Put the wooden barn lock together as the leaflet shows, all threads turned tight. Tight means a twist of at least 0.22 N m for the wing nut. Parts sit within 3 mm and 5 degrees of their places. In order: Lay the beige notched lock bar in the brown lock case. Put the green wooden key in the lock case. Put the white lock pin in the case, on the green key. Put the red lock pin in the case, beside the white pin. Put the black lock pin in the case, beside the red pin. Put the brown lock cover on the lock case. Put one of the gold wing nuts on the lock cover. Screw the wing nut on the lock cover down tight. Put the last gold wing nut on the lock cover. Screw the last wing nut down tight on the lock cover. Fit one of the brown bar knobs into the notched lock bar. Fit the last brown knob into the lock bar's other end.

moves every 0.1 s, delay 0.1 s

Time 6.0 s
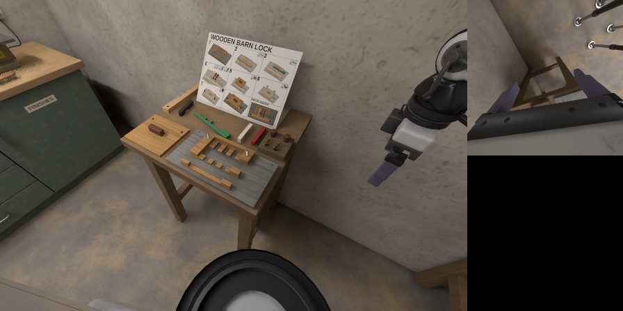C549 R580584317501600499432500426110e586546230 E513549

hold
B500501500
B500503499
B499507497
B499510495
B498514494
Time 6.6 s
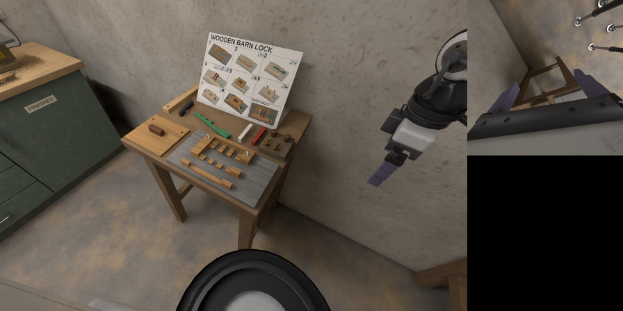C549 R580584317501600499432500426110e585546230 E513549

B498517493
B498521492
B498524490
B497527489
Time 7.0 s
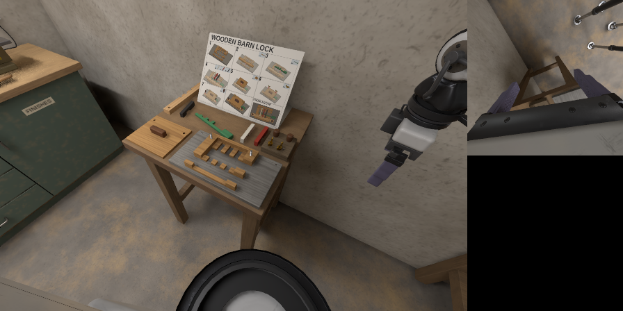C549 R580584317501600499432500426110e585546230 E513549

B496530488
B496532487
B496535486
B496537485
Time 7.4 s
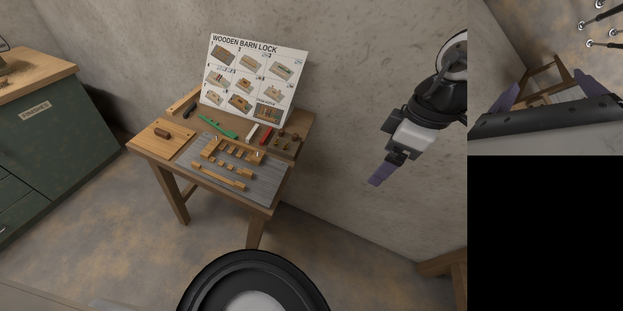C549 R580584317501600499432500426110e586546230 E513549

B496540484
B496541483
B496543482
B496545481
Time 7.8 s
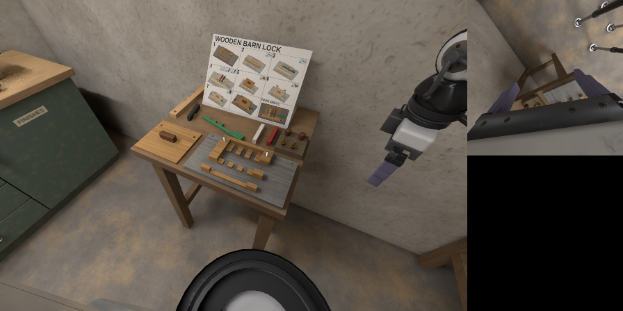C549 R580584317501600499432501426110e584546230 E513549

B496546481
B495547481
B495548481
B495548480
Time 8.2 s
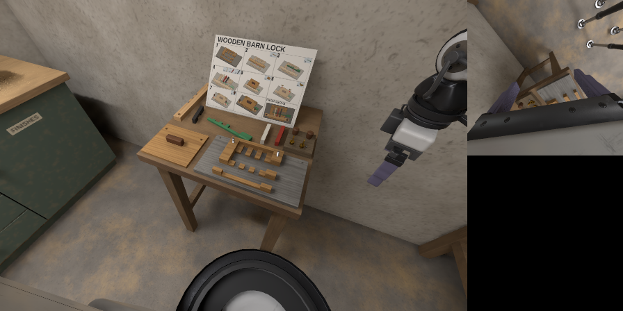C549 R580584317501600499432500426110e584546230 E513549

B495548480
B495548480
B495548480
B496548480
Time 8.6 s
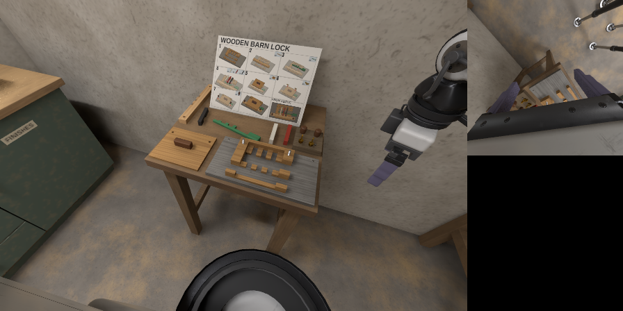C549 R580584317501600499432500426110e584546230 E513549

B496547481
B495546481
B495544482
B495543482
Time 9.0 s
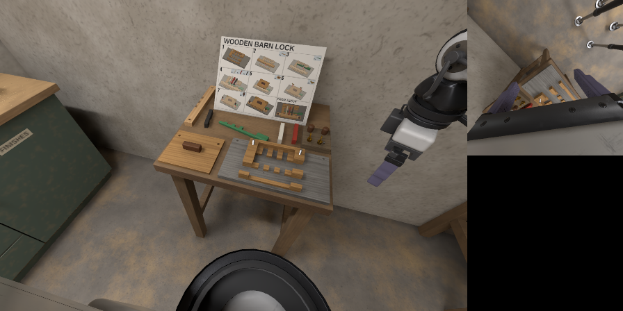C549 R580584317501600499432501426110e586546230 E513549

B496541483
B496539484
B497537485
B496534486
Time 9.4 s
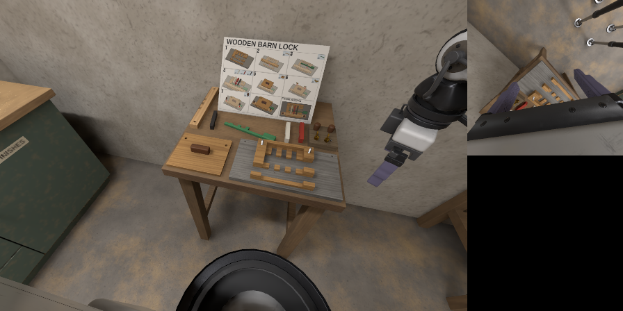C549 R580584317501600499432501426110e584546230 E513549

B497532487
B497529488
B497526489
B497522491
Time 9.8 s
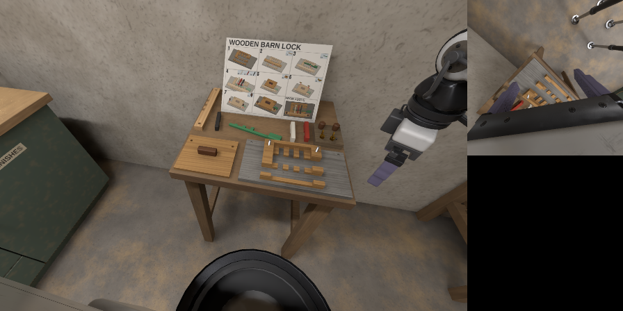C549 R580584317502600499432501426110e585546230 E513549

B498519492
B498516493
B499513495
B499510496
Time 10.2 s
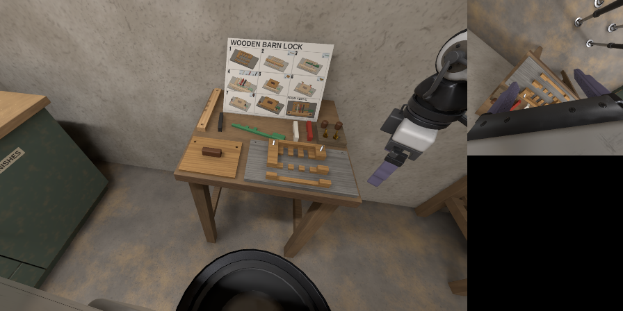C549 R580584317502600499432500426110e585546230 E513549

B499506498
hold
hold
hold
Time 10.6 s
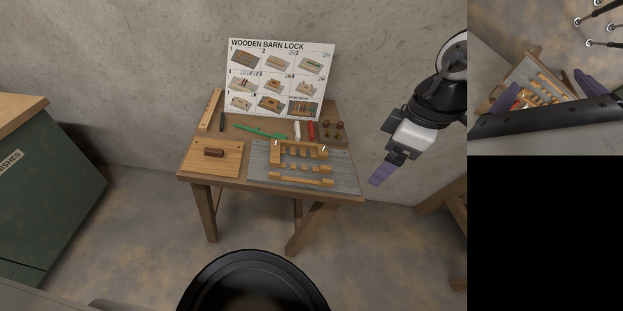C549 R580584317501600499432501426110e586546230 E513549

hold
hold
E498499
E482494
E458487
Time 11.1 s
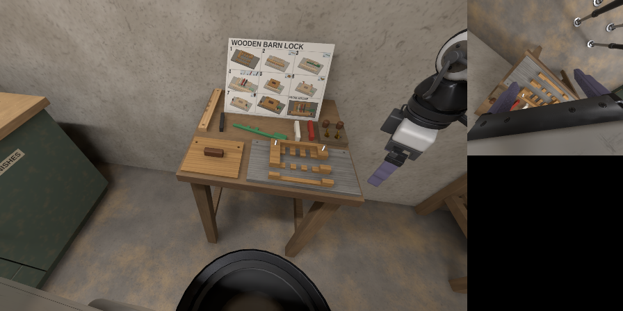C548 R579584318501600499433500425110e586546231 E513549

E436480
E433479
E450484
hold
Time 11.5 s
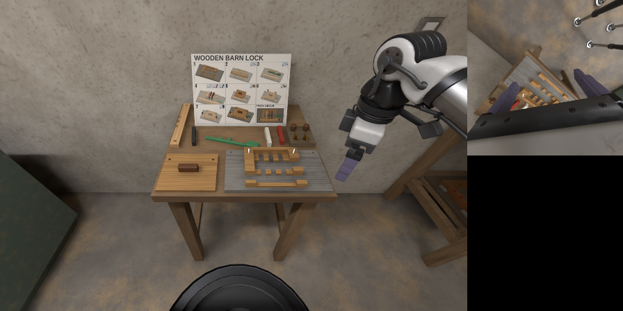C544 R556586334502600500453500411110e583548251 E499544

hold
hold
hold
hold
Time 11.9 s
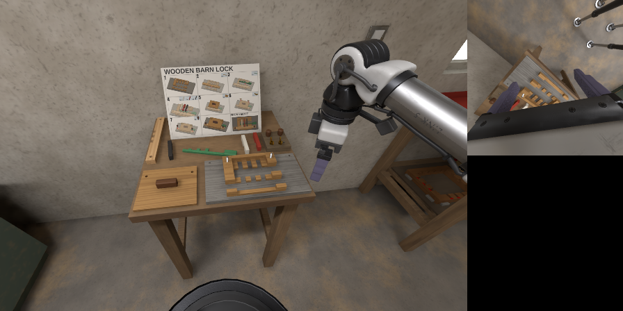C543 R551586336502600500457500410110e582548255 E496544

hold
R489503507501495499460
R476507515502489498460
R464510523502484497460
R459511526502482496500
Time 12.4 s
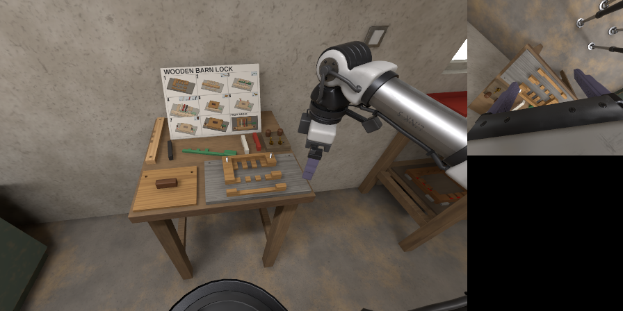C543 R541589343504600502472503404095e582548262 E496544

R457512528503481496460
R456512528503481496466
R456512528503481496500e486503543
R456512528503481496500
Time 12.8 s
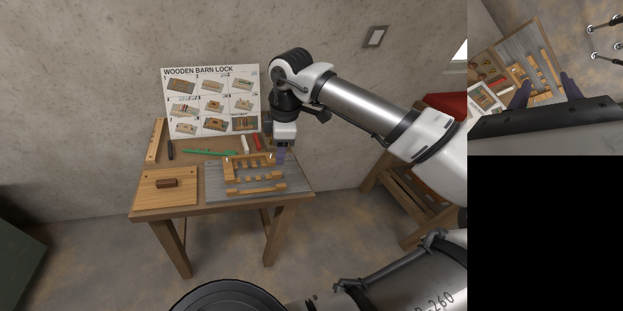C543 R524593354509599508499508400053e577547279 E496544

R456512528504481496500
R456512528504481496500
R456512528503480496500
R456512528503480497500
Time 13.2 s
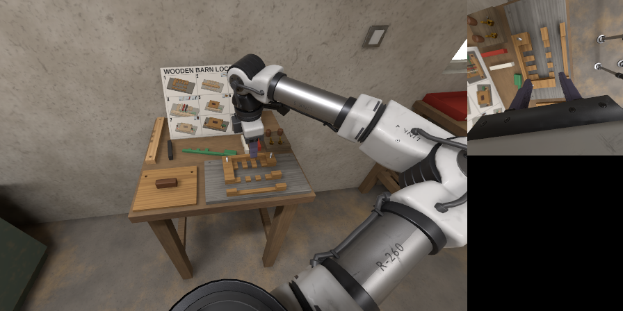C543 R506598366512598515527511404053e568548296 E496544

R456512528503481497500
R456512528503481496500
R456511528504481496500
R456512528504481496500
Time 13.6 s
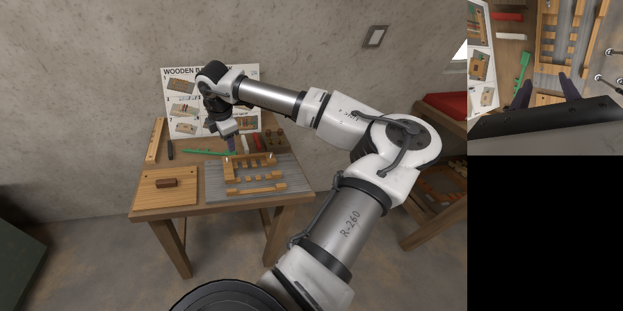C543 R490603376512597521549512414053e556549311 E496544

R455512528503481497500
R455512528503480496500
R455512528503480496500e465511527
R456512528504481496500
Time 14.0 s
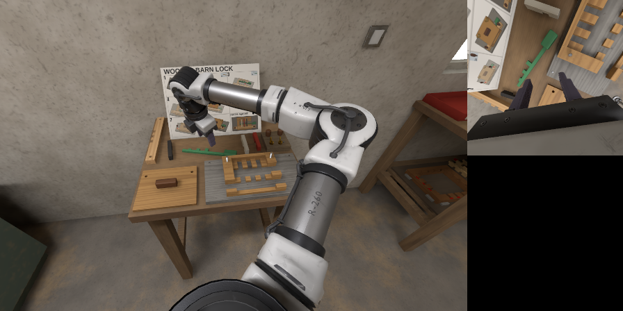C543 R472608388511595528572512431053e542552323 E496544

R455511528504481497500
R455511528504481497500
R455512528503481496500
R456512528503481496500
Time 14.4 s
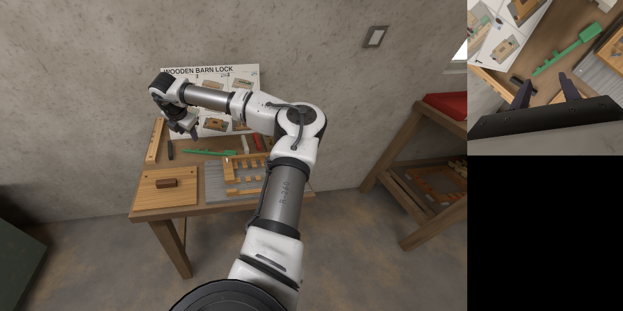C543 R454613399508594534588510453053e526557331 E496544

R455512528503480496500
R456512528503480497500
R455512528504481497500
R455512528504481497500
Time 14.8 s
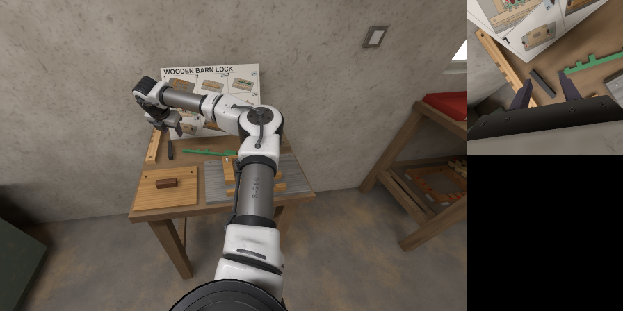C543 R436618411502592539598506480053e509562336 E496544

R455512527504481496500
R457511526503481496500
R463510523503484497500
R471508519502487498500
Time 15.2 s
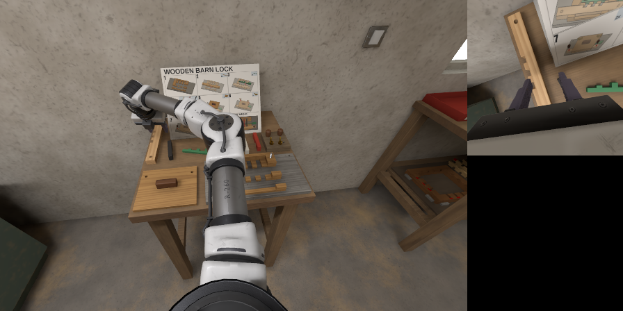C543 R418622421497590543600501506053e489567338 E496544

R484505511502493499500
hold
hold
hold
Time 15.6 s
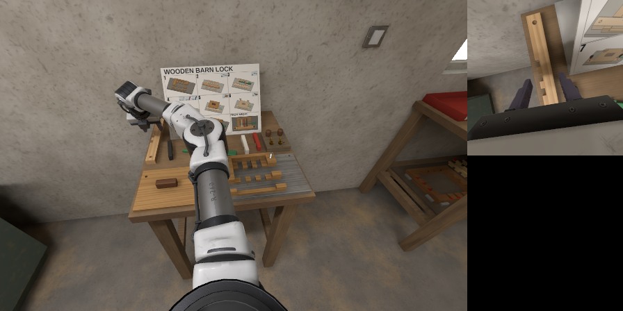C543 R414623424495590544599499512053e484569337 E496544

hold
R500508500
R501516499
R502522498
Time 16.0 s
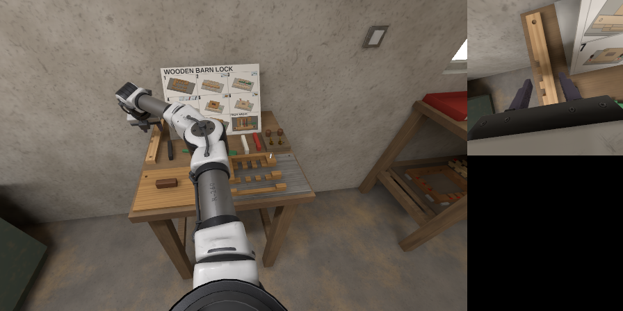C543 R414626424495590544599500512053e484570337 E496544

R502521499
R501518500
R500514500
hold
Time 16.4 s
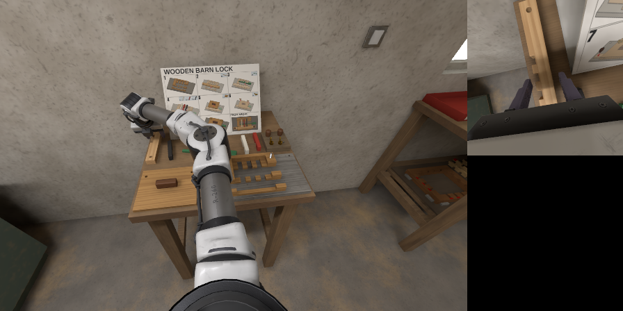C543 R414634423495590544599500512053e485574338 E496544

R500502500
hold
R500500500500500500460
R500500500500500500460
R500500500500500500460
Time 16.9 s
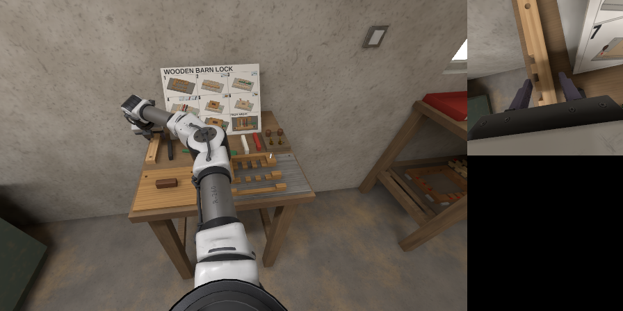C543 R414635423495590544599500512041e485574338 E496544

R500500500500500500460
R500500500500500500464
hold
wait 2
R500487498
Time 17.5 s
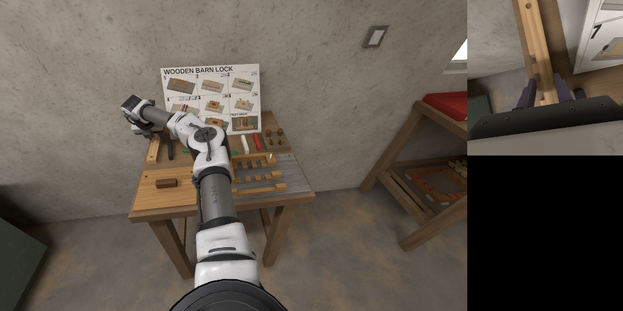C543 R414634423495590544599500512035e485574338 E496544

R500474494500501500500
R499463483501503500500
R498464470501505501500
R496471458501506501500
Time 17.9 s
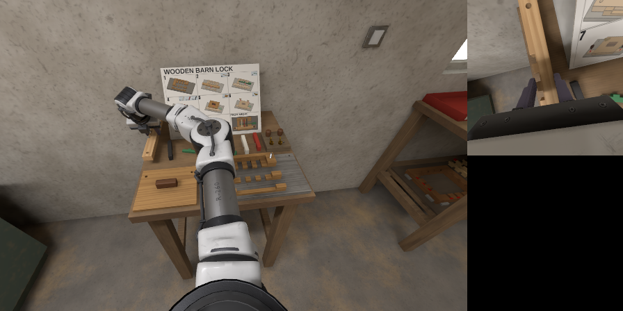C543 R414621415496589545600500507035e489567338 E496544

R496480450500508501500
R496489444500509501500
R499494443500510501500
R505498442500512501500
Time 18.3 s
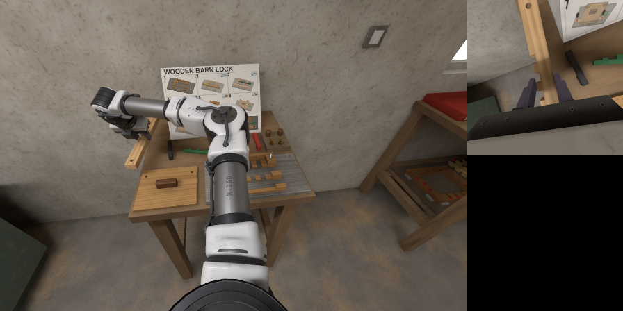C543 R413617395500589546600502496035e497559337 E496544

R514499444501515502500
R526500450501517502500
R537499458501519502500
R545499466501520502500
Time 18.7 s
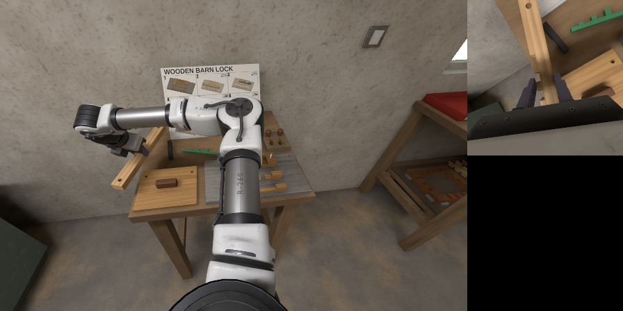C543 R422617375508588547596505474035e506554335 E496544

R549498473501521502500
R552498479501521502500
R554498483501521502500
R557499486502521503500
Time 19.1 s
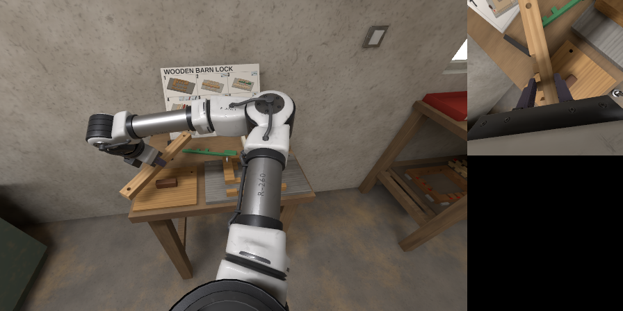C543 R445616365520587544583509445035e520551331 E496544

R558498489502521503500
R560498491502520502500
R560498492501520502500e543500479
R561498493501520502500
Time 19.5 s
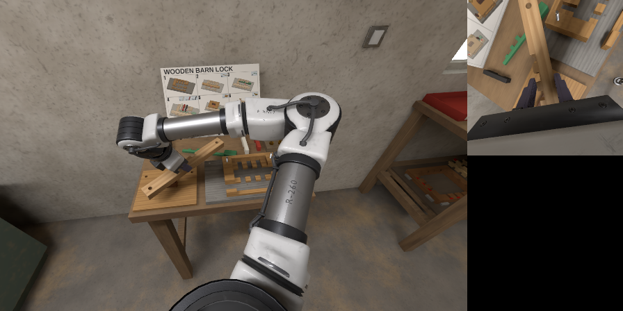C543 R469615361528587540564514424035e538549324 E496544

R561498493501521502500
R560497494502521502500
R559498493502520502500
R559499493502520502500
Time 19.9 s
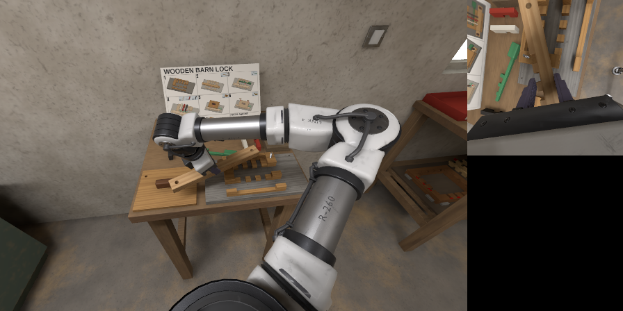C543 R490614358535587534542517411035e555549312 E496544

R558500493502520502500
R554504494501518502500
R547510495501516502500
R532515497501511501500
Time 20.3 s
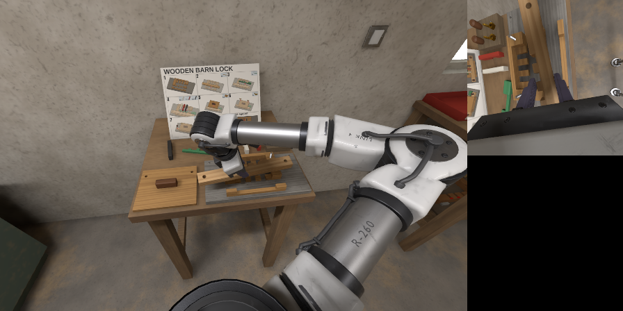C543 R512616356540588526517520404035e567550298 E496544

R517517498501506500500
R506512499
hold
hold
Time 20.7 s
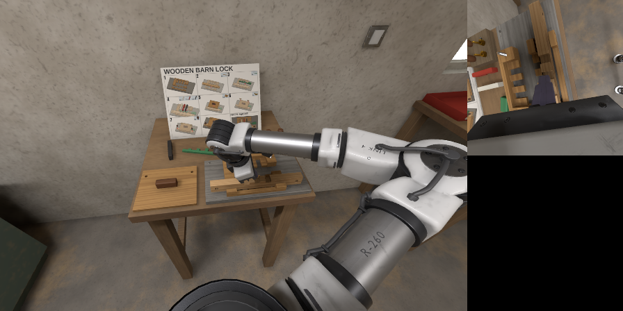C543 R517621355541588524512521403000e570553296 E496544

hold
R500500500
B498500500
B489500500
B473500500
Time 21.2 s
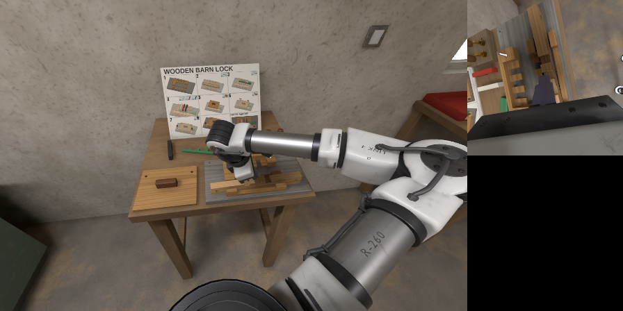C543 R517621355541588524512521403000e570552295 E496544

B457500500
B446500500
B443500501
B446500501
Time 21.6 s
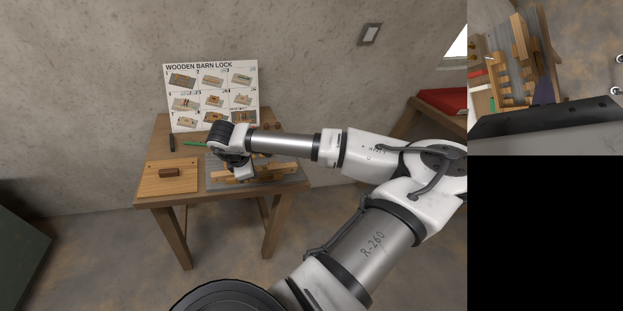C543 R517621355541588524512521403000e570553294 E496544

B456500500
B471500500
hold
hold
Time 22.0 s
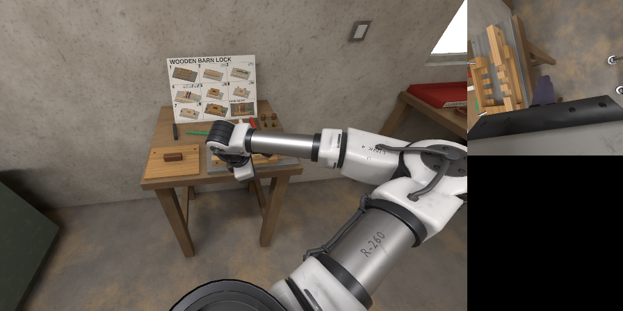C543 R517620355541588525512521403000e569553297 E496543

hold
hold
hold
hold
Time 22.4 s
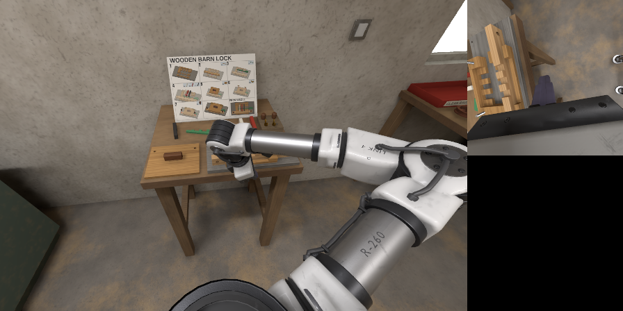C543 R517621355541588524512521403000e569553297 E496544

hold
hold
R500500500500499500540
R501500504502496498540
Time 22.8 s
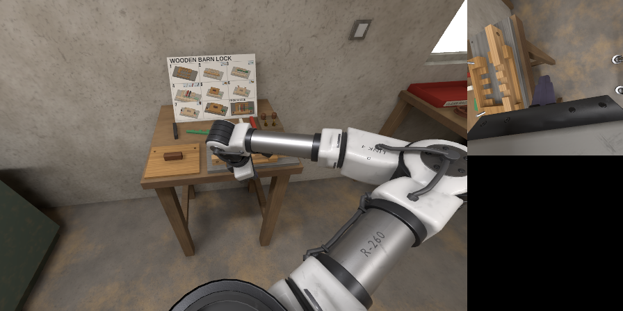C543 R517621355541588524512521403000e570553296 E496544

R501500508503492496540
R501499511505487494540
R501499513506485492540
R502499515506484492539
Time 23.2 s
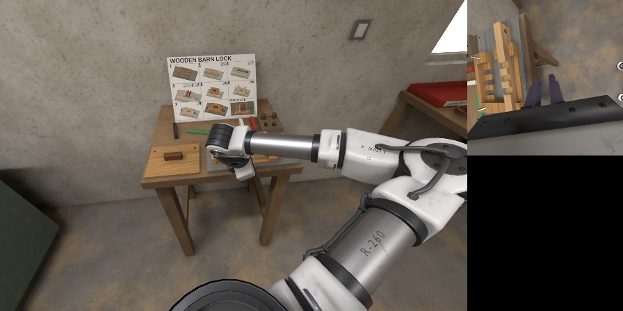C543 R517621359543583536529525408037e569551296 E496544

R502499515506483492500
R502498515507483492500
R501498514507483492500e505505494
R501499515506484492500e509514494
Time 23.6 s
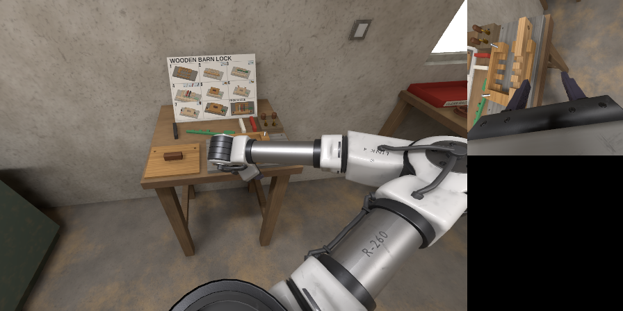C543 R518620364542575551550528418062e570550294 E496544

R501499515506484492500e510512492
R501499515507484492500e507503491
R500498514507483492500
R500498514507483492500
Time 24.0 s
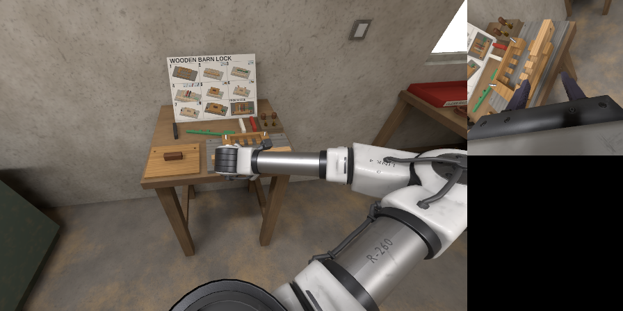C543 R518620371535564568573527437062e573553291 E496544

R500498514506484492500
R500499513506484492500
R500499513507484492500
R500499514507483492500e505498488
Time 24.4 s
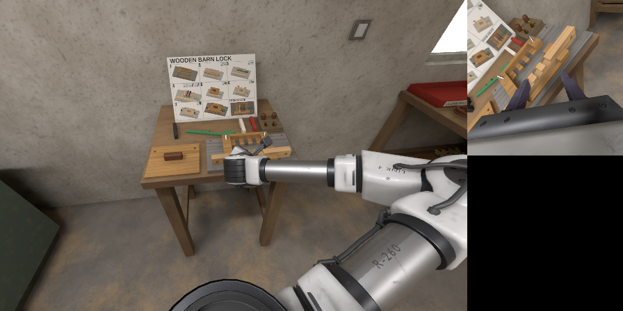C543 R518619376526556579586523455062e575553286 E496544

R499498514506484493500e506499488
R500498511505486494500e506504488
R499501508504488495500e514528485
R500501507504490495500e521563479
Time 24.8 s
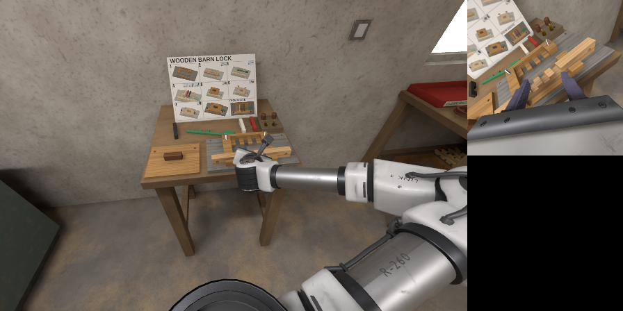C543 R518619381513547587596517476062e579556281 E496544

R500500508504490495500
R501499508504491495500e511606469
R501498507504491495500e504596471
R502499508505490495500e499576474
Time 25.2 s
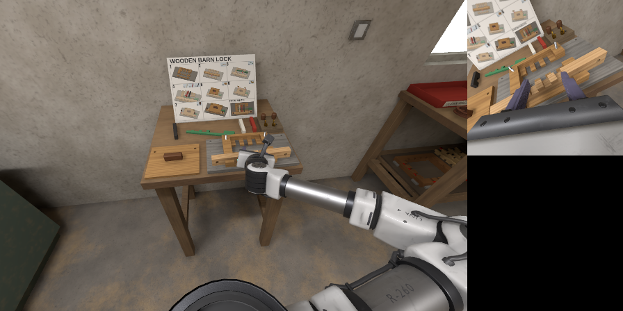C543 R517619384503542591599511492062e584589272 E496544

R501498510506486493500e499530482
R498499510506485493500e501507488
R499500509505487494500e501507490
R500500507503491496500e499508494
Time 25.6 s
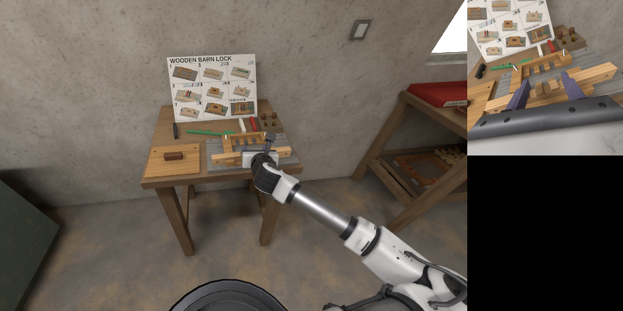C543 R517618388489535593599502511062e583597266 E496544

R500500503502495498500
hold
hold
hold
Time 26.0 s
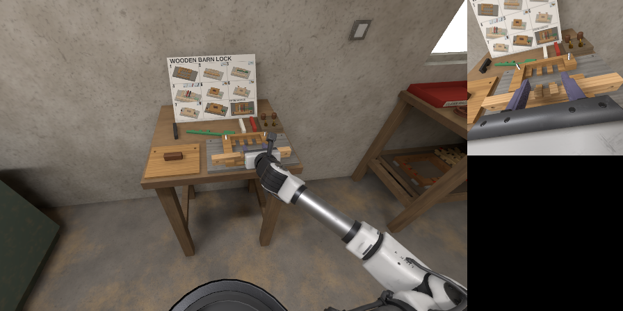C543 R517618389485534593599500516062e583599265 E496544

hold
R497508501499500500500e497512501
R495515501e493525500
R496518501e492529497
R499514500e493523495
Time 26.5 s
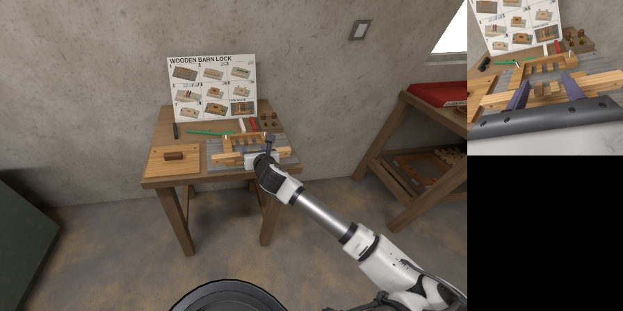C543 R516622389485534593599500516062e581606264 E496544

R500508500e496513497
Re498505499
hold
R500500500499500500460
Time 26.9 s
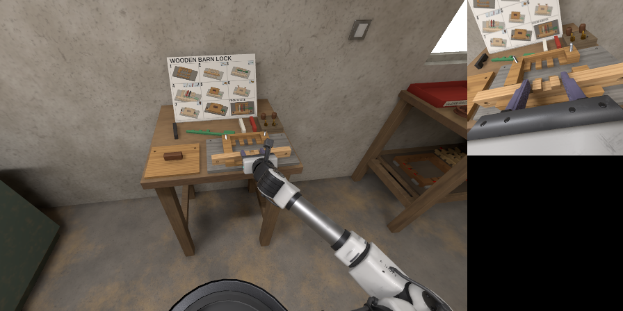C543 R516625390485534593599500516062e580610264 E496544

R500500499499500500460
R500500500500500500460
hold
R500500500500500500460
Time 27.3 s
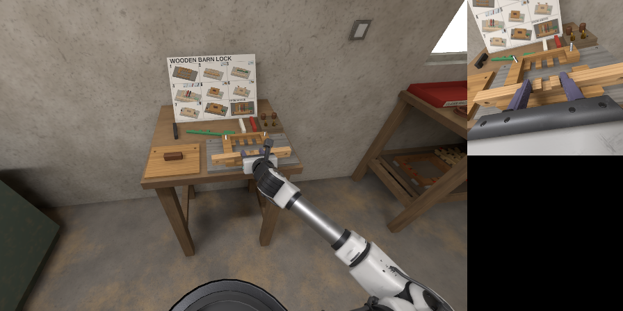C543 R516625389485535593599500516054e580610264 E496544

R500500500500500500490
R500500500500500500490
R500500500500500500490
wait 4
R500489500e500501500
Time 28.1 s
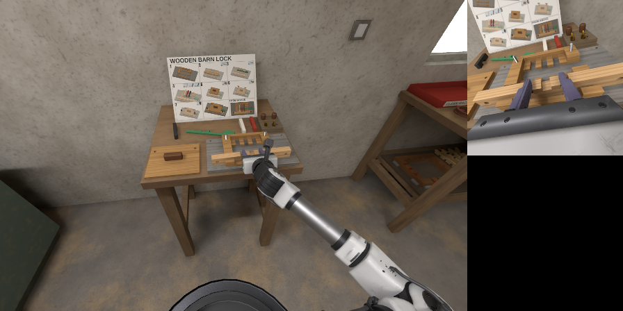C543 R516625389485535593599500516054e580610264 E496544

R500476500e500498503
R499462500499500500500e505482508
R499457501497500500500
R499466502490500499500
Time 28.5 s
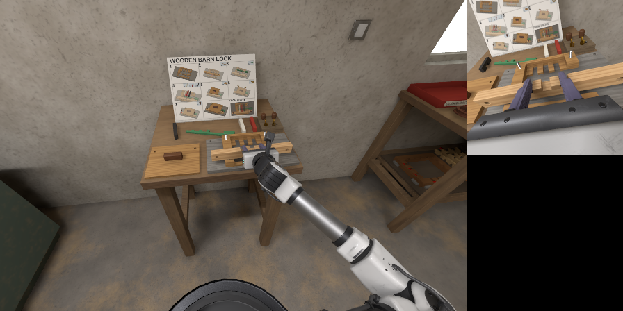C543 R516612390485537592599500516054e582603267 E496544

R499481504484500498500
R499493504481500497500
R499499504481500497500
R499503503480500496500
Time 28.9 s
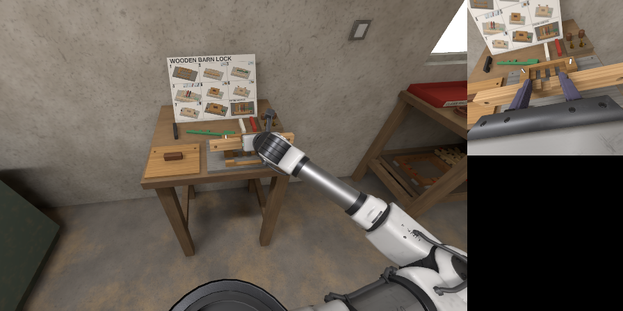C543 R516608391487559580599501516054e583581277 E496544

R499505503480501496500
R499507502480501497500
R499508502480501497500e485472527
R499507502480500497500e483469526
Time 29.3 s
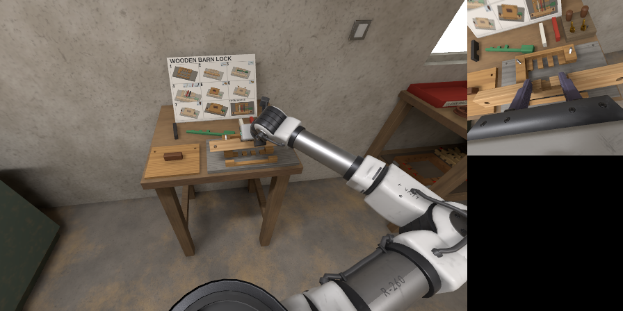C543 R516610392490577563599501514054e578569287 E496544

R499507502480500497500e481474527
R499507502480501497500
R499508501480501497500
R499507501480500497500
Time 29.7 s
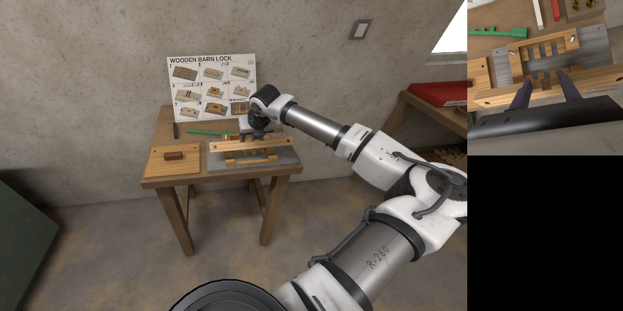C543 R515613393495593535599500513054e570560298 E496544

R499507501480500497500
R499506501480500496500
R500507501480501496500
R500507501481501497500
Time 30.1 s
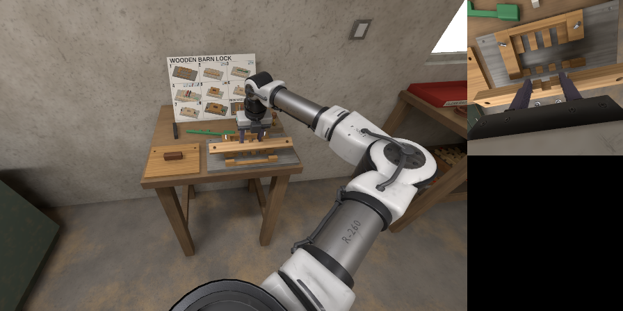C543 R515616393499599511599500513054e560559310 E496544

R500508501482501497500
R499511501486500497500
R499514501490500498500
R500510500
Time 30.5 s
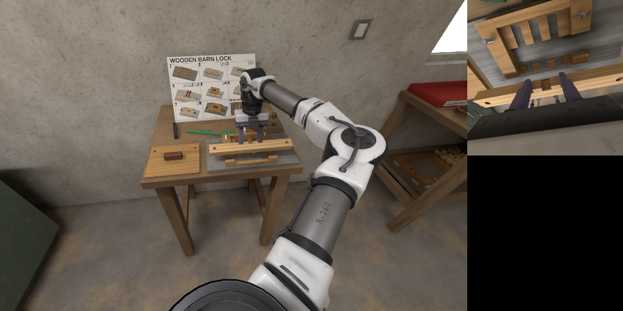C543 R515621394503599487599499513054e551561319 E496544

hold
R500499500500500500500
R500499500
hold
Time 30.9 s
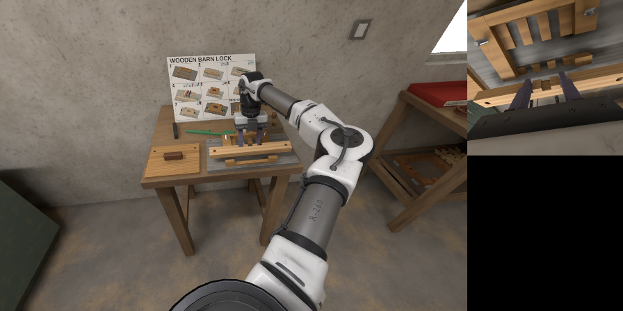C543 R515622394503599486599499512054e550562320 E496544

hold
hold
R500500501
R501502501
R501503501
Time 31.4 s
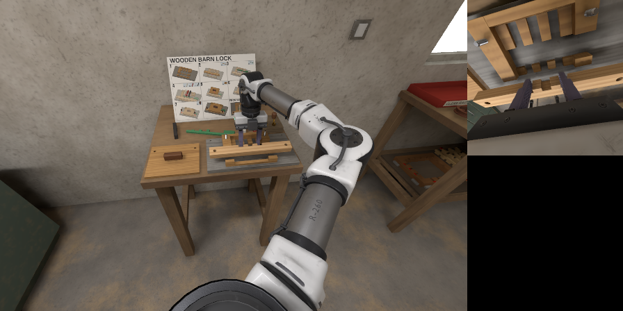C543 R515622394503599486599499512054e550562320 E496544

R501504500
R500505500
R500505500
R500505498
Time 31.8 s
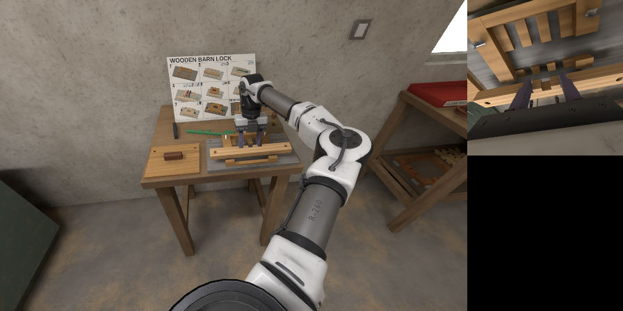C543 R515624394503599486599499512054e550563320 E496544

R500505497499500500500
R500507498496500499500
R500508500492500499500
R500512501487500498500
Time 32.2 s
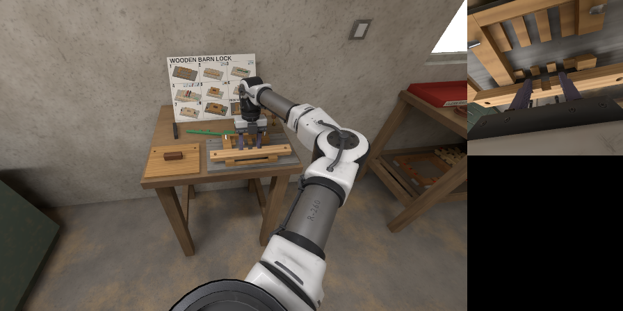C543 R515627394503598481599499512054e548565322 E496544

R500513501483500498500
R499509501488500498500
R499504500495500499500
R501499500
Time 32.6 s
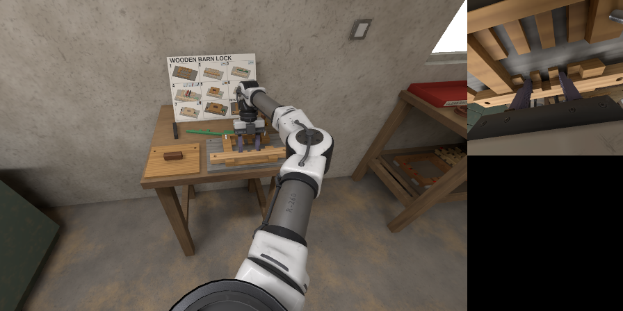C543 R515631394505594465599499513054e538569328 E496544

hold
hold
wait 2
R500501500
R500504500
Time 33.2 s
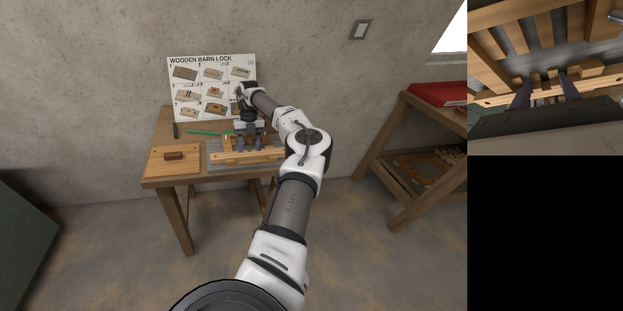C543 R515631394505594465599499513054e538569328 E496544

R500504500
R500505500
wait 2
R500502500
R500500499500500500510
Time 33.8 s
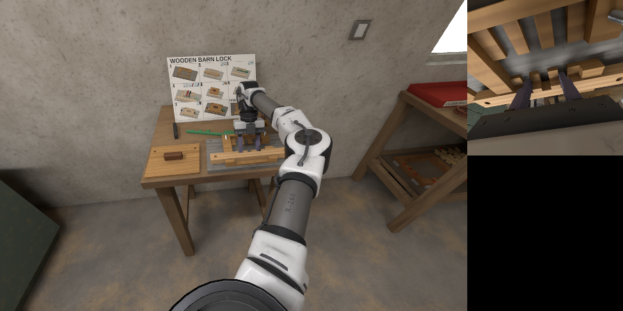C543 R515631394505594465599499513054e538569329 E496544

R500499499500500500505
hold
hold
hold
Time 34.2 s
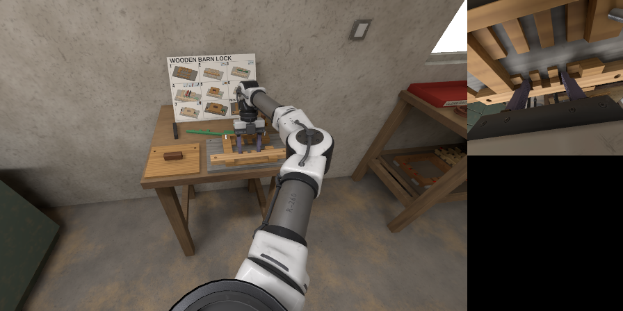C543 R515630394505594466599499513059e539569328 E496544

hold
R500499501
R500494504501501500500
R500487510504501500500
R500484524509503500500
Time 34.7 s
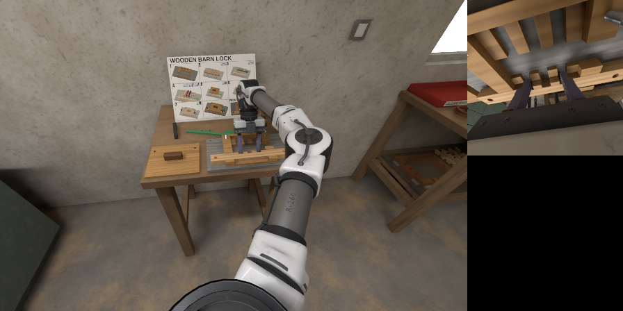C543 R515627397505595469599499511059e538568328 E496544

R500485537514505500507
R499490544517507500500
R496493544518507500500
R491495542518507500500
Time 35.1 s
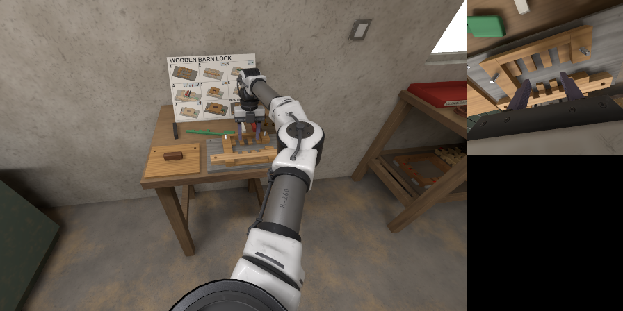C543 R514623414503600491600497502066e532566331 E496544

R485496539518506500500
R478496535518507500500
R473495531519507500500
R468496528519507500500
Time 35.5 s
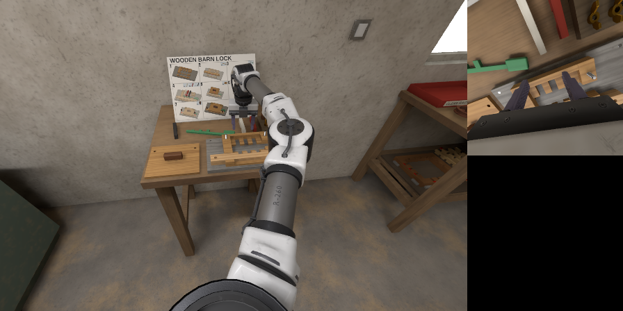C543 R505621428504599516600498492066e529565332 E496544

R468498526517506500500
R473505520513504500500
R481509513509503500500
R492508506505502500500
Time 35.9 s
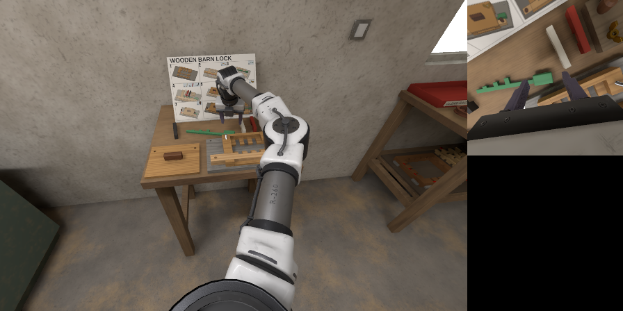C543 R496623435505595531599499486066e527565333 E496544

R497503502
hold
hold
hold
R500508500
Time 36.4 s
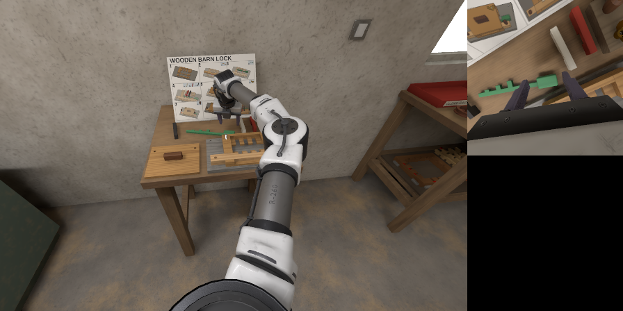C543 R495624435505594532599500485066e527565333 E496544

R500517500
R500523500
R499522501
R499517501
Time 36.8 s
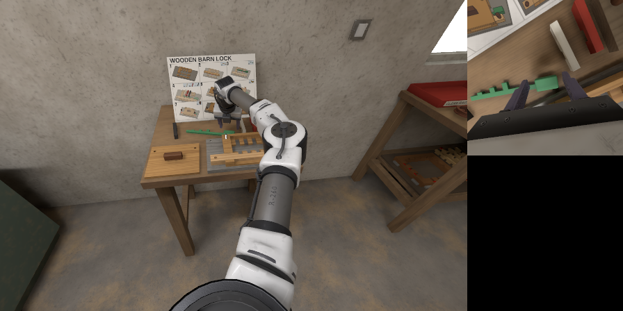C543 R495632435505595532599500485066e527569333 E496544

R500512500
R501507500
hold
hold
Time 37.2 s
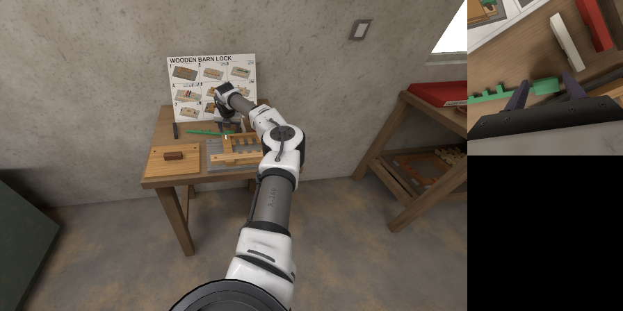C543 R495635435505595532599499485066e526571333 E496544

R499500500500500500460
R500500500500500500460
R500500500500500500460
hold
R500500500500500500460
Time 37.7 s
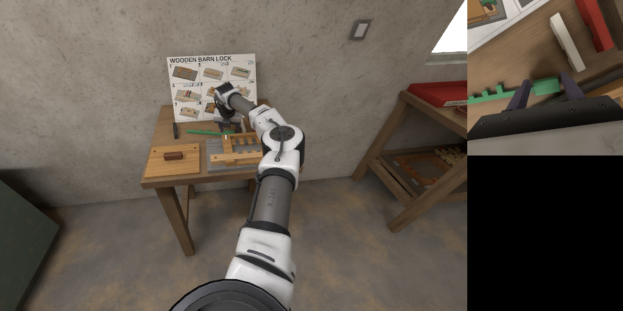C543 R495635435505595532599499485051e526571333 E496544

R500500500500500500490
R500500500500500500490
R500500500500500500490
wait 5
R501490499
R504480497
R512471493
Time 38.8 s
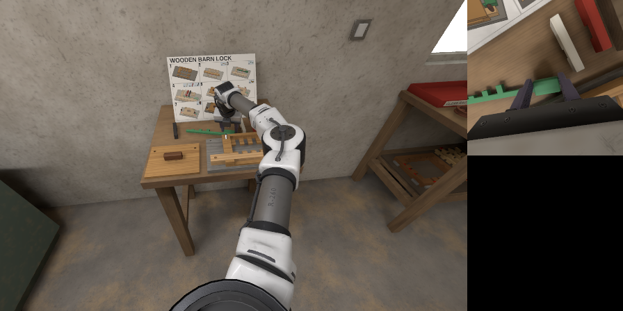C543 R496630435505594532599499485051e527569333 E496544

R519469489
R527470485
R531473482
R535478480
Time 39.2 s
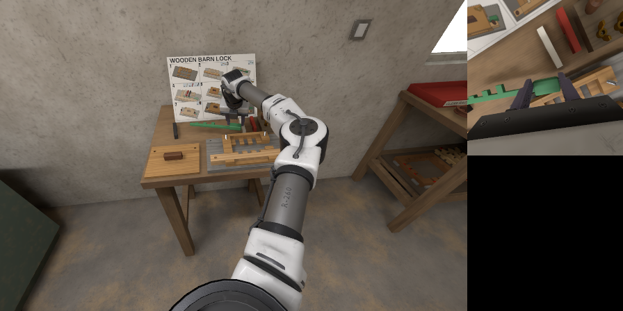C543 R507618428505594532599499485051e538561327 E496544

R535481480
R533485481
R528488484
R517494491
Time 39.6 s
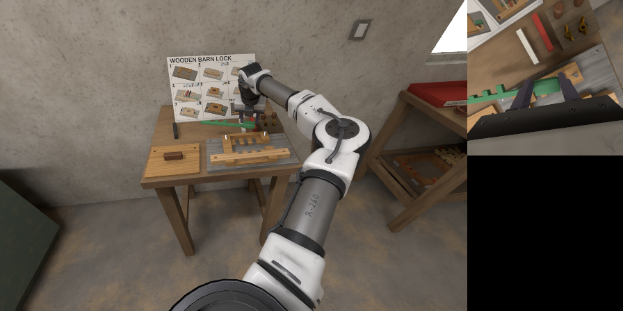C543 R520613421505595532599500485051e550557319 E496544

R506498497
hold
hold
B501500500
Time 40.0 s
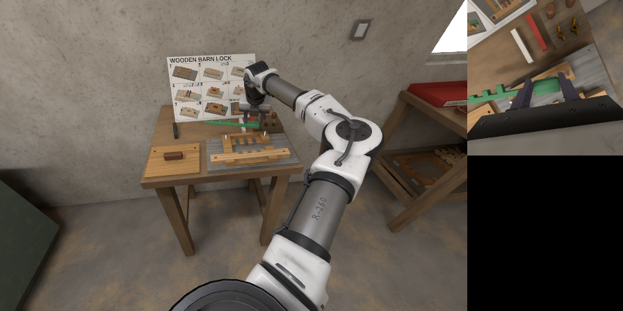C543 R520612421505595532599499485051e551557318 E496544

B509497500
B523491500
B538484500
B548480500
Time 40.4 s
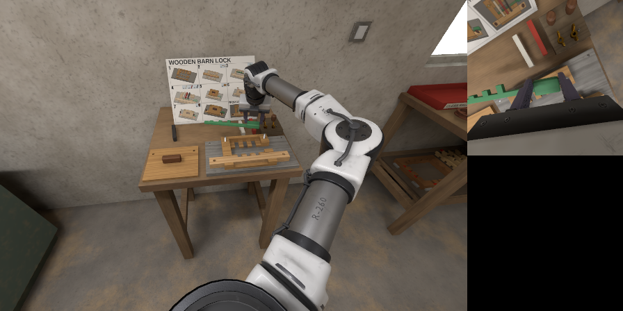C543 R520612421505595532599499485051e550557316 E496543

B552479500
B548481500
B538485500
B523491500
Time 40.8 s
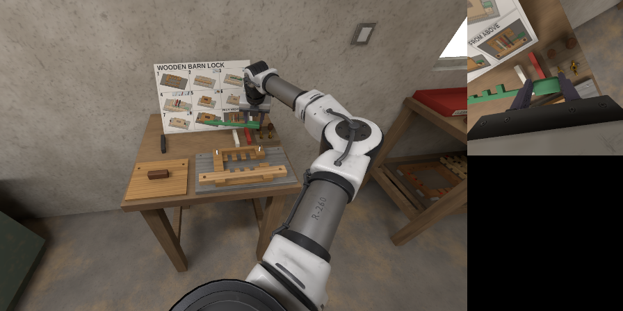C543 R520613421505595532599500485051e550556317 E496544

hold
hold
hold
hold
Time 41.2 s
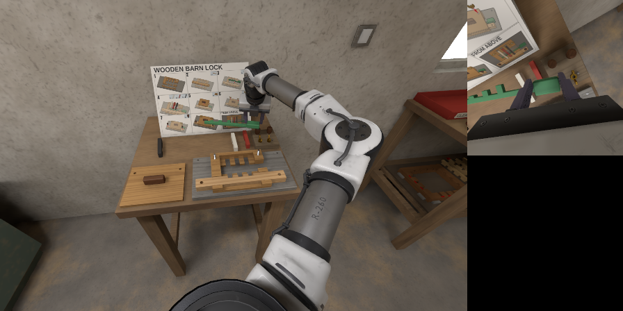C543 R520612421505595532599499485051e551557318 E496543

hold
hold
hold
R505499488500498500500
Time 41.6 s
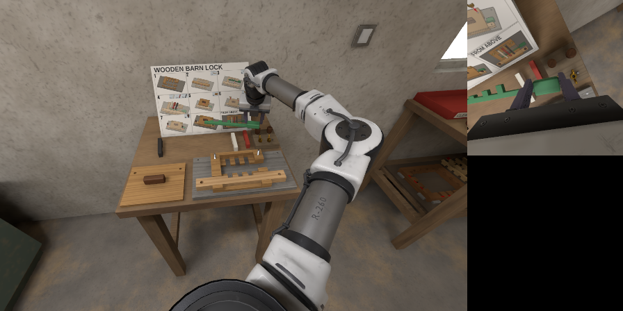C543 R520612421505595532599499485051e551557318 E496544

R511499475500495500500
R518497461500493500500
R521497453500491501500
R522498450500491501500
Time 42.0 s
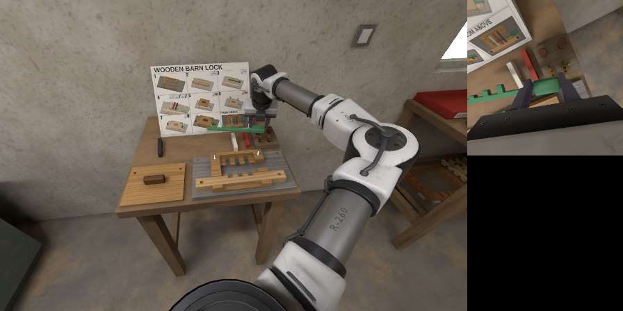C543 R526612407502594533600499494051e563554306 E496544

R522500451499491501500
R521503453499491500500
R520507456499492500500
R517514461499493500500
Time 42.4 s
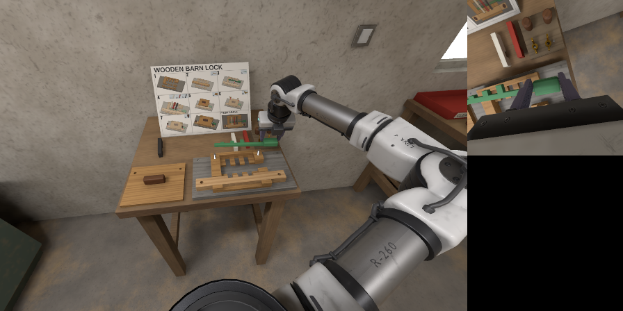C543 R535613388498595533600500506051e575554287 E496544

R514521468499494500500
R509524480500496500500
R505521491
R501512498
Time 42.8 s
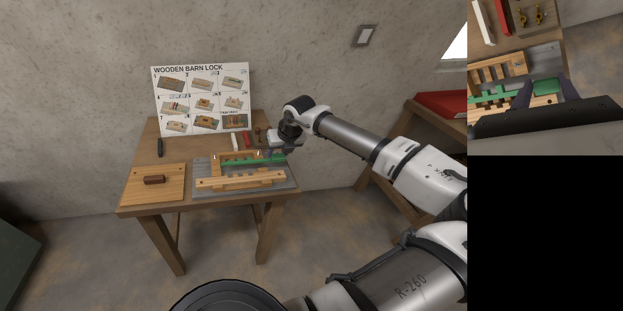C543 R539621378496595532599500512051e580558278 E496544

R500505500
hold
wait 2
R499501501
R499502502
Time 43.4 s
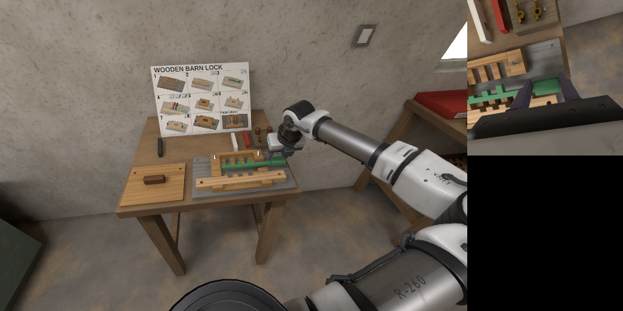C543 R539623378496595532599500512051e580558279 E496544

R499504502499500501500
R500505501
R500507500500500500500
R500509500
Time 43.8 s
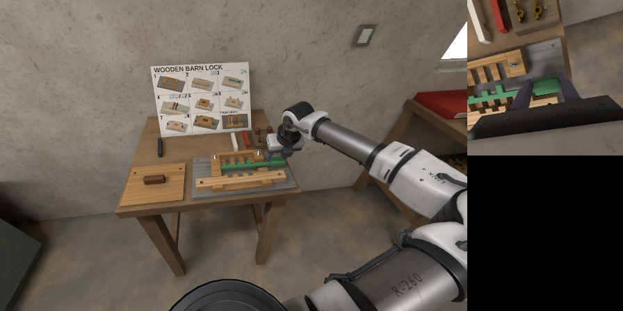C543 R538625379496595532599501512051e580559280 E496544

R500510500
R500510500
R500510499
R500509498
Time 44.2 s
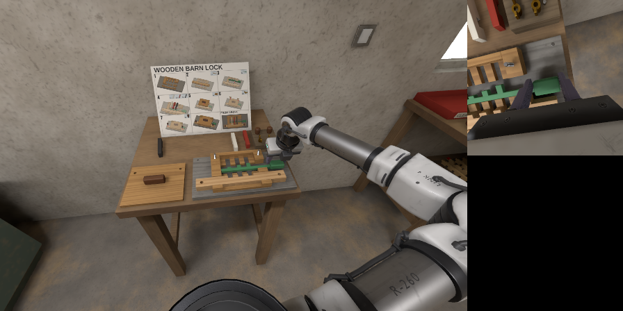C543 R538629379496595532599500512051e580561280 E496544

R500506498
R500504499
hold
hold
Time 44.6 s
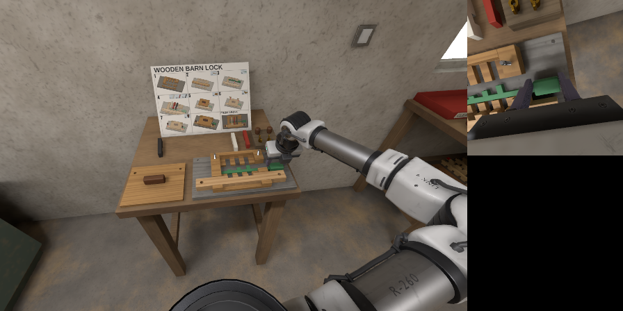C543 R538631378496595532599500512051e580562280 E496544

R500502500500500500510
R500502500500500500504
hold
R500501500
hold
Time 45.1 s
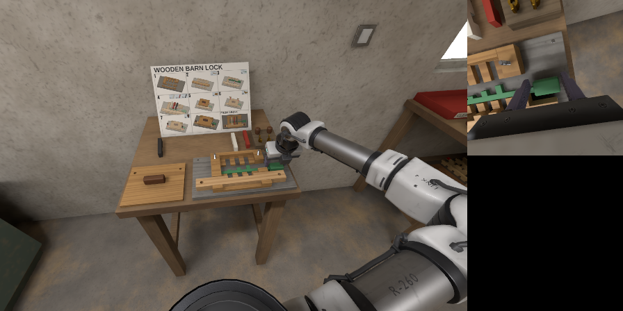C543 R538631378496595532599500512055e580562280 E496544

hold
R500498500
R499487501
R497474503501500500500
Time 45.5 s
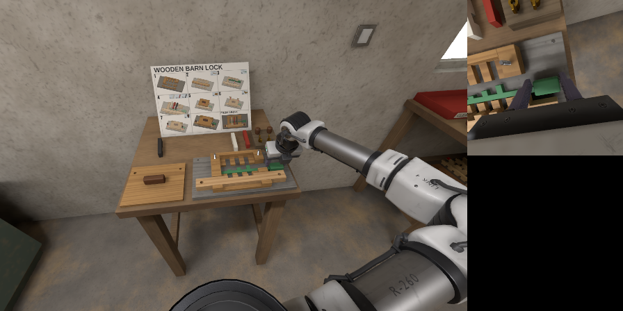C543 R538629378496595532599500512055e580561279 E496544

R491464510503500501500
R483462518506500501477
R473470529509499501500
R465482537512499502500
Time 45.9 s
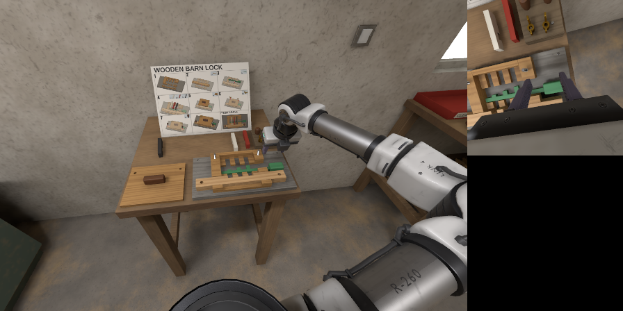C543 R532615385495592539599500512055e578556283 E496544

R461496542514499502500
R460504543515499502500
R459509544515499502500
R459512544515500502500
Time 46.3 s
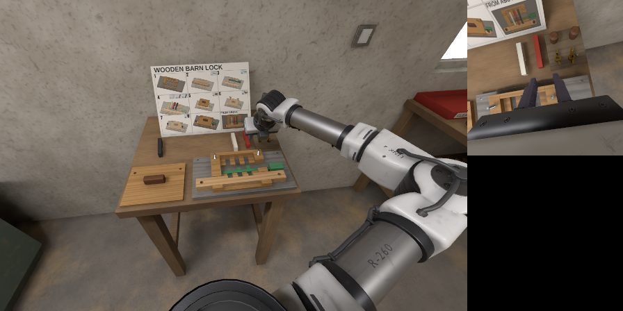C543 R516615403492583556599500514032e572560296 E496544

R461514542515500502500
R464516538514499502500
R473517528510499502500
R483517517507500501500
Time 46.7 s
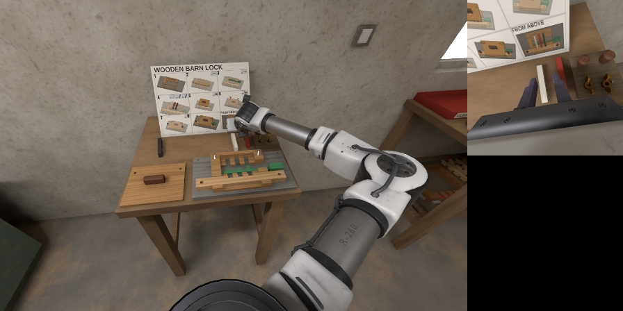C543 R501622419489571570599500515032e565568308 E496544

R493511508
hold
hold
hold
hold
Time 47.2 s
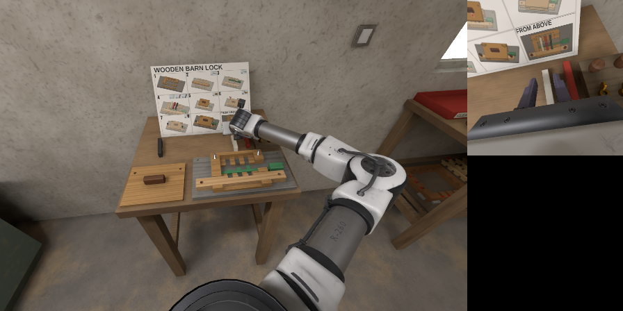C543 R500624420490569572599500514032e563571309 E496544

R500507500
R499514500
R499520500
R499519500
R500515500
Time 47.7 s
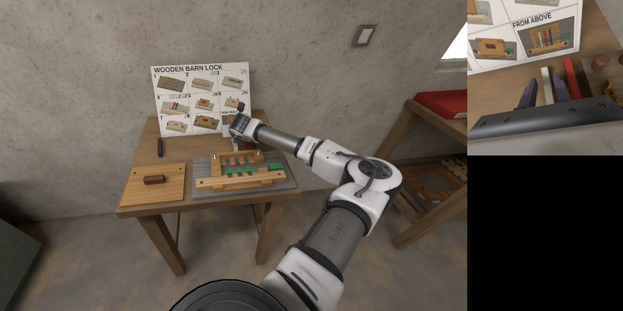C543 R500630420490569572599500514032e563576310 E496544

R500511500
R500507500
hold
hold
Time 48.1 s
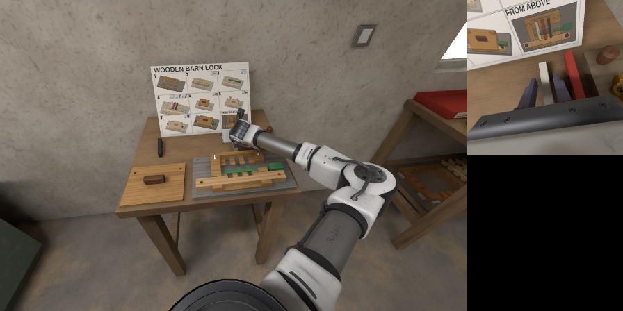C543 R500634420490569572599500514032e563578310 E496544

R500500500500500500468
hold
hold
hold
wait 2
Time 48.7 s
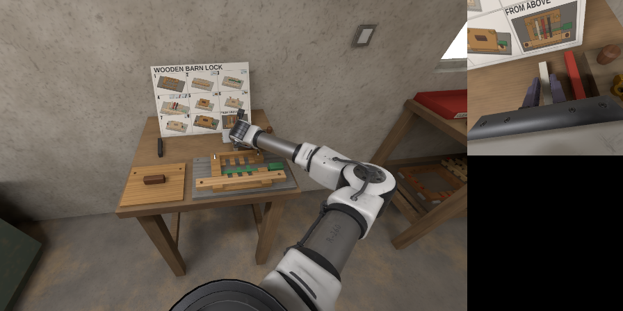C543 R500634420490569572599500514015e563578310 E496544

hold
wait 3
R500487498
R500474495
R499464485
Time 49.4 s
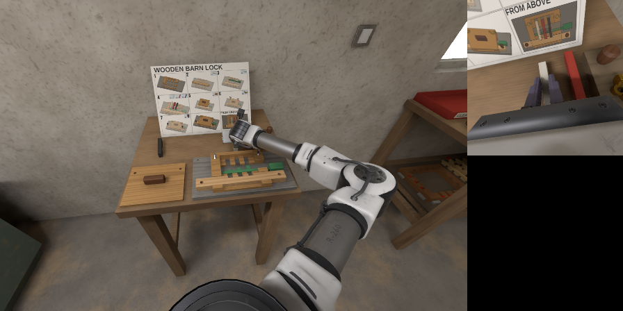C543 R500631419490569572599500514015e564575309 E496544

R497464473
R495472461e514477480
R494482452500501500500
R493492446
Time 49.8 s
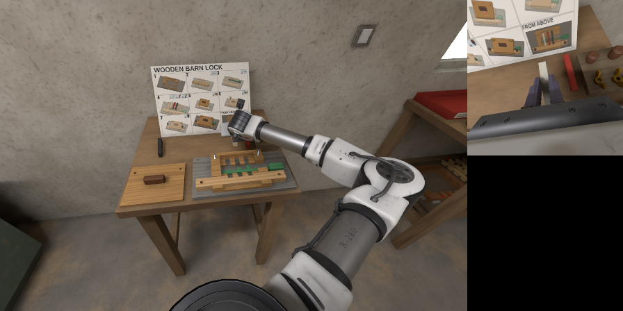C543 R498617405490569572599500514015e569566301 E496544

R493498444
R494503445499501501500
R494506449e512499479
R495510463e507502487
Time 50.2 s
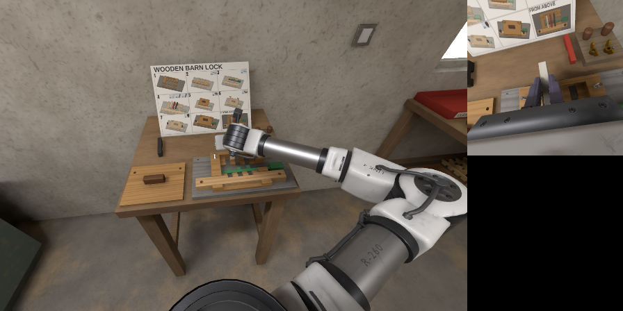C543 R495617385490569572599501513015e576566291 E496544

R497513478
R499510491
R500505497
hold
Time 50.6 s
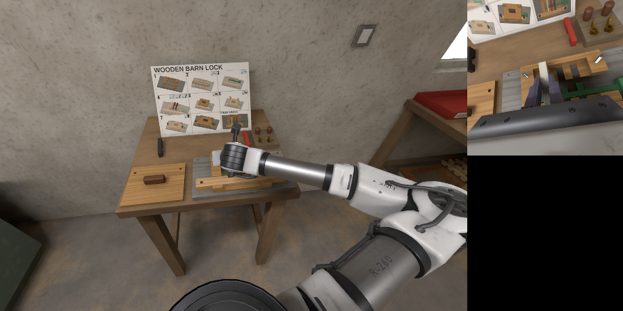C543 R494621377490569572599501513015e577568289 E496544

hold
hold
R500502500
R500505500500501500500
R500508500
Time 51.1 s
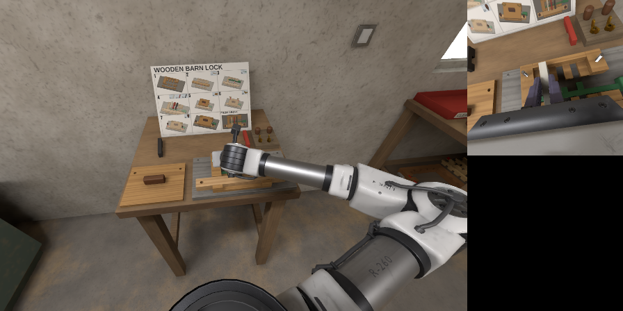C543 R494622377490569571599501513015e577569290 E496544

R500508500
R500508498
R500509497
R500509498
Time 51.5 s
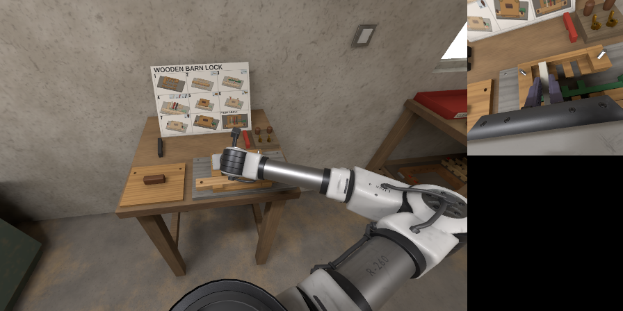C543 R494626376491569572599501512015e577572290 E496544

R500509499
R500508500
R500506500
R500504500
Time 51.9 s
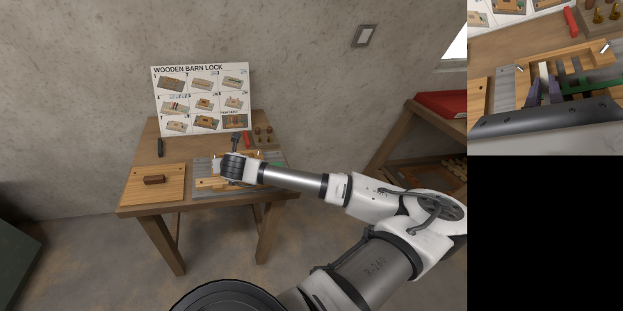C543 R494629376491569572599501512015e577574290 E496544

hold
R500501500
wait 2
R500500500500500500510
R500500500500500500508
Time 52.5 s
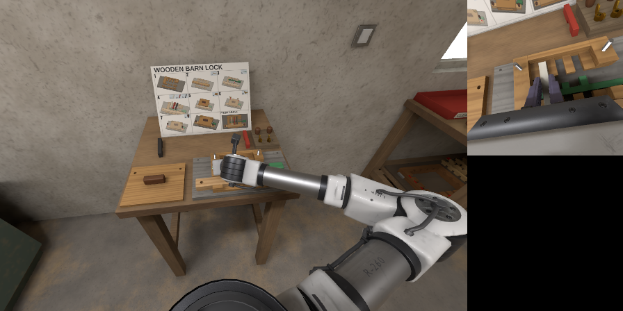C543 R494629376491569572599501512015e577575290 E496544

hold
hold
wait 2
R500494500
R500482501e500483499
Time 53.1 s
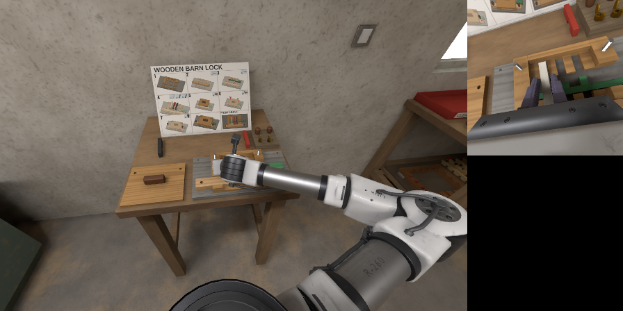C543 R494629376491569572599501512023e577574290 E496544

R504477510e499479500
R511480528499500499500
R517489543499500499503
R520497551499500500500
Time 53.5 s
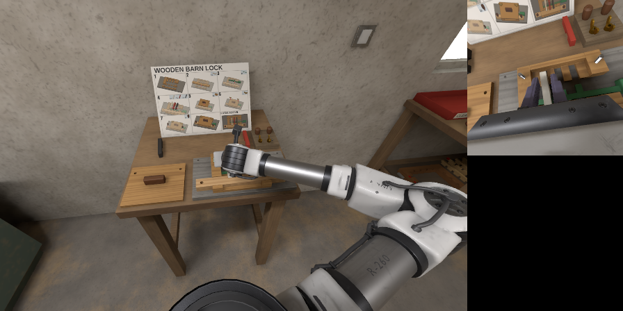C543 R497622383492570571599500512023e576568292 E496544

R521501553
R521504554
R521505554499500500500e485501522
R521506555e482501525
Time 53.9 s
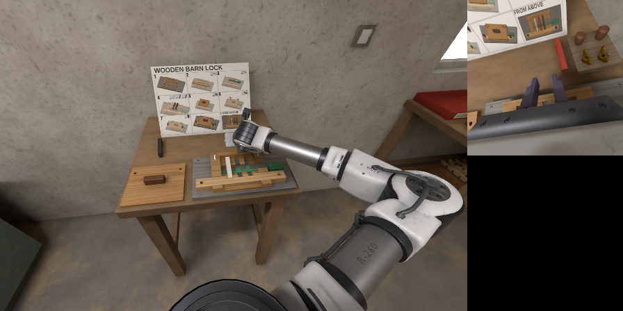C543 R506623405491570570599501512026e571569299 E496544

R519504550500501499500
R516504541
R510503526
R505502512500500500500
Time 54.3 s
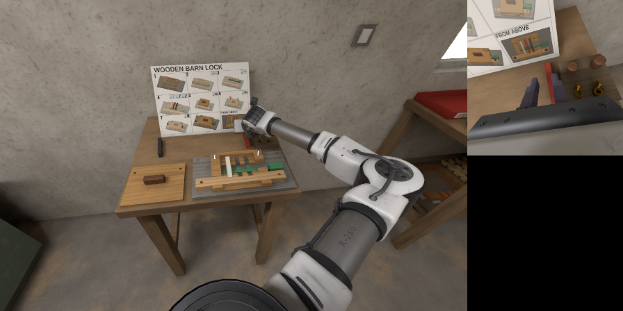C543 R513624423492571570599500511026e565570307 E496544

hold
hold
hold
hold
hold
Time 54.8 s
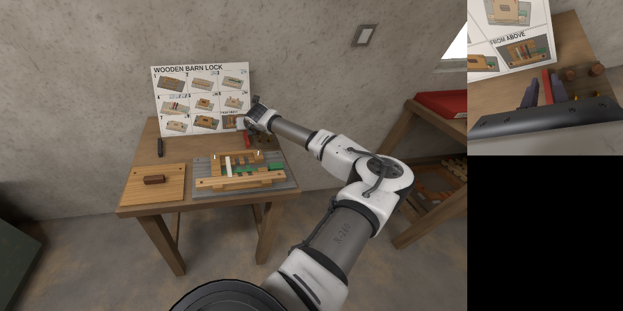C543 R514624425492571570599500511026e565570308 E496544

R499508499
R498515499
R498520499499499500500
R499519499
R500516499
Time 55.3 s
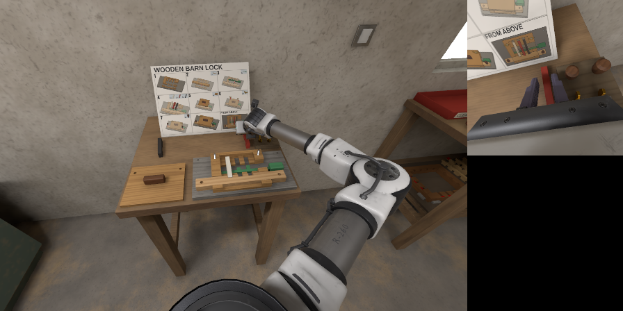C543 R513631425492572569599500512026e565574308 E496544

R500512500
hold
hold
R500500500
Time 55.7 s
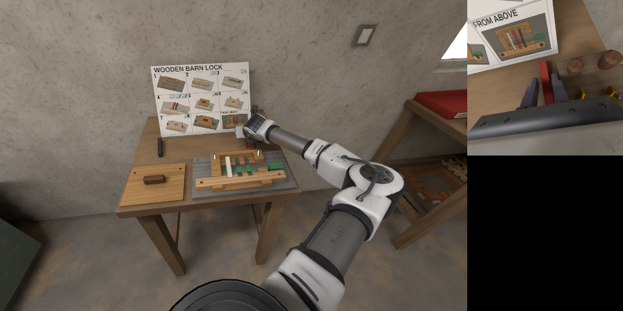C543 R513634425492572569599500512026e565576308 E496544

R500500500500500500474
hold
hold
hold
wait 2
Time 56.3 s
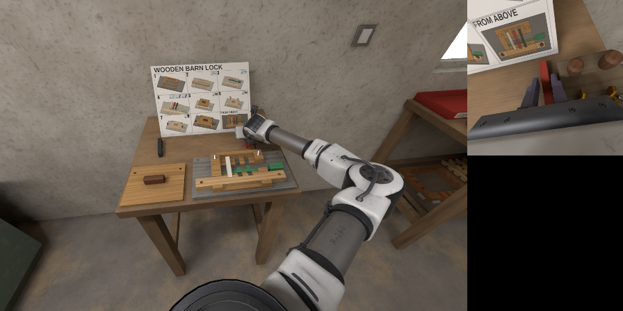C543 R513634425492572569599500512015e565576308 E496544

hold
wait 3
R500489499
R499478496
R498468488
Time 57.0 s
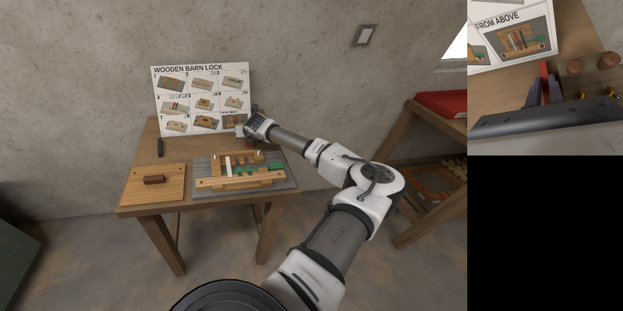C543 R513630424492572569599500512015e565574308 E496544

R496466478e509476487
R494471467e513478481
R491479459e515482477
R490489454e516489475
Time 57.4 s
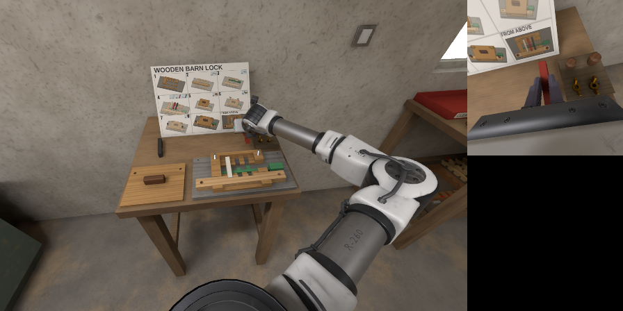C543 R510618410492571570599500512015e570565300 E496544

R490495451e516490473
R490499449
R489501449
R490504451
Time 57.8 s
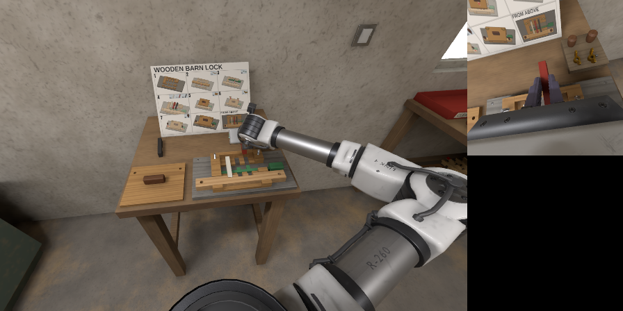C543 R506617392492571570599500512015e576562290 E496544

R491506456
R494510469
R496512483e504505494
R498510493499499500500e501501498
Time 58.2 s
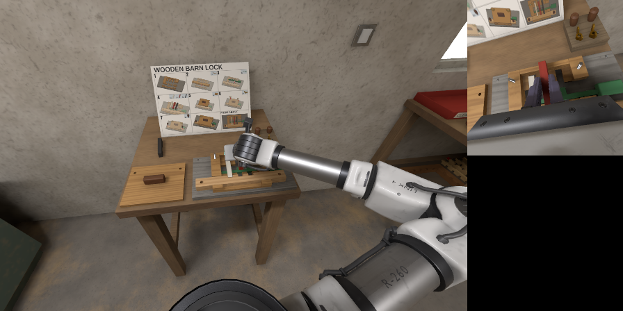C543 R503620378492572569599500512015e579565283 E496544

hold
hold
hold
hold
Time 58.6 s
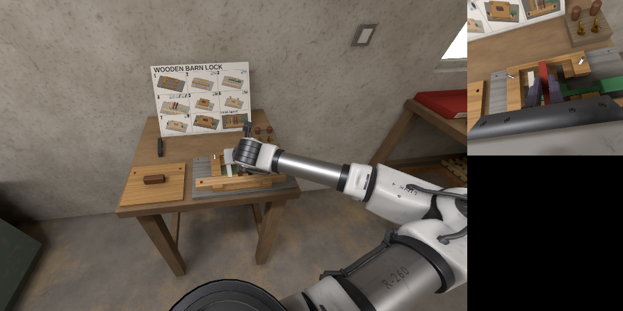C543 R503621378491572569599500513015e579564283 E496544

R500502500
R500505500
R500508500
R500509500
R500509498
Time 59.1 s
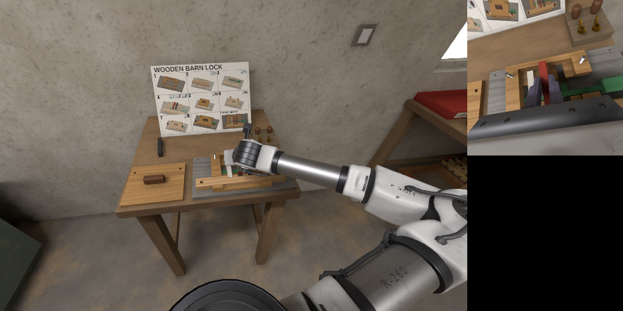C543 R503623378491572569599500513015e580566284 E496544

R500508497
R500508498
R500509499
R500508500
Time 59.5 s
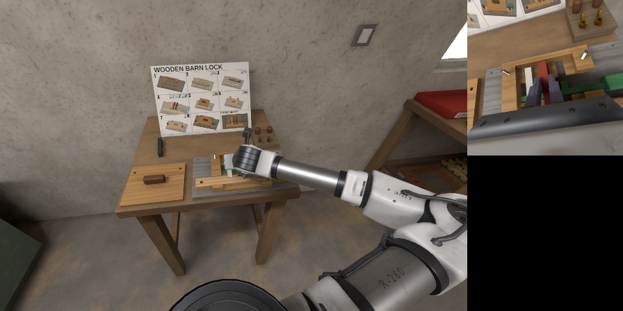C543 R503627377491572569599500513015e580569284 E496544

R500506500
R500504500500501500500
hold
R500501500
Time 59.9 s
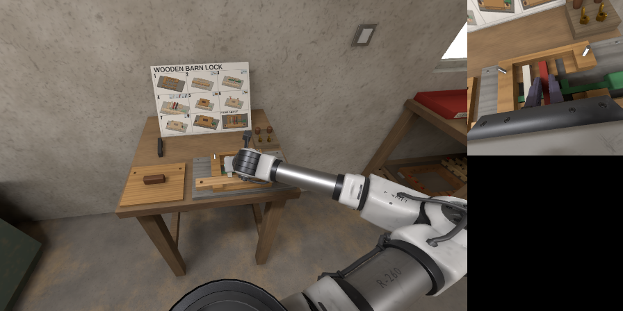C543 R503629377492572569599500512015e580570284 E496544

hold
hold
R500500500500500500510
R500500500500500500508
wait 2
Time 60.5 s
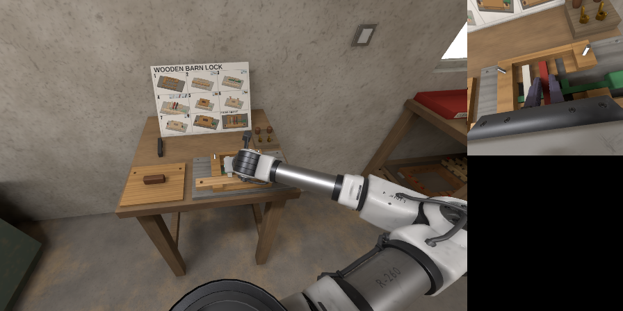C543 R503629377492572569599500512025e580571284 E496544

R500494500
R500484500
R496473501e497477501
R489467504500499500500
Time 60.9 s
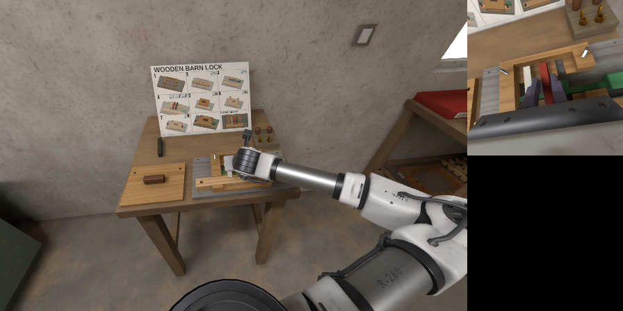C543 R503623377492572569599500512023e579566284 E496544

R477470509501498500509
R464482515502498500500
R454493519502498500500
R450500521502497501500
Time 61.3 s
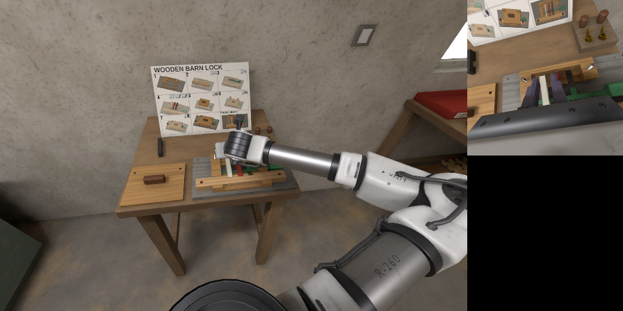C543 R492615381490571570599500514032e573562296 E496544

R449502521502497501500e468504544
R449504520502497501500
R448506520502497500500
R448507521503497500500
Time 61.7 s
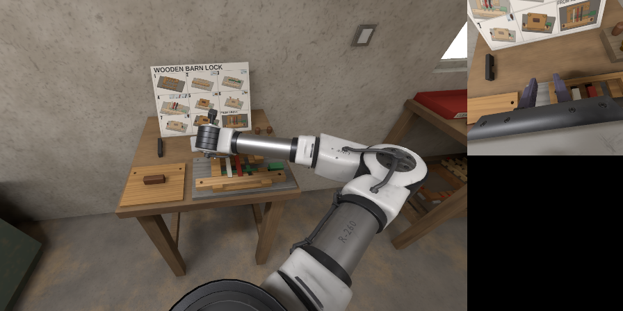C543 R472617390487569571598500518032e559565313 E496544

R447507521503497501500
R448507521502498501500e456508532
R448507521502497501500
R447506521503497501500
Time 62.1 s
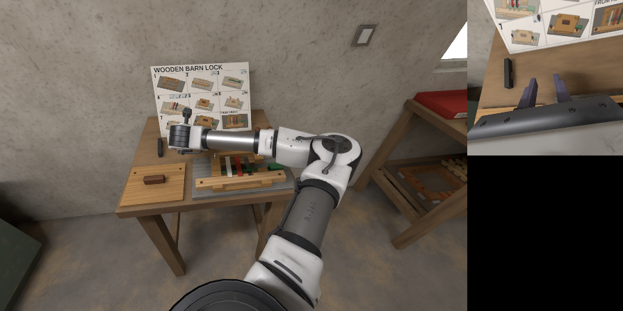C543 R448620400483566573597500522032e542569326 E496544

R448508521503497501500
R448508521502497500500
R453506519502497500500e458508515
R461505515502498501500e463504511
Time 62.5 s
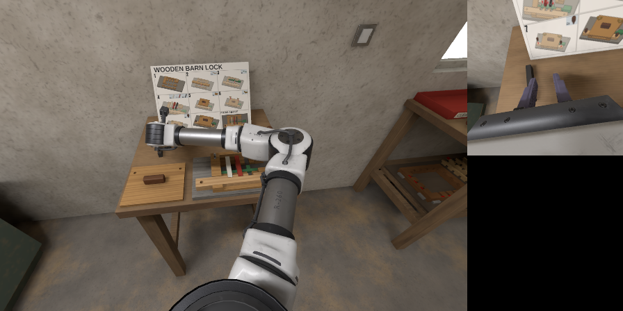C543 R429622408481564574597500526032e523573335 E496544

R475503510e477504506
R489501505501499500500e491502502
hold
hold
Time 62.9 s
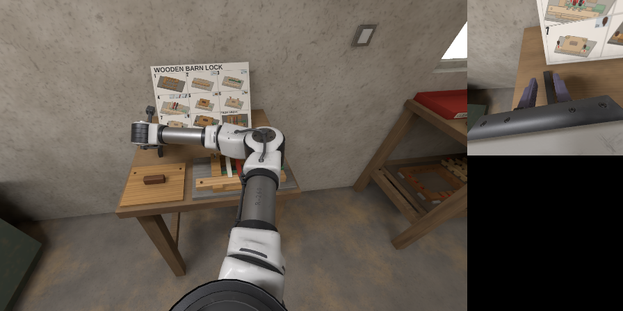C543 R420624411479563575596499528032e517574336 E496544

hold
hold
R501508500
R501516500
R501521500
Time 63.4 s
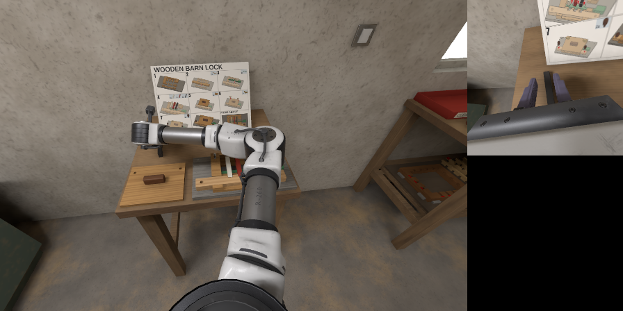C543 R421625411479563575596499528032e517576336 E496544

R501520500
R501517500
R500513500
R500507500
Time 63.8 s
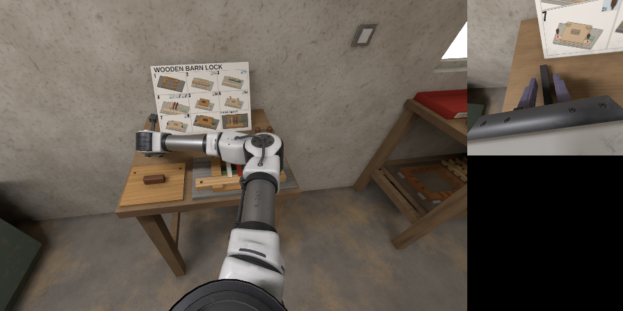C543 R421633411479563575596499528032e517580336 E496544

hold
hold
R500500500500501500468
hold
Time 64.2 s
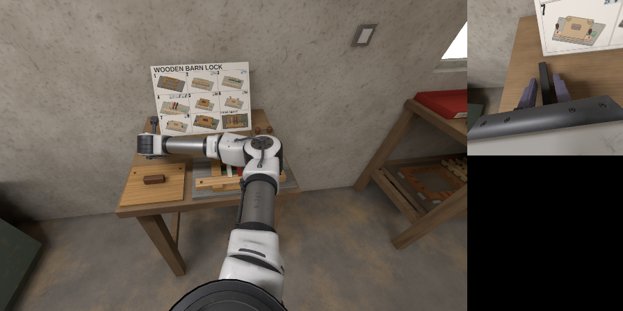C543 R421634411479563575596499527032e517580336 E496544

hold
hold
hold
hold
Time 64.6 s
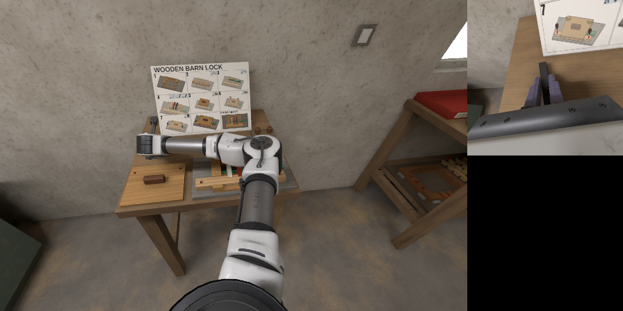C543 R421634411479563575596499527015e516580336 E496544

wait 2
R506490498
R515481495
R530476490500501500500
R542479485500502500500
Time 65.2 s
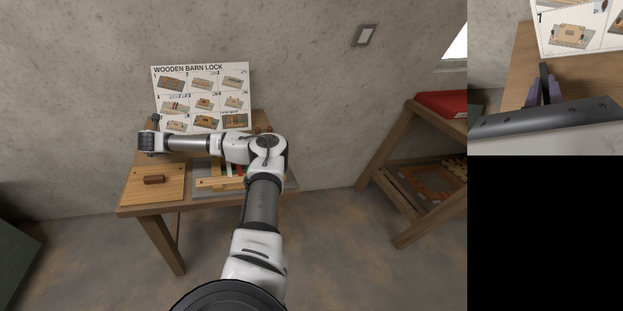C543 R427628409480563575596499526015e523577335 E496544

R549481483500503500500e546482483
R552483482499503500500e547480479
R554484482499503500500e548483475
R554485482e548487471
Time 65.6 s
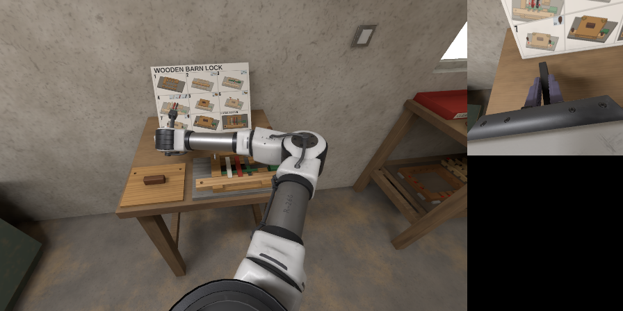C543 R450620401483563576597500522015e542571327 E496544

R554484482500503500500e544485469
R553484481500503500500
R553485481500503500500
R553485482500502500500
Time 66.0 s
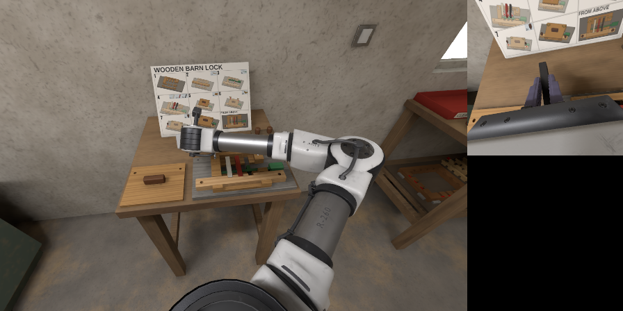C543 R469614394485563576598500519015e559565313 E496544

R553486482500503500500e537487456
R552488482e533487454
R551492483500503500500e529490454
R550495484
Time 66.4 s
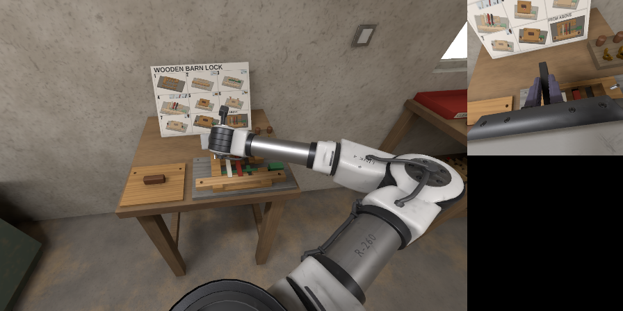C543 R490610386488563577599500516015e573561294 E496544

R547500484500502500500
R544506484500502500500
R537517487500502500500e515507465
R529525491500502500500e510512476
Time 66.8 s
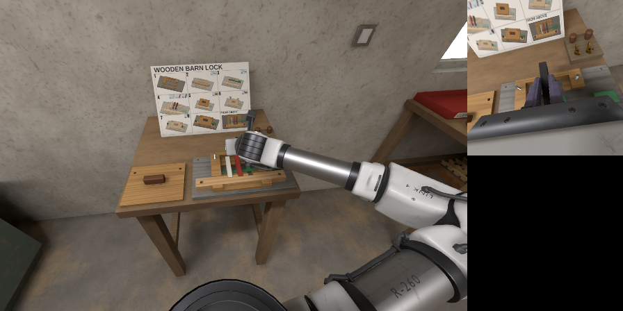C543 R508612380489563577599501513015e582562276 E496544

R517527495e506517488
R508524498
R502515499
hold
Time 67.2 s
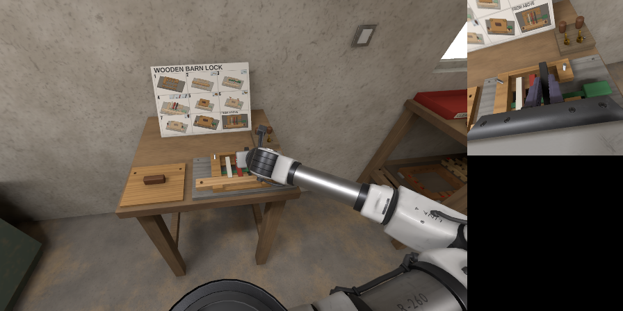C543 R512622378490563577599501512015e584569273 E496544

hold
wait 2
R500503500
R499505500
R499508500
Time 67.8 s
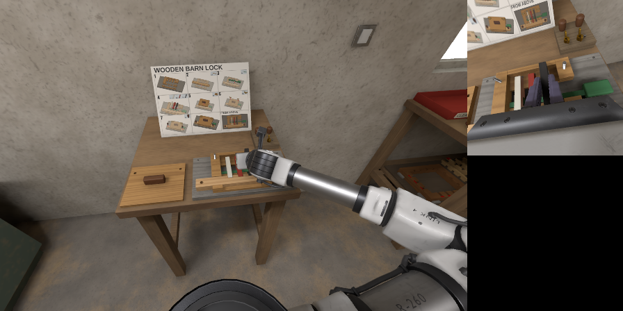C543 R512622378490563577599501512015e584570273 E496544

R500508500
R500508499
R500508498
R500509498
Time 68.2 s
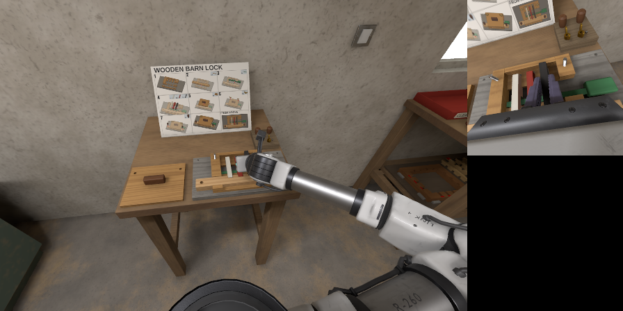C543 R512625378490563577599501512015e584573273 E496544

R500509499
R500508499
R500506499
R500504499
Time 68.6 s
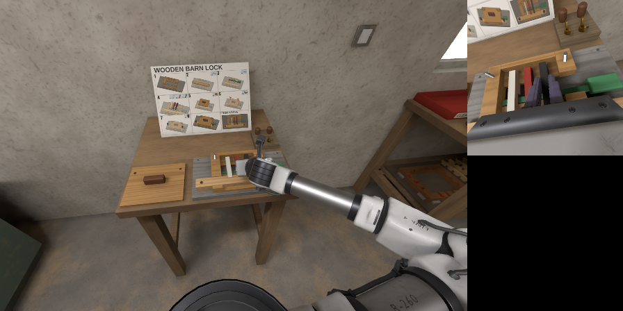C543 R512629378490563577599501512015e584576273 E496544

hold
R500501500
R500501500
hold
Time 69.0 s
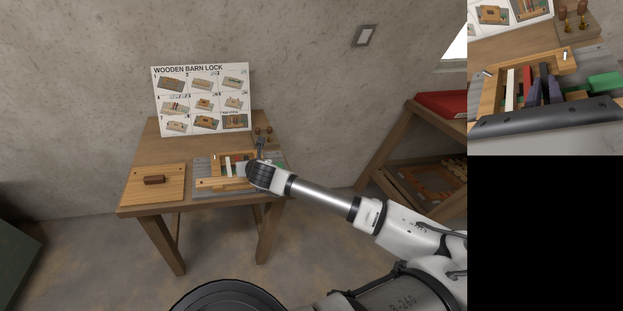C543 R512630378490563577599501512015e584577273 E496544

hold
R500500500500500499510
R500500500500500499508
hold
hold
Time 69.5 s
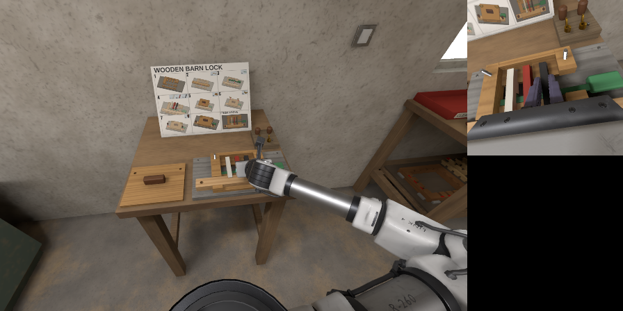C543 R512630377491563577599500512015e584577273 E496544

hold
hold
R500498500
R500488500e500486500
R498478499e499479500
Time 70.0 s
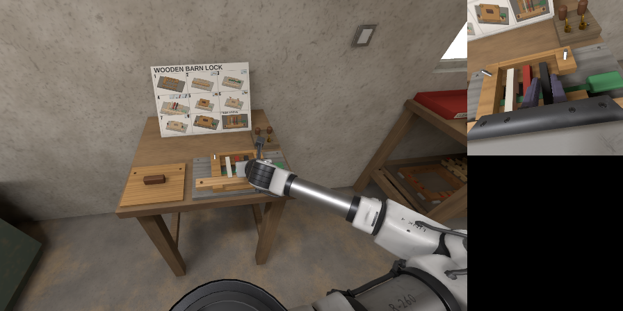C543 R512629377491563577599500512023e584575273 E496544

R487472497e496476507
R472474495499500500540e494483517
R459480494499500500540e488488531
R451491491499500500540e484498540
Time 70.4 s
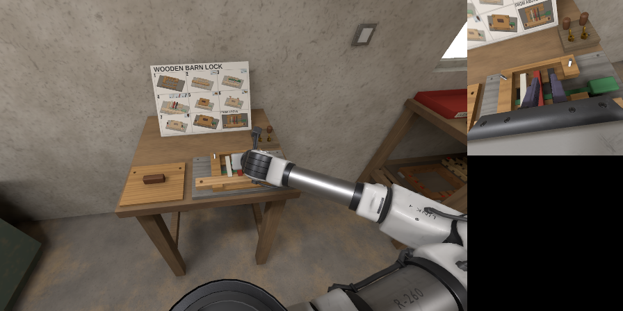C543 R503618376491564577599500512023e581567280 E496544

R446499490499500500540e480503546
R444501490499500500540e474502550
R443502490499500500539
R443502490499500500500
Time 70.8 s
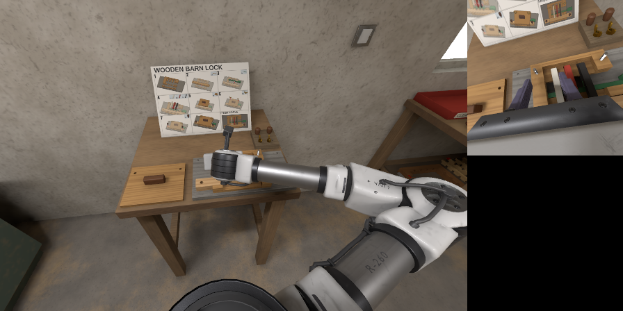C543 R483618372491565576599500512063e571568300 E496544

R443503490498500500500
R443504489e453501548
R443504489
R443503489499499500500
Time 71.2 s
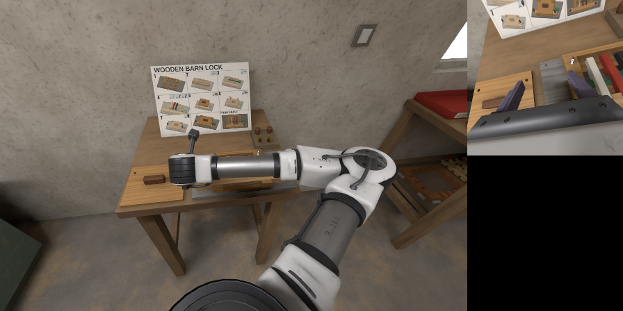C543 R457619368491566575599500512086e552569320 E496544

R443504490498499500500
R445503490
R453503491499500499500
R464502493
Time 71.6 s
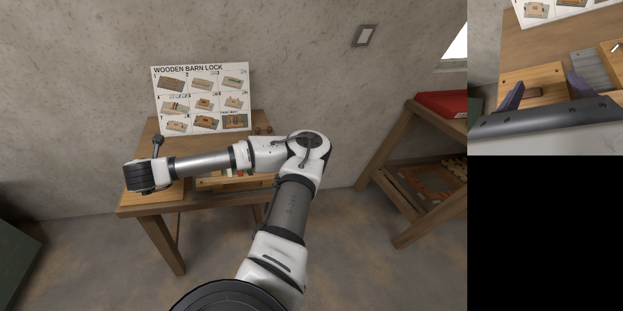C543 R436620364491567573599499513086e530572332 E496544

R480501496
R493500498
hold
R500500500
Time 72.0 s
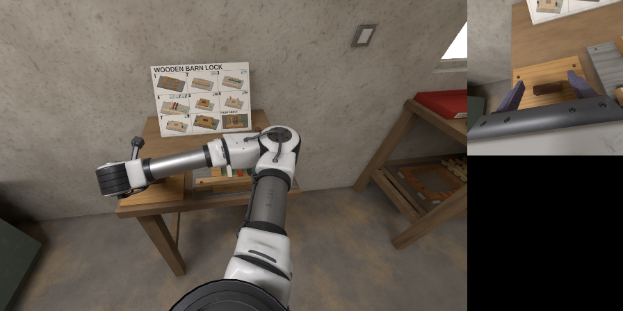C543 R430620363492567573599499512086e524572334 E496544

hold
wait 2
R499508500
R499516500500500501500e499504500
R499521500e498508501
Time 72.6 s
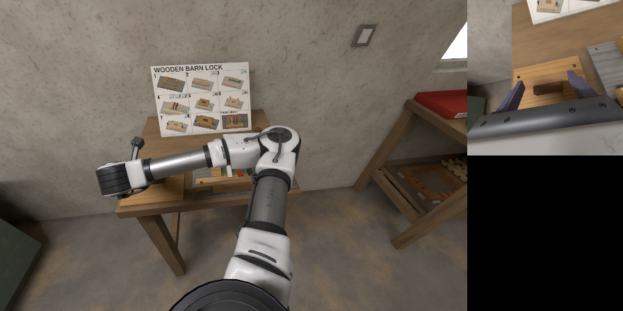C543 R430623363491568573599499513086e524573335 E496544

R500520501
R499517500
R500516499
R500507500
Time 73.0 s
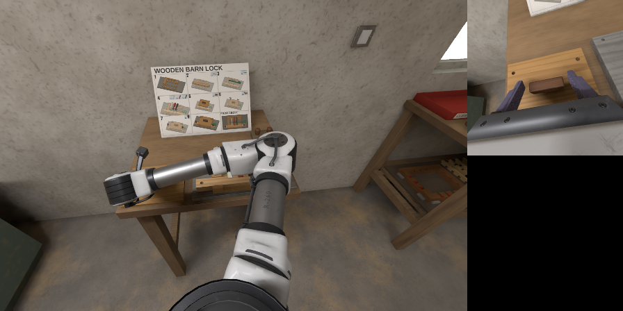C543 R430631363491567573599500513086e523578335 E496544

R500502500
hold
R500500500500500500460
R500500500500500500460
R500500500500500500460
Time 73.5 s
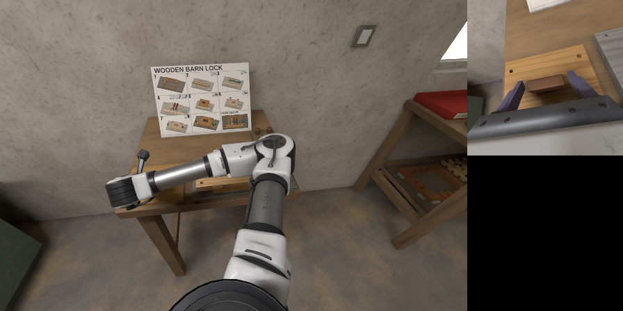C543 R430632363491567573599500513085e523578335 E496544

hold
R500500500500500500460
R500500500500500500490
R500500500500500500490
R500500500500500500490
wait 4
R501488500
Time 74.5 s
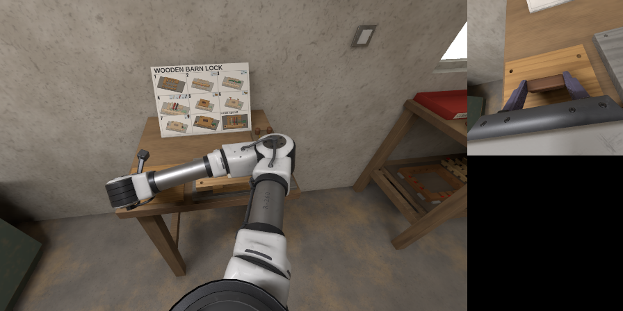C543 R430632363491567573599500513070e523578335 E496544

R504475501
R513462502500500500500
R523459503
R534464505
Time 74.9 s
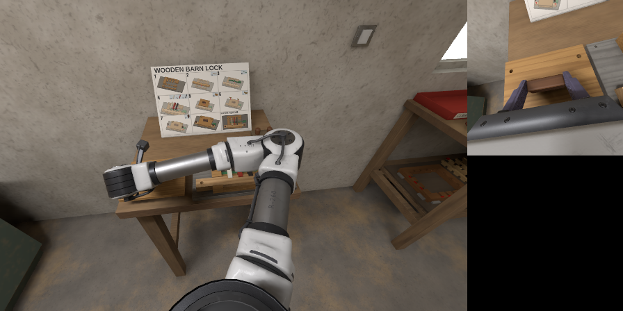C543 R436618364491568573599500513070e529572332 E496544

R542472507e544484478
R549480508e550486471
R552485508
R555491508
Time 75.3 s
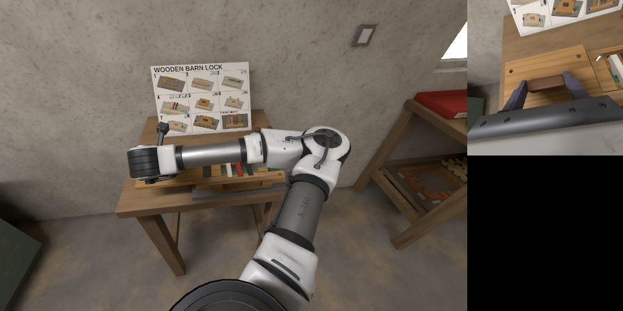C543 R453610366491568573599500513070e549566321 E496544

R556495508
R557498508
R557498509e543503451
R557499509e538501449
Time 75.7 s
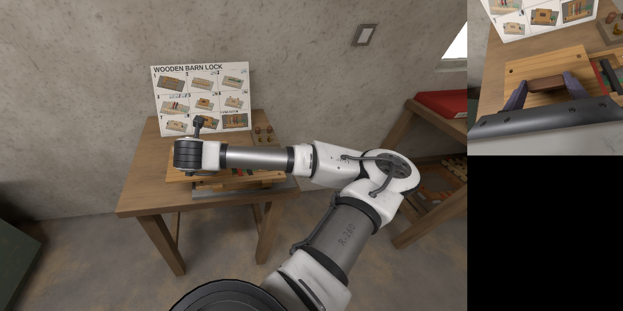C543 R479609370490568573599500513070e569568302 E496544

R557500508
R555501508
R550502508501501500500
R537507505
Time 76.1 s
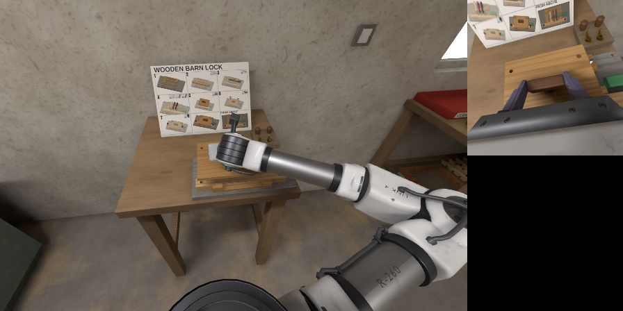C543 R500610373491567573599500512070e580570282 E496544

R522511502e507506482
R509508501
hold
hold
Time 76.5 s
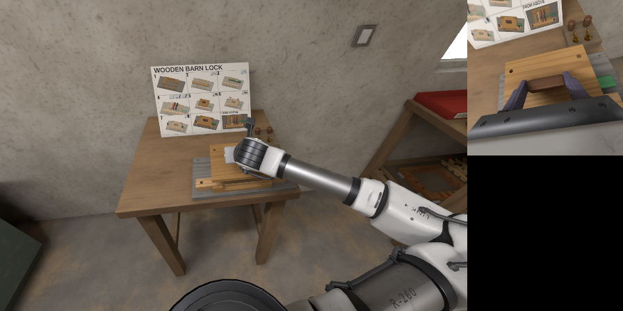C543 R504613374491567573599500512070e582572278 E496544

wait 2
R499502500
R499506500
R499509500
R500509500
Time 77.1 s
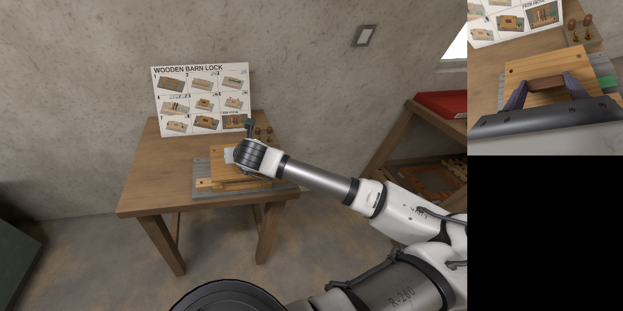C543 R504615374491567573599500512070e582574278 E496544

R500509500
R500510500
R500510499
R500508499
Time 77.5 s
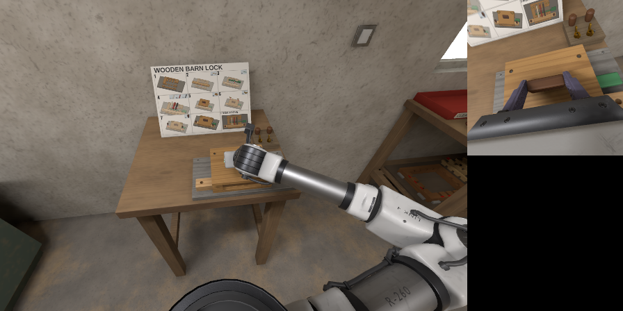C543 R503619374491567573599500512070e582577278 E496544

R500505499
R500504500
hold
hold
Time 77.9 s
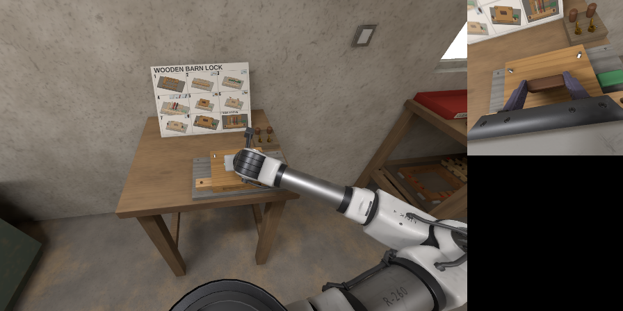C543 R503621374491567573599501512070e582578278 E496544

R500502500500500500510
hold
hold
hold
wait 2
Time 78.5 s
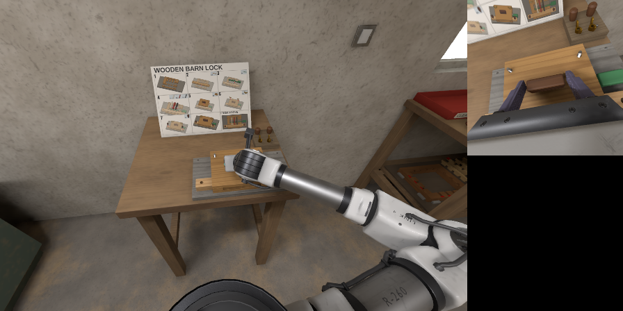C543 R503622374491567573599501512080e582578278 E496544

R500497500
R500488500
R500478501e500481500
R504470506496500499500e497469504
R508469513492500499500
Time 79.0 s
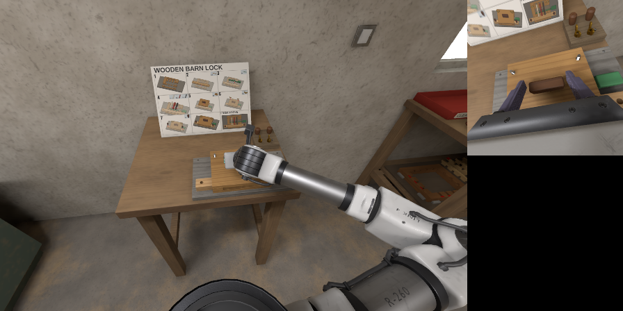C543 R504614375491569572599500512080e582572279 E496544

R512481522487500498500
R517495530483500498460
R520506534481500497460
R520510534481500498460
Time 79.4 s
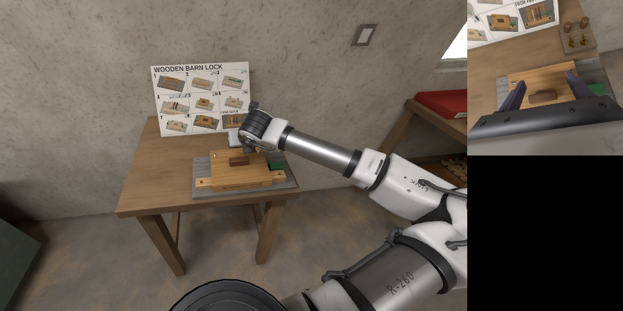C543 R511609386493583556599500512073e577561288 E496544

R520512532480500497460
R521513532480500497470
R521514533481501497500
R521514533481501497500
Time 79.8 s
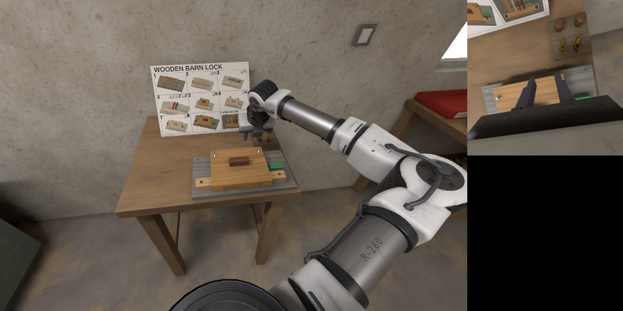C543 R518614397496594533599500512029e567561303 E496544

R520514533481501497500
R520513532481500497500
R517512527484500498500
R513509520488501498500
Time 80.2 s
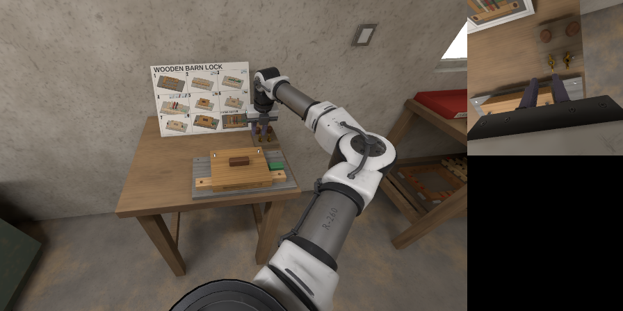C543 R527619411499600505599500512029e549564321 E496544

R508505511494501498500
hold
hold
hold
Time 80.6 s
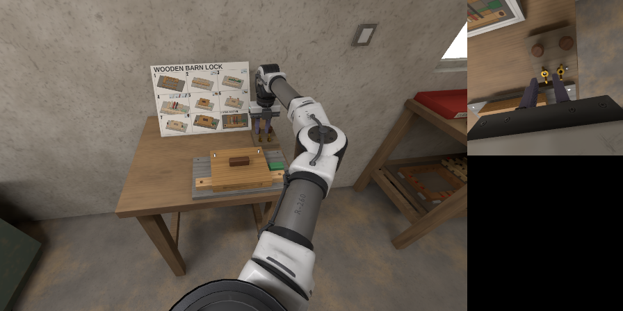C543 R529621414501600499599499511029e542565326 E496544

R501500500
hold
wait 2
R499507500
R498514499
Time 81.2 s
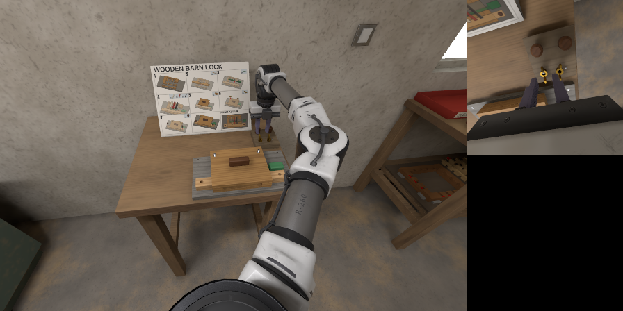C543 R529621414501600500599499511029e543565325 E496544

R498520499
R499520500
R500517500
R500512500
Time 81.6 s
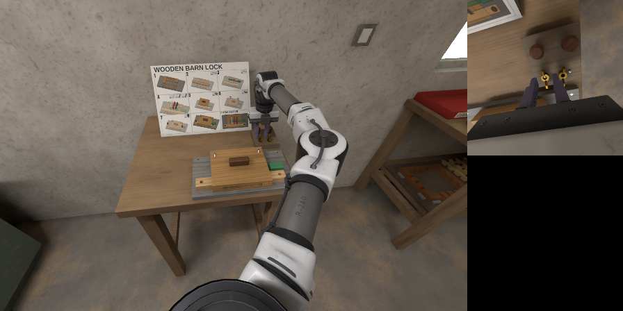C543 R528628414501600499599499511029e543569325 E496544

R500507500
hold
hold
R500500500500500500471
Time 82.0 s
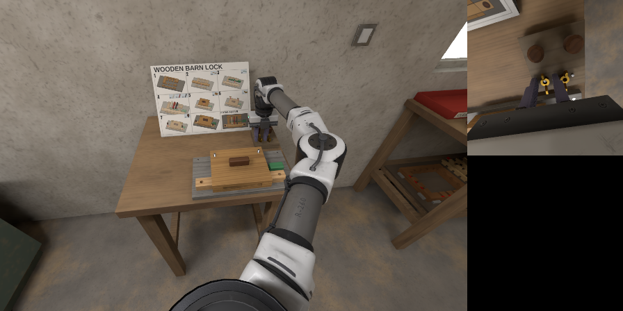C543 R528631414501600499599499511029e544570325 E496544

hold
hold
hold
hold
hold
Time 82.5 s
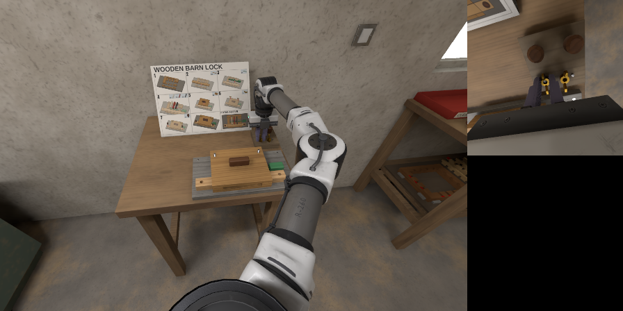C543 R528631414501600499599499511016e544570325 E496544

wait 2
R500491499
R500481497500499500500
R498473488500496500500
R496471477500493500500
R494475465500490500500
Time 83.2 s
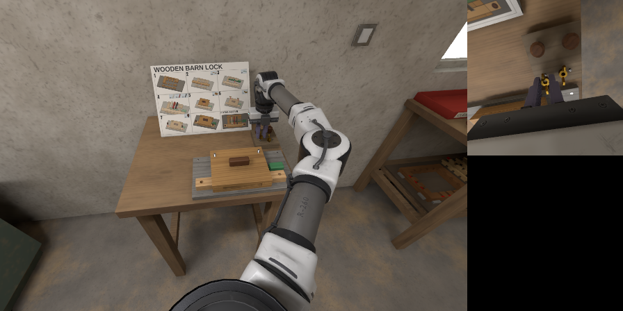C543 R527622409501600500599499516016e548564322 E496544

R492481459499488501500
R491489457499488501500
R492494460499488501500
R494502471499492500500
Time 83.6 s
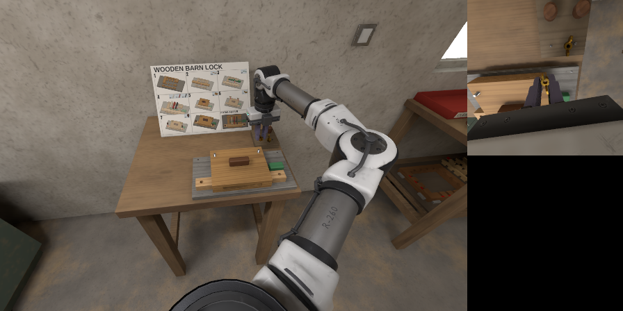C543 R524616395501600500595499530016e560560310 E496544

R496506483499495500500
R498507494
hold
hold
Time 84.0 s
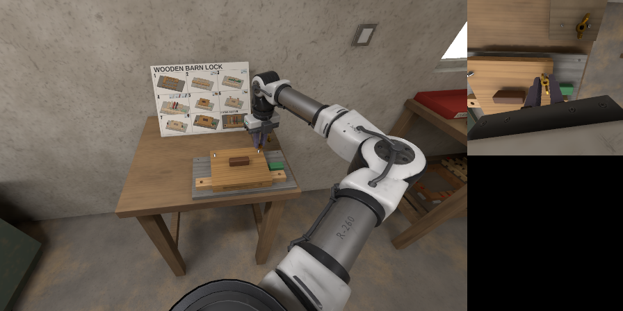C543 R523618388501600499593500536016e562560308 E496544

hold
hold
R500502500
R499504500
R499506500
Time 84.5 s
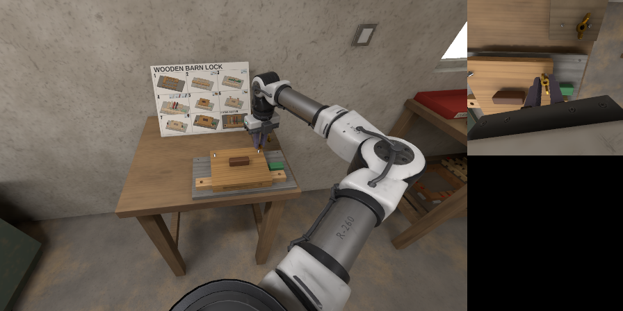C543 R523619389501600499593500536016e563560308 E496544

R500507500
R500507500
R500506500
R500505500
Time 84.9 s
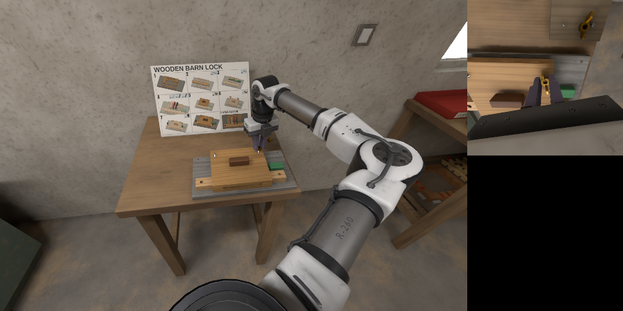C543 R523621388501600499593500536016e563562308 E496544

R500505500
R500504500
R500504500500504501500
R500504500500523501500
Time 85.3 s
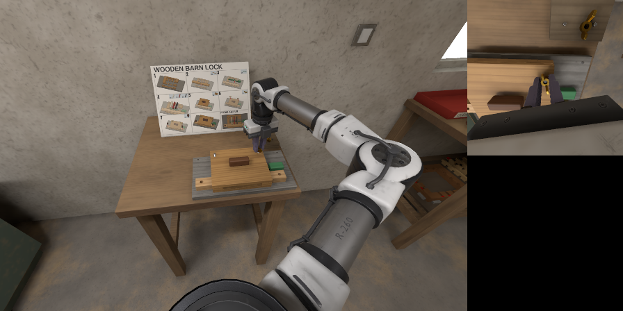C543 R523623389501600499593500536016e563562309 E496544

R500504500500544500500
R500504500500557500500
R500504500500560500500
R500504500500560500500e500497500
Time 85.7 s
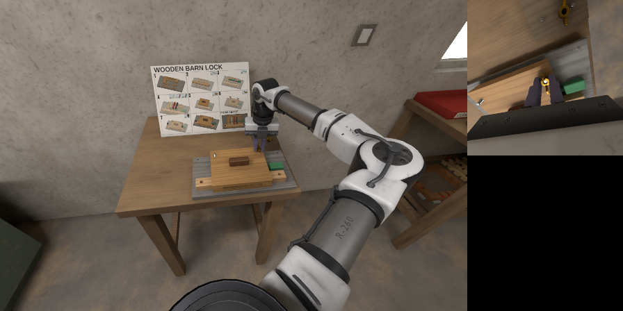C543 R523623389500600499597500477016e563560308 E496544

R500504500500560500500
R500504500500560500500
R500504500500560500500
R499504500500560500500
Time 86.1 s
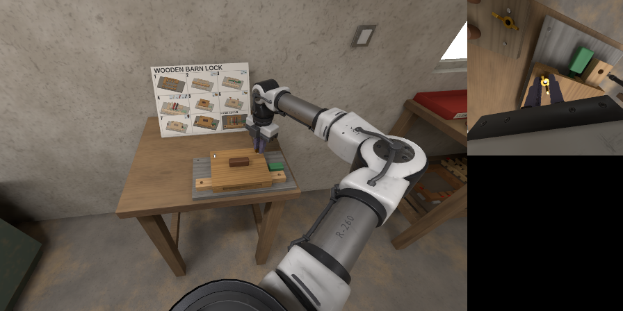C543 R524623388501600500539499408016e562558308 E496544

R499504501500557501500
R499503501500537501500
R499503501500516500500
hold
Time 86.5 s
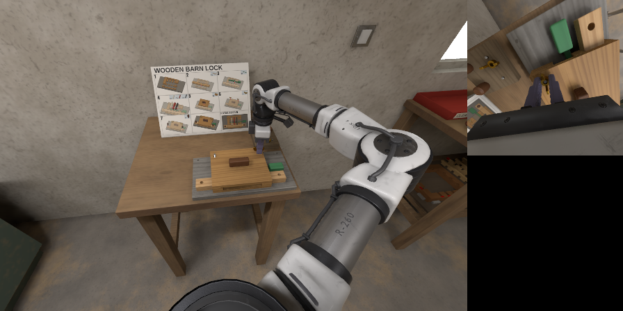C543 R524623388500600499487499401016e562556308 E496544

hold
R498503501500500501510
R498502501500499501500
R498493501500492500500
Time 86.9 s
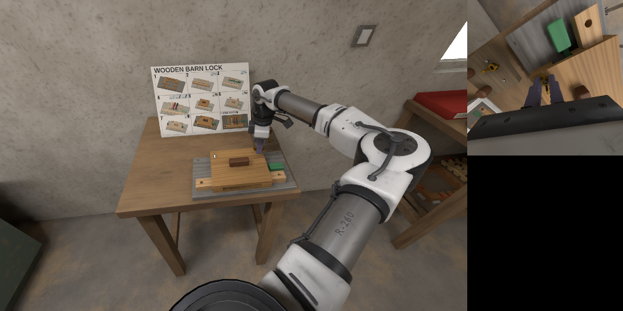C543 R524623388500600499486499401016e562556308 E496544

R498483502500484500500
R500480511500480500500
R503486519500481501500
R502495517500487501500
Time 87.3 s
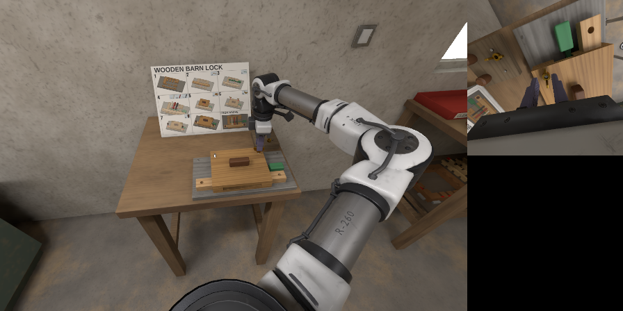C543 R524617392500600499510499401026e559555310 E496544

hold
hold
R500499500500500499474
R500500500
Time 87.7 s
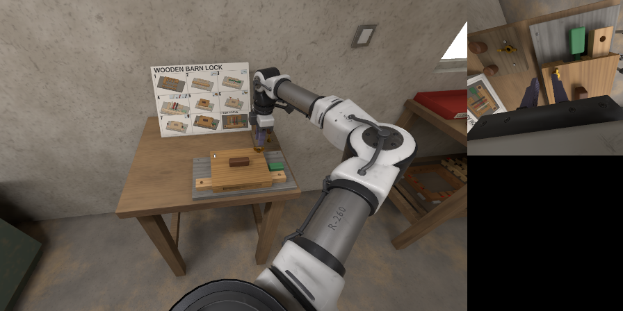C543 R524617394500600499515499401026e558555311 E496544

R500500500500500500500
hold
R500500500
hold
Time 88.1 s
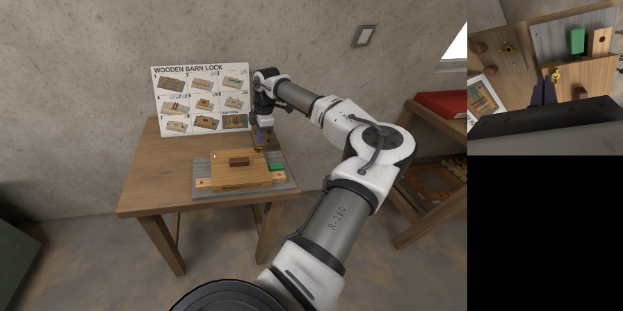C543 R524617394500600499515499401000e558555311 E496544

R501502500500499500500
R506508498500492500500
R511513494500485500500
R515511484500480500500
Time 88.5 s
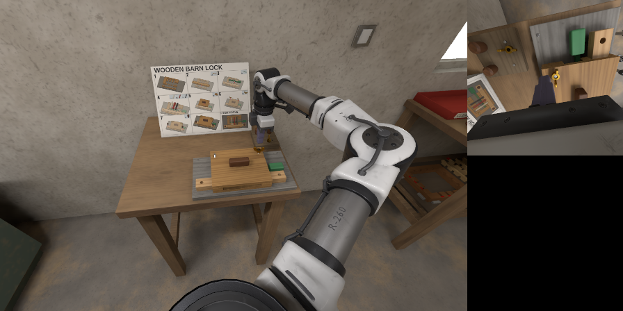C543 R525619393500600499522499403000e560557310 E496544

R513505475500479500500
R499500471500479500500
R483500474500479500500
R470500490500479500500
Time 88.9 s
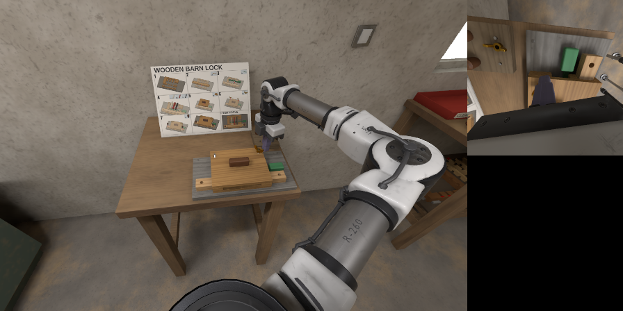C543 R526621383500600500552500415000e566556303 E496544

R467500506500479500500
R476500523500479500500
R491501532500479500500
R512501530499480500500
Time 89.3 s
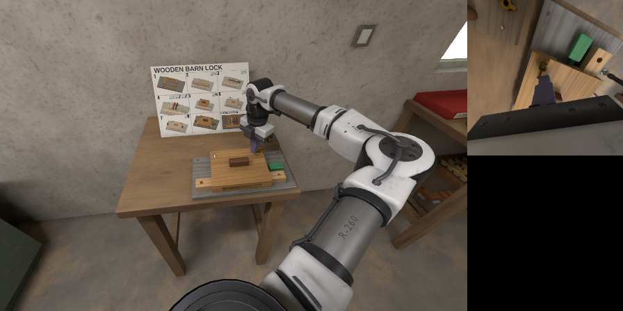C543 R517621390501600499575499434000e560558311 E496544

R526501519500480501500
R533500501501480500500
R529500484501479500500
R516500472500479499500
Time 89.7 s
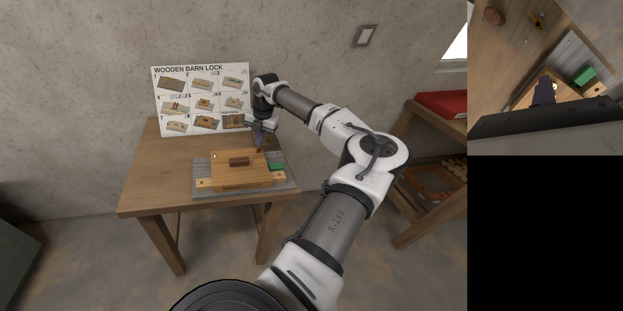C543 R528621391500600499591500458000e562560308 E496544

R498500467500479500500
R479500475500479500500
R469500489500479500500
R469500509499479500500
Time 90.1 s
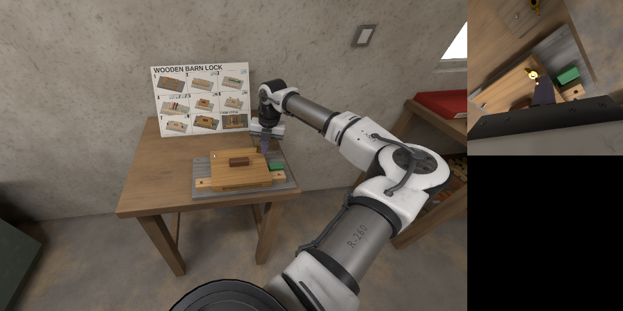C543 R524621382500600500598500483000e566559304 E496544

R476500524499479500500
R494501531500480500500
R512501530500480501500
R528501517500480501500
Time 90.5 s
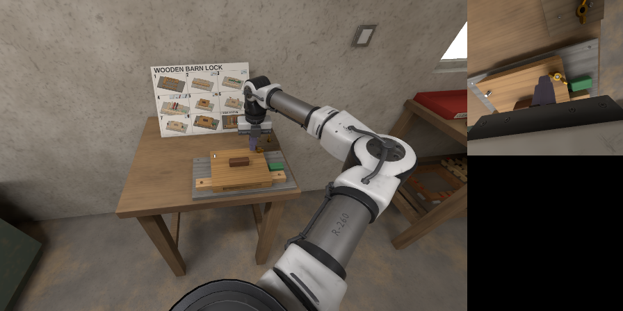C543 R518621391501600499599499512000e559562312 E496544

R534500501501479500500
R528500482501479500500
R514500470500479500500e523503475
R495500468500480499500
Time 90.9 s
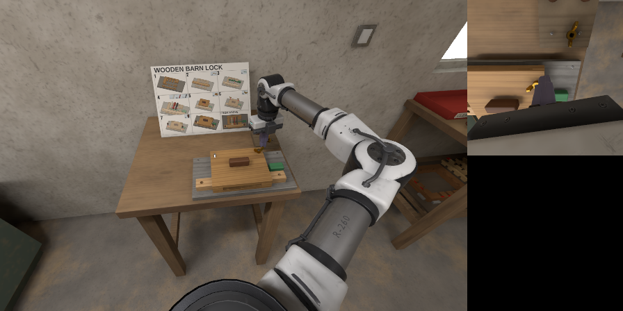C543 R529621390500600499592501540000e565563306 E496544

R478500476500479500500
R468500493500479500500
R467500509499479500500
R479501525499480500500
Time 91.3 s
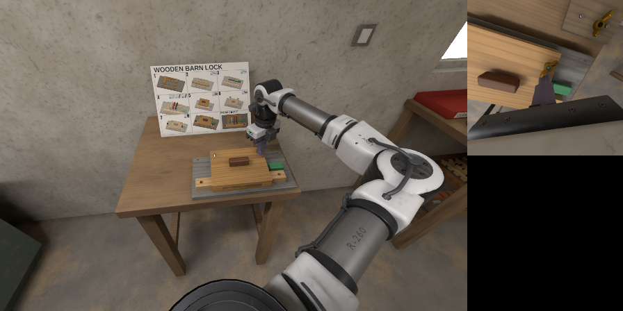C543 R521621383500600500576500565000e565563307 E496544

R495501533500480501500
R516501528500479501500
R529500516501479500500
R533500498501480500500
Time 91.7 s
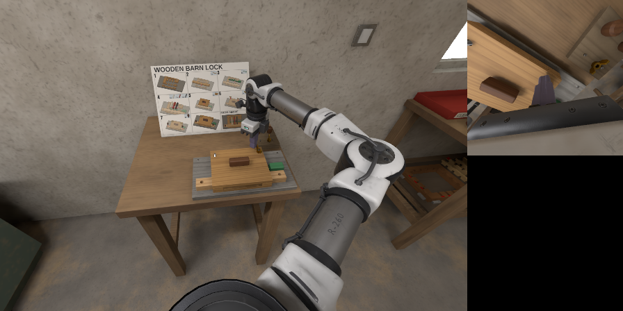C543 R521621394500600499554501584000e560565312 E496544

R528500481501480500500
R512500470500479499500
R494500468500479499500
R477500480500479500500
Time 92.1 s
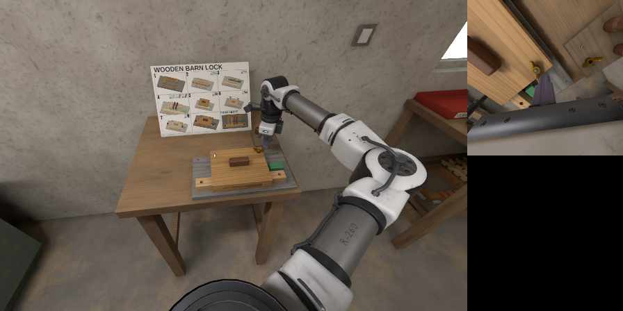C543 R528621384500600499524500597000e567565304 E496544

R471500495500481500500
R477500502499487500500
hold
hold
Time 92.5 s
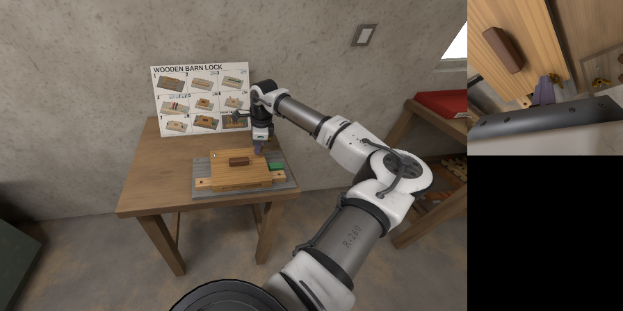C543 R520621383501600499505501600000e566565306 E496544

hold
hold
hold
R501496500500494500500
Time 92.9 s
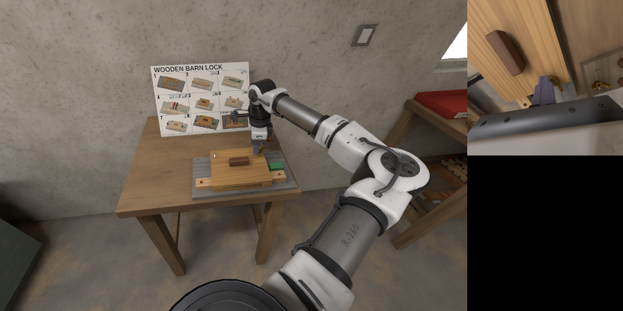C543 R520621383501600499505501600000e565565306 E496544

R502492500500488500530
R503490502500483500500
R504492504500482501500
R504495508500481501500
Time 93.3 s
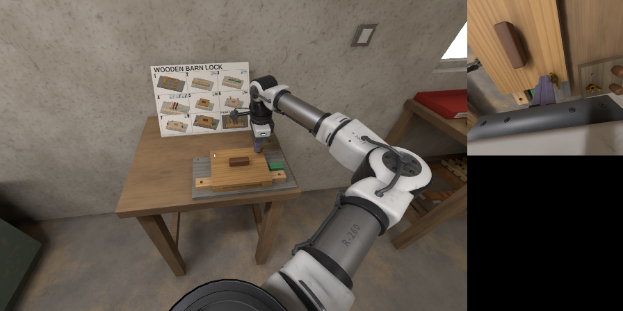C543 R521618384500600499482501598011e565564306 E496544

R505498510500482500500
R505499510500484500500
R504500508500487500500
R502500505500492500500
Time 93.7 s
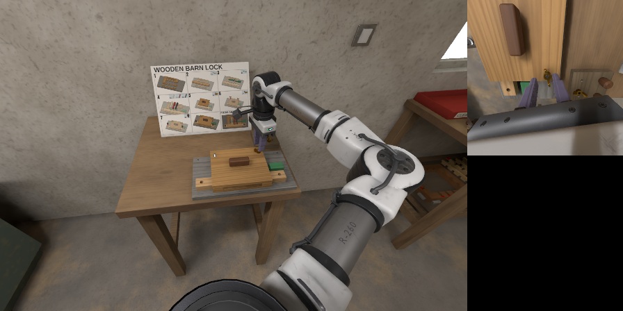C543 R523617388500600499463501593030e564564308 E496544

hold
hold
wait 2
R500507500
R500513500
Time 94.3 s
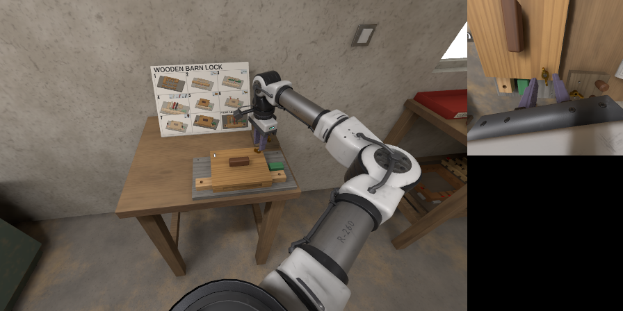C543 R523618388500600499460501592030e563565308 E496544

R500517500
R500514500
R500508500
R501503500
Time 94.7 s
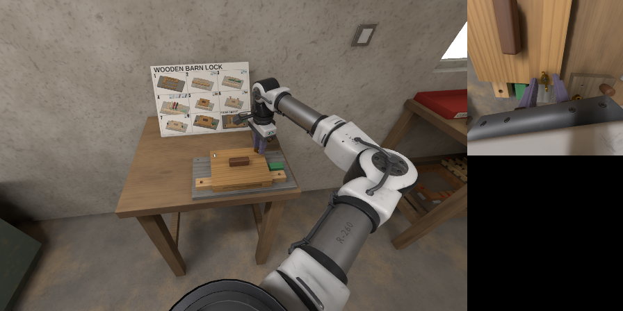C543 R523624388500600499461501592030e564567308 E496544

hold
R500500500500500500470
hold
hold
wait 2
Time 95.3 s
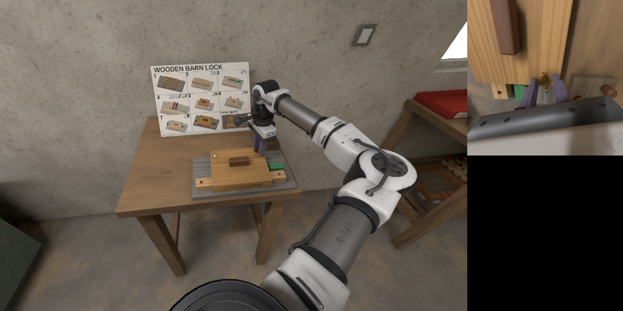C543 R523624388500600499461501592017e564568308 E496544

hold
hold
hold
R500500500500512500500
R500500500500533500500
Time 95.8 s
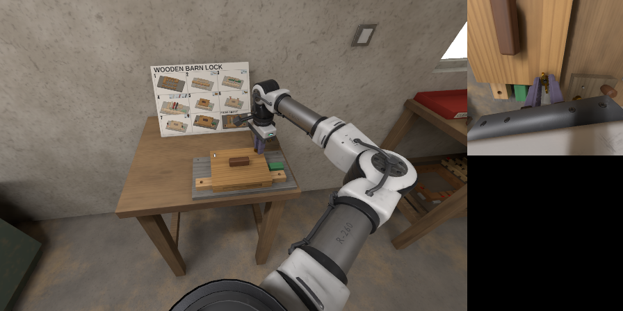C543 R523624388500600499461501592016e564567308 E496544

R500500500500550499500
R500500500500556499500
R500500500500557500500
R500500500500557500500e500499500
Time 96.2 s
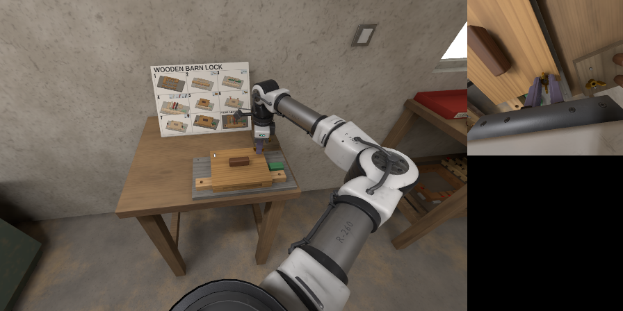C543 R523624388500600499537501593016e564565308 E496544

R500500500500558500500
R500500500500558500500
R500500500500557500500
R500500500500557500500
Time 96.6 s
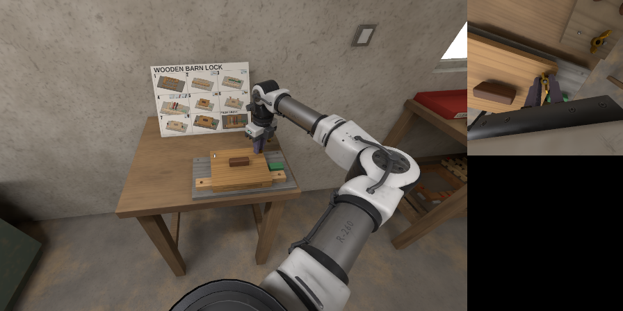C543 R523624388500600499589500546016e564565308 E496544

R500500500500558500500
R500500500500558500500
R500500500500546500500
R500500500500525500500
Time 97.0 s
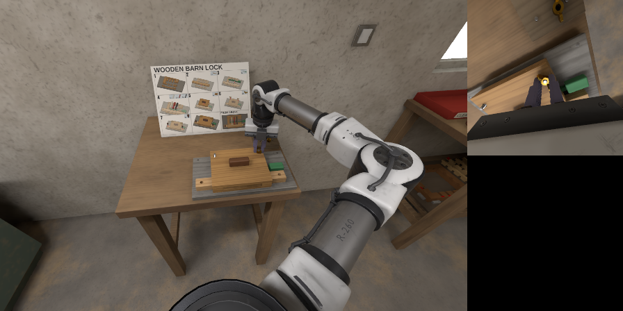C543 R523624388500600500594500465016e563562308 E496544

hold
hold
R500500500499502500514
hold
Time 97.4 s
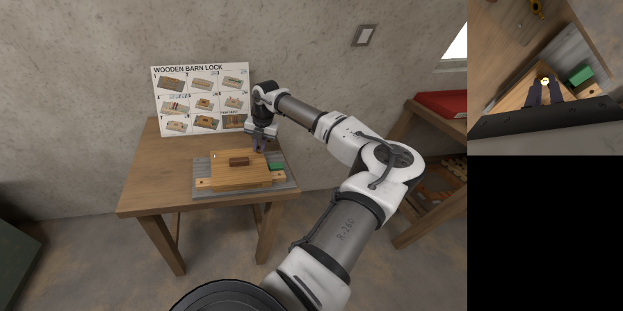C543 R523624388500600499592500460016e563562308 E496544

hold
hold
R500500500500501500500
hold
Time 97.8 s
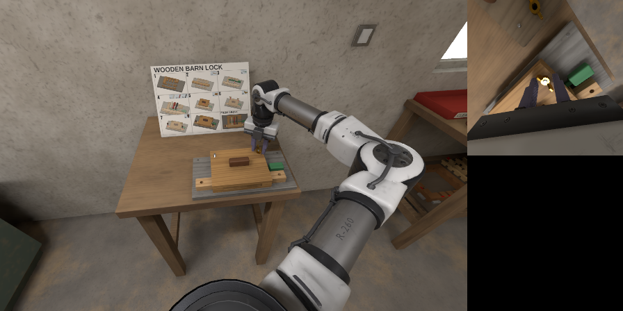C543 R523624388500600499591499458030e563562308 E496544

R500498500
R500488500
R500478501500501500500
R503476505500508500500
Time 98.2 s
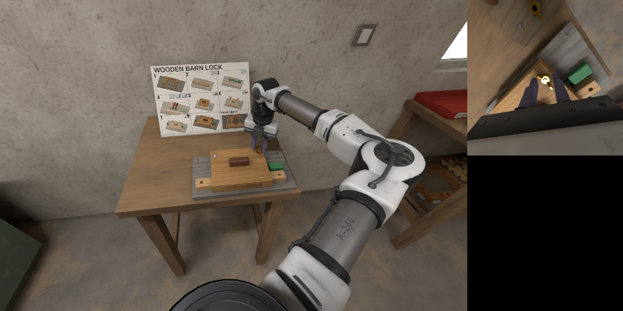C543 R523618388500600499590500457030e563560308 E496544

R506482511500515500500
R508490514500519500500
R508496515500519500523
R509500515500520500500
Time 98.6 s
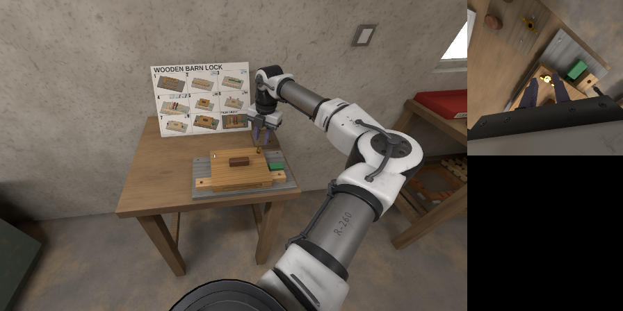C543 R527614394500600499576499435030e560557310 E496544

R509501515500520500500
R508502515500520500500
R508501515500519499500
R508501515500519499500
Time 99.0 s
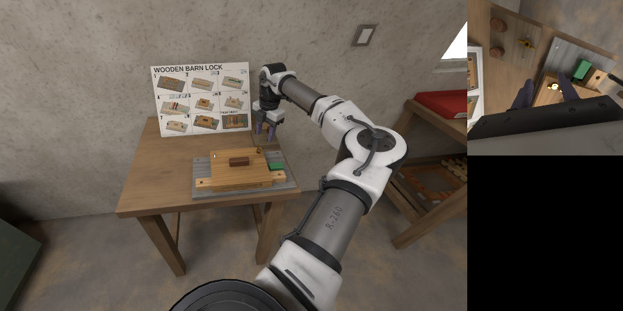C543 R530615400500600499555499417053e556558314 E496544

R509501515500520500500
R509502515501520500500
R509502514501520500500
R508502514500520500500
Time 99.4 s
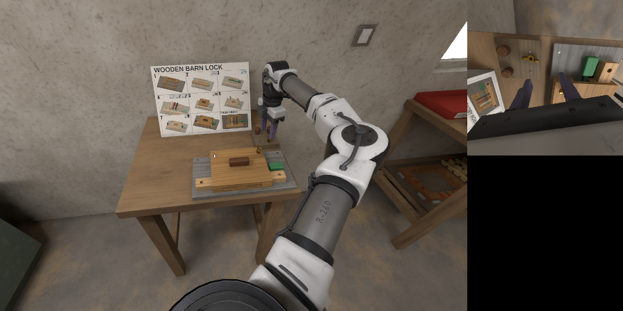C543 R534615406500600499530499404053e552559317 E496544

R508502515500520500500
R508502515500519499500
R508504514500518499500
R507509511500515500500
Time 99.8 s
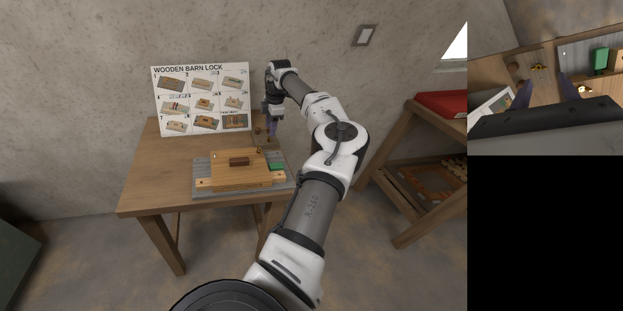C543 R537616411501600499506499400053e546560322 E496544

R504513508500511500500
R502510504
hold
hold
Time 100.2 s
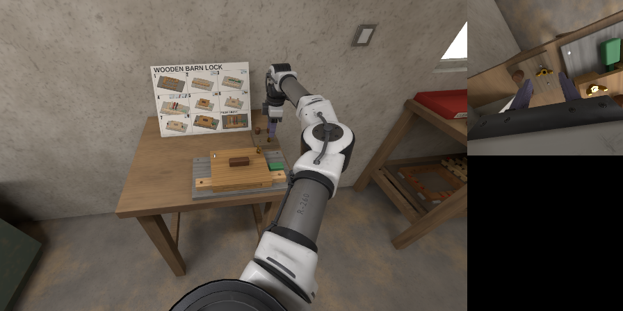C543 R538620413501600499496499400053e544563324 E496544

R501499500
hold
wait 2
R500507501
R500515501500501500500
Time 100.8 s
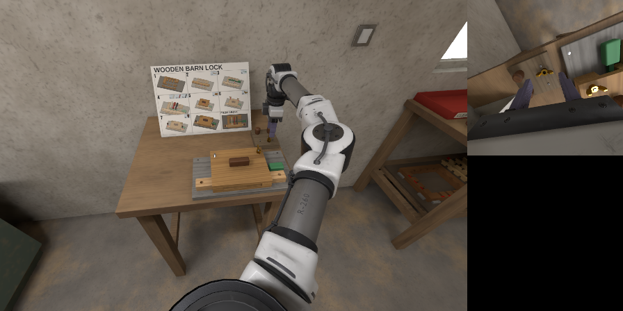C543 R538620414501600499497499400053e544563324 E496544

R500520501
R500519500
R500516500
R500511500
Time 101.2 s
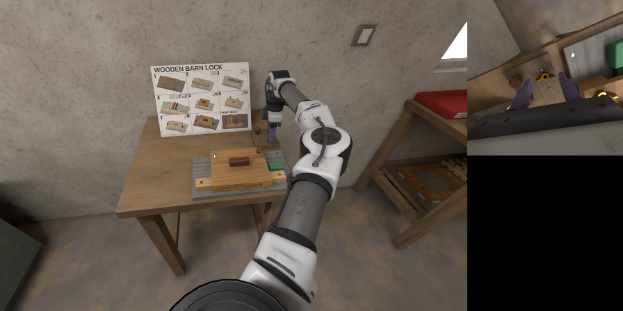C543 R538628414501600499496499400053e545566324 E496544

R500506500
hold
hold
R500500500501500500460
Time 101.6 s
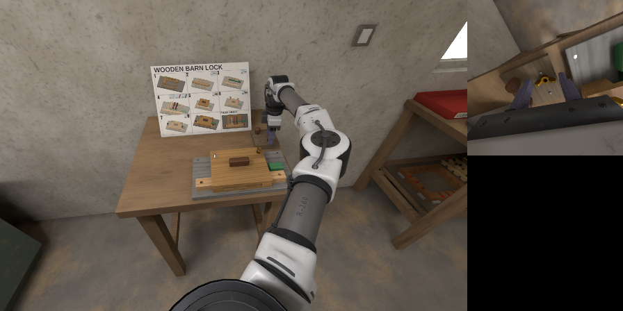C543 R538630414501600499496499400053e545567324 E496544

R500500500501500500460
R500500500500500500460
R499500500500500500460
R499500500500500500490
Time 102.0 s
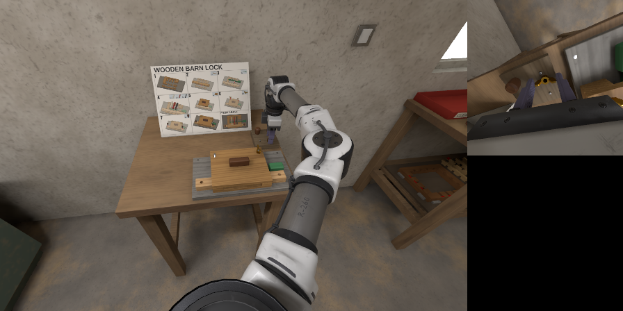C543 R538630414501600500496500400040e545567324 E496544

R500500500500500500490
R500500501500500500490
R500500500
R500500500
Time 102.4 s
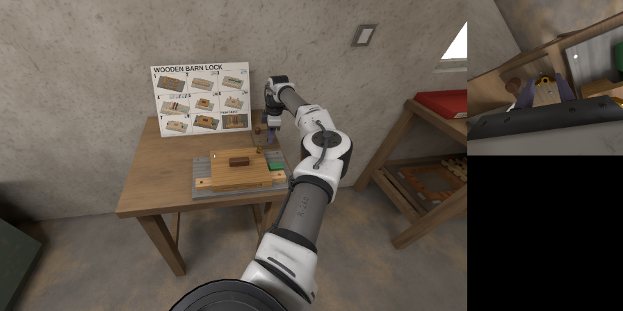C543 R538630414501600500496500400040e545567324 E496544

hold
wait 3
R500488500500499500500
R499476499500497500500
R494469497500492500500
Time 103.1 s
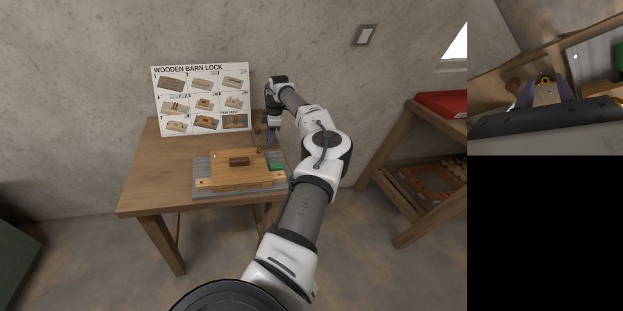C543 R538625414501600500497500400040e545565324 E496544

R490471494500486500500
R487479493500482500500
R487487492499480500500
R487494492499480500500
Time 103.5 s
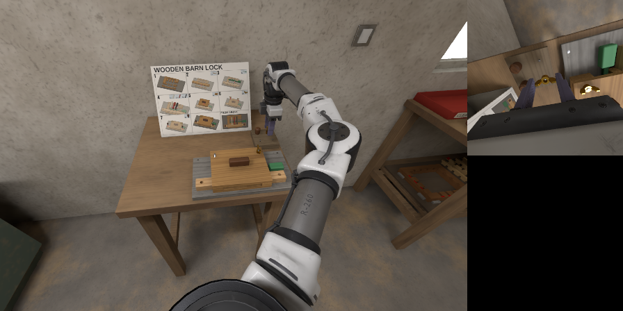C543 R533616411501600500520499402040e546560322 E496544

R487497493500480500500
R487498493500480500500
R486499493500480500500
R486499493500480500500
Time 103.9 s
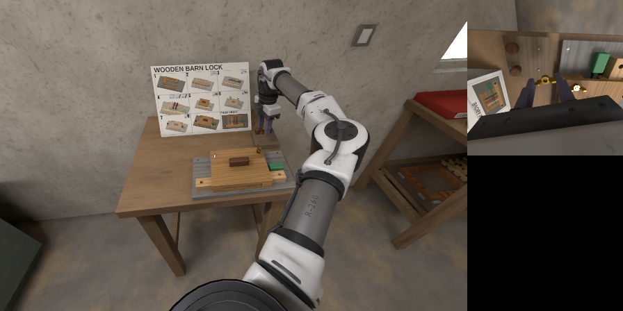C543 R528615408501600499544499410040e548559321 E496544

R487500492500480500500
R487499492500480500500
R487500493500480500500
R486499493500480501500
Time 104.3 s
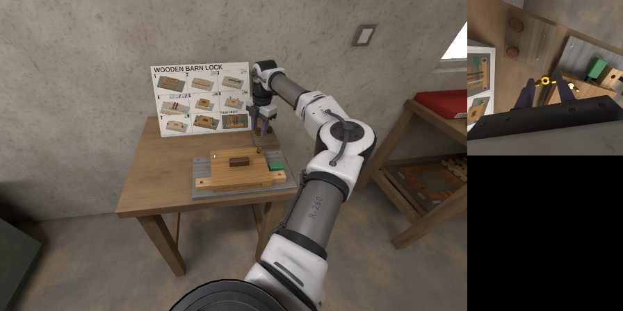C543 R523615405501600500567499426040e550558319 E496544

R486500493499481501500
R487499492499481500500
R487500492500480500500
R487499492500480500500
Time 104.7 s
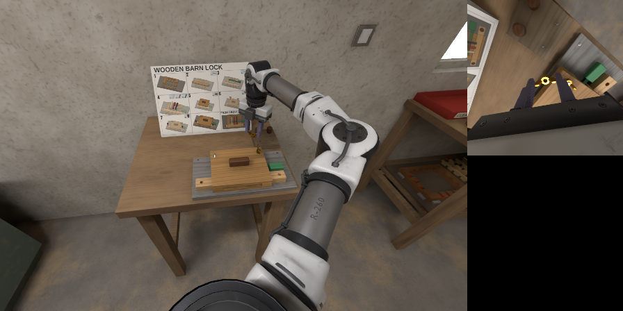C543 R517615402501600499585499447040e550558319 E496544

R487499493500480500500
R486499493500480500500
R486500493500480500500
R486500492500480500500
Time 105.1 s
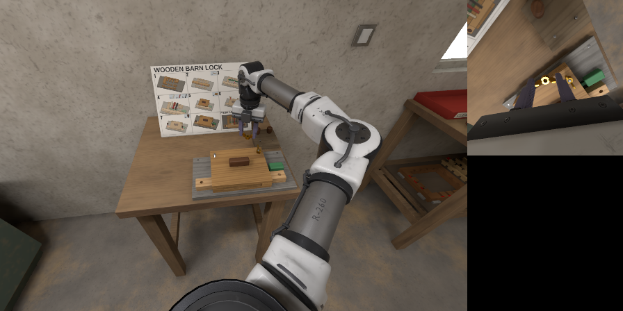C543 R511615399501600500597499477040e551558318 E496544

R487499493500480500500e501504500
R487499493500481500500
R487500493500481500500
R486499492500480500500
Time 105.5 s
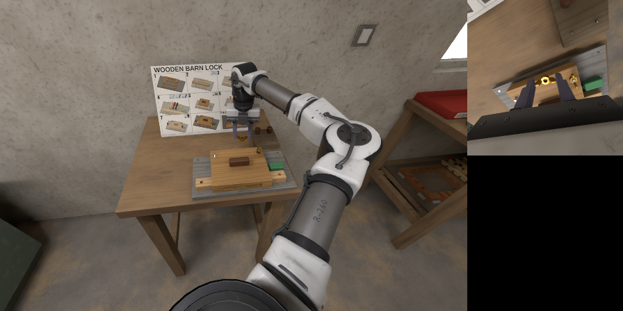C543 R506614397501600500600499501040e551559318 E496544

R487499492499480500500
R487499492499480500500
R486500492500480501500
R486500492500480501500
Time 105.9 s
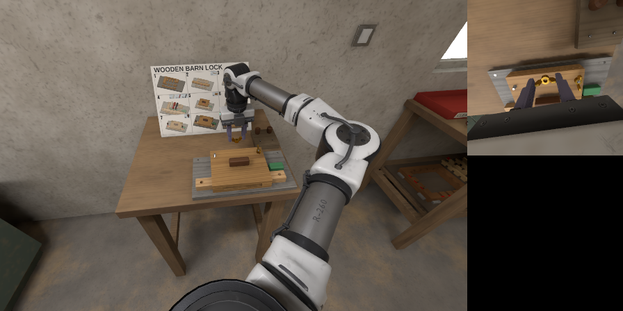C543 R500614393501600500594500533040e551559319 E496544

R487499493500481500500
R487499493500480500500
R487499493500480500500
R487500492500480500500
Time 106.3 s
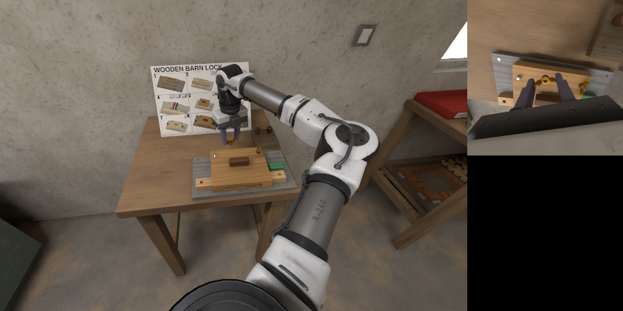C543 R495614390500600500583500555040e550560319 E496544

R486500492500481500500
R486499493500480500500
R486499493499480500500
R486499493499480500500
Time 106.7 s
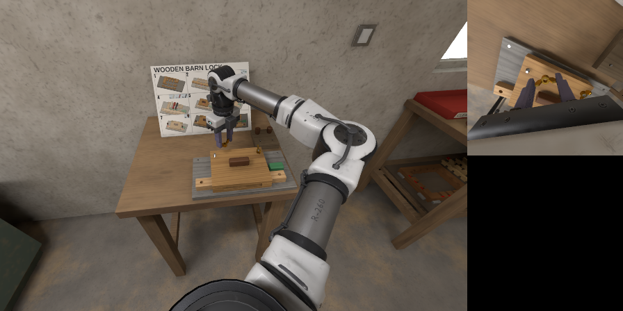C543 R490614387501600500565500576040e549560320 E496544

R486500492500480500500
R487500492500480500500
R488502493500482500500
R491508495500486500500
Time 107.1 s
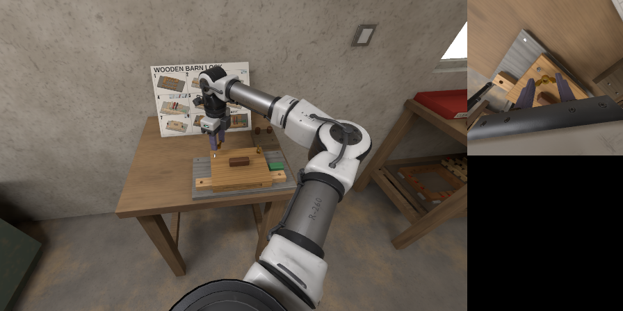C543 R484614384501600499541500591040e548561321 E496544

R494512496500491500500
R497509498500496500500
hold
hold
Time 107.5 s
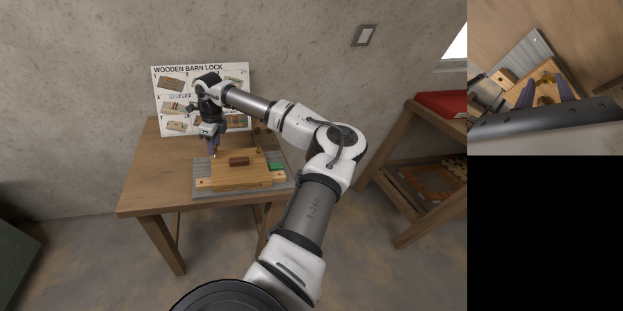C543 R482617383501600499531500595040e547562322 E496544

R500500500
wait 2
R499501500
R498502500
R498502500500499500500
R499502500
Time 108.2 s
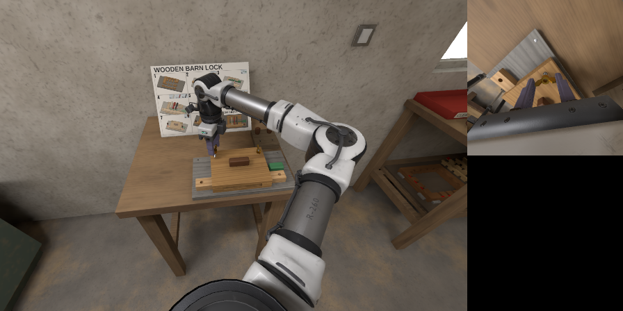C543 R482618383501600499531500595040e547562322 E496544

R500503500
R500505500
R500506500
R500506500
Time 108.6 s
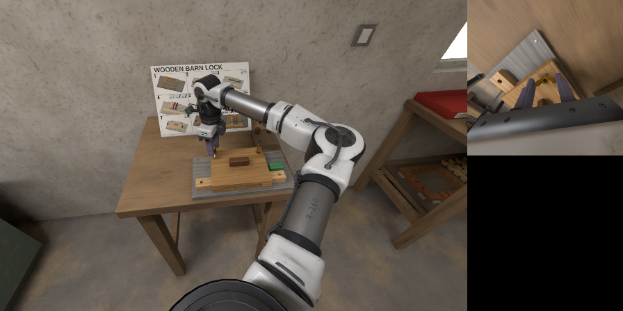C543 R481619383501600499530500595040e547563322 E496544

R500506500
R500507500
R500505500
R500503500500504500500
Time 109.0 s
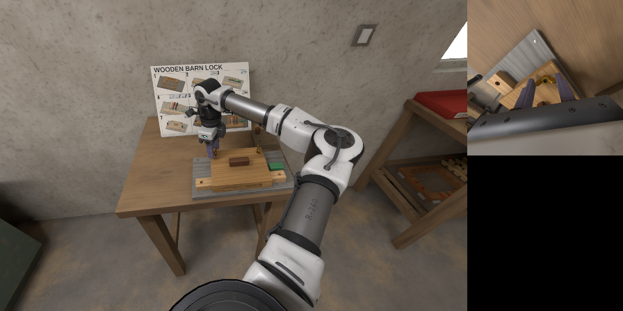C543 R481621383501600499530500595040e547564322 E496544

R500503500500523500500
R500503500500545500500
R500503500500557500500
R500503500500560500500
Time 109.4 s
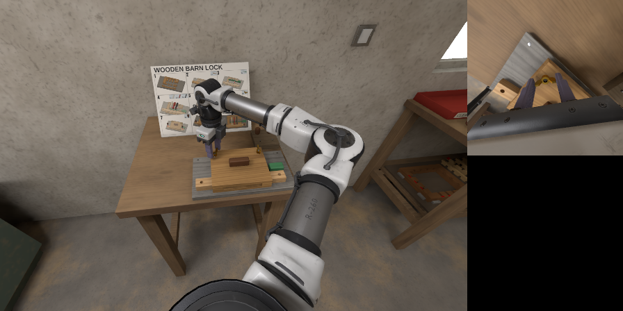C543 R482621383501600499565500576040e547563322 E496544

R500503500500560500500e500499500
R500503500500560500500
R500503500500560500500
R500503500500560500500
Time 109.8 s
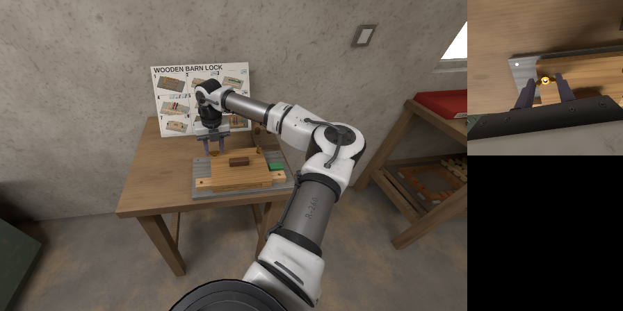C543 R482621384501600500600499503040e547561322 E496544

R500503500500560500500
R500503500500557500500
R500503500500537500500
R500503500500516500500
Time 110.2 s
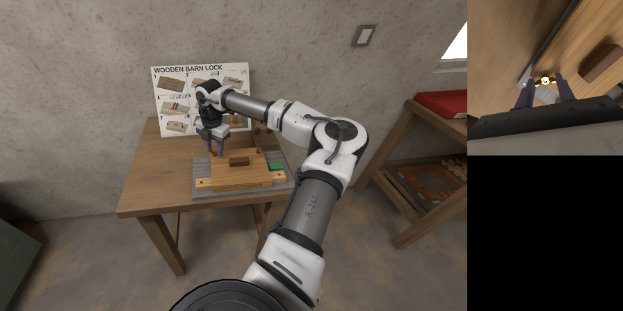C543 R482622384501600500572499431040e547558321 E496544

hold
hold
R499503499500500500510
R498501499500499500500
R498495498500492500500
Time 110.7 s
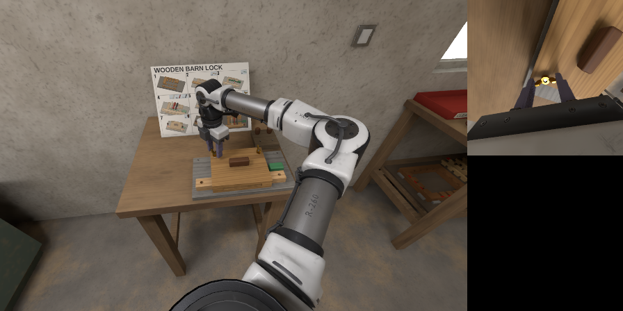C543 R482621383501600500568499427040e547558321 E496544

R497488497500484500500
R490484491500480500500
R485488486500480500500
R488495489499487500500
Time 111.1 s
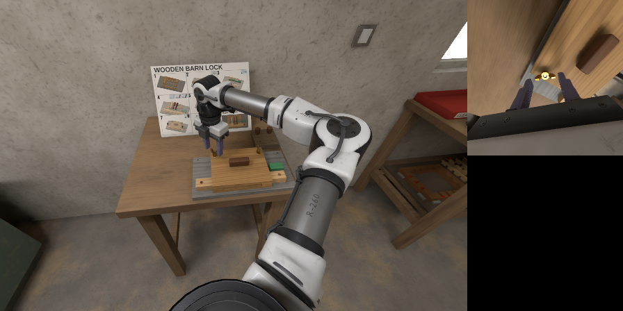C543 R479617380501600500584499446050e546556321 E496544

R495498495
hold
R500500500500500500460
R500500500500500500460
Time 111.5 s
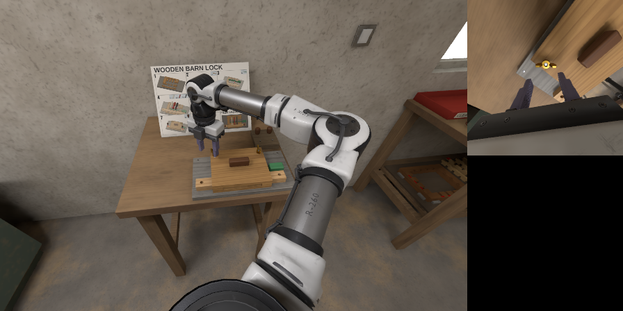C543 R478616379501600499586499450050e546556321 E496544

R500501500500500500460
R500500500500500500460
R501500500500500500472
hold
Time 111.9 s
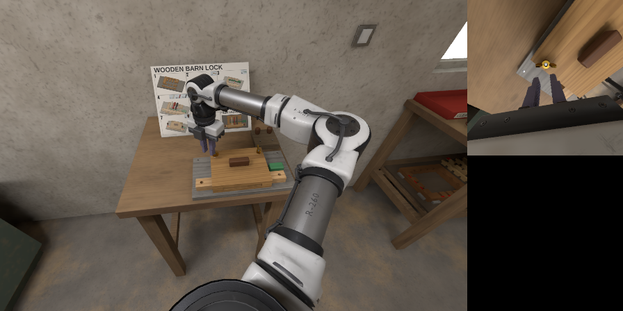C543 R478617379501600499586499450010e546556321 E496544

hold
hold
R499502501500499500500
R497508506500492500500
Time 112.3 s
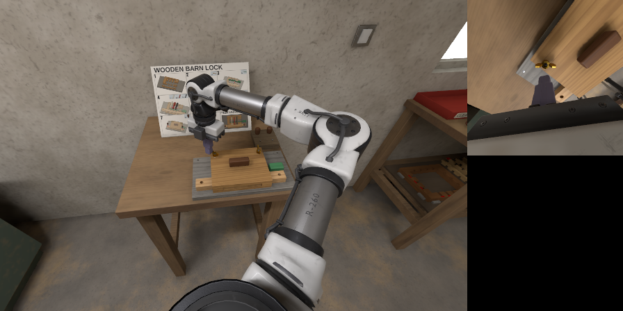C543 R478616379501600499586499450000e546556321 E496544

R495513512500484500500
R499511521500480500500
R505506527500479500500
R519501521500480500500
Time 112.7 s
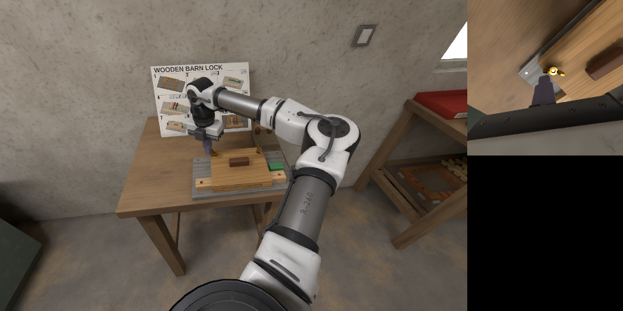C543 R478620386501600499596499473000e542560325 E496544

R530501509500480500500
R531500490501479500500
R523500475501479500500
R503500468500479500500
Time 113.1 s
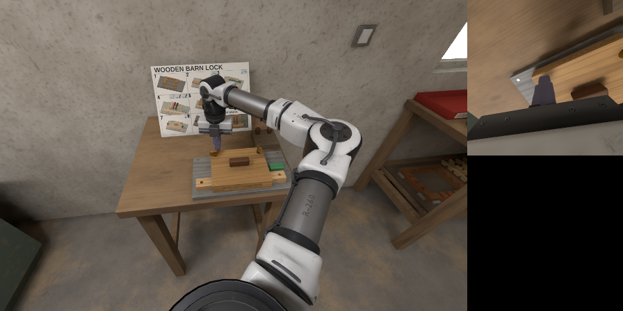C543 R487621386501600500600499499000e550561319 E496544

R485500471499479500500
R471500485499479500500
R467500501500480500500
R473500518500480500500
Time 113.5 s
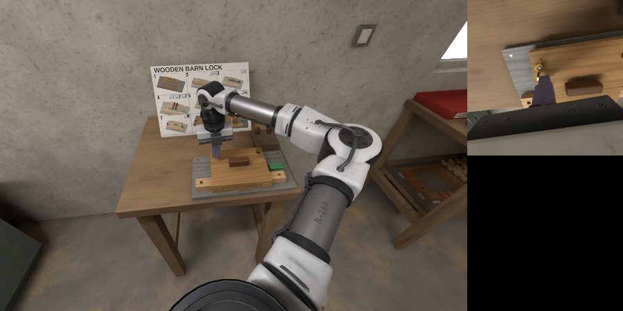C543 R479621378501600500595499531000e548561321 E496544

R487501529500479500500
R507501531500479501500
R524501524500479500500
R532500507500480500500
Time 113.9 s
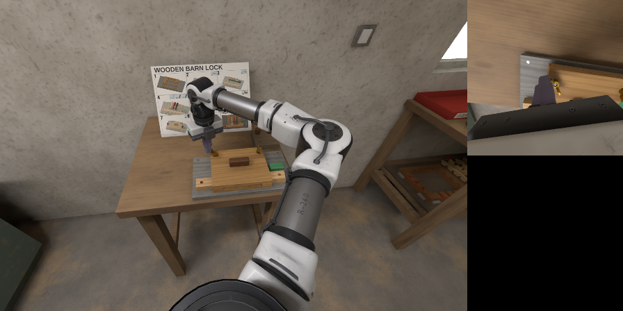C543 R480621389500600499582500557000e543563325 E496544

R531500489500480500500
R519500474500479500500
R504500467500479500500
R483500473500479500500
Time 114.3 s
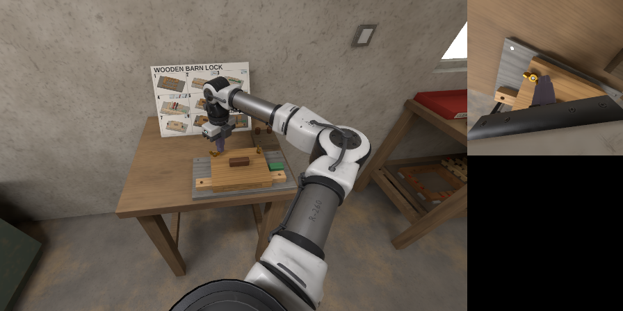C543 R488621383500600500565500576000e552563318 E496544

R470500484500479500500
R467500503500479500500
R474501520499480500500
R490501531499484500500
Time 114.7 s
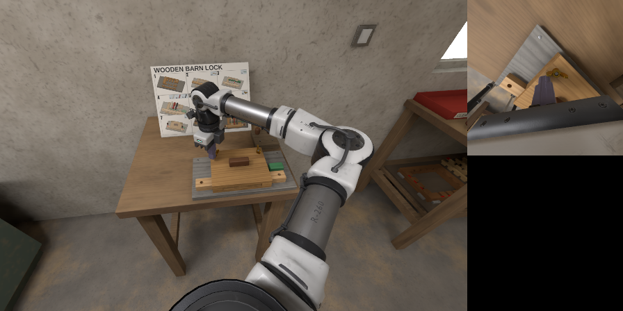C543 R477621381501600499537500593000e546564323 E496544

R508501532500489500500
R525500521
R533500506501498500500
R530500486e527503483
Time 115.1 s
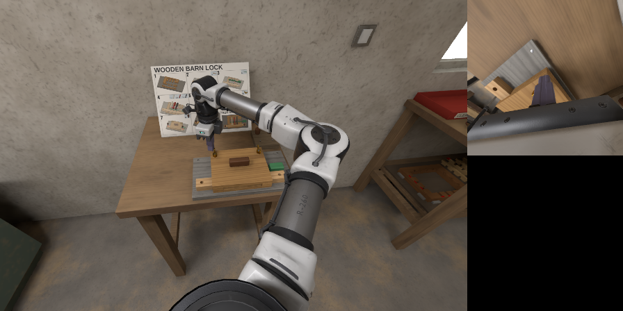C543 R483621389500600499527501596000e545565324 E496544

R520500473
R500500468
R482500472
R469500487
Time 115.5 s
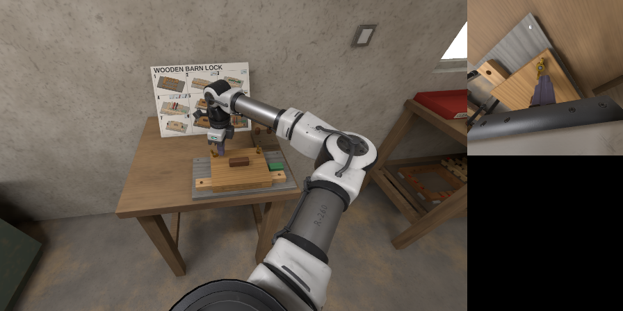C543 R486621379500600500527500596000e552565318 E496544

R467500504
R476500522
R490501532
R511501530
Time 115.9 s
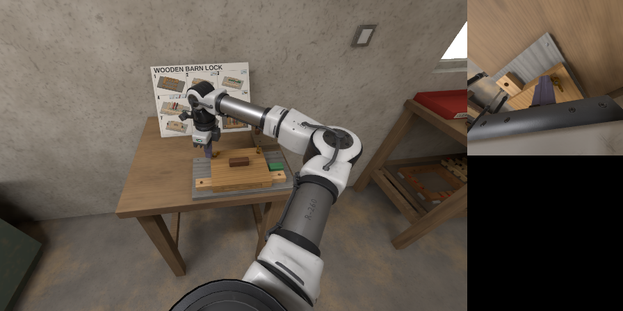C543 R476621382501600499527500596000e543565325 E496544

R526501521
R531500502
R527500487
R516500485
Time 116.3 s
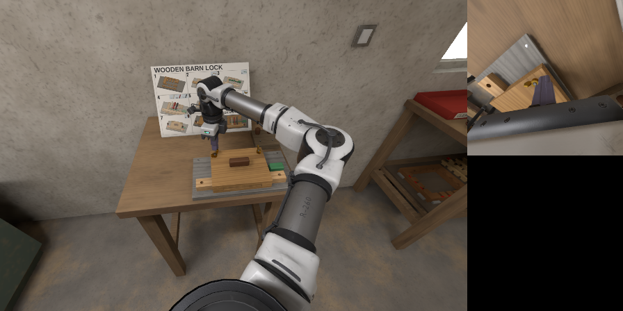C543 R486622387500600500527500596000e548565322 E496544

hold
R500500499
hold
R500499500500500500530
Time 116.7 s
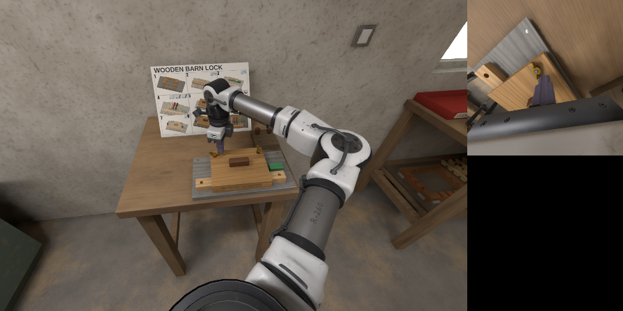C543 R488622385501600500527500596000e550565320 E496544

R496493499
R492487499
R487488496
R484493494
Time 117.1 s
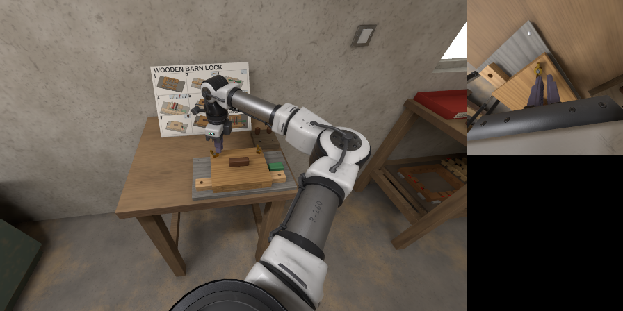C543 R485618384501600500527500596023e549563321 E496544

R489498495
hold
hold
hold
R500501500500504500500
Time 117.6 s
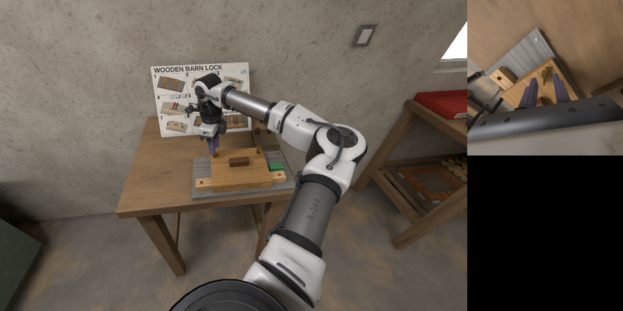C543 R482617383501600500527500596030e548563322 E496544

R500501500500508500500
R500500500500511500500
R500500500500513500500
R500500500500514500500
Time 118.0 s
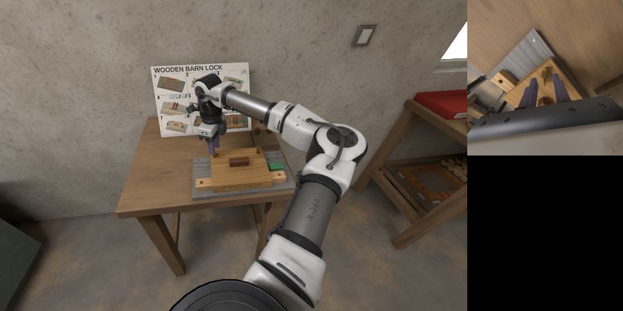C543 R482618383501600500538500593030e548562322 E496544

R500500500500513500500
R500500500500513500500
R500501500500512500500
R500507500500509500500
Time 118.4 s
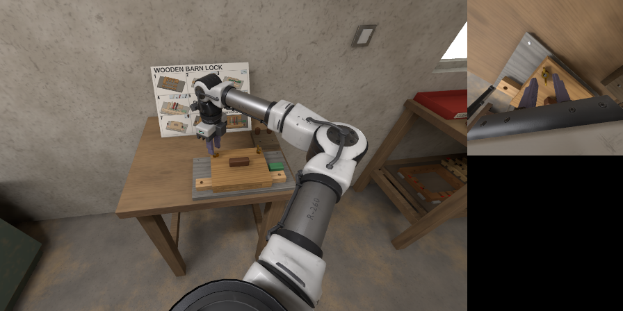C543 R482618383501600500556500583030e548562322 E496544

R500514500500505500500
R500517500
R500515500
R500508500
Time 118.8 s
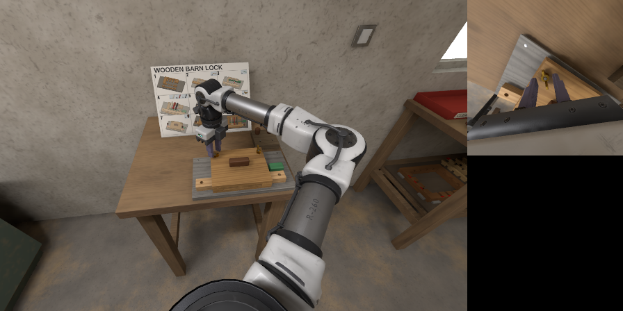C543 R482623383501600500560500580030e548564322 E496544

hold
hold
R500500500500500500470
hold
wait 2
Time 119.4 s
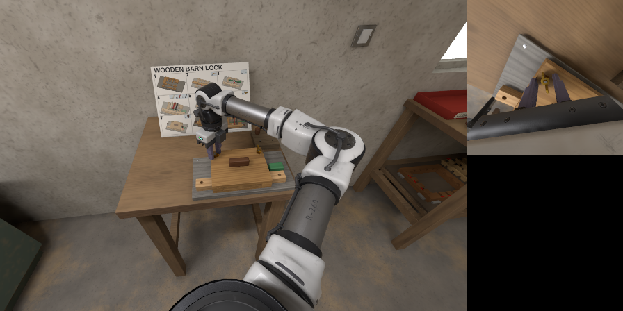C543 R482624383501600500560500580023e548565322 E496544

hold
hold
R500500500500512500500
R500500500500534500500
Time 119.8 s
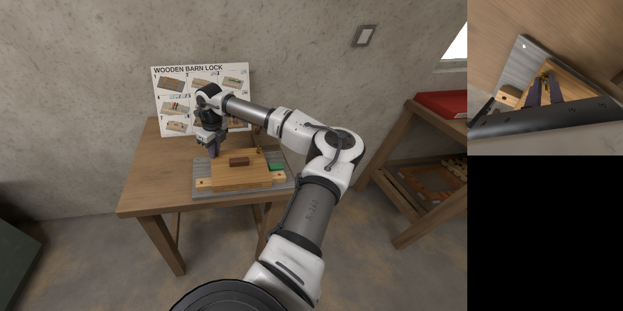C543 R482624383501600500561500579016e548565322 E496544

R500500500500551500500
R500500500500557500500e499497500
R500500500500558500500
R500500500500558500500
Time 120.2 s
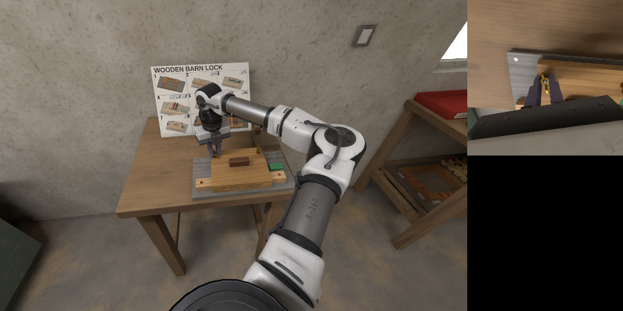C543 R482624383501600500599499512016e548563322 E496544

R500500500500558500500
R500500500500558500500
R500500500500559500500
R500500500500559500500
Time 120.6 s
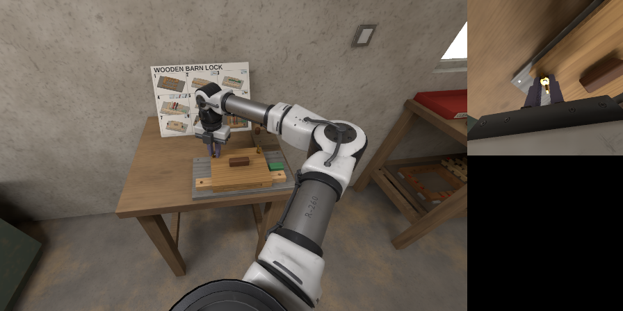C543 R482624383501600499583499445016e547559321 E496544

R500500500500546500500
R500500500500525500500
hold
hold
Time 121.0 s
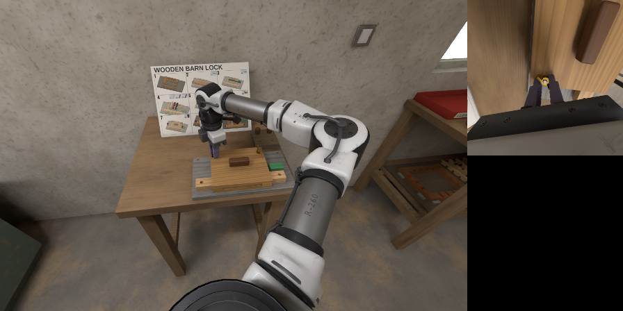C543 R482624383501600499545499411015e547558321 E496544

hold
R500500500500506500500
R500500500500509500515
R500500500500508500500
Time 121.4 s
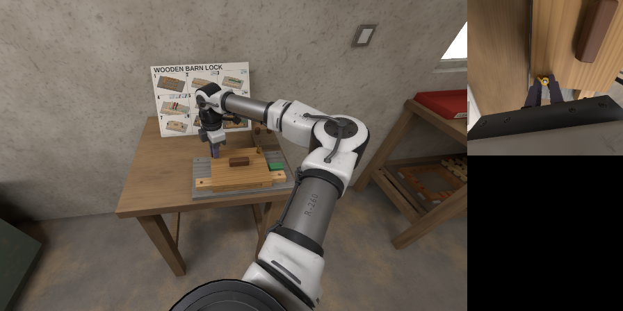C543 R482624383500600499542499409015e547557321 E496544

hold
hold
hold
hold
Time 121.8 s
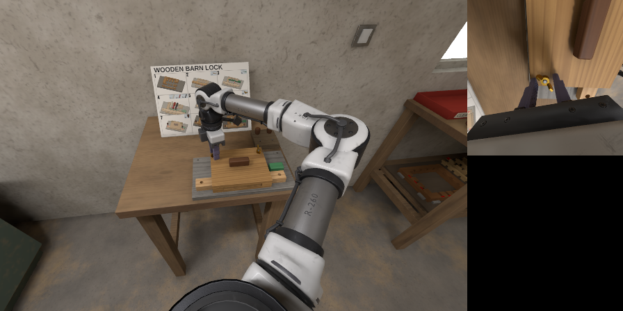C543 R482624383500600499537499407030e547557321 E496544

R500498500
R502489502501496499500
R505480505502491497500
R516481516505490493500
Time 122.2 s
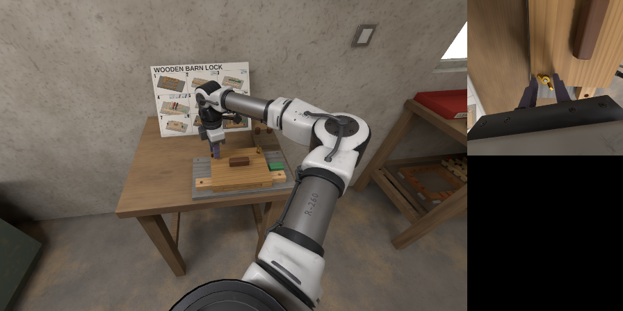C543 R483620384502600501542500409030e546555321 E496544

R527489526509491488500
R534497532511492485500
R534500533511493485507
R534501534512493485500
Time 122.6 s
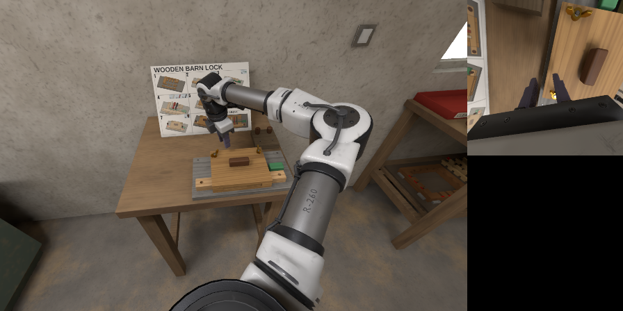C543 R495617395519597515553502415030e544550321 E496544

R534501534512493485500
R534501533512493484500
R534500533512493484500
R533500534512492485500
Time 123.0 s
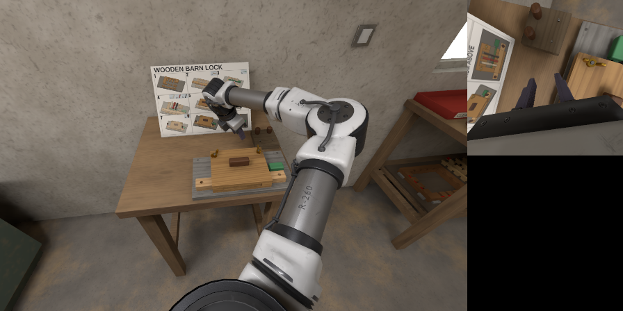C543 R511618411539585535563503423037e543549321 E496544

R533500534512492485500
R533501533512493485500
R531500532512493485500
R526500527510494487500
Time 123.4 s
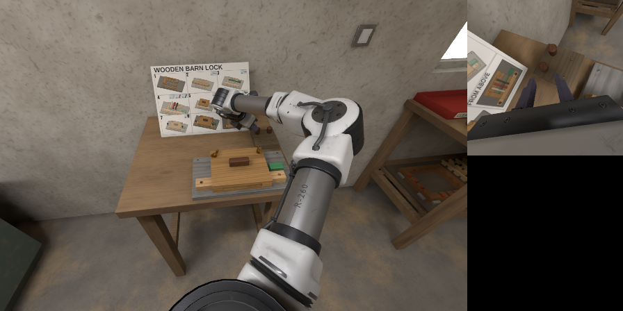C543 R523618422550571550570501429037e542550322 E496544

R520500521508495490500
R512500512
R504500504502499498500
hold
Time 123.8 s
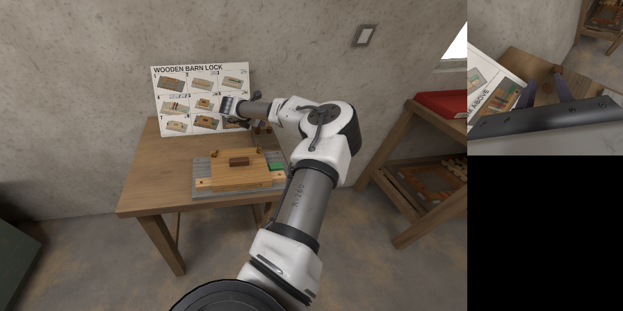C543 R528618428553562557574499432037e542551322 E496544

hold
hold
R499508501
R499516501
R499522501
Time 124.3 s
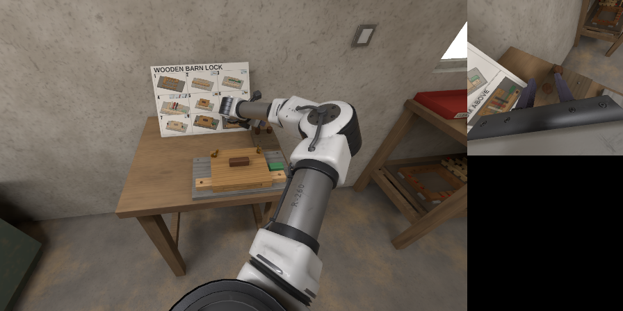C543 R528619428553562557574499432037e542553323 E496544

R500522500
R500518500
R500514500
R500508500
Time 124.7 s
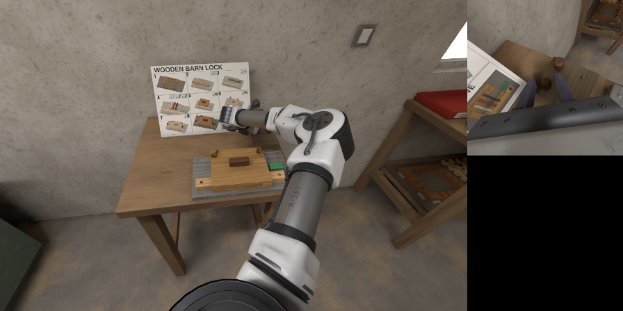C543 R528627428553562557574499432037e541557324 E496544

hold
hold
R500500500500500500463
hold
hold
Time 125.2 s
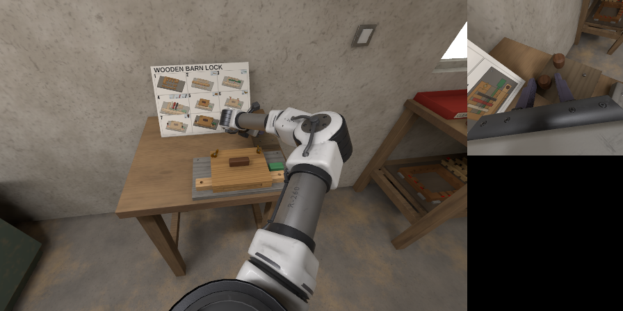C543 R528629428553562557574499432037e541558325 E496544

hold
hold
hold
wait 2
R500489500
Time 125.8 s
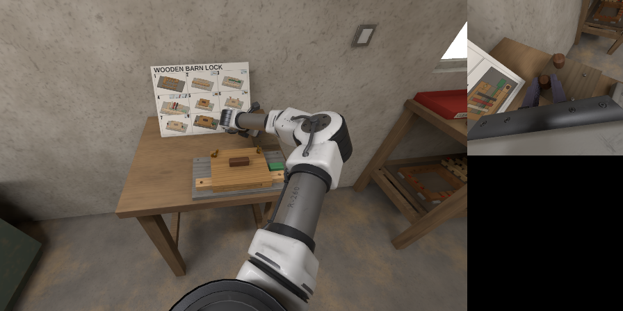C543 R528629428554562557574499432022e541558325 E496544

R500477500
R500464499
R501460495
R504464481e516481483
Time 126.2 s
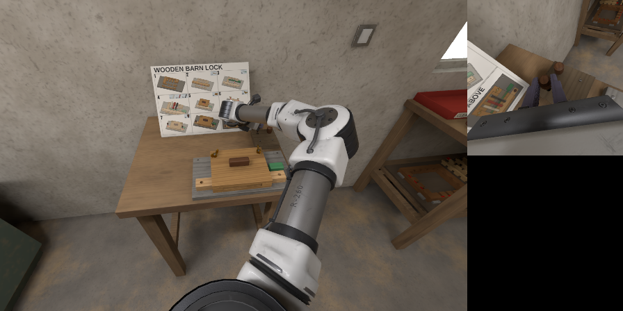C543 R528617428554562557574499432022e542551322 E496544

R507474466e530493477
R510485456e538501472
R511494451e537505471
R511500448e536507469
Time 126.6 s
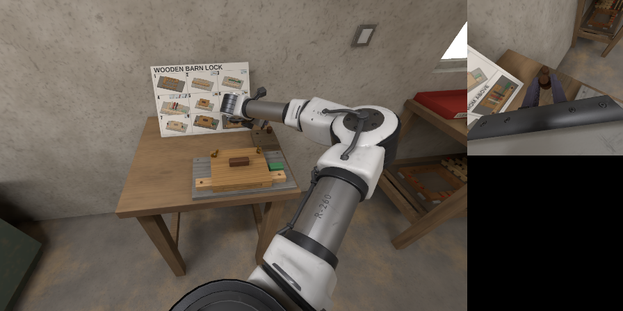C543 R531609409553562557574499432022e556549311 E496544

R511503447
R511505447
R511507446499501500500
R512507445e525503465
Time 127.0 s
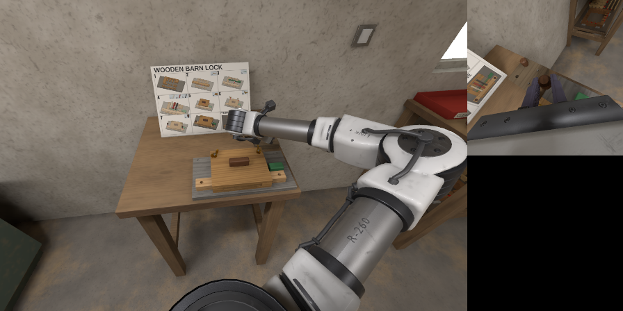C543 R535611390553562557574499432022e567549298 E496544

R512508445e527511463
R511509448e524510463
R510510453
R507513466
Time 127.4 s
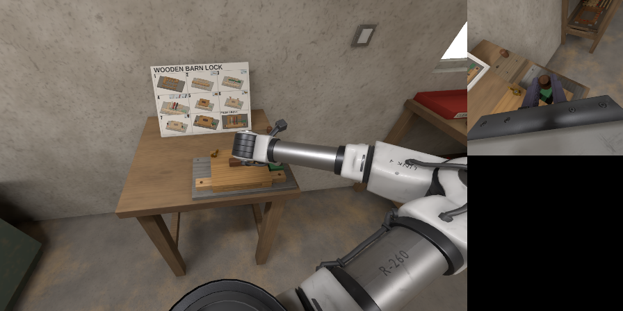C543 R540614367553563557573499432022e577551283 E496544

R504514480
R502511492
hold
hold
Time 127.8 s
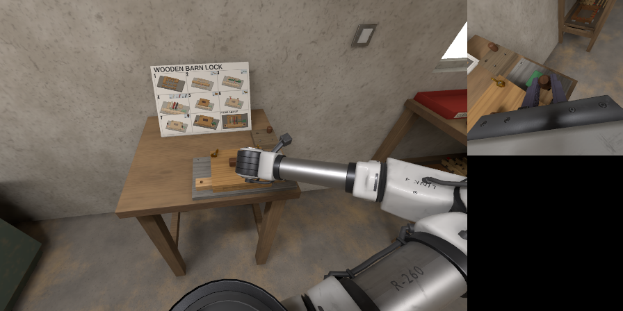C543 R540617364554563556573499432022e578553280 E496544

hold
hold
R500503500
R500506500
R500509500
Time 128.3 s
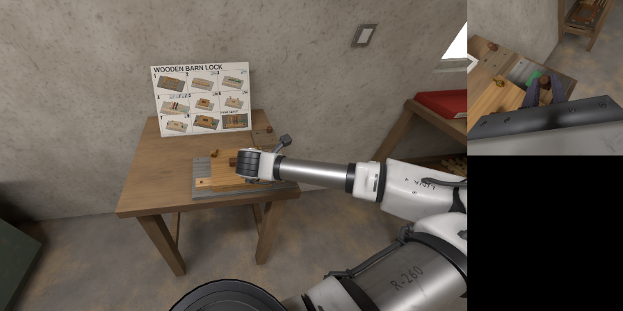C543 R540618364553563556573499432022e578554280 E496544

R500510500
R500510501
R500510500
R500510500
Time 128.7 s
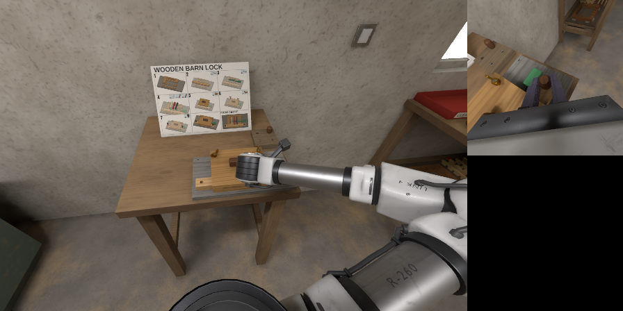C543 R540623364553563557573499432022e579556281 E496544

R500509500
R500507500
R500504500
R500503500
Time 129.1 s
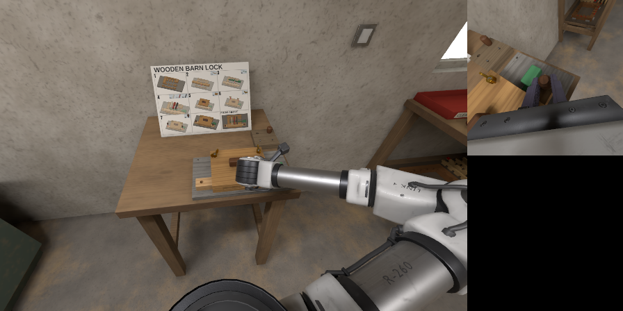C543 R540625364554563557573499432022e579558282 E496544

hold
hold
R500503500500500500510
hold
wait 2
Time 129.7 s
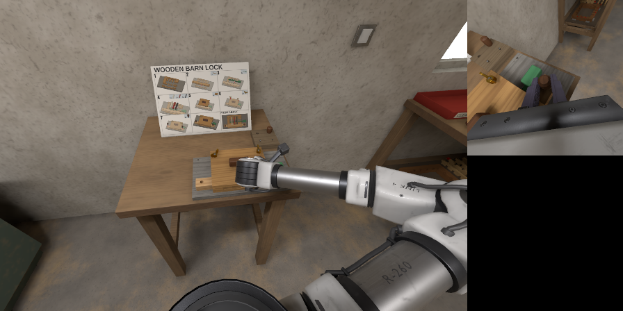C543 R540625364554562557573499432030e579558282 E496544

hold
hold
R500493499
R500483500
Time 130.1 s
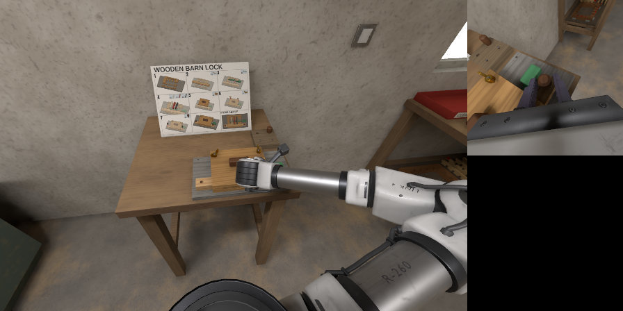C543 R540625364554563557573499432032e579558282 E496544

R500470500e498480492
R500461500e498475489
R500459506500499500500e498476489
R500463517500496501500
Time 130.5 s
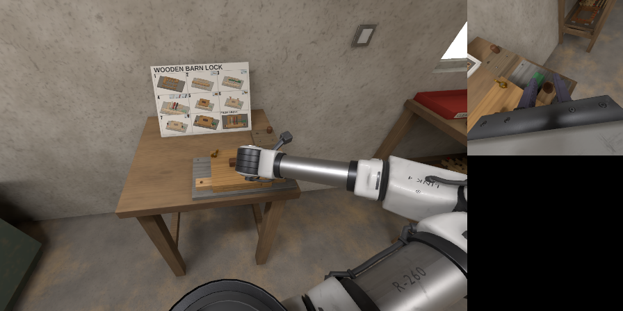C543 R540611365553562557574499432032e578550278 E496544

R500475531499493501506
R500488543499490500500
R500500551499489500500
R501506553500488500500
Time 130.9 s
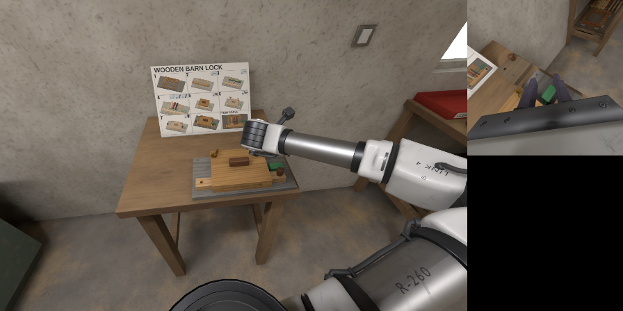C543 R540605383544564563582499443038e576549282 E496544

R500510553500488501500e495512520
R500512553500487501500
R500514554500487500500
R500516554500487500500
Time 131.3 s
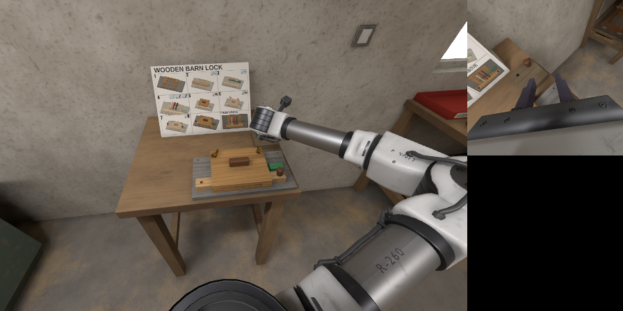C543 R541609402534565568590499456038e574555291 E496544

R500517554499487500500
R500518554499487501500
R500517549500489501500
R499515541500491500500e486515522
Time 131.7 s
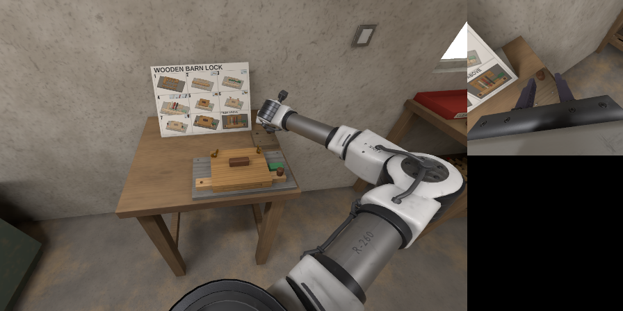C543 R541615423521566572596500472038e569563301 E496544

R499510527500493500500e489508516
R499505513e495502506
hold
R500501500
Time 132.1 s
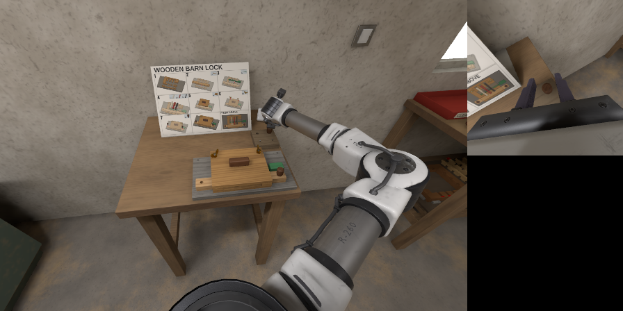C543 R541618431517566573598500478038e566565306 E496544

hold
hold
hold
R499508499
R497516499
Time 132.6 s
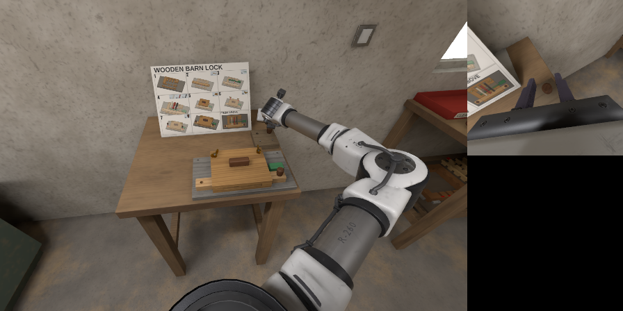C543 R541618431517566573598500478038e566565306 E496544

R498522500
R499522500
R500519500
R500514500
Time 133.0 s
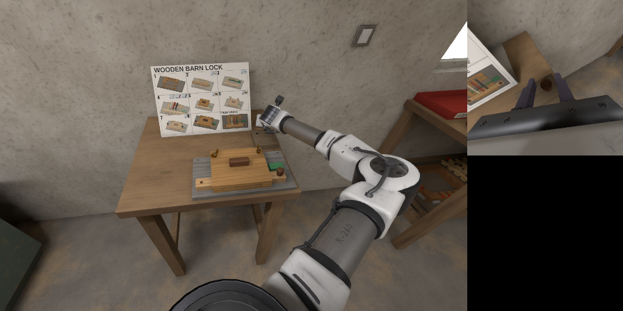C543 R540627430517566573598500478038e566570306 E496544

R500508500
hold
hold
R500500500500500500462
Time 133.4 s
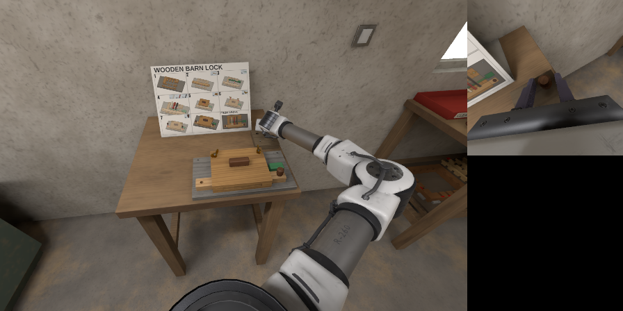C543 R540630430517566573598500478038e566572307 E496544

hold
hold
hold
hold
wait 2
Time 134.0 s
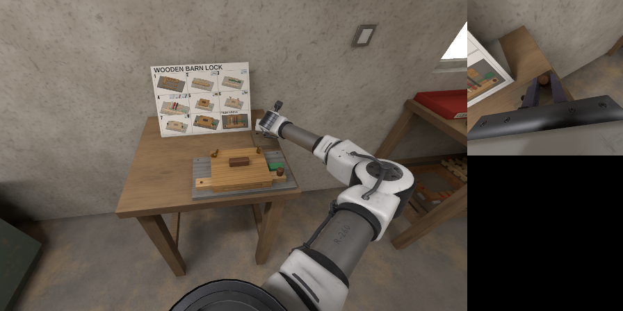C543 R540630430517566573598500478022e566572307 E496544

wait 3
R500488500
R500474499
R498461497
R494459493e501472493
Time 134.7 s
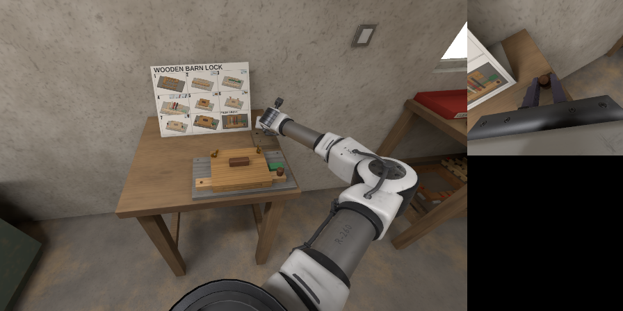C543 R540623430517566573598500478022e566567305 E496544

R484464483e502472491
R474473472
R467483463
R464489461
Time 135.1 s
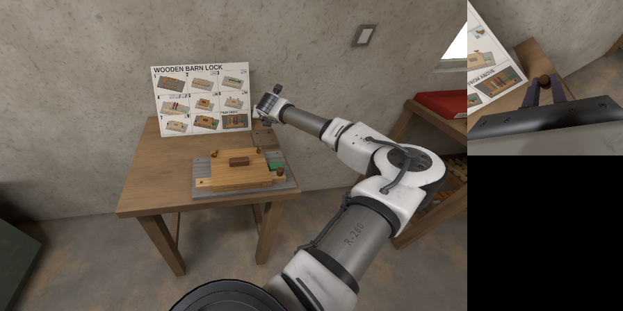C543 R533609422517566574598500478022e568557301 E496544

R463494459
R462495458
R462497457
R461497457e497488498
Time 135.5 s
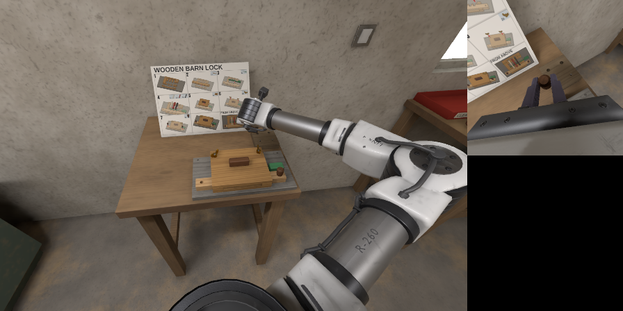C543 R518606405517566573598500478022e569553297 E496544

R460498456e494488502
R459499456e492489505
R459499456
R460500456
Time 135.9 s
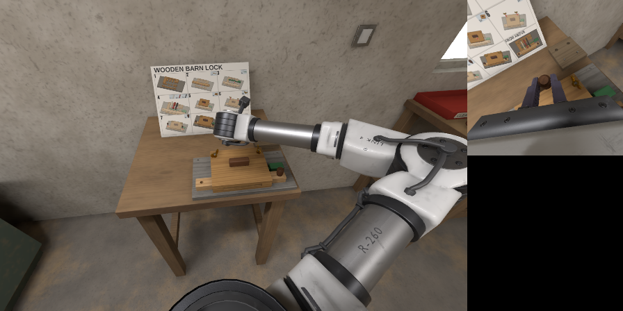C543 R501605388517566574598500478022e567549299 E496544

R460501456e487504518
R461502457e486512523
R463505459e481511526
R465509462
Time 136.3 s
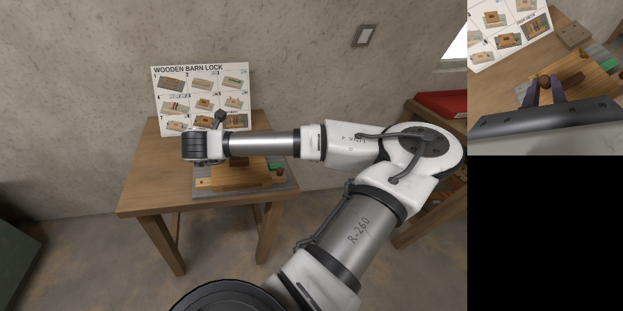C543 R486606370517566573598500478022e561551307 E496544

R469516466
R474522471499501500500e470501526
R483524482e477500519
R491522491
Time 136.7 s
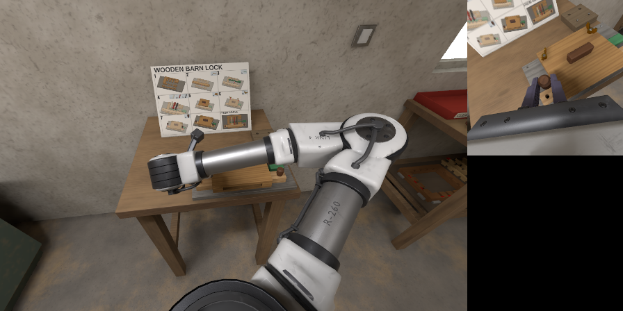C543 R473614356518566573597499477022e550552317 E496544

R498514497
R500506499
R500501500
hold
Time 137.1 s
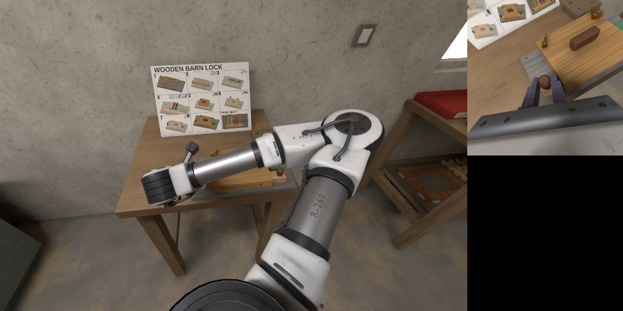C543 R473617356517566573597499477022e549553318 E496544

hold
hold
R500501501
R500502502
R500503501
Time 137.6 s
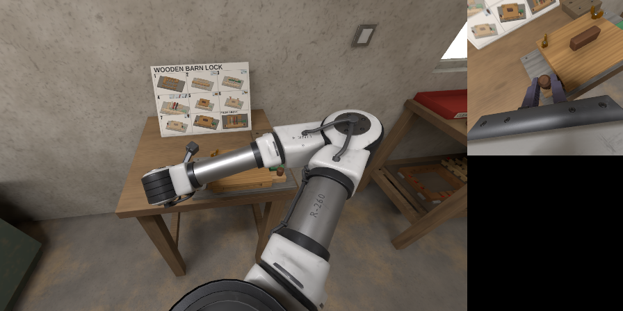C543 R473618356517566573597499477022e549553318 E496544

R500504500
R500507500
R500509500
R500510500
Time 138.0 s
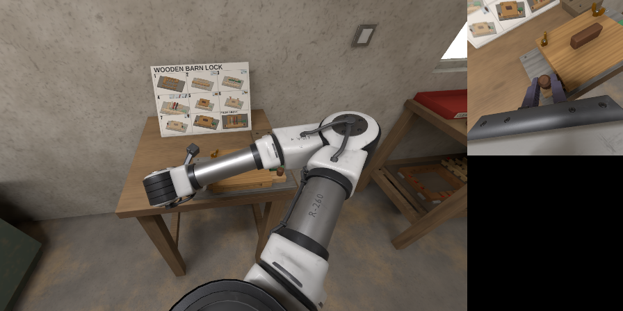C543 R473621356517566573597499477022e549555319 E496544

R500510500
R500509500
R500508500
R500506500
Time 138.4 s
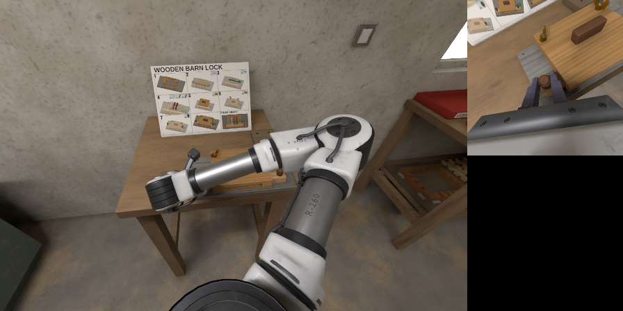C543 R473624356517566573597499477022e548557320 E496544

R500505500
hold
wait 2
R500500500500500500510
hold
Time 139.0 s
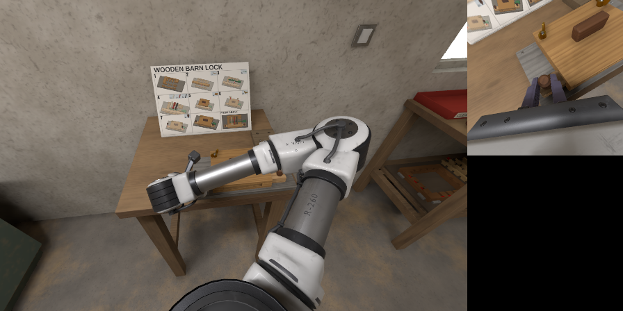C543 R473625356517566573597499477022e548558320 E496544

hold
hold
R500494500
R500484500
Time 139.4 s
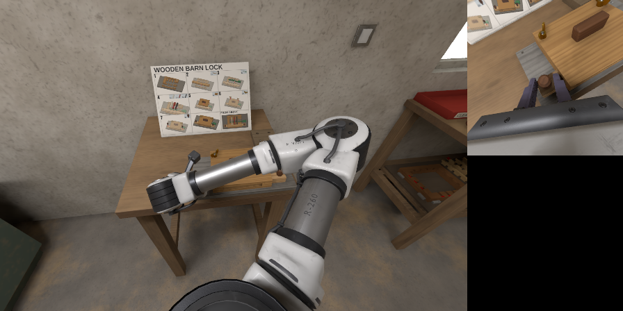C543 R473624356517566573597499477032e548557320 E496544

R501471499500500500540
R501461499500500500540e506477488
R501454497500500500540
R501450494500500500540
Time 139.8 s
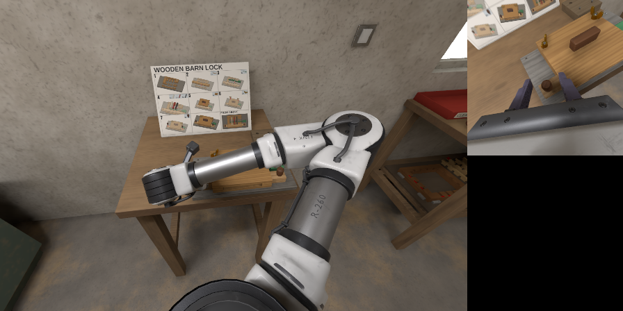C543 R473610356517566573597499477072e550549316 E496544

R503448489500500500538
R504447486
R504453486
R503462489
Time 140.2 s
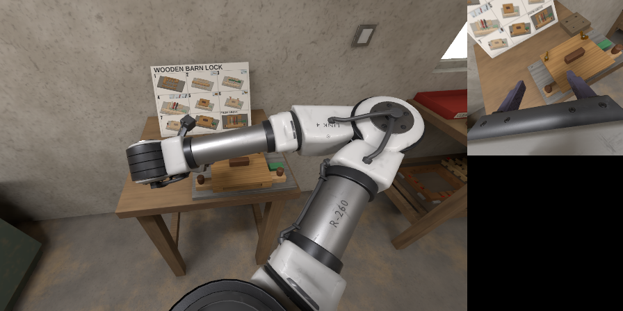C543 R474589351517566573597500477105e554541309 E496544

R502475493
R501488497
hold
hold
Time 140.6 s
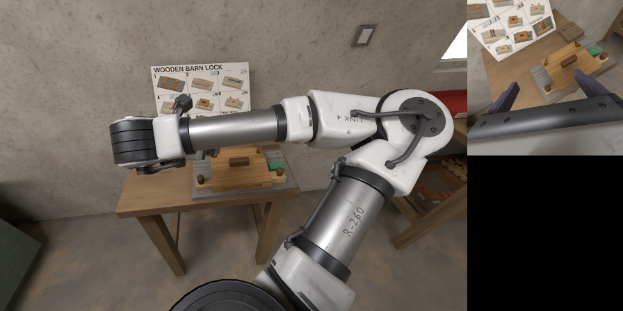C543 R475583349517566573597499477110e555539307 E496544

hold
hold
hold
hold
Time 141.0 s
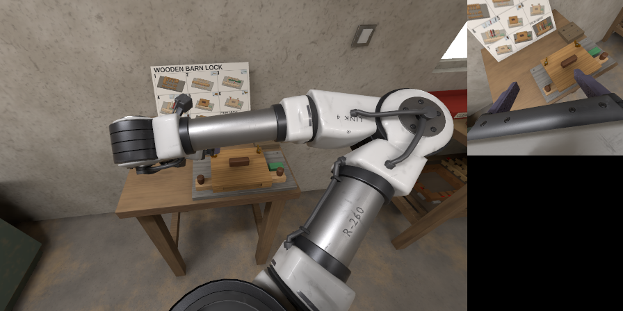C543 R475583349517566573597499477110e554539307 E496544

hold
hold
hold
hold
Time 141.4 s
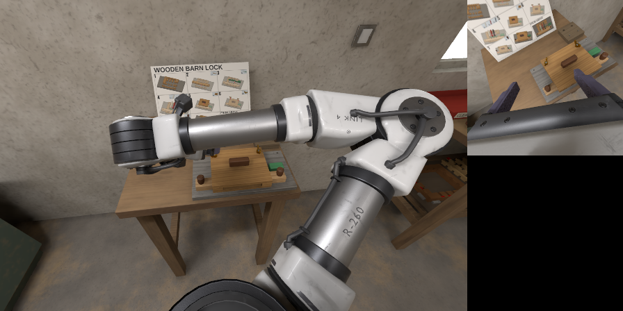C543 R475583349517566573597499477110e554539307 E496544

done
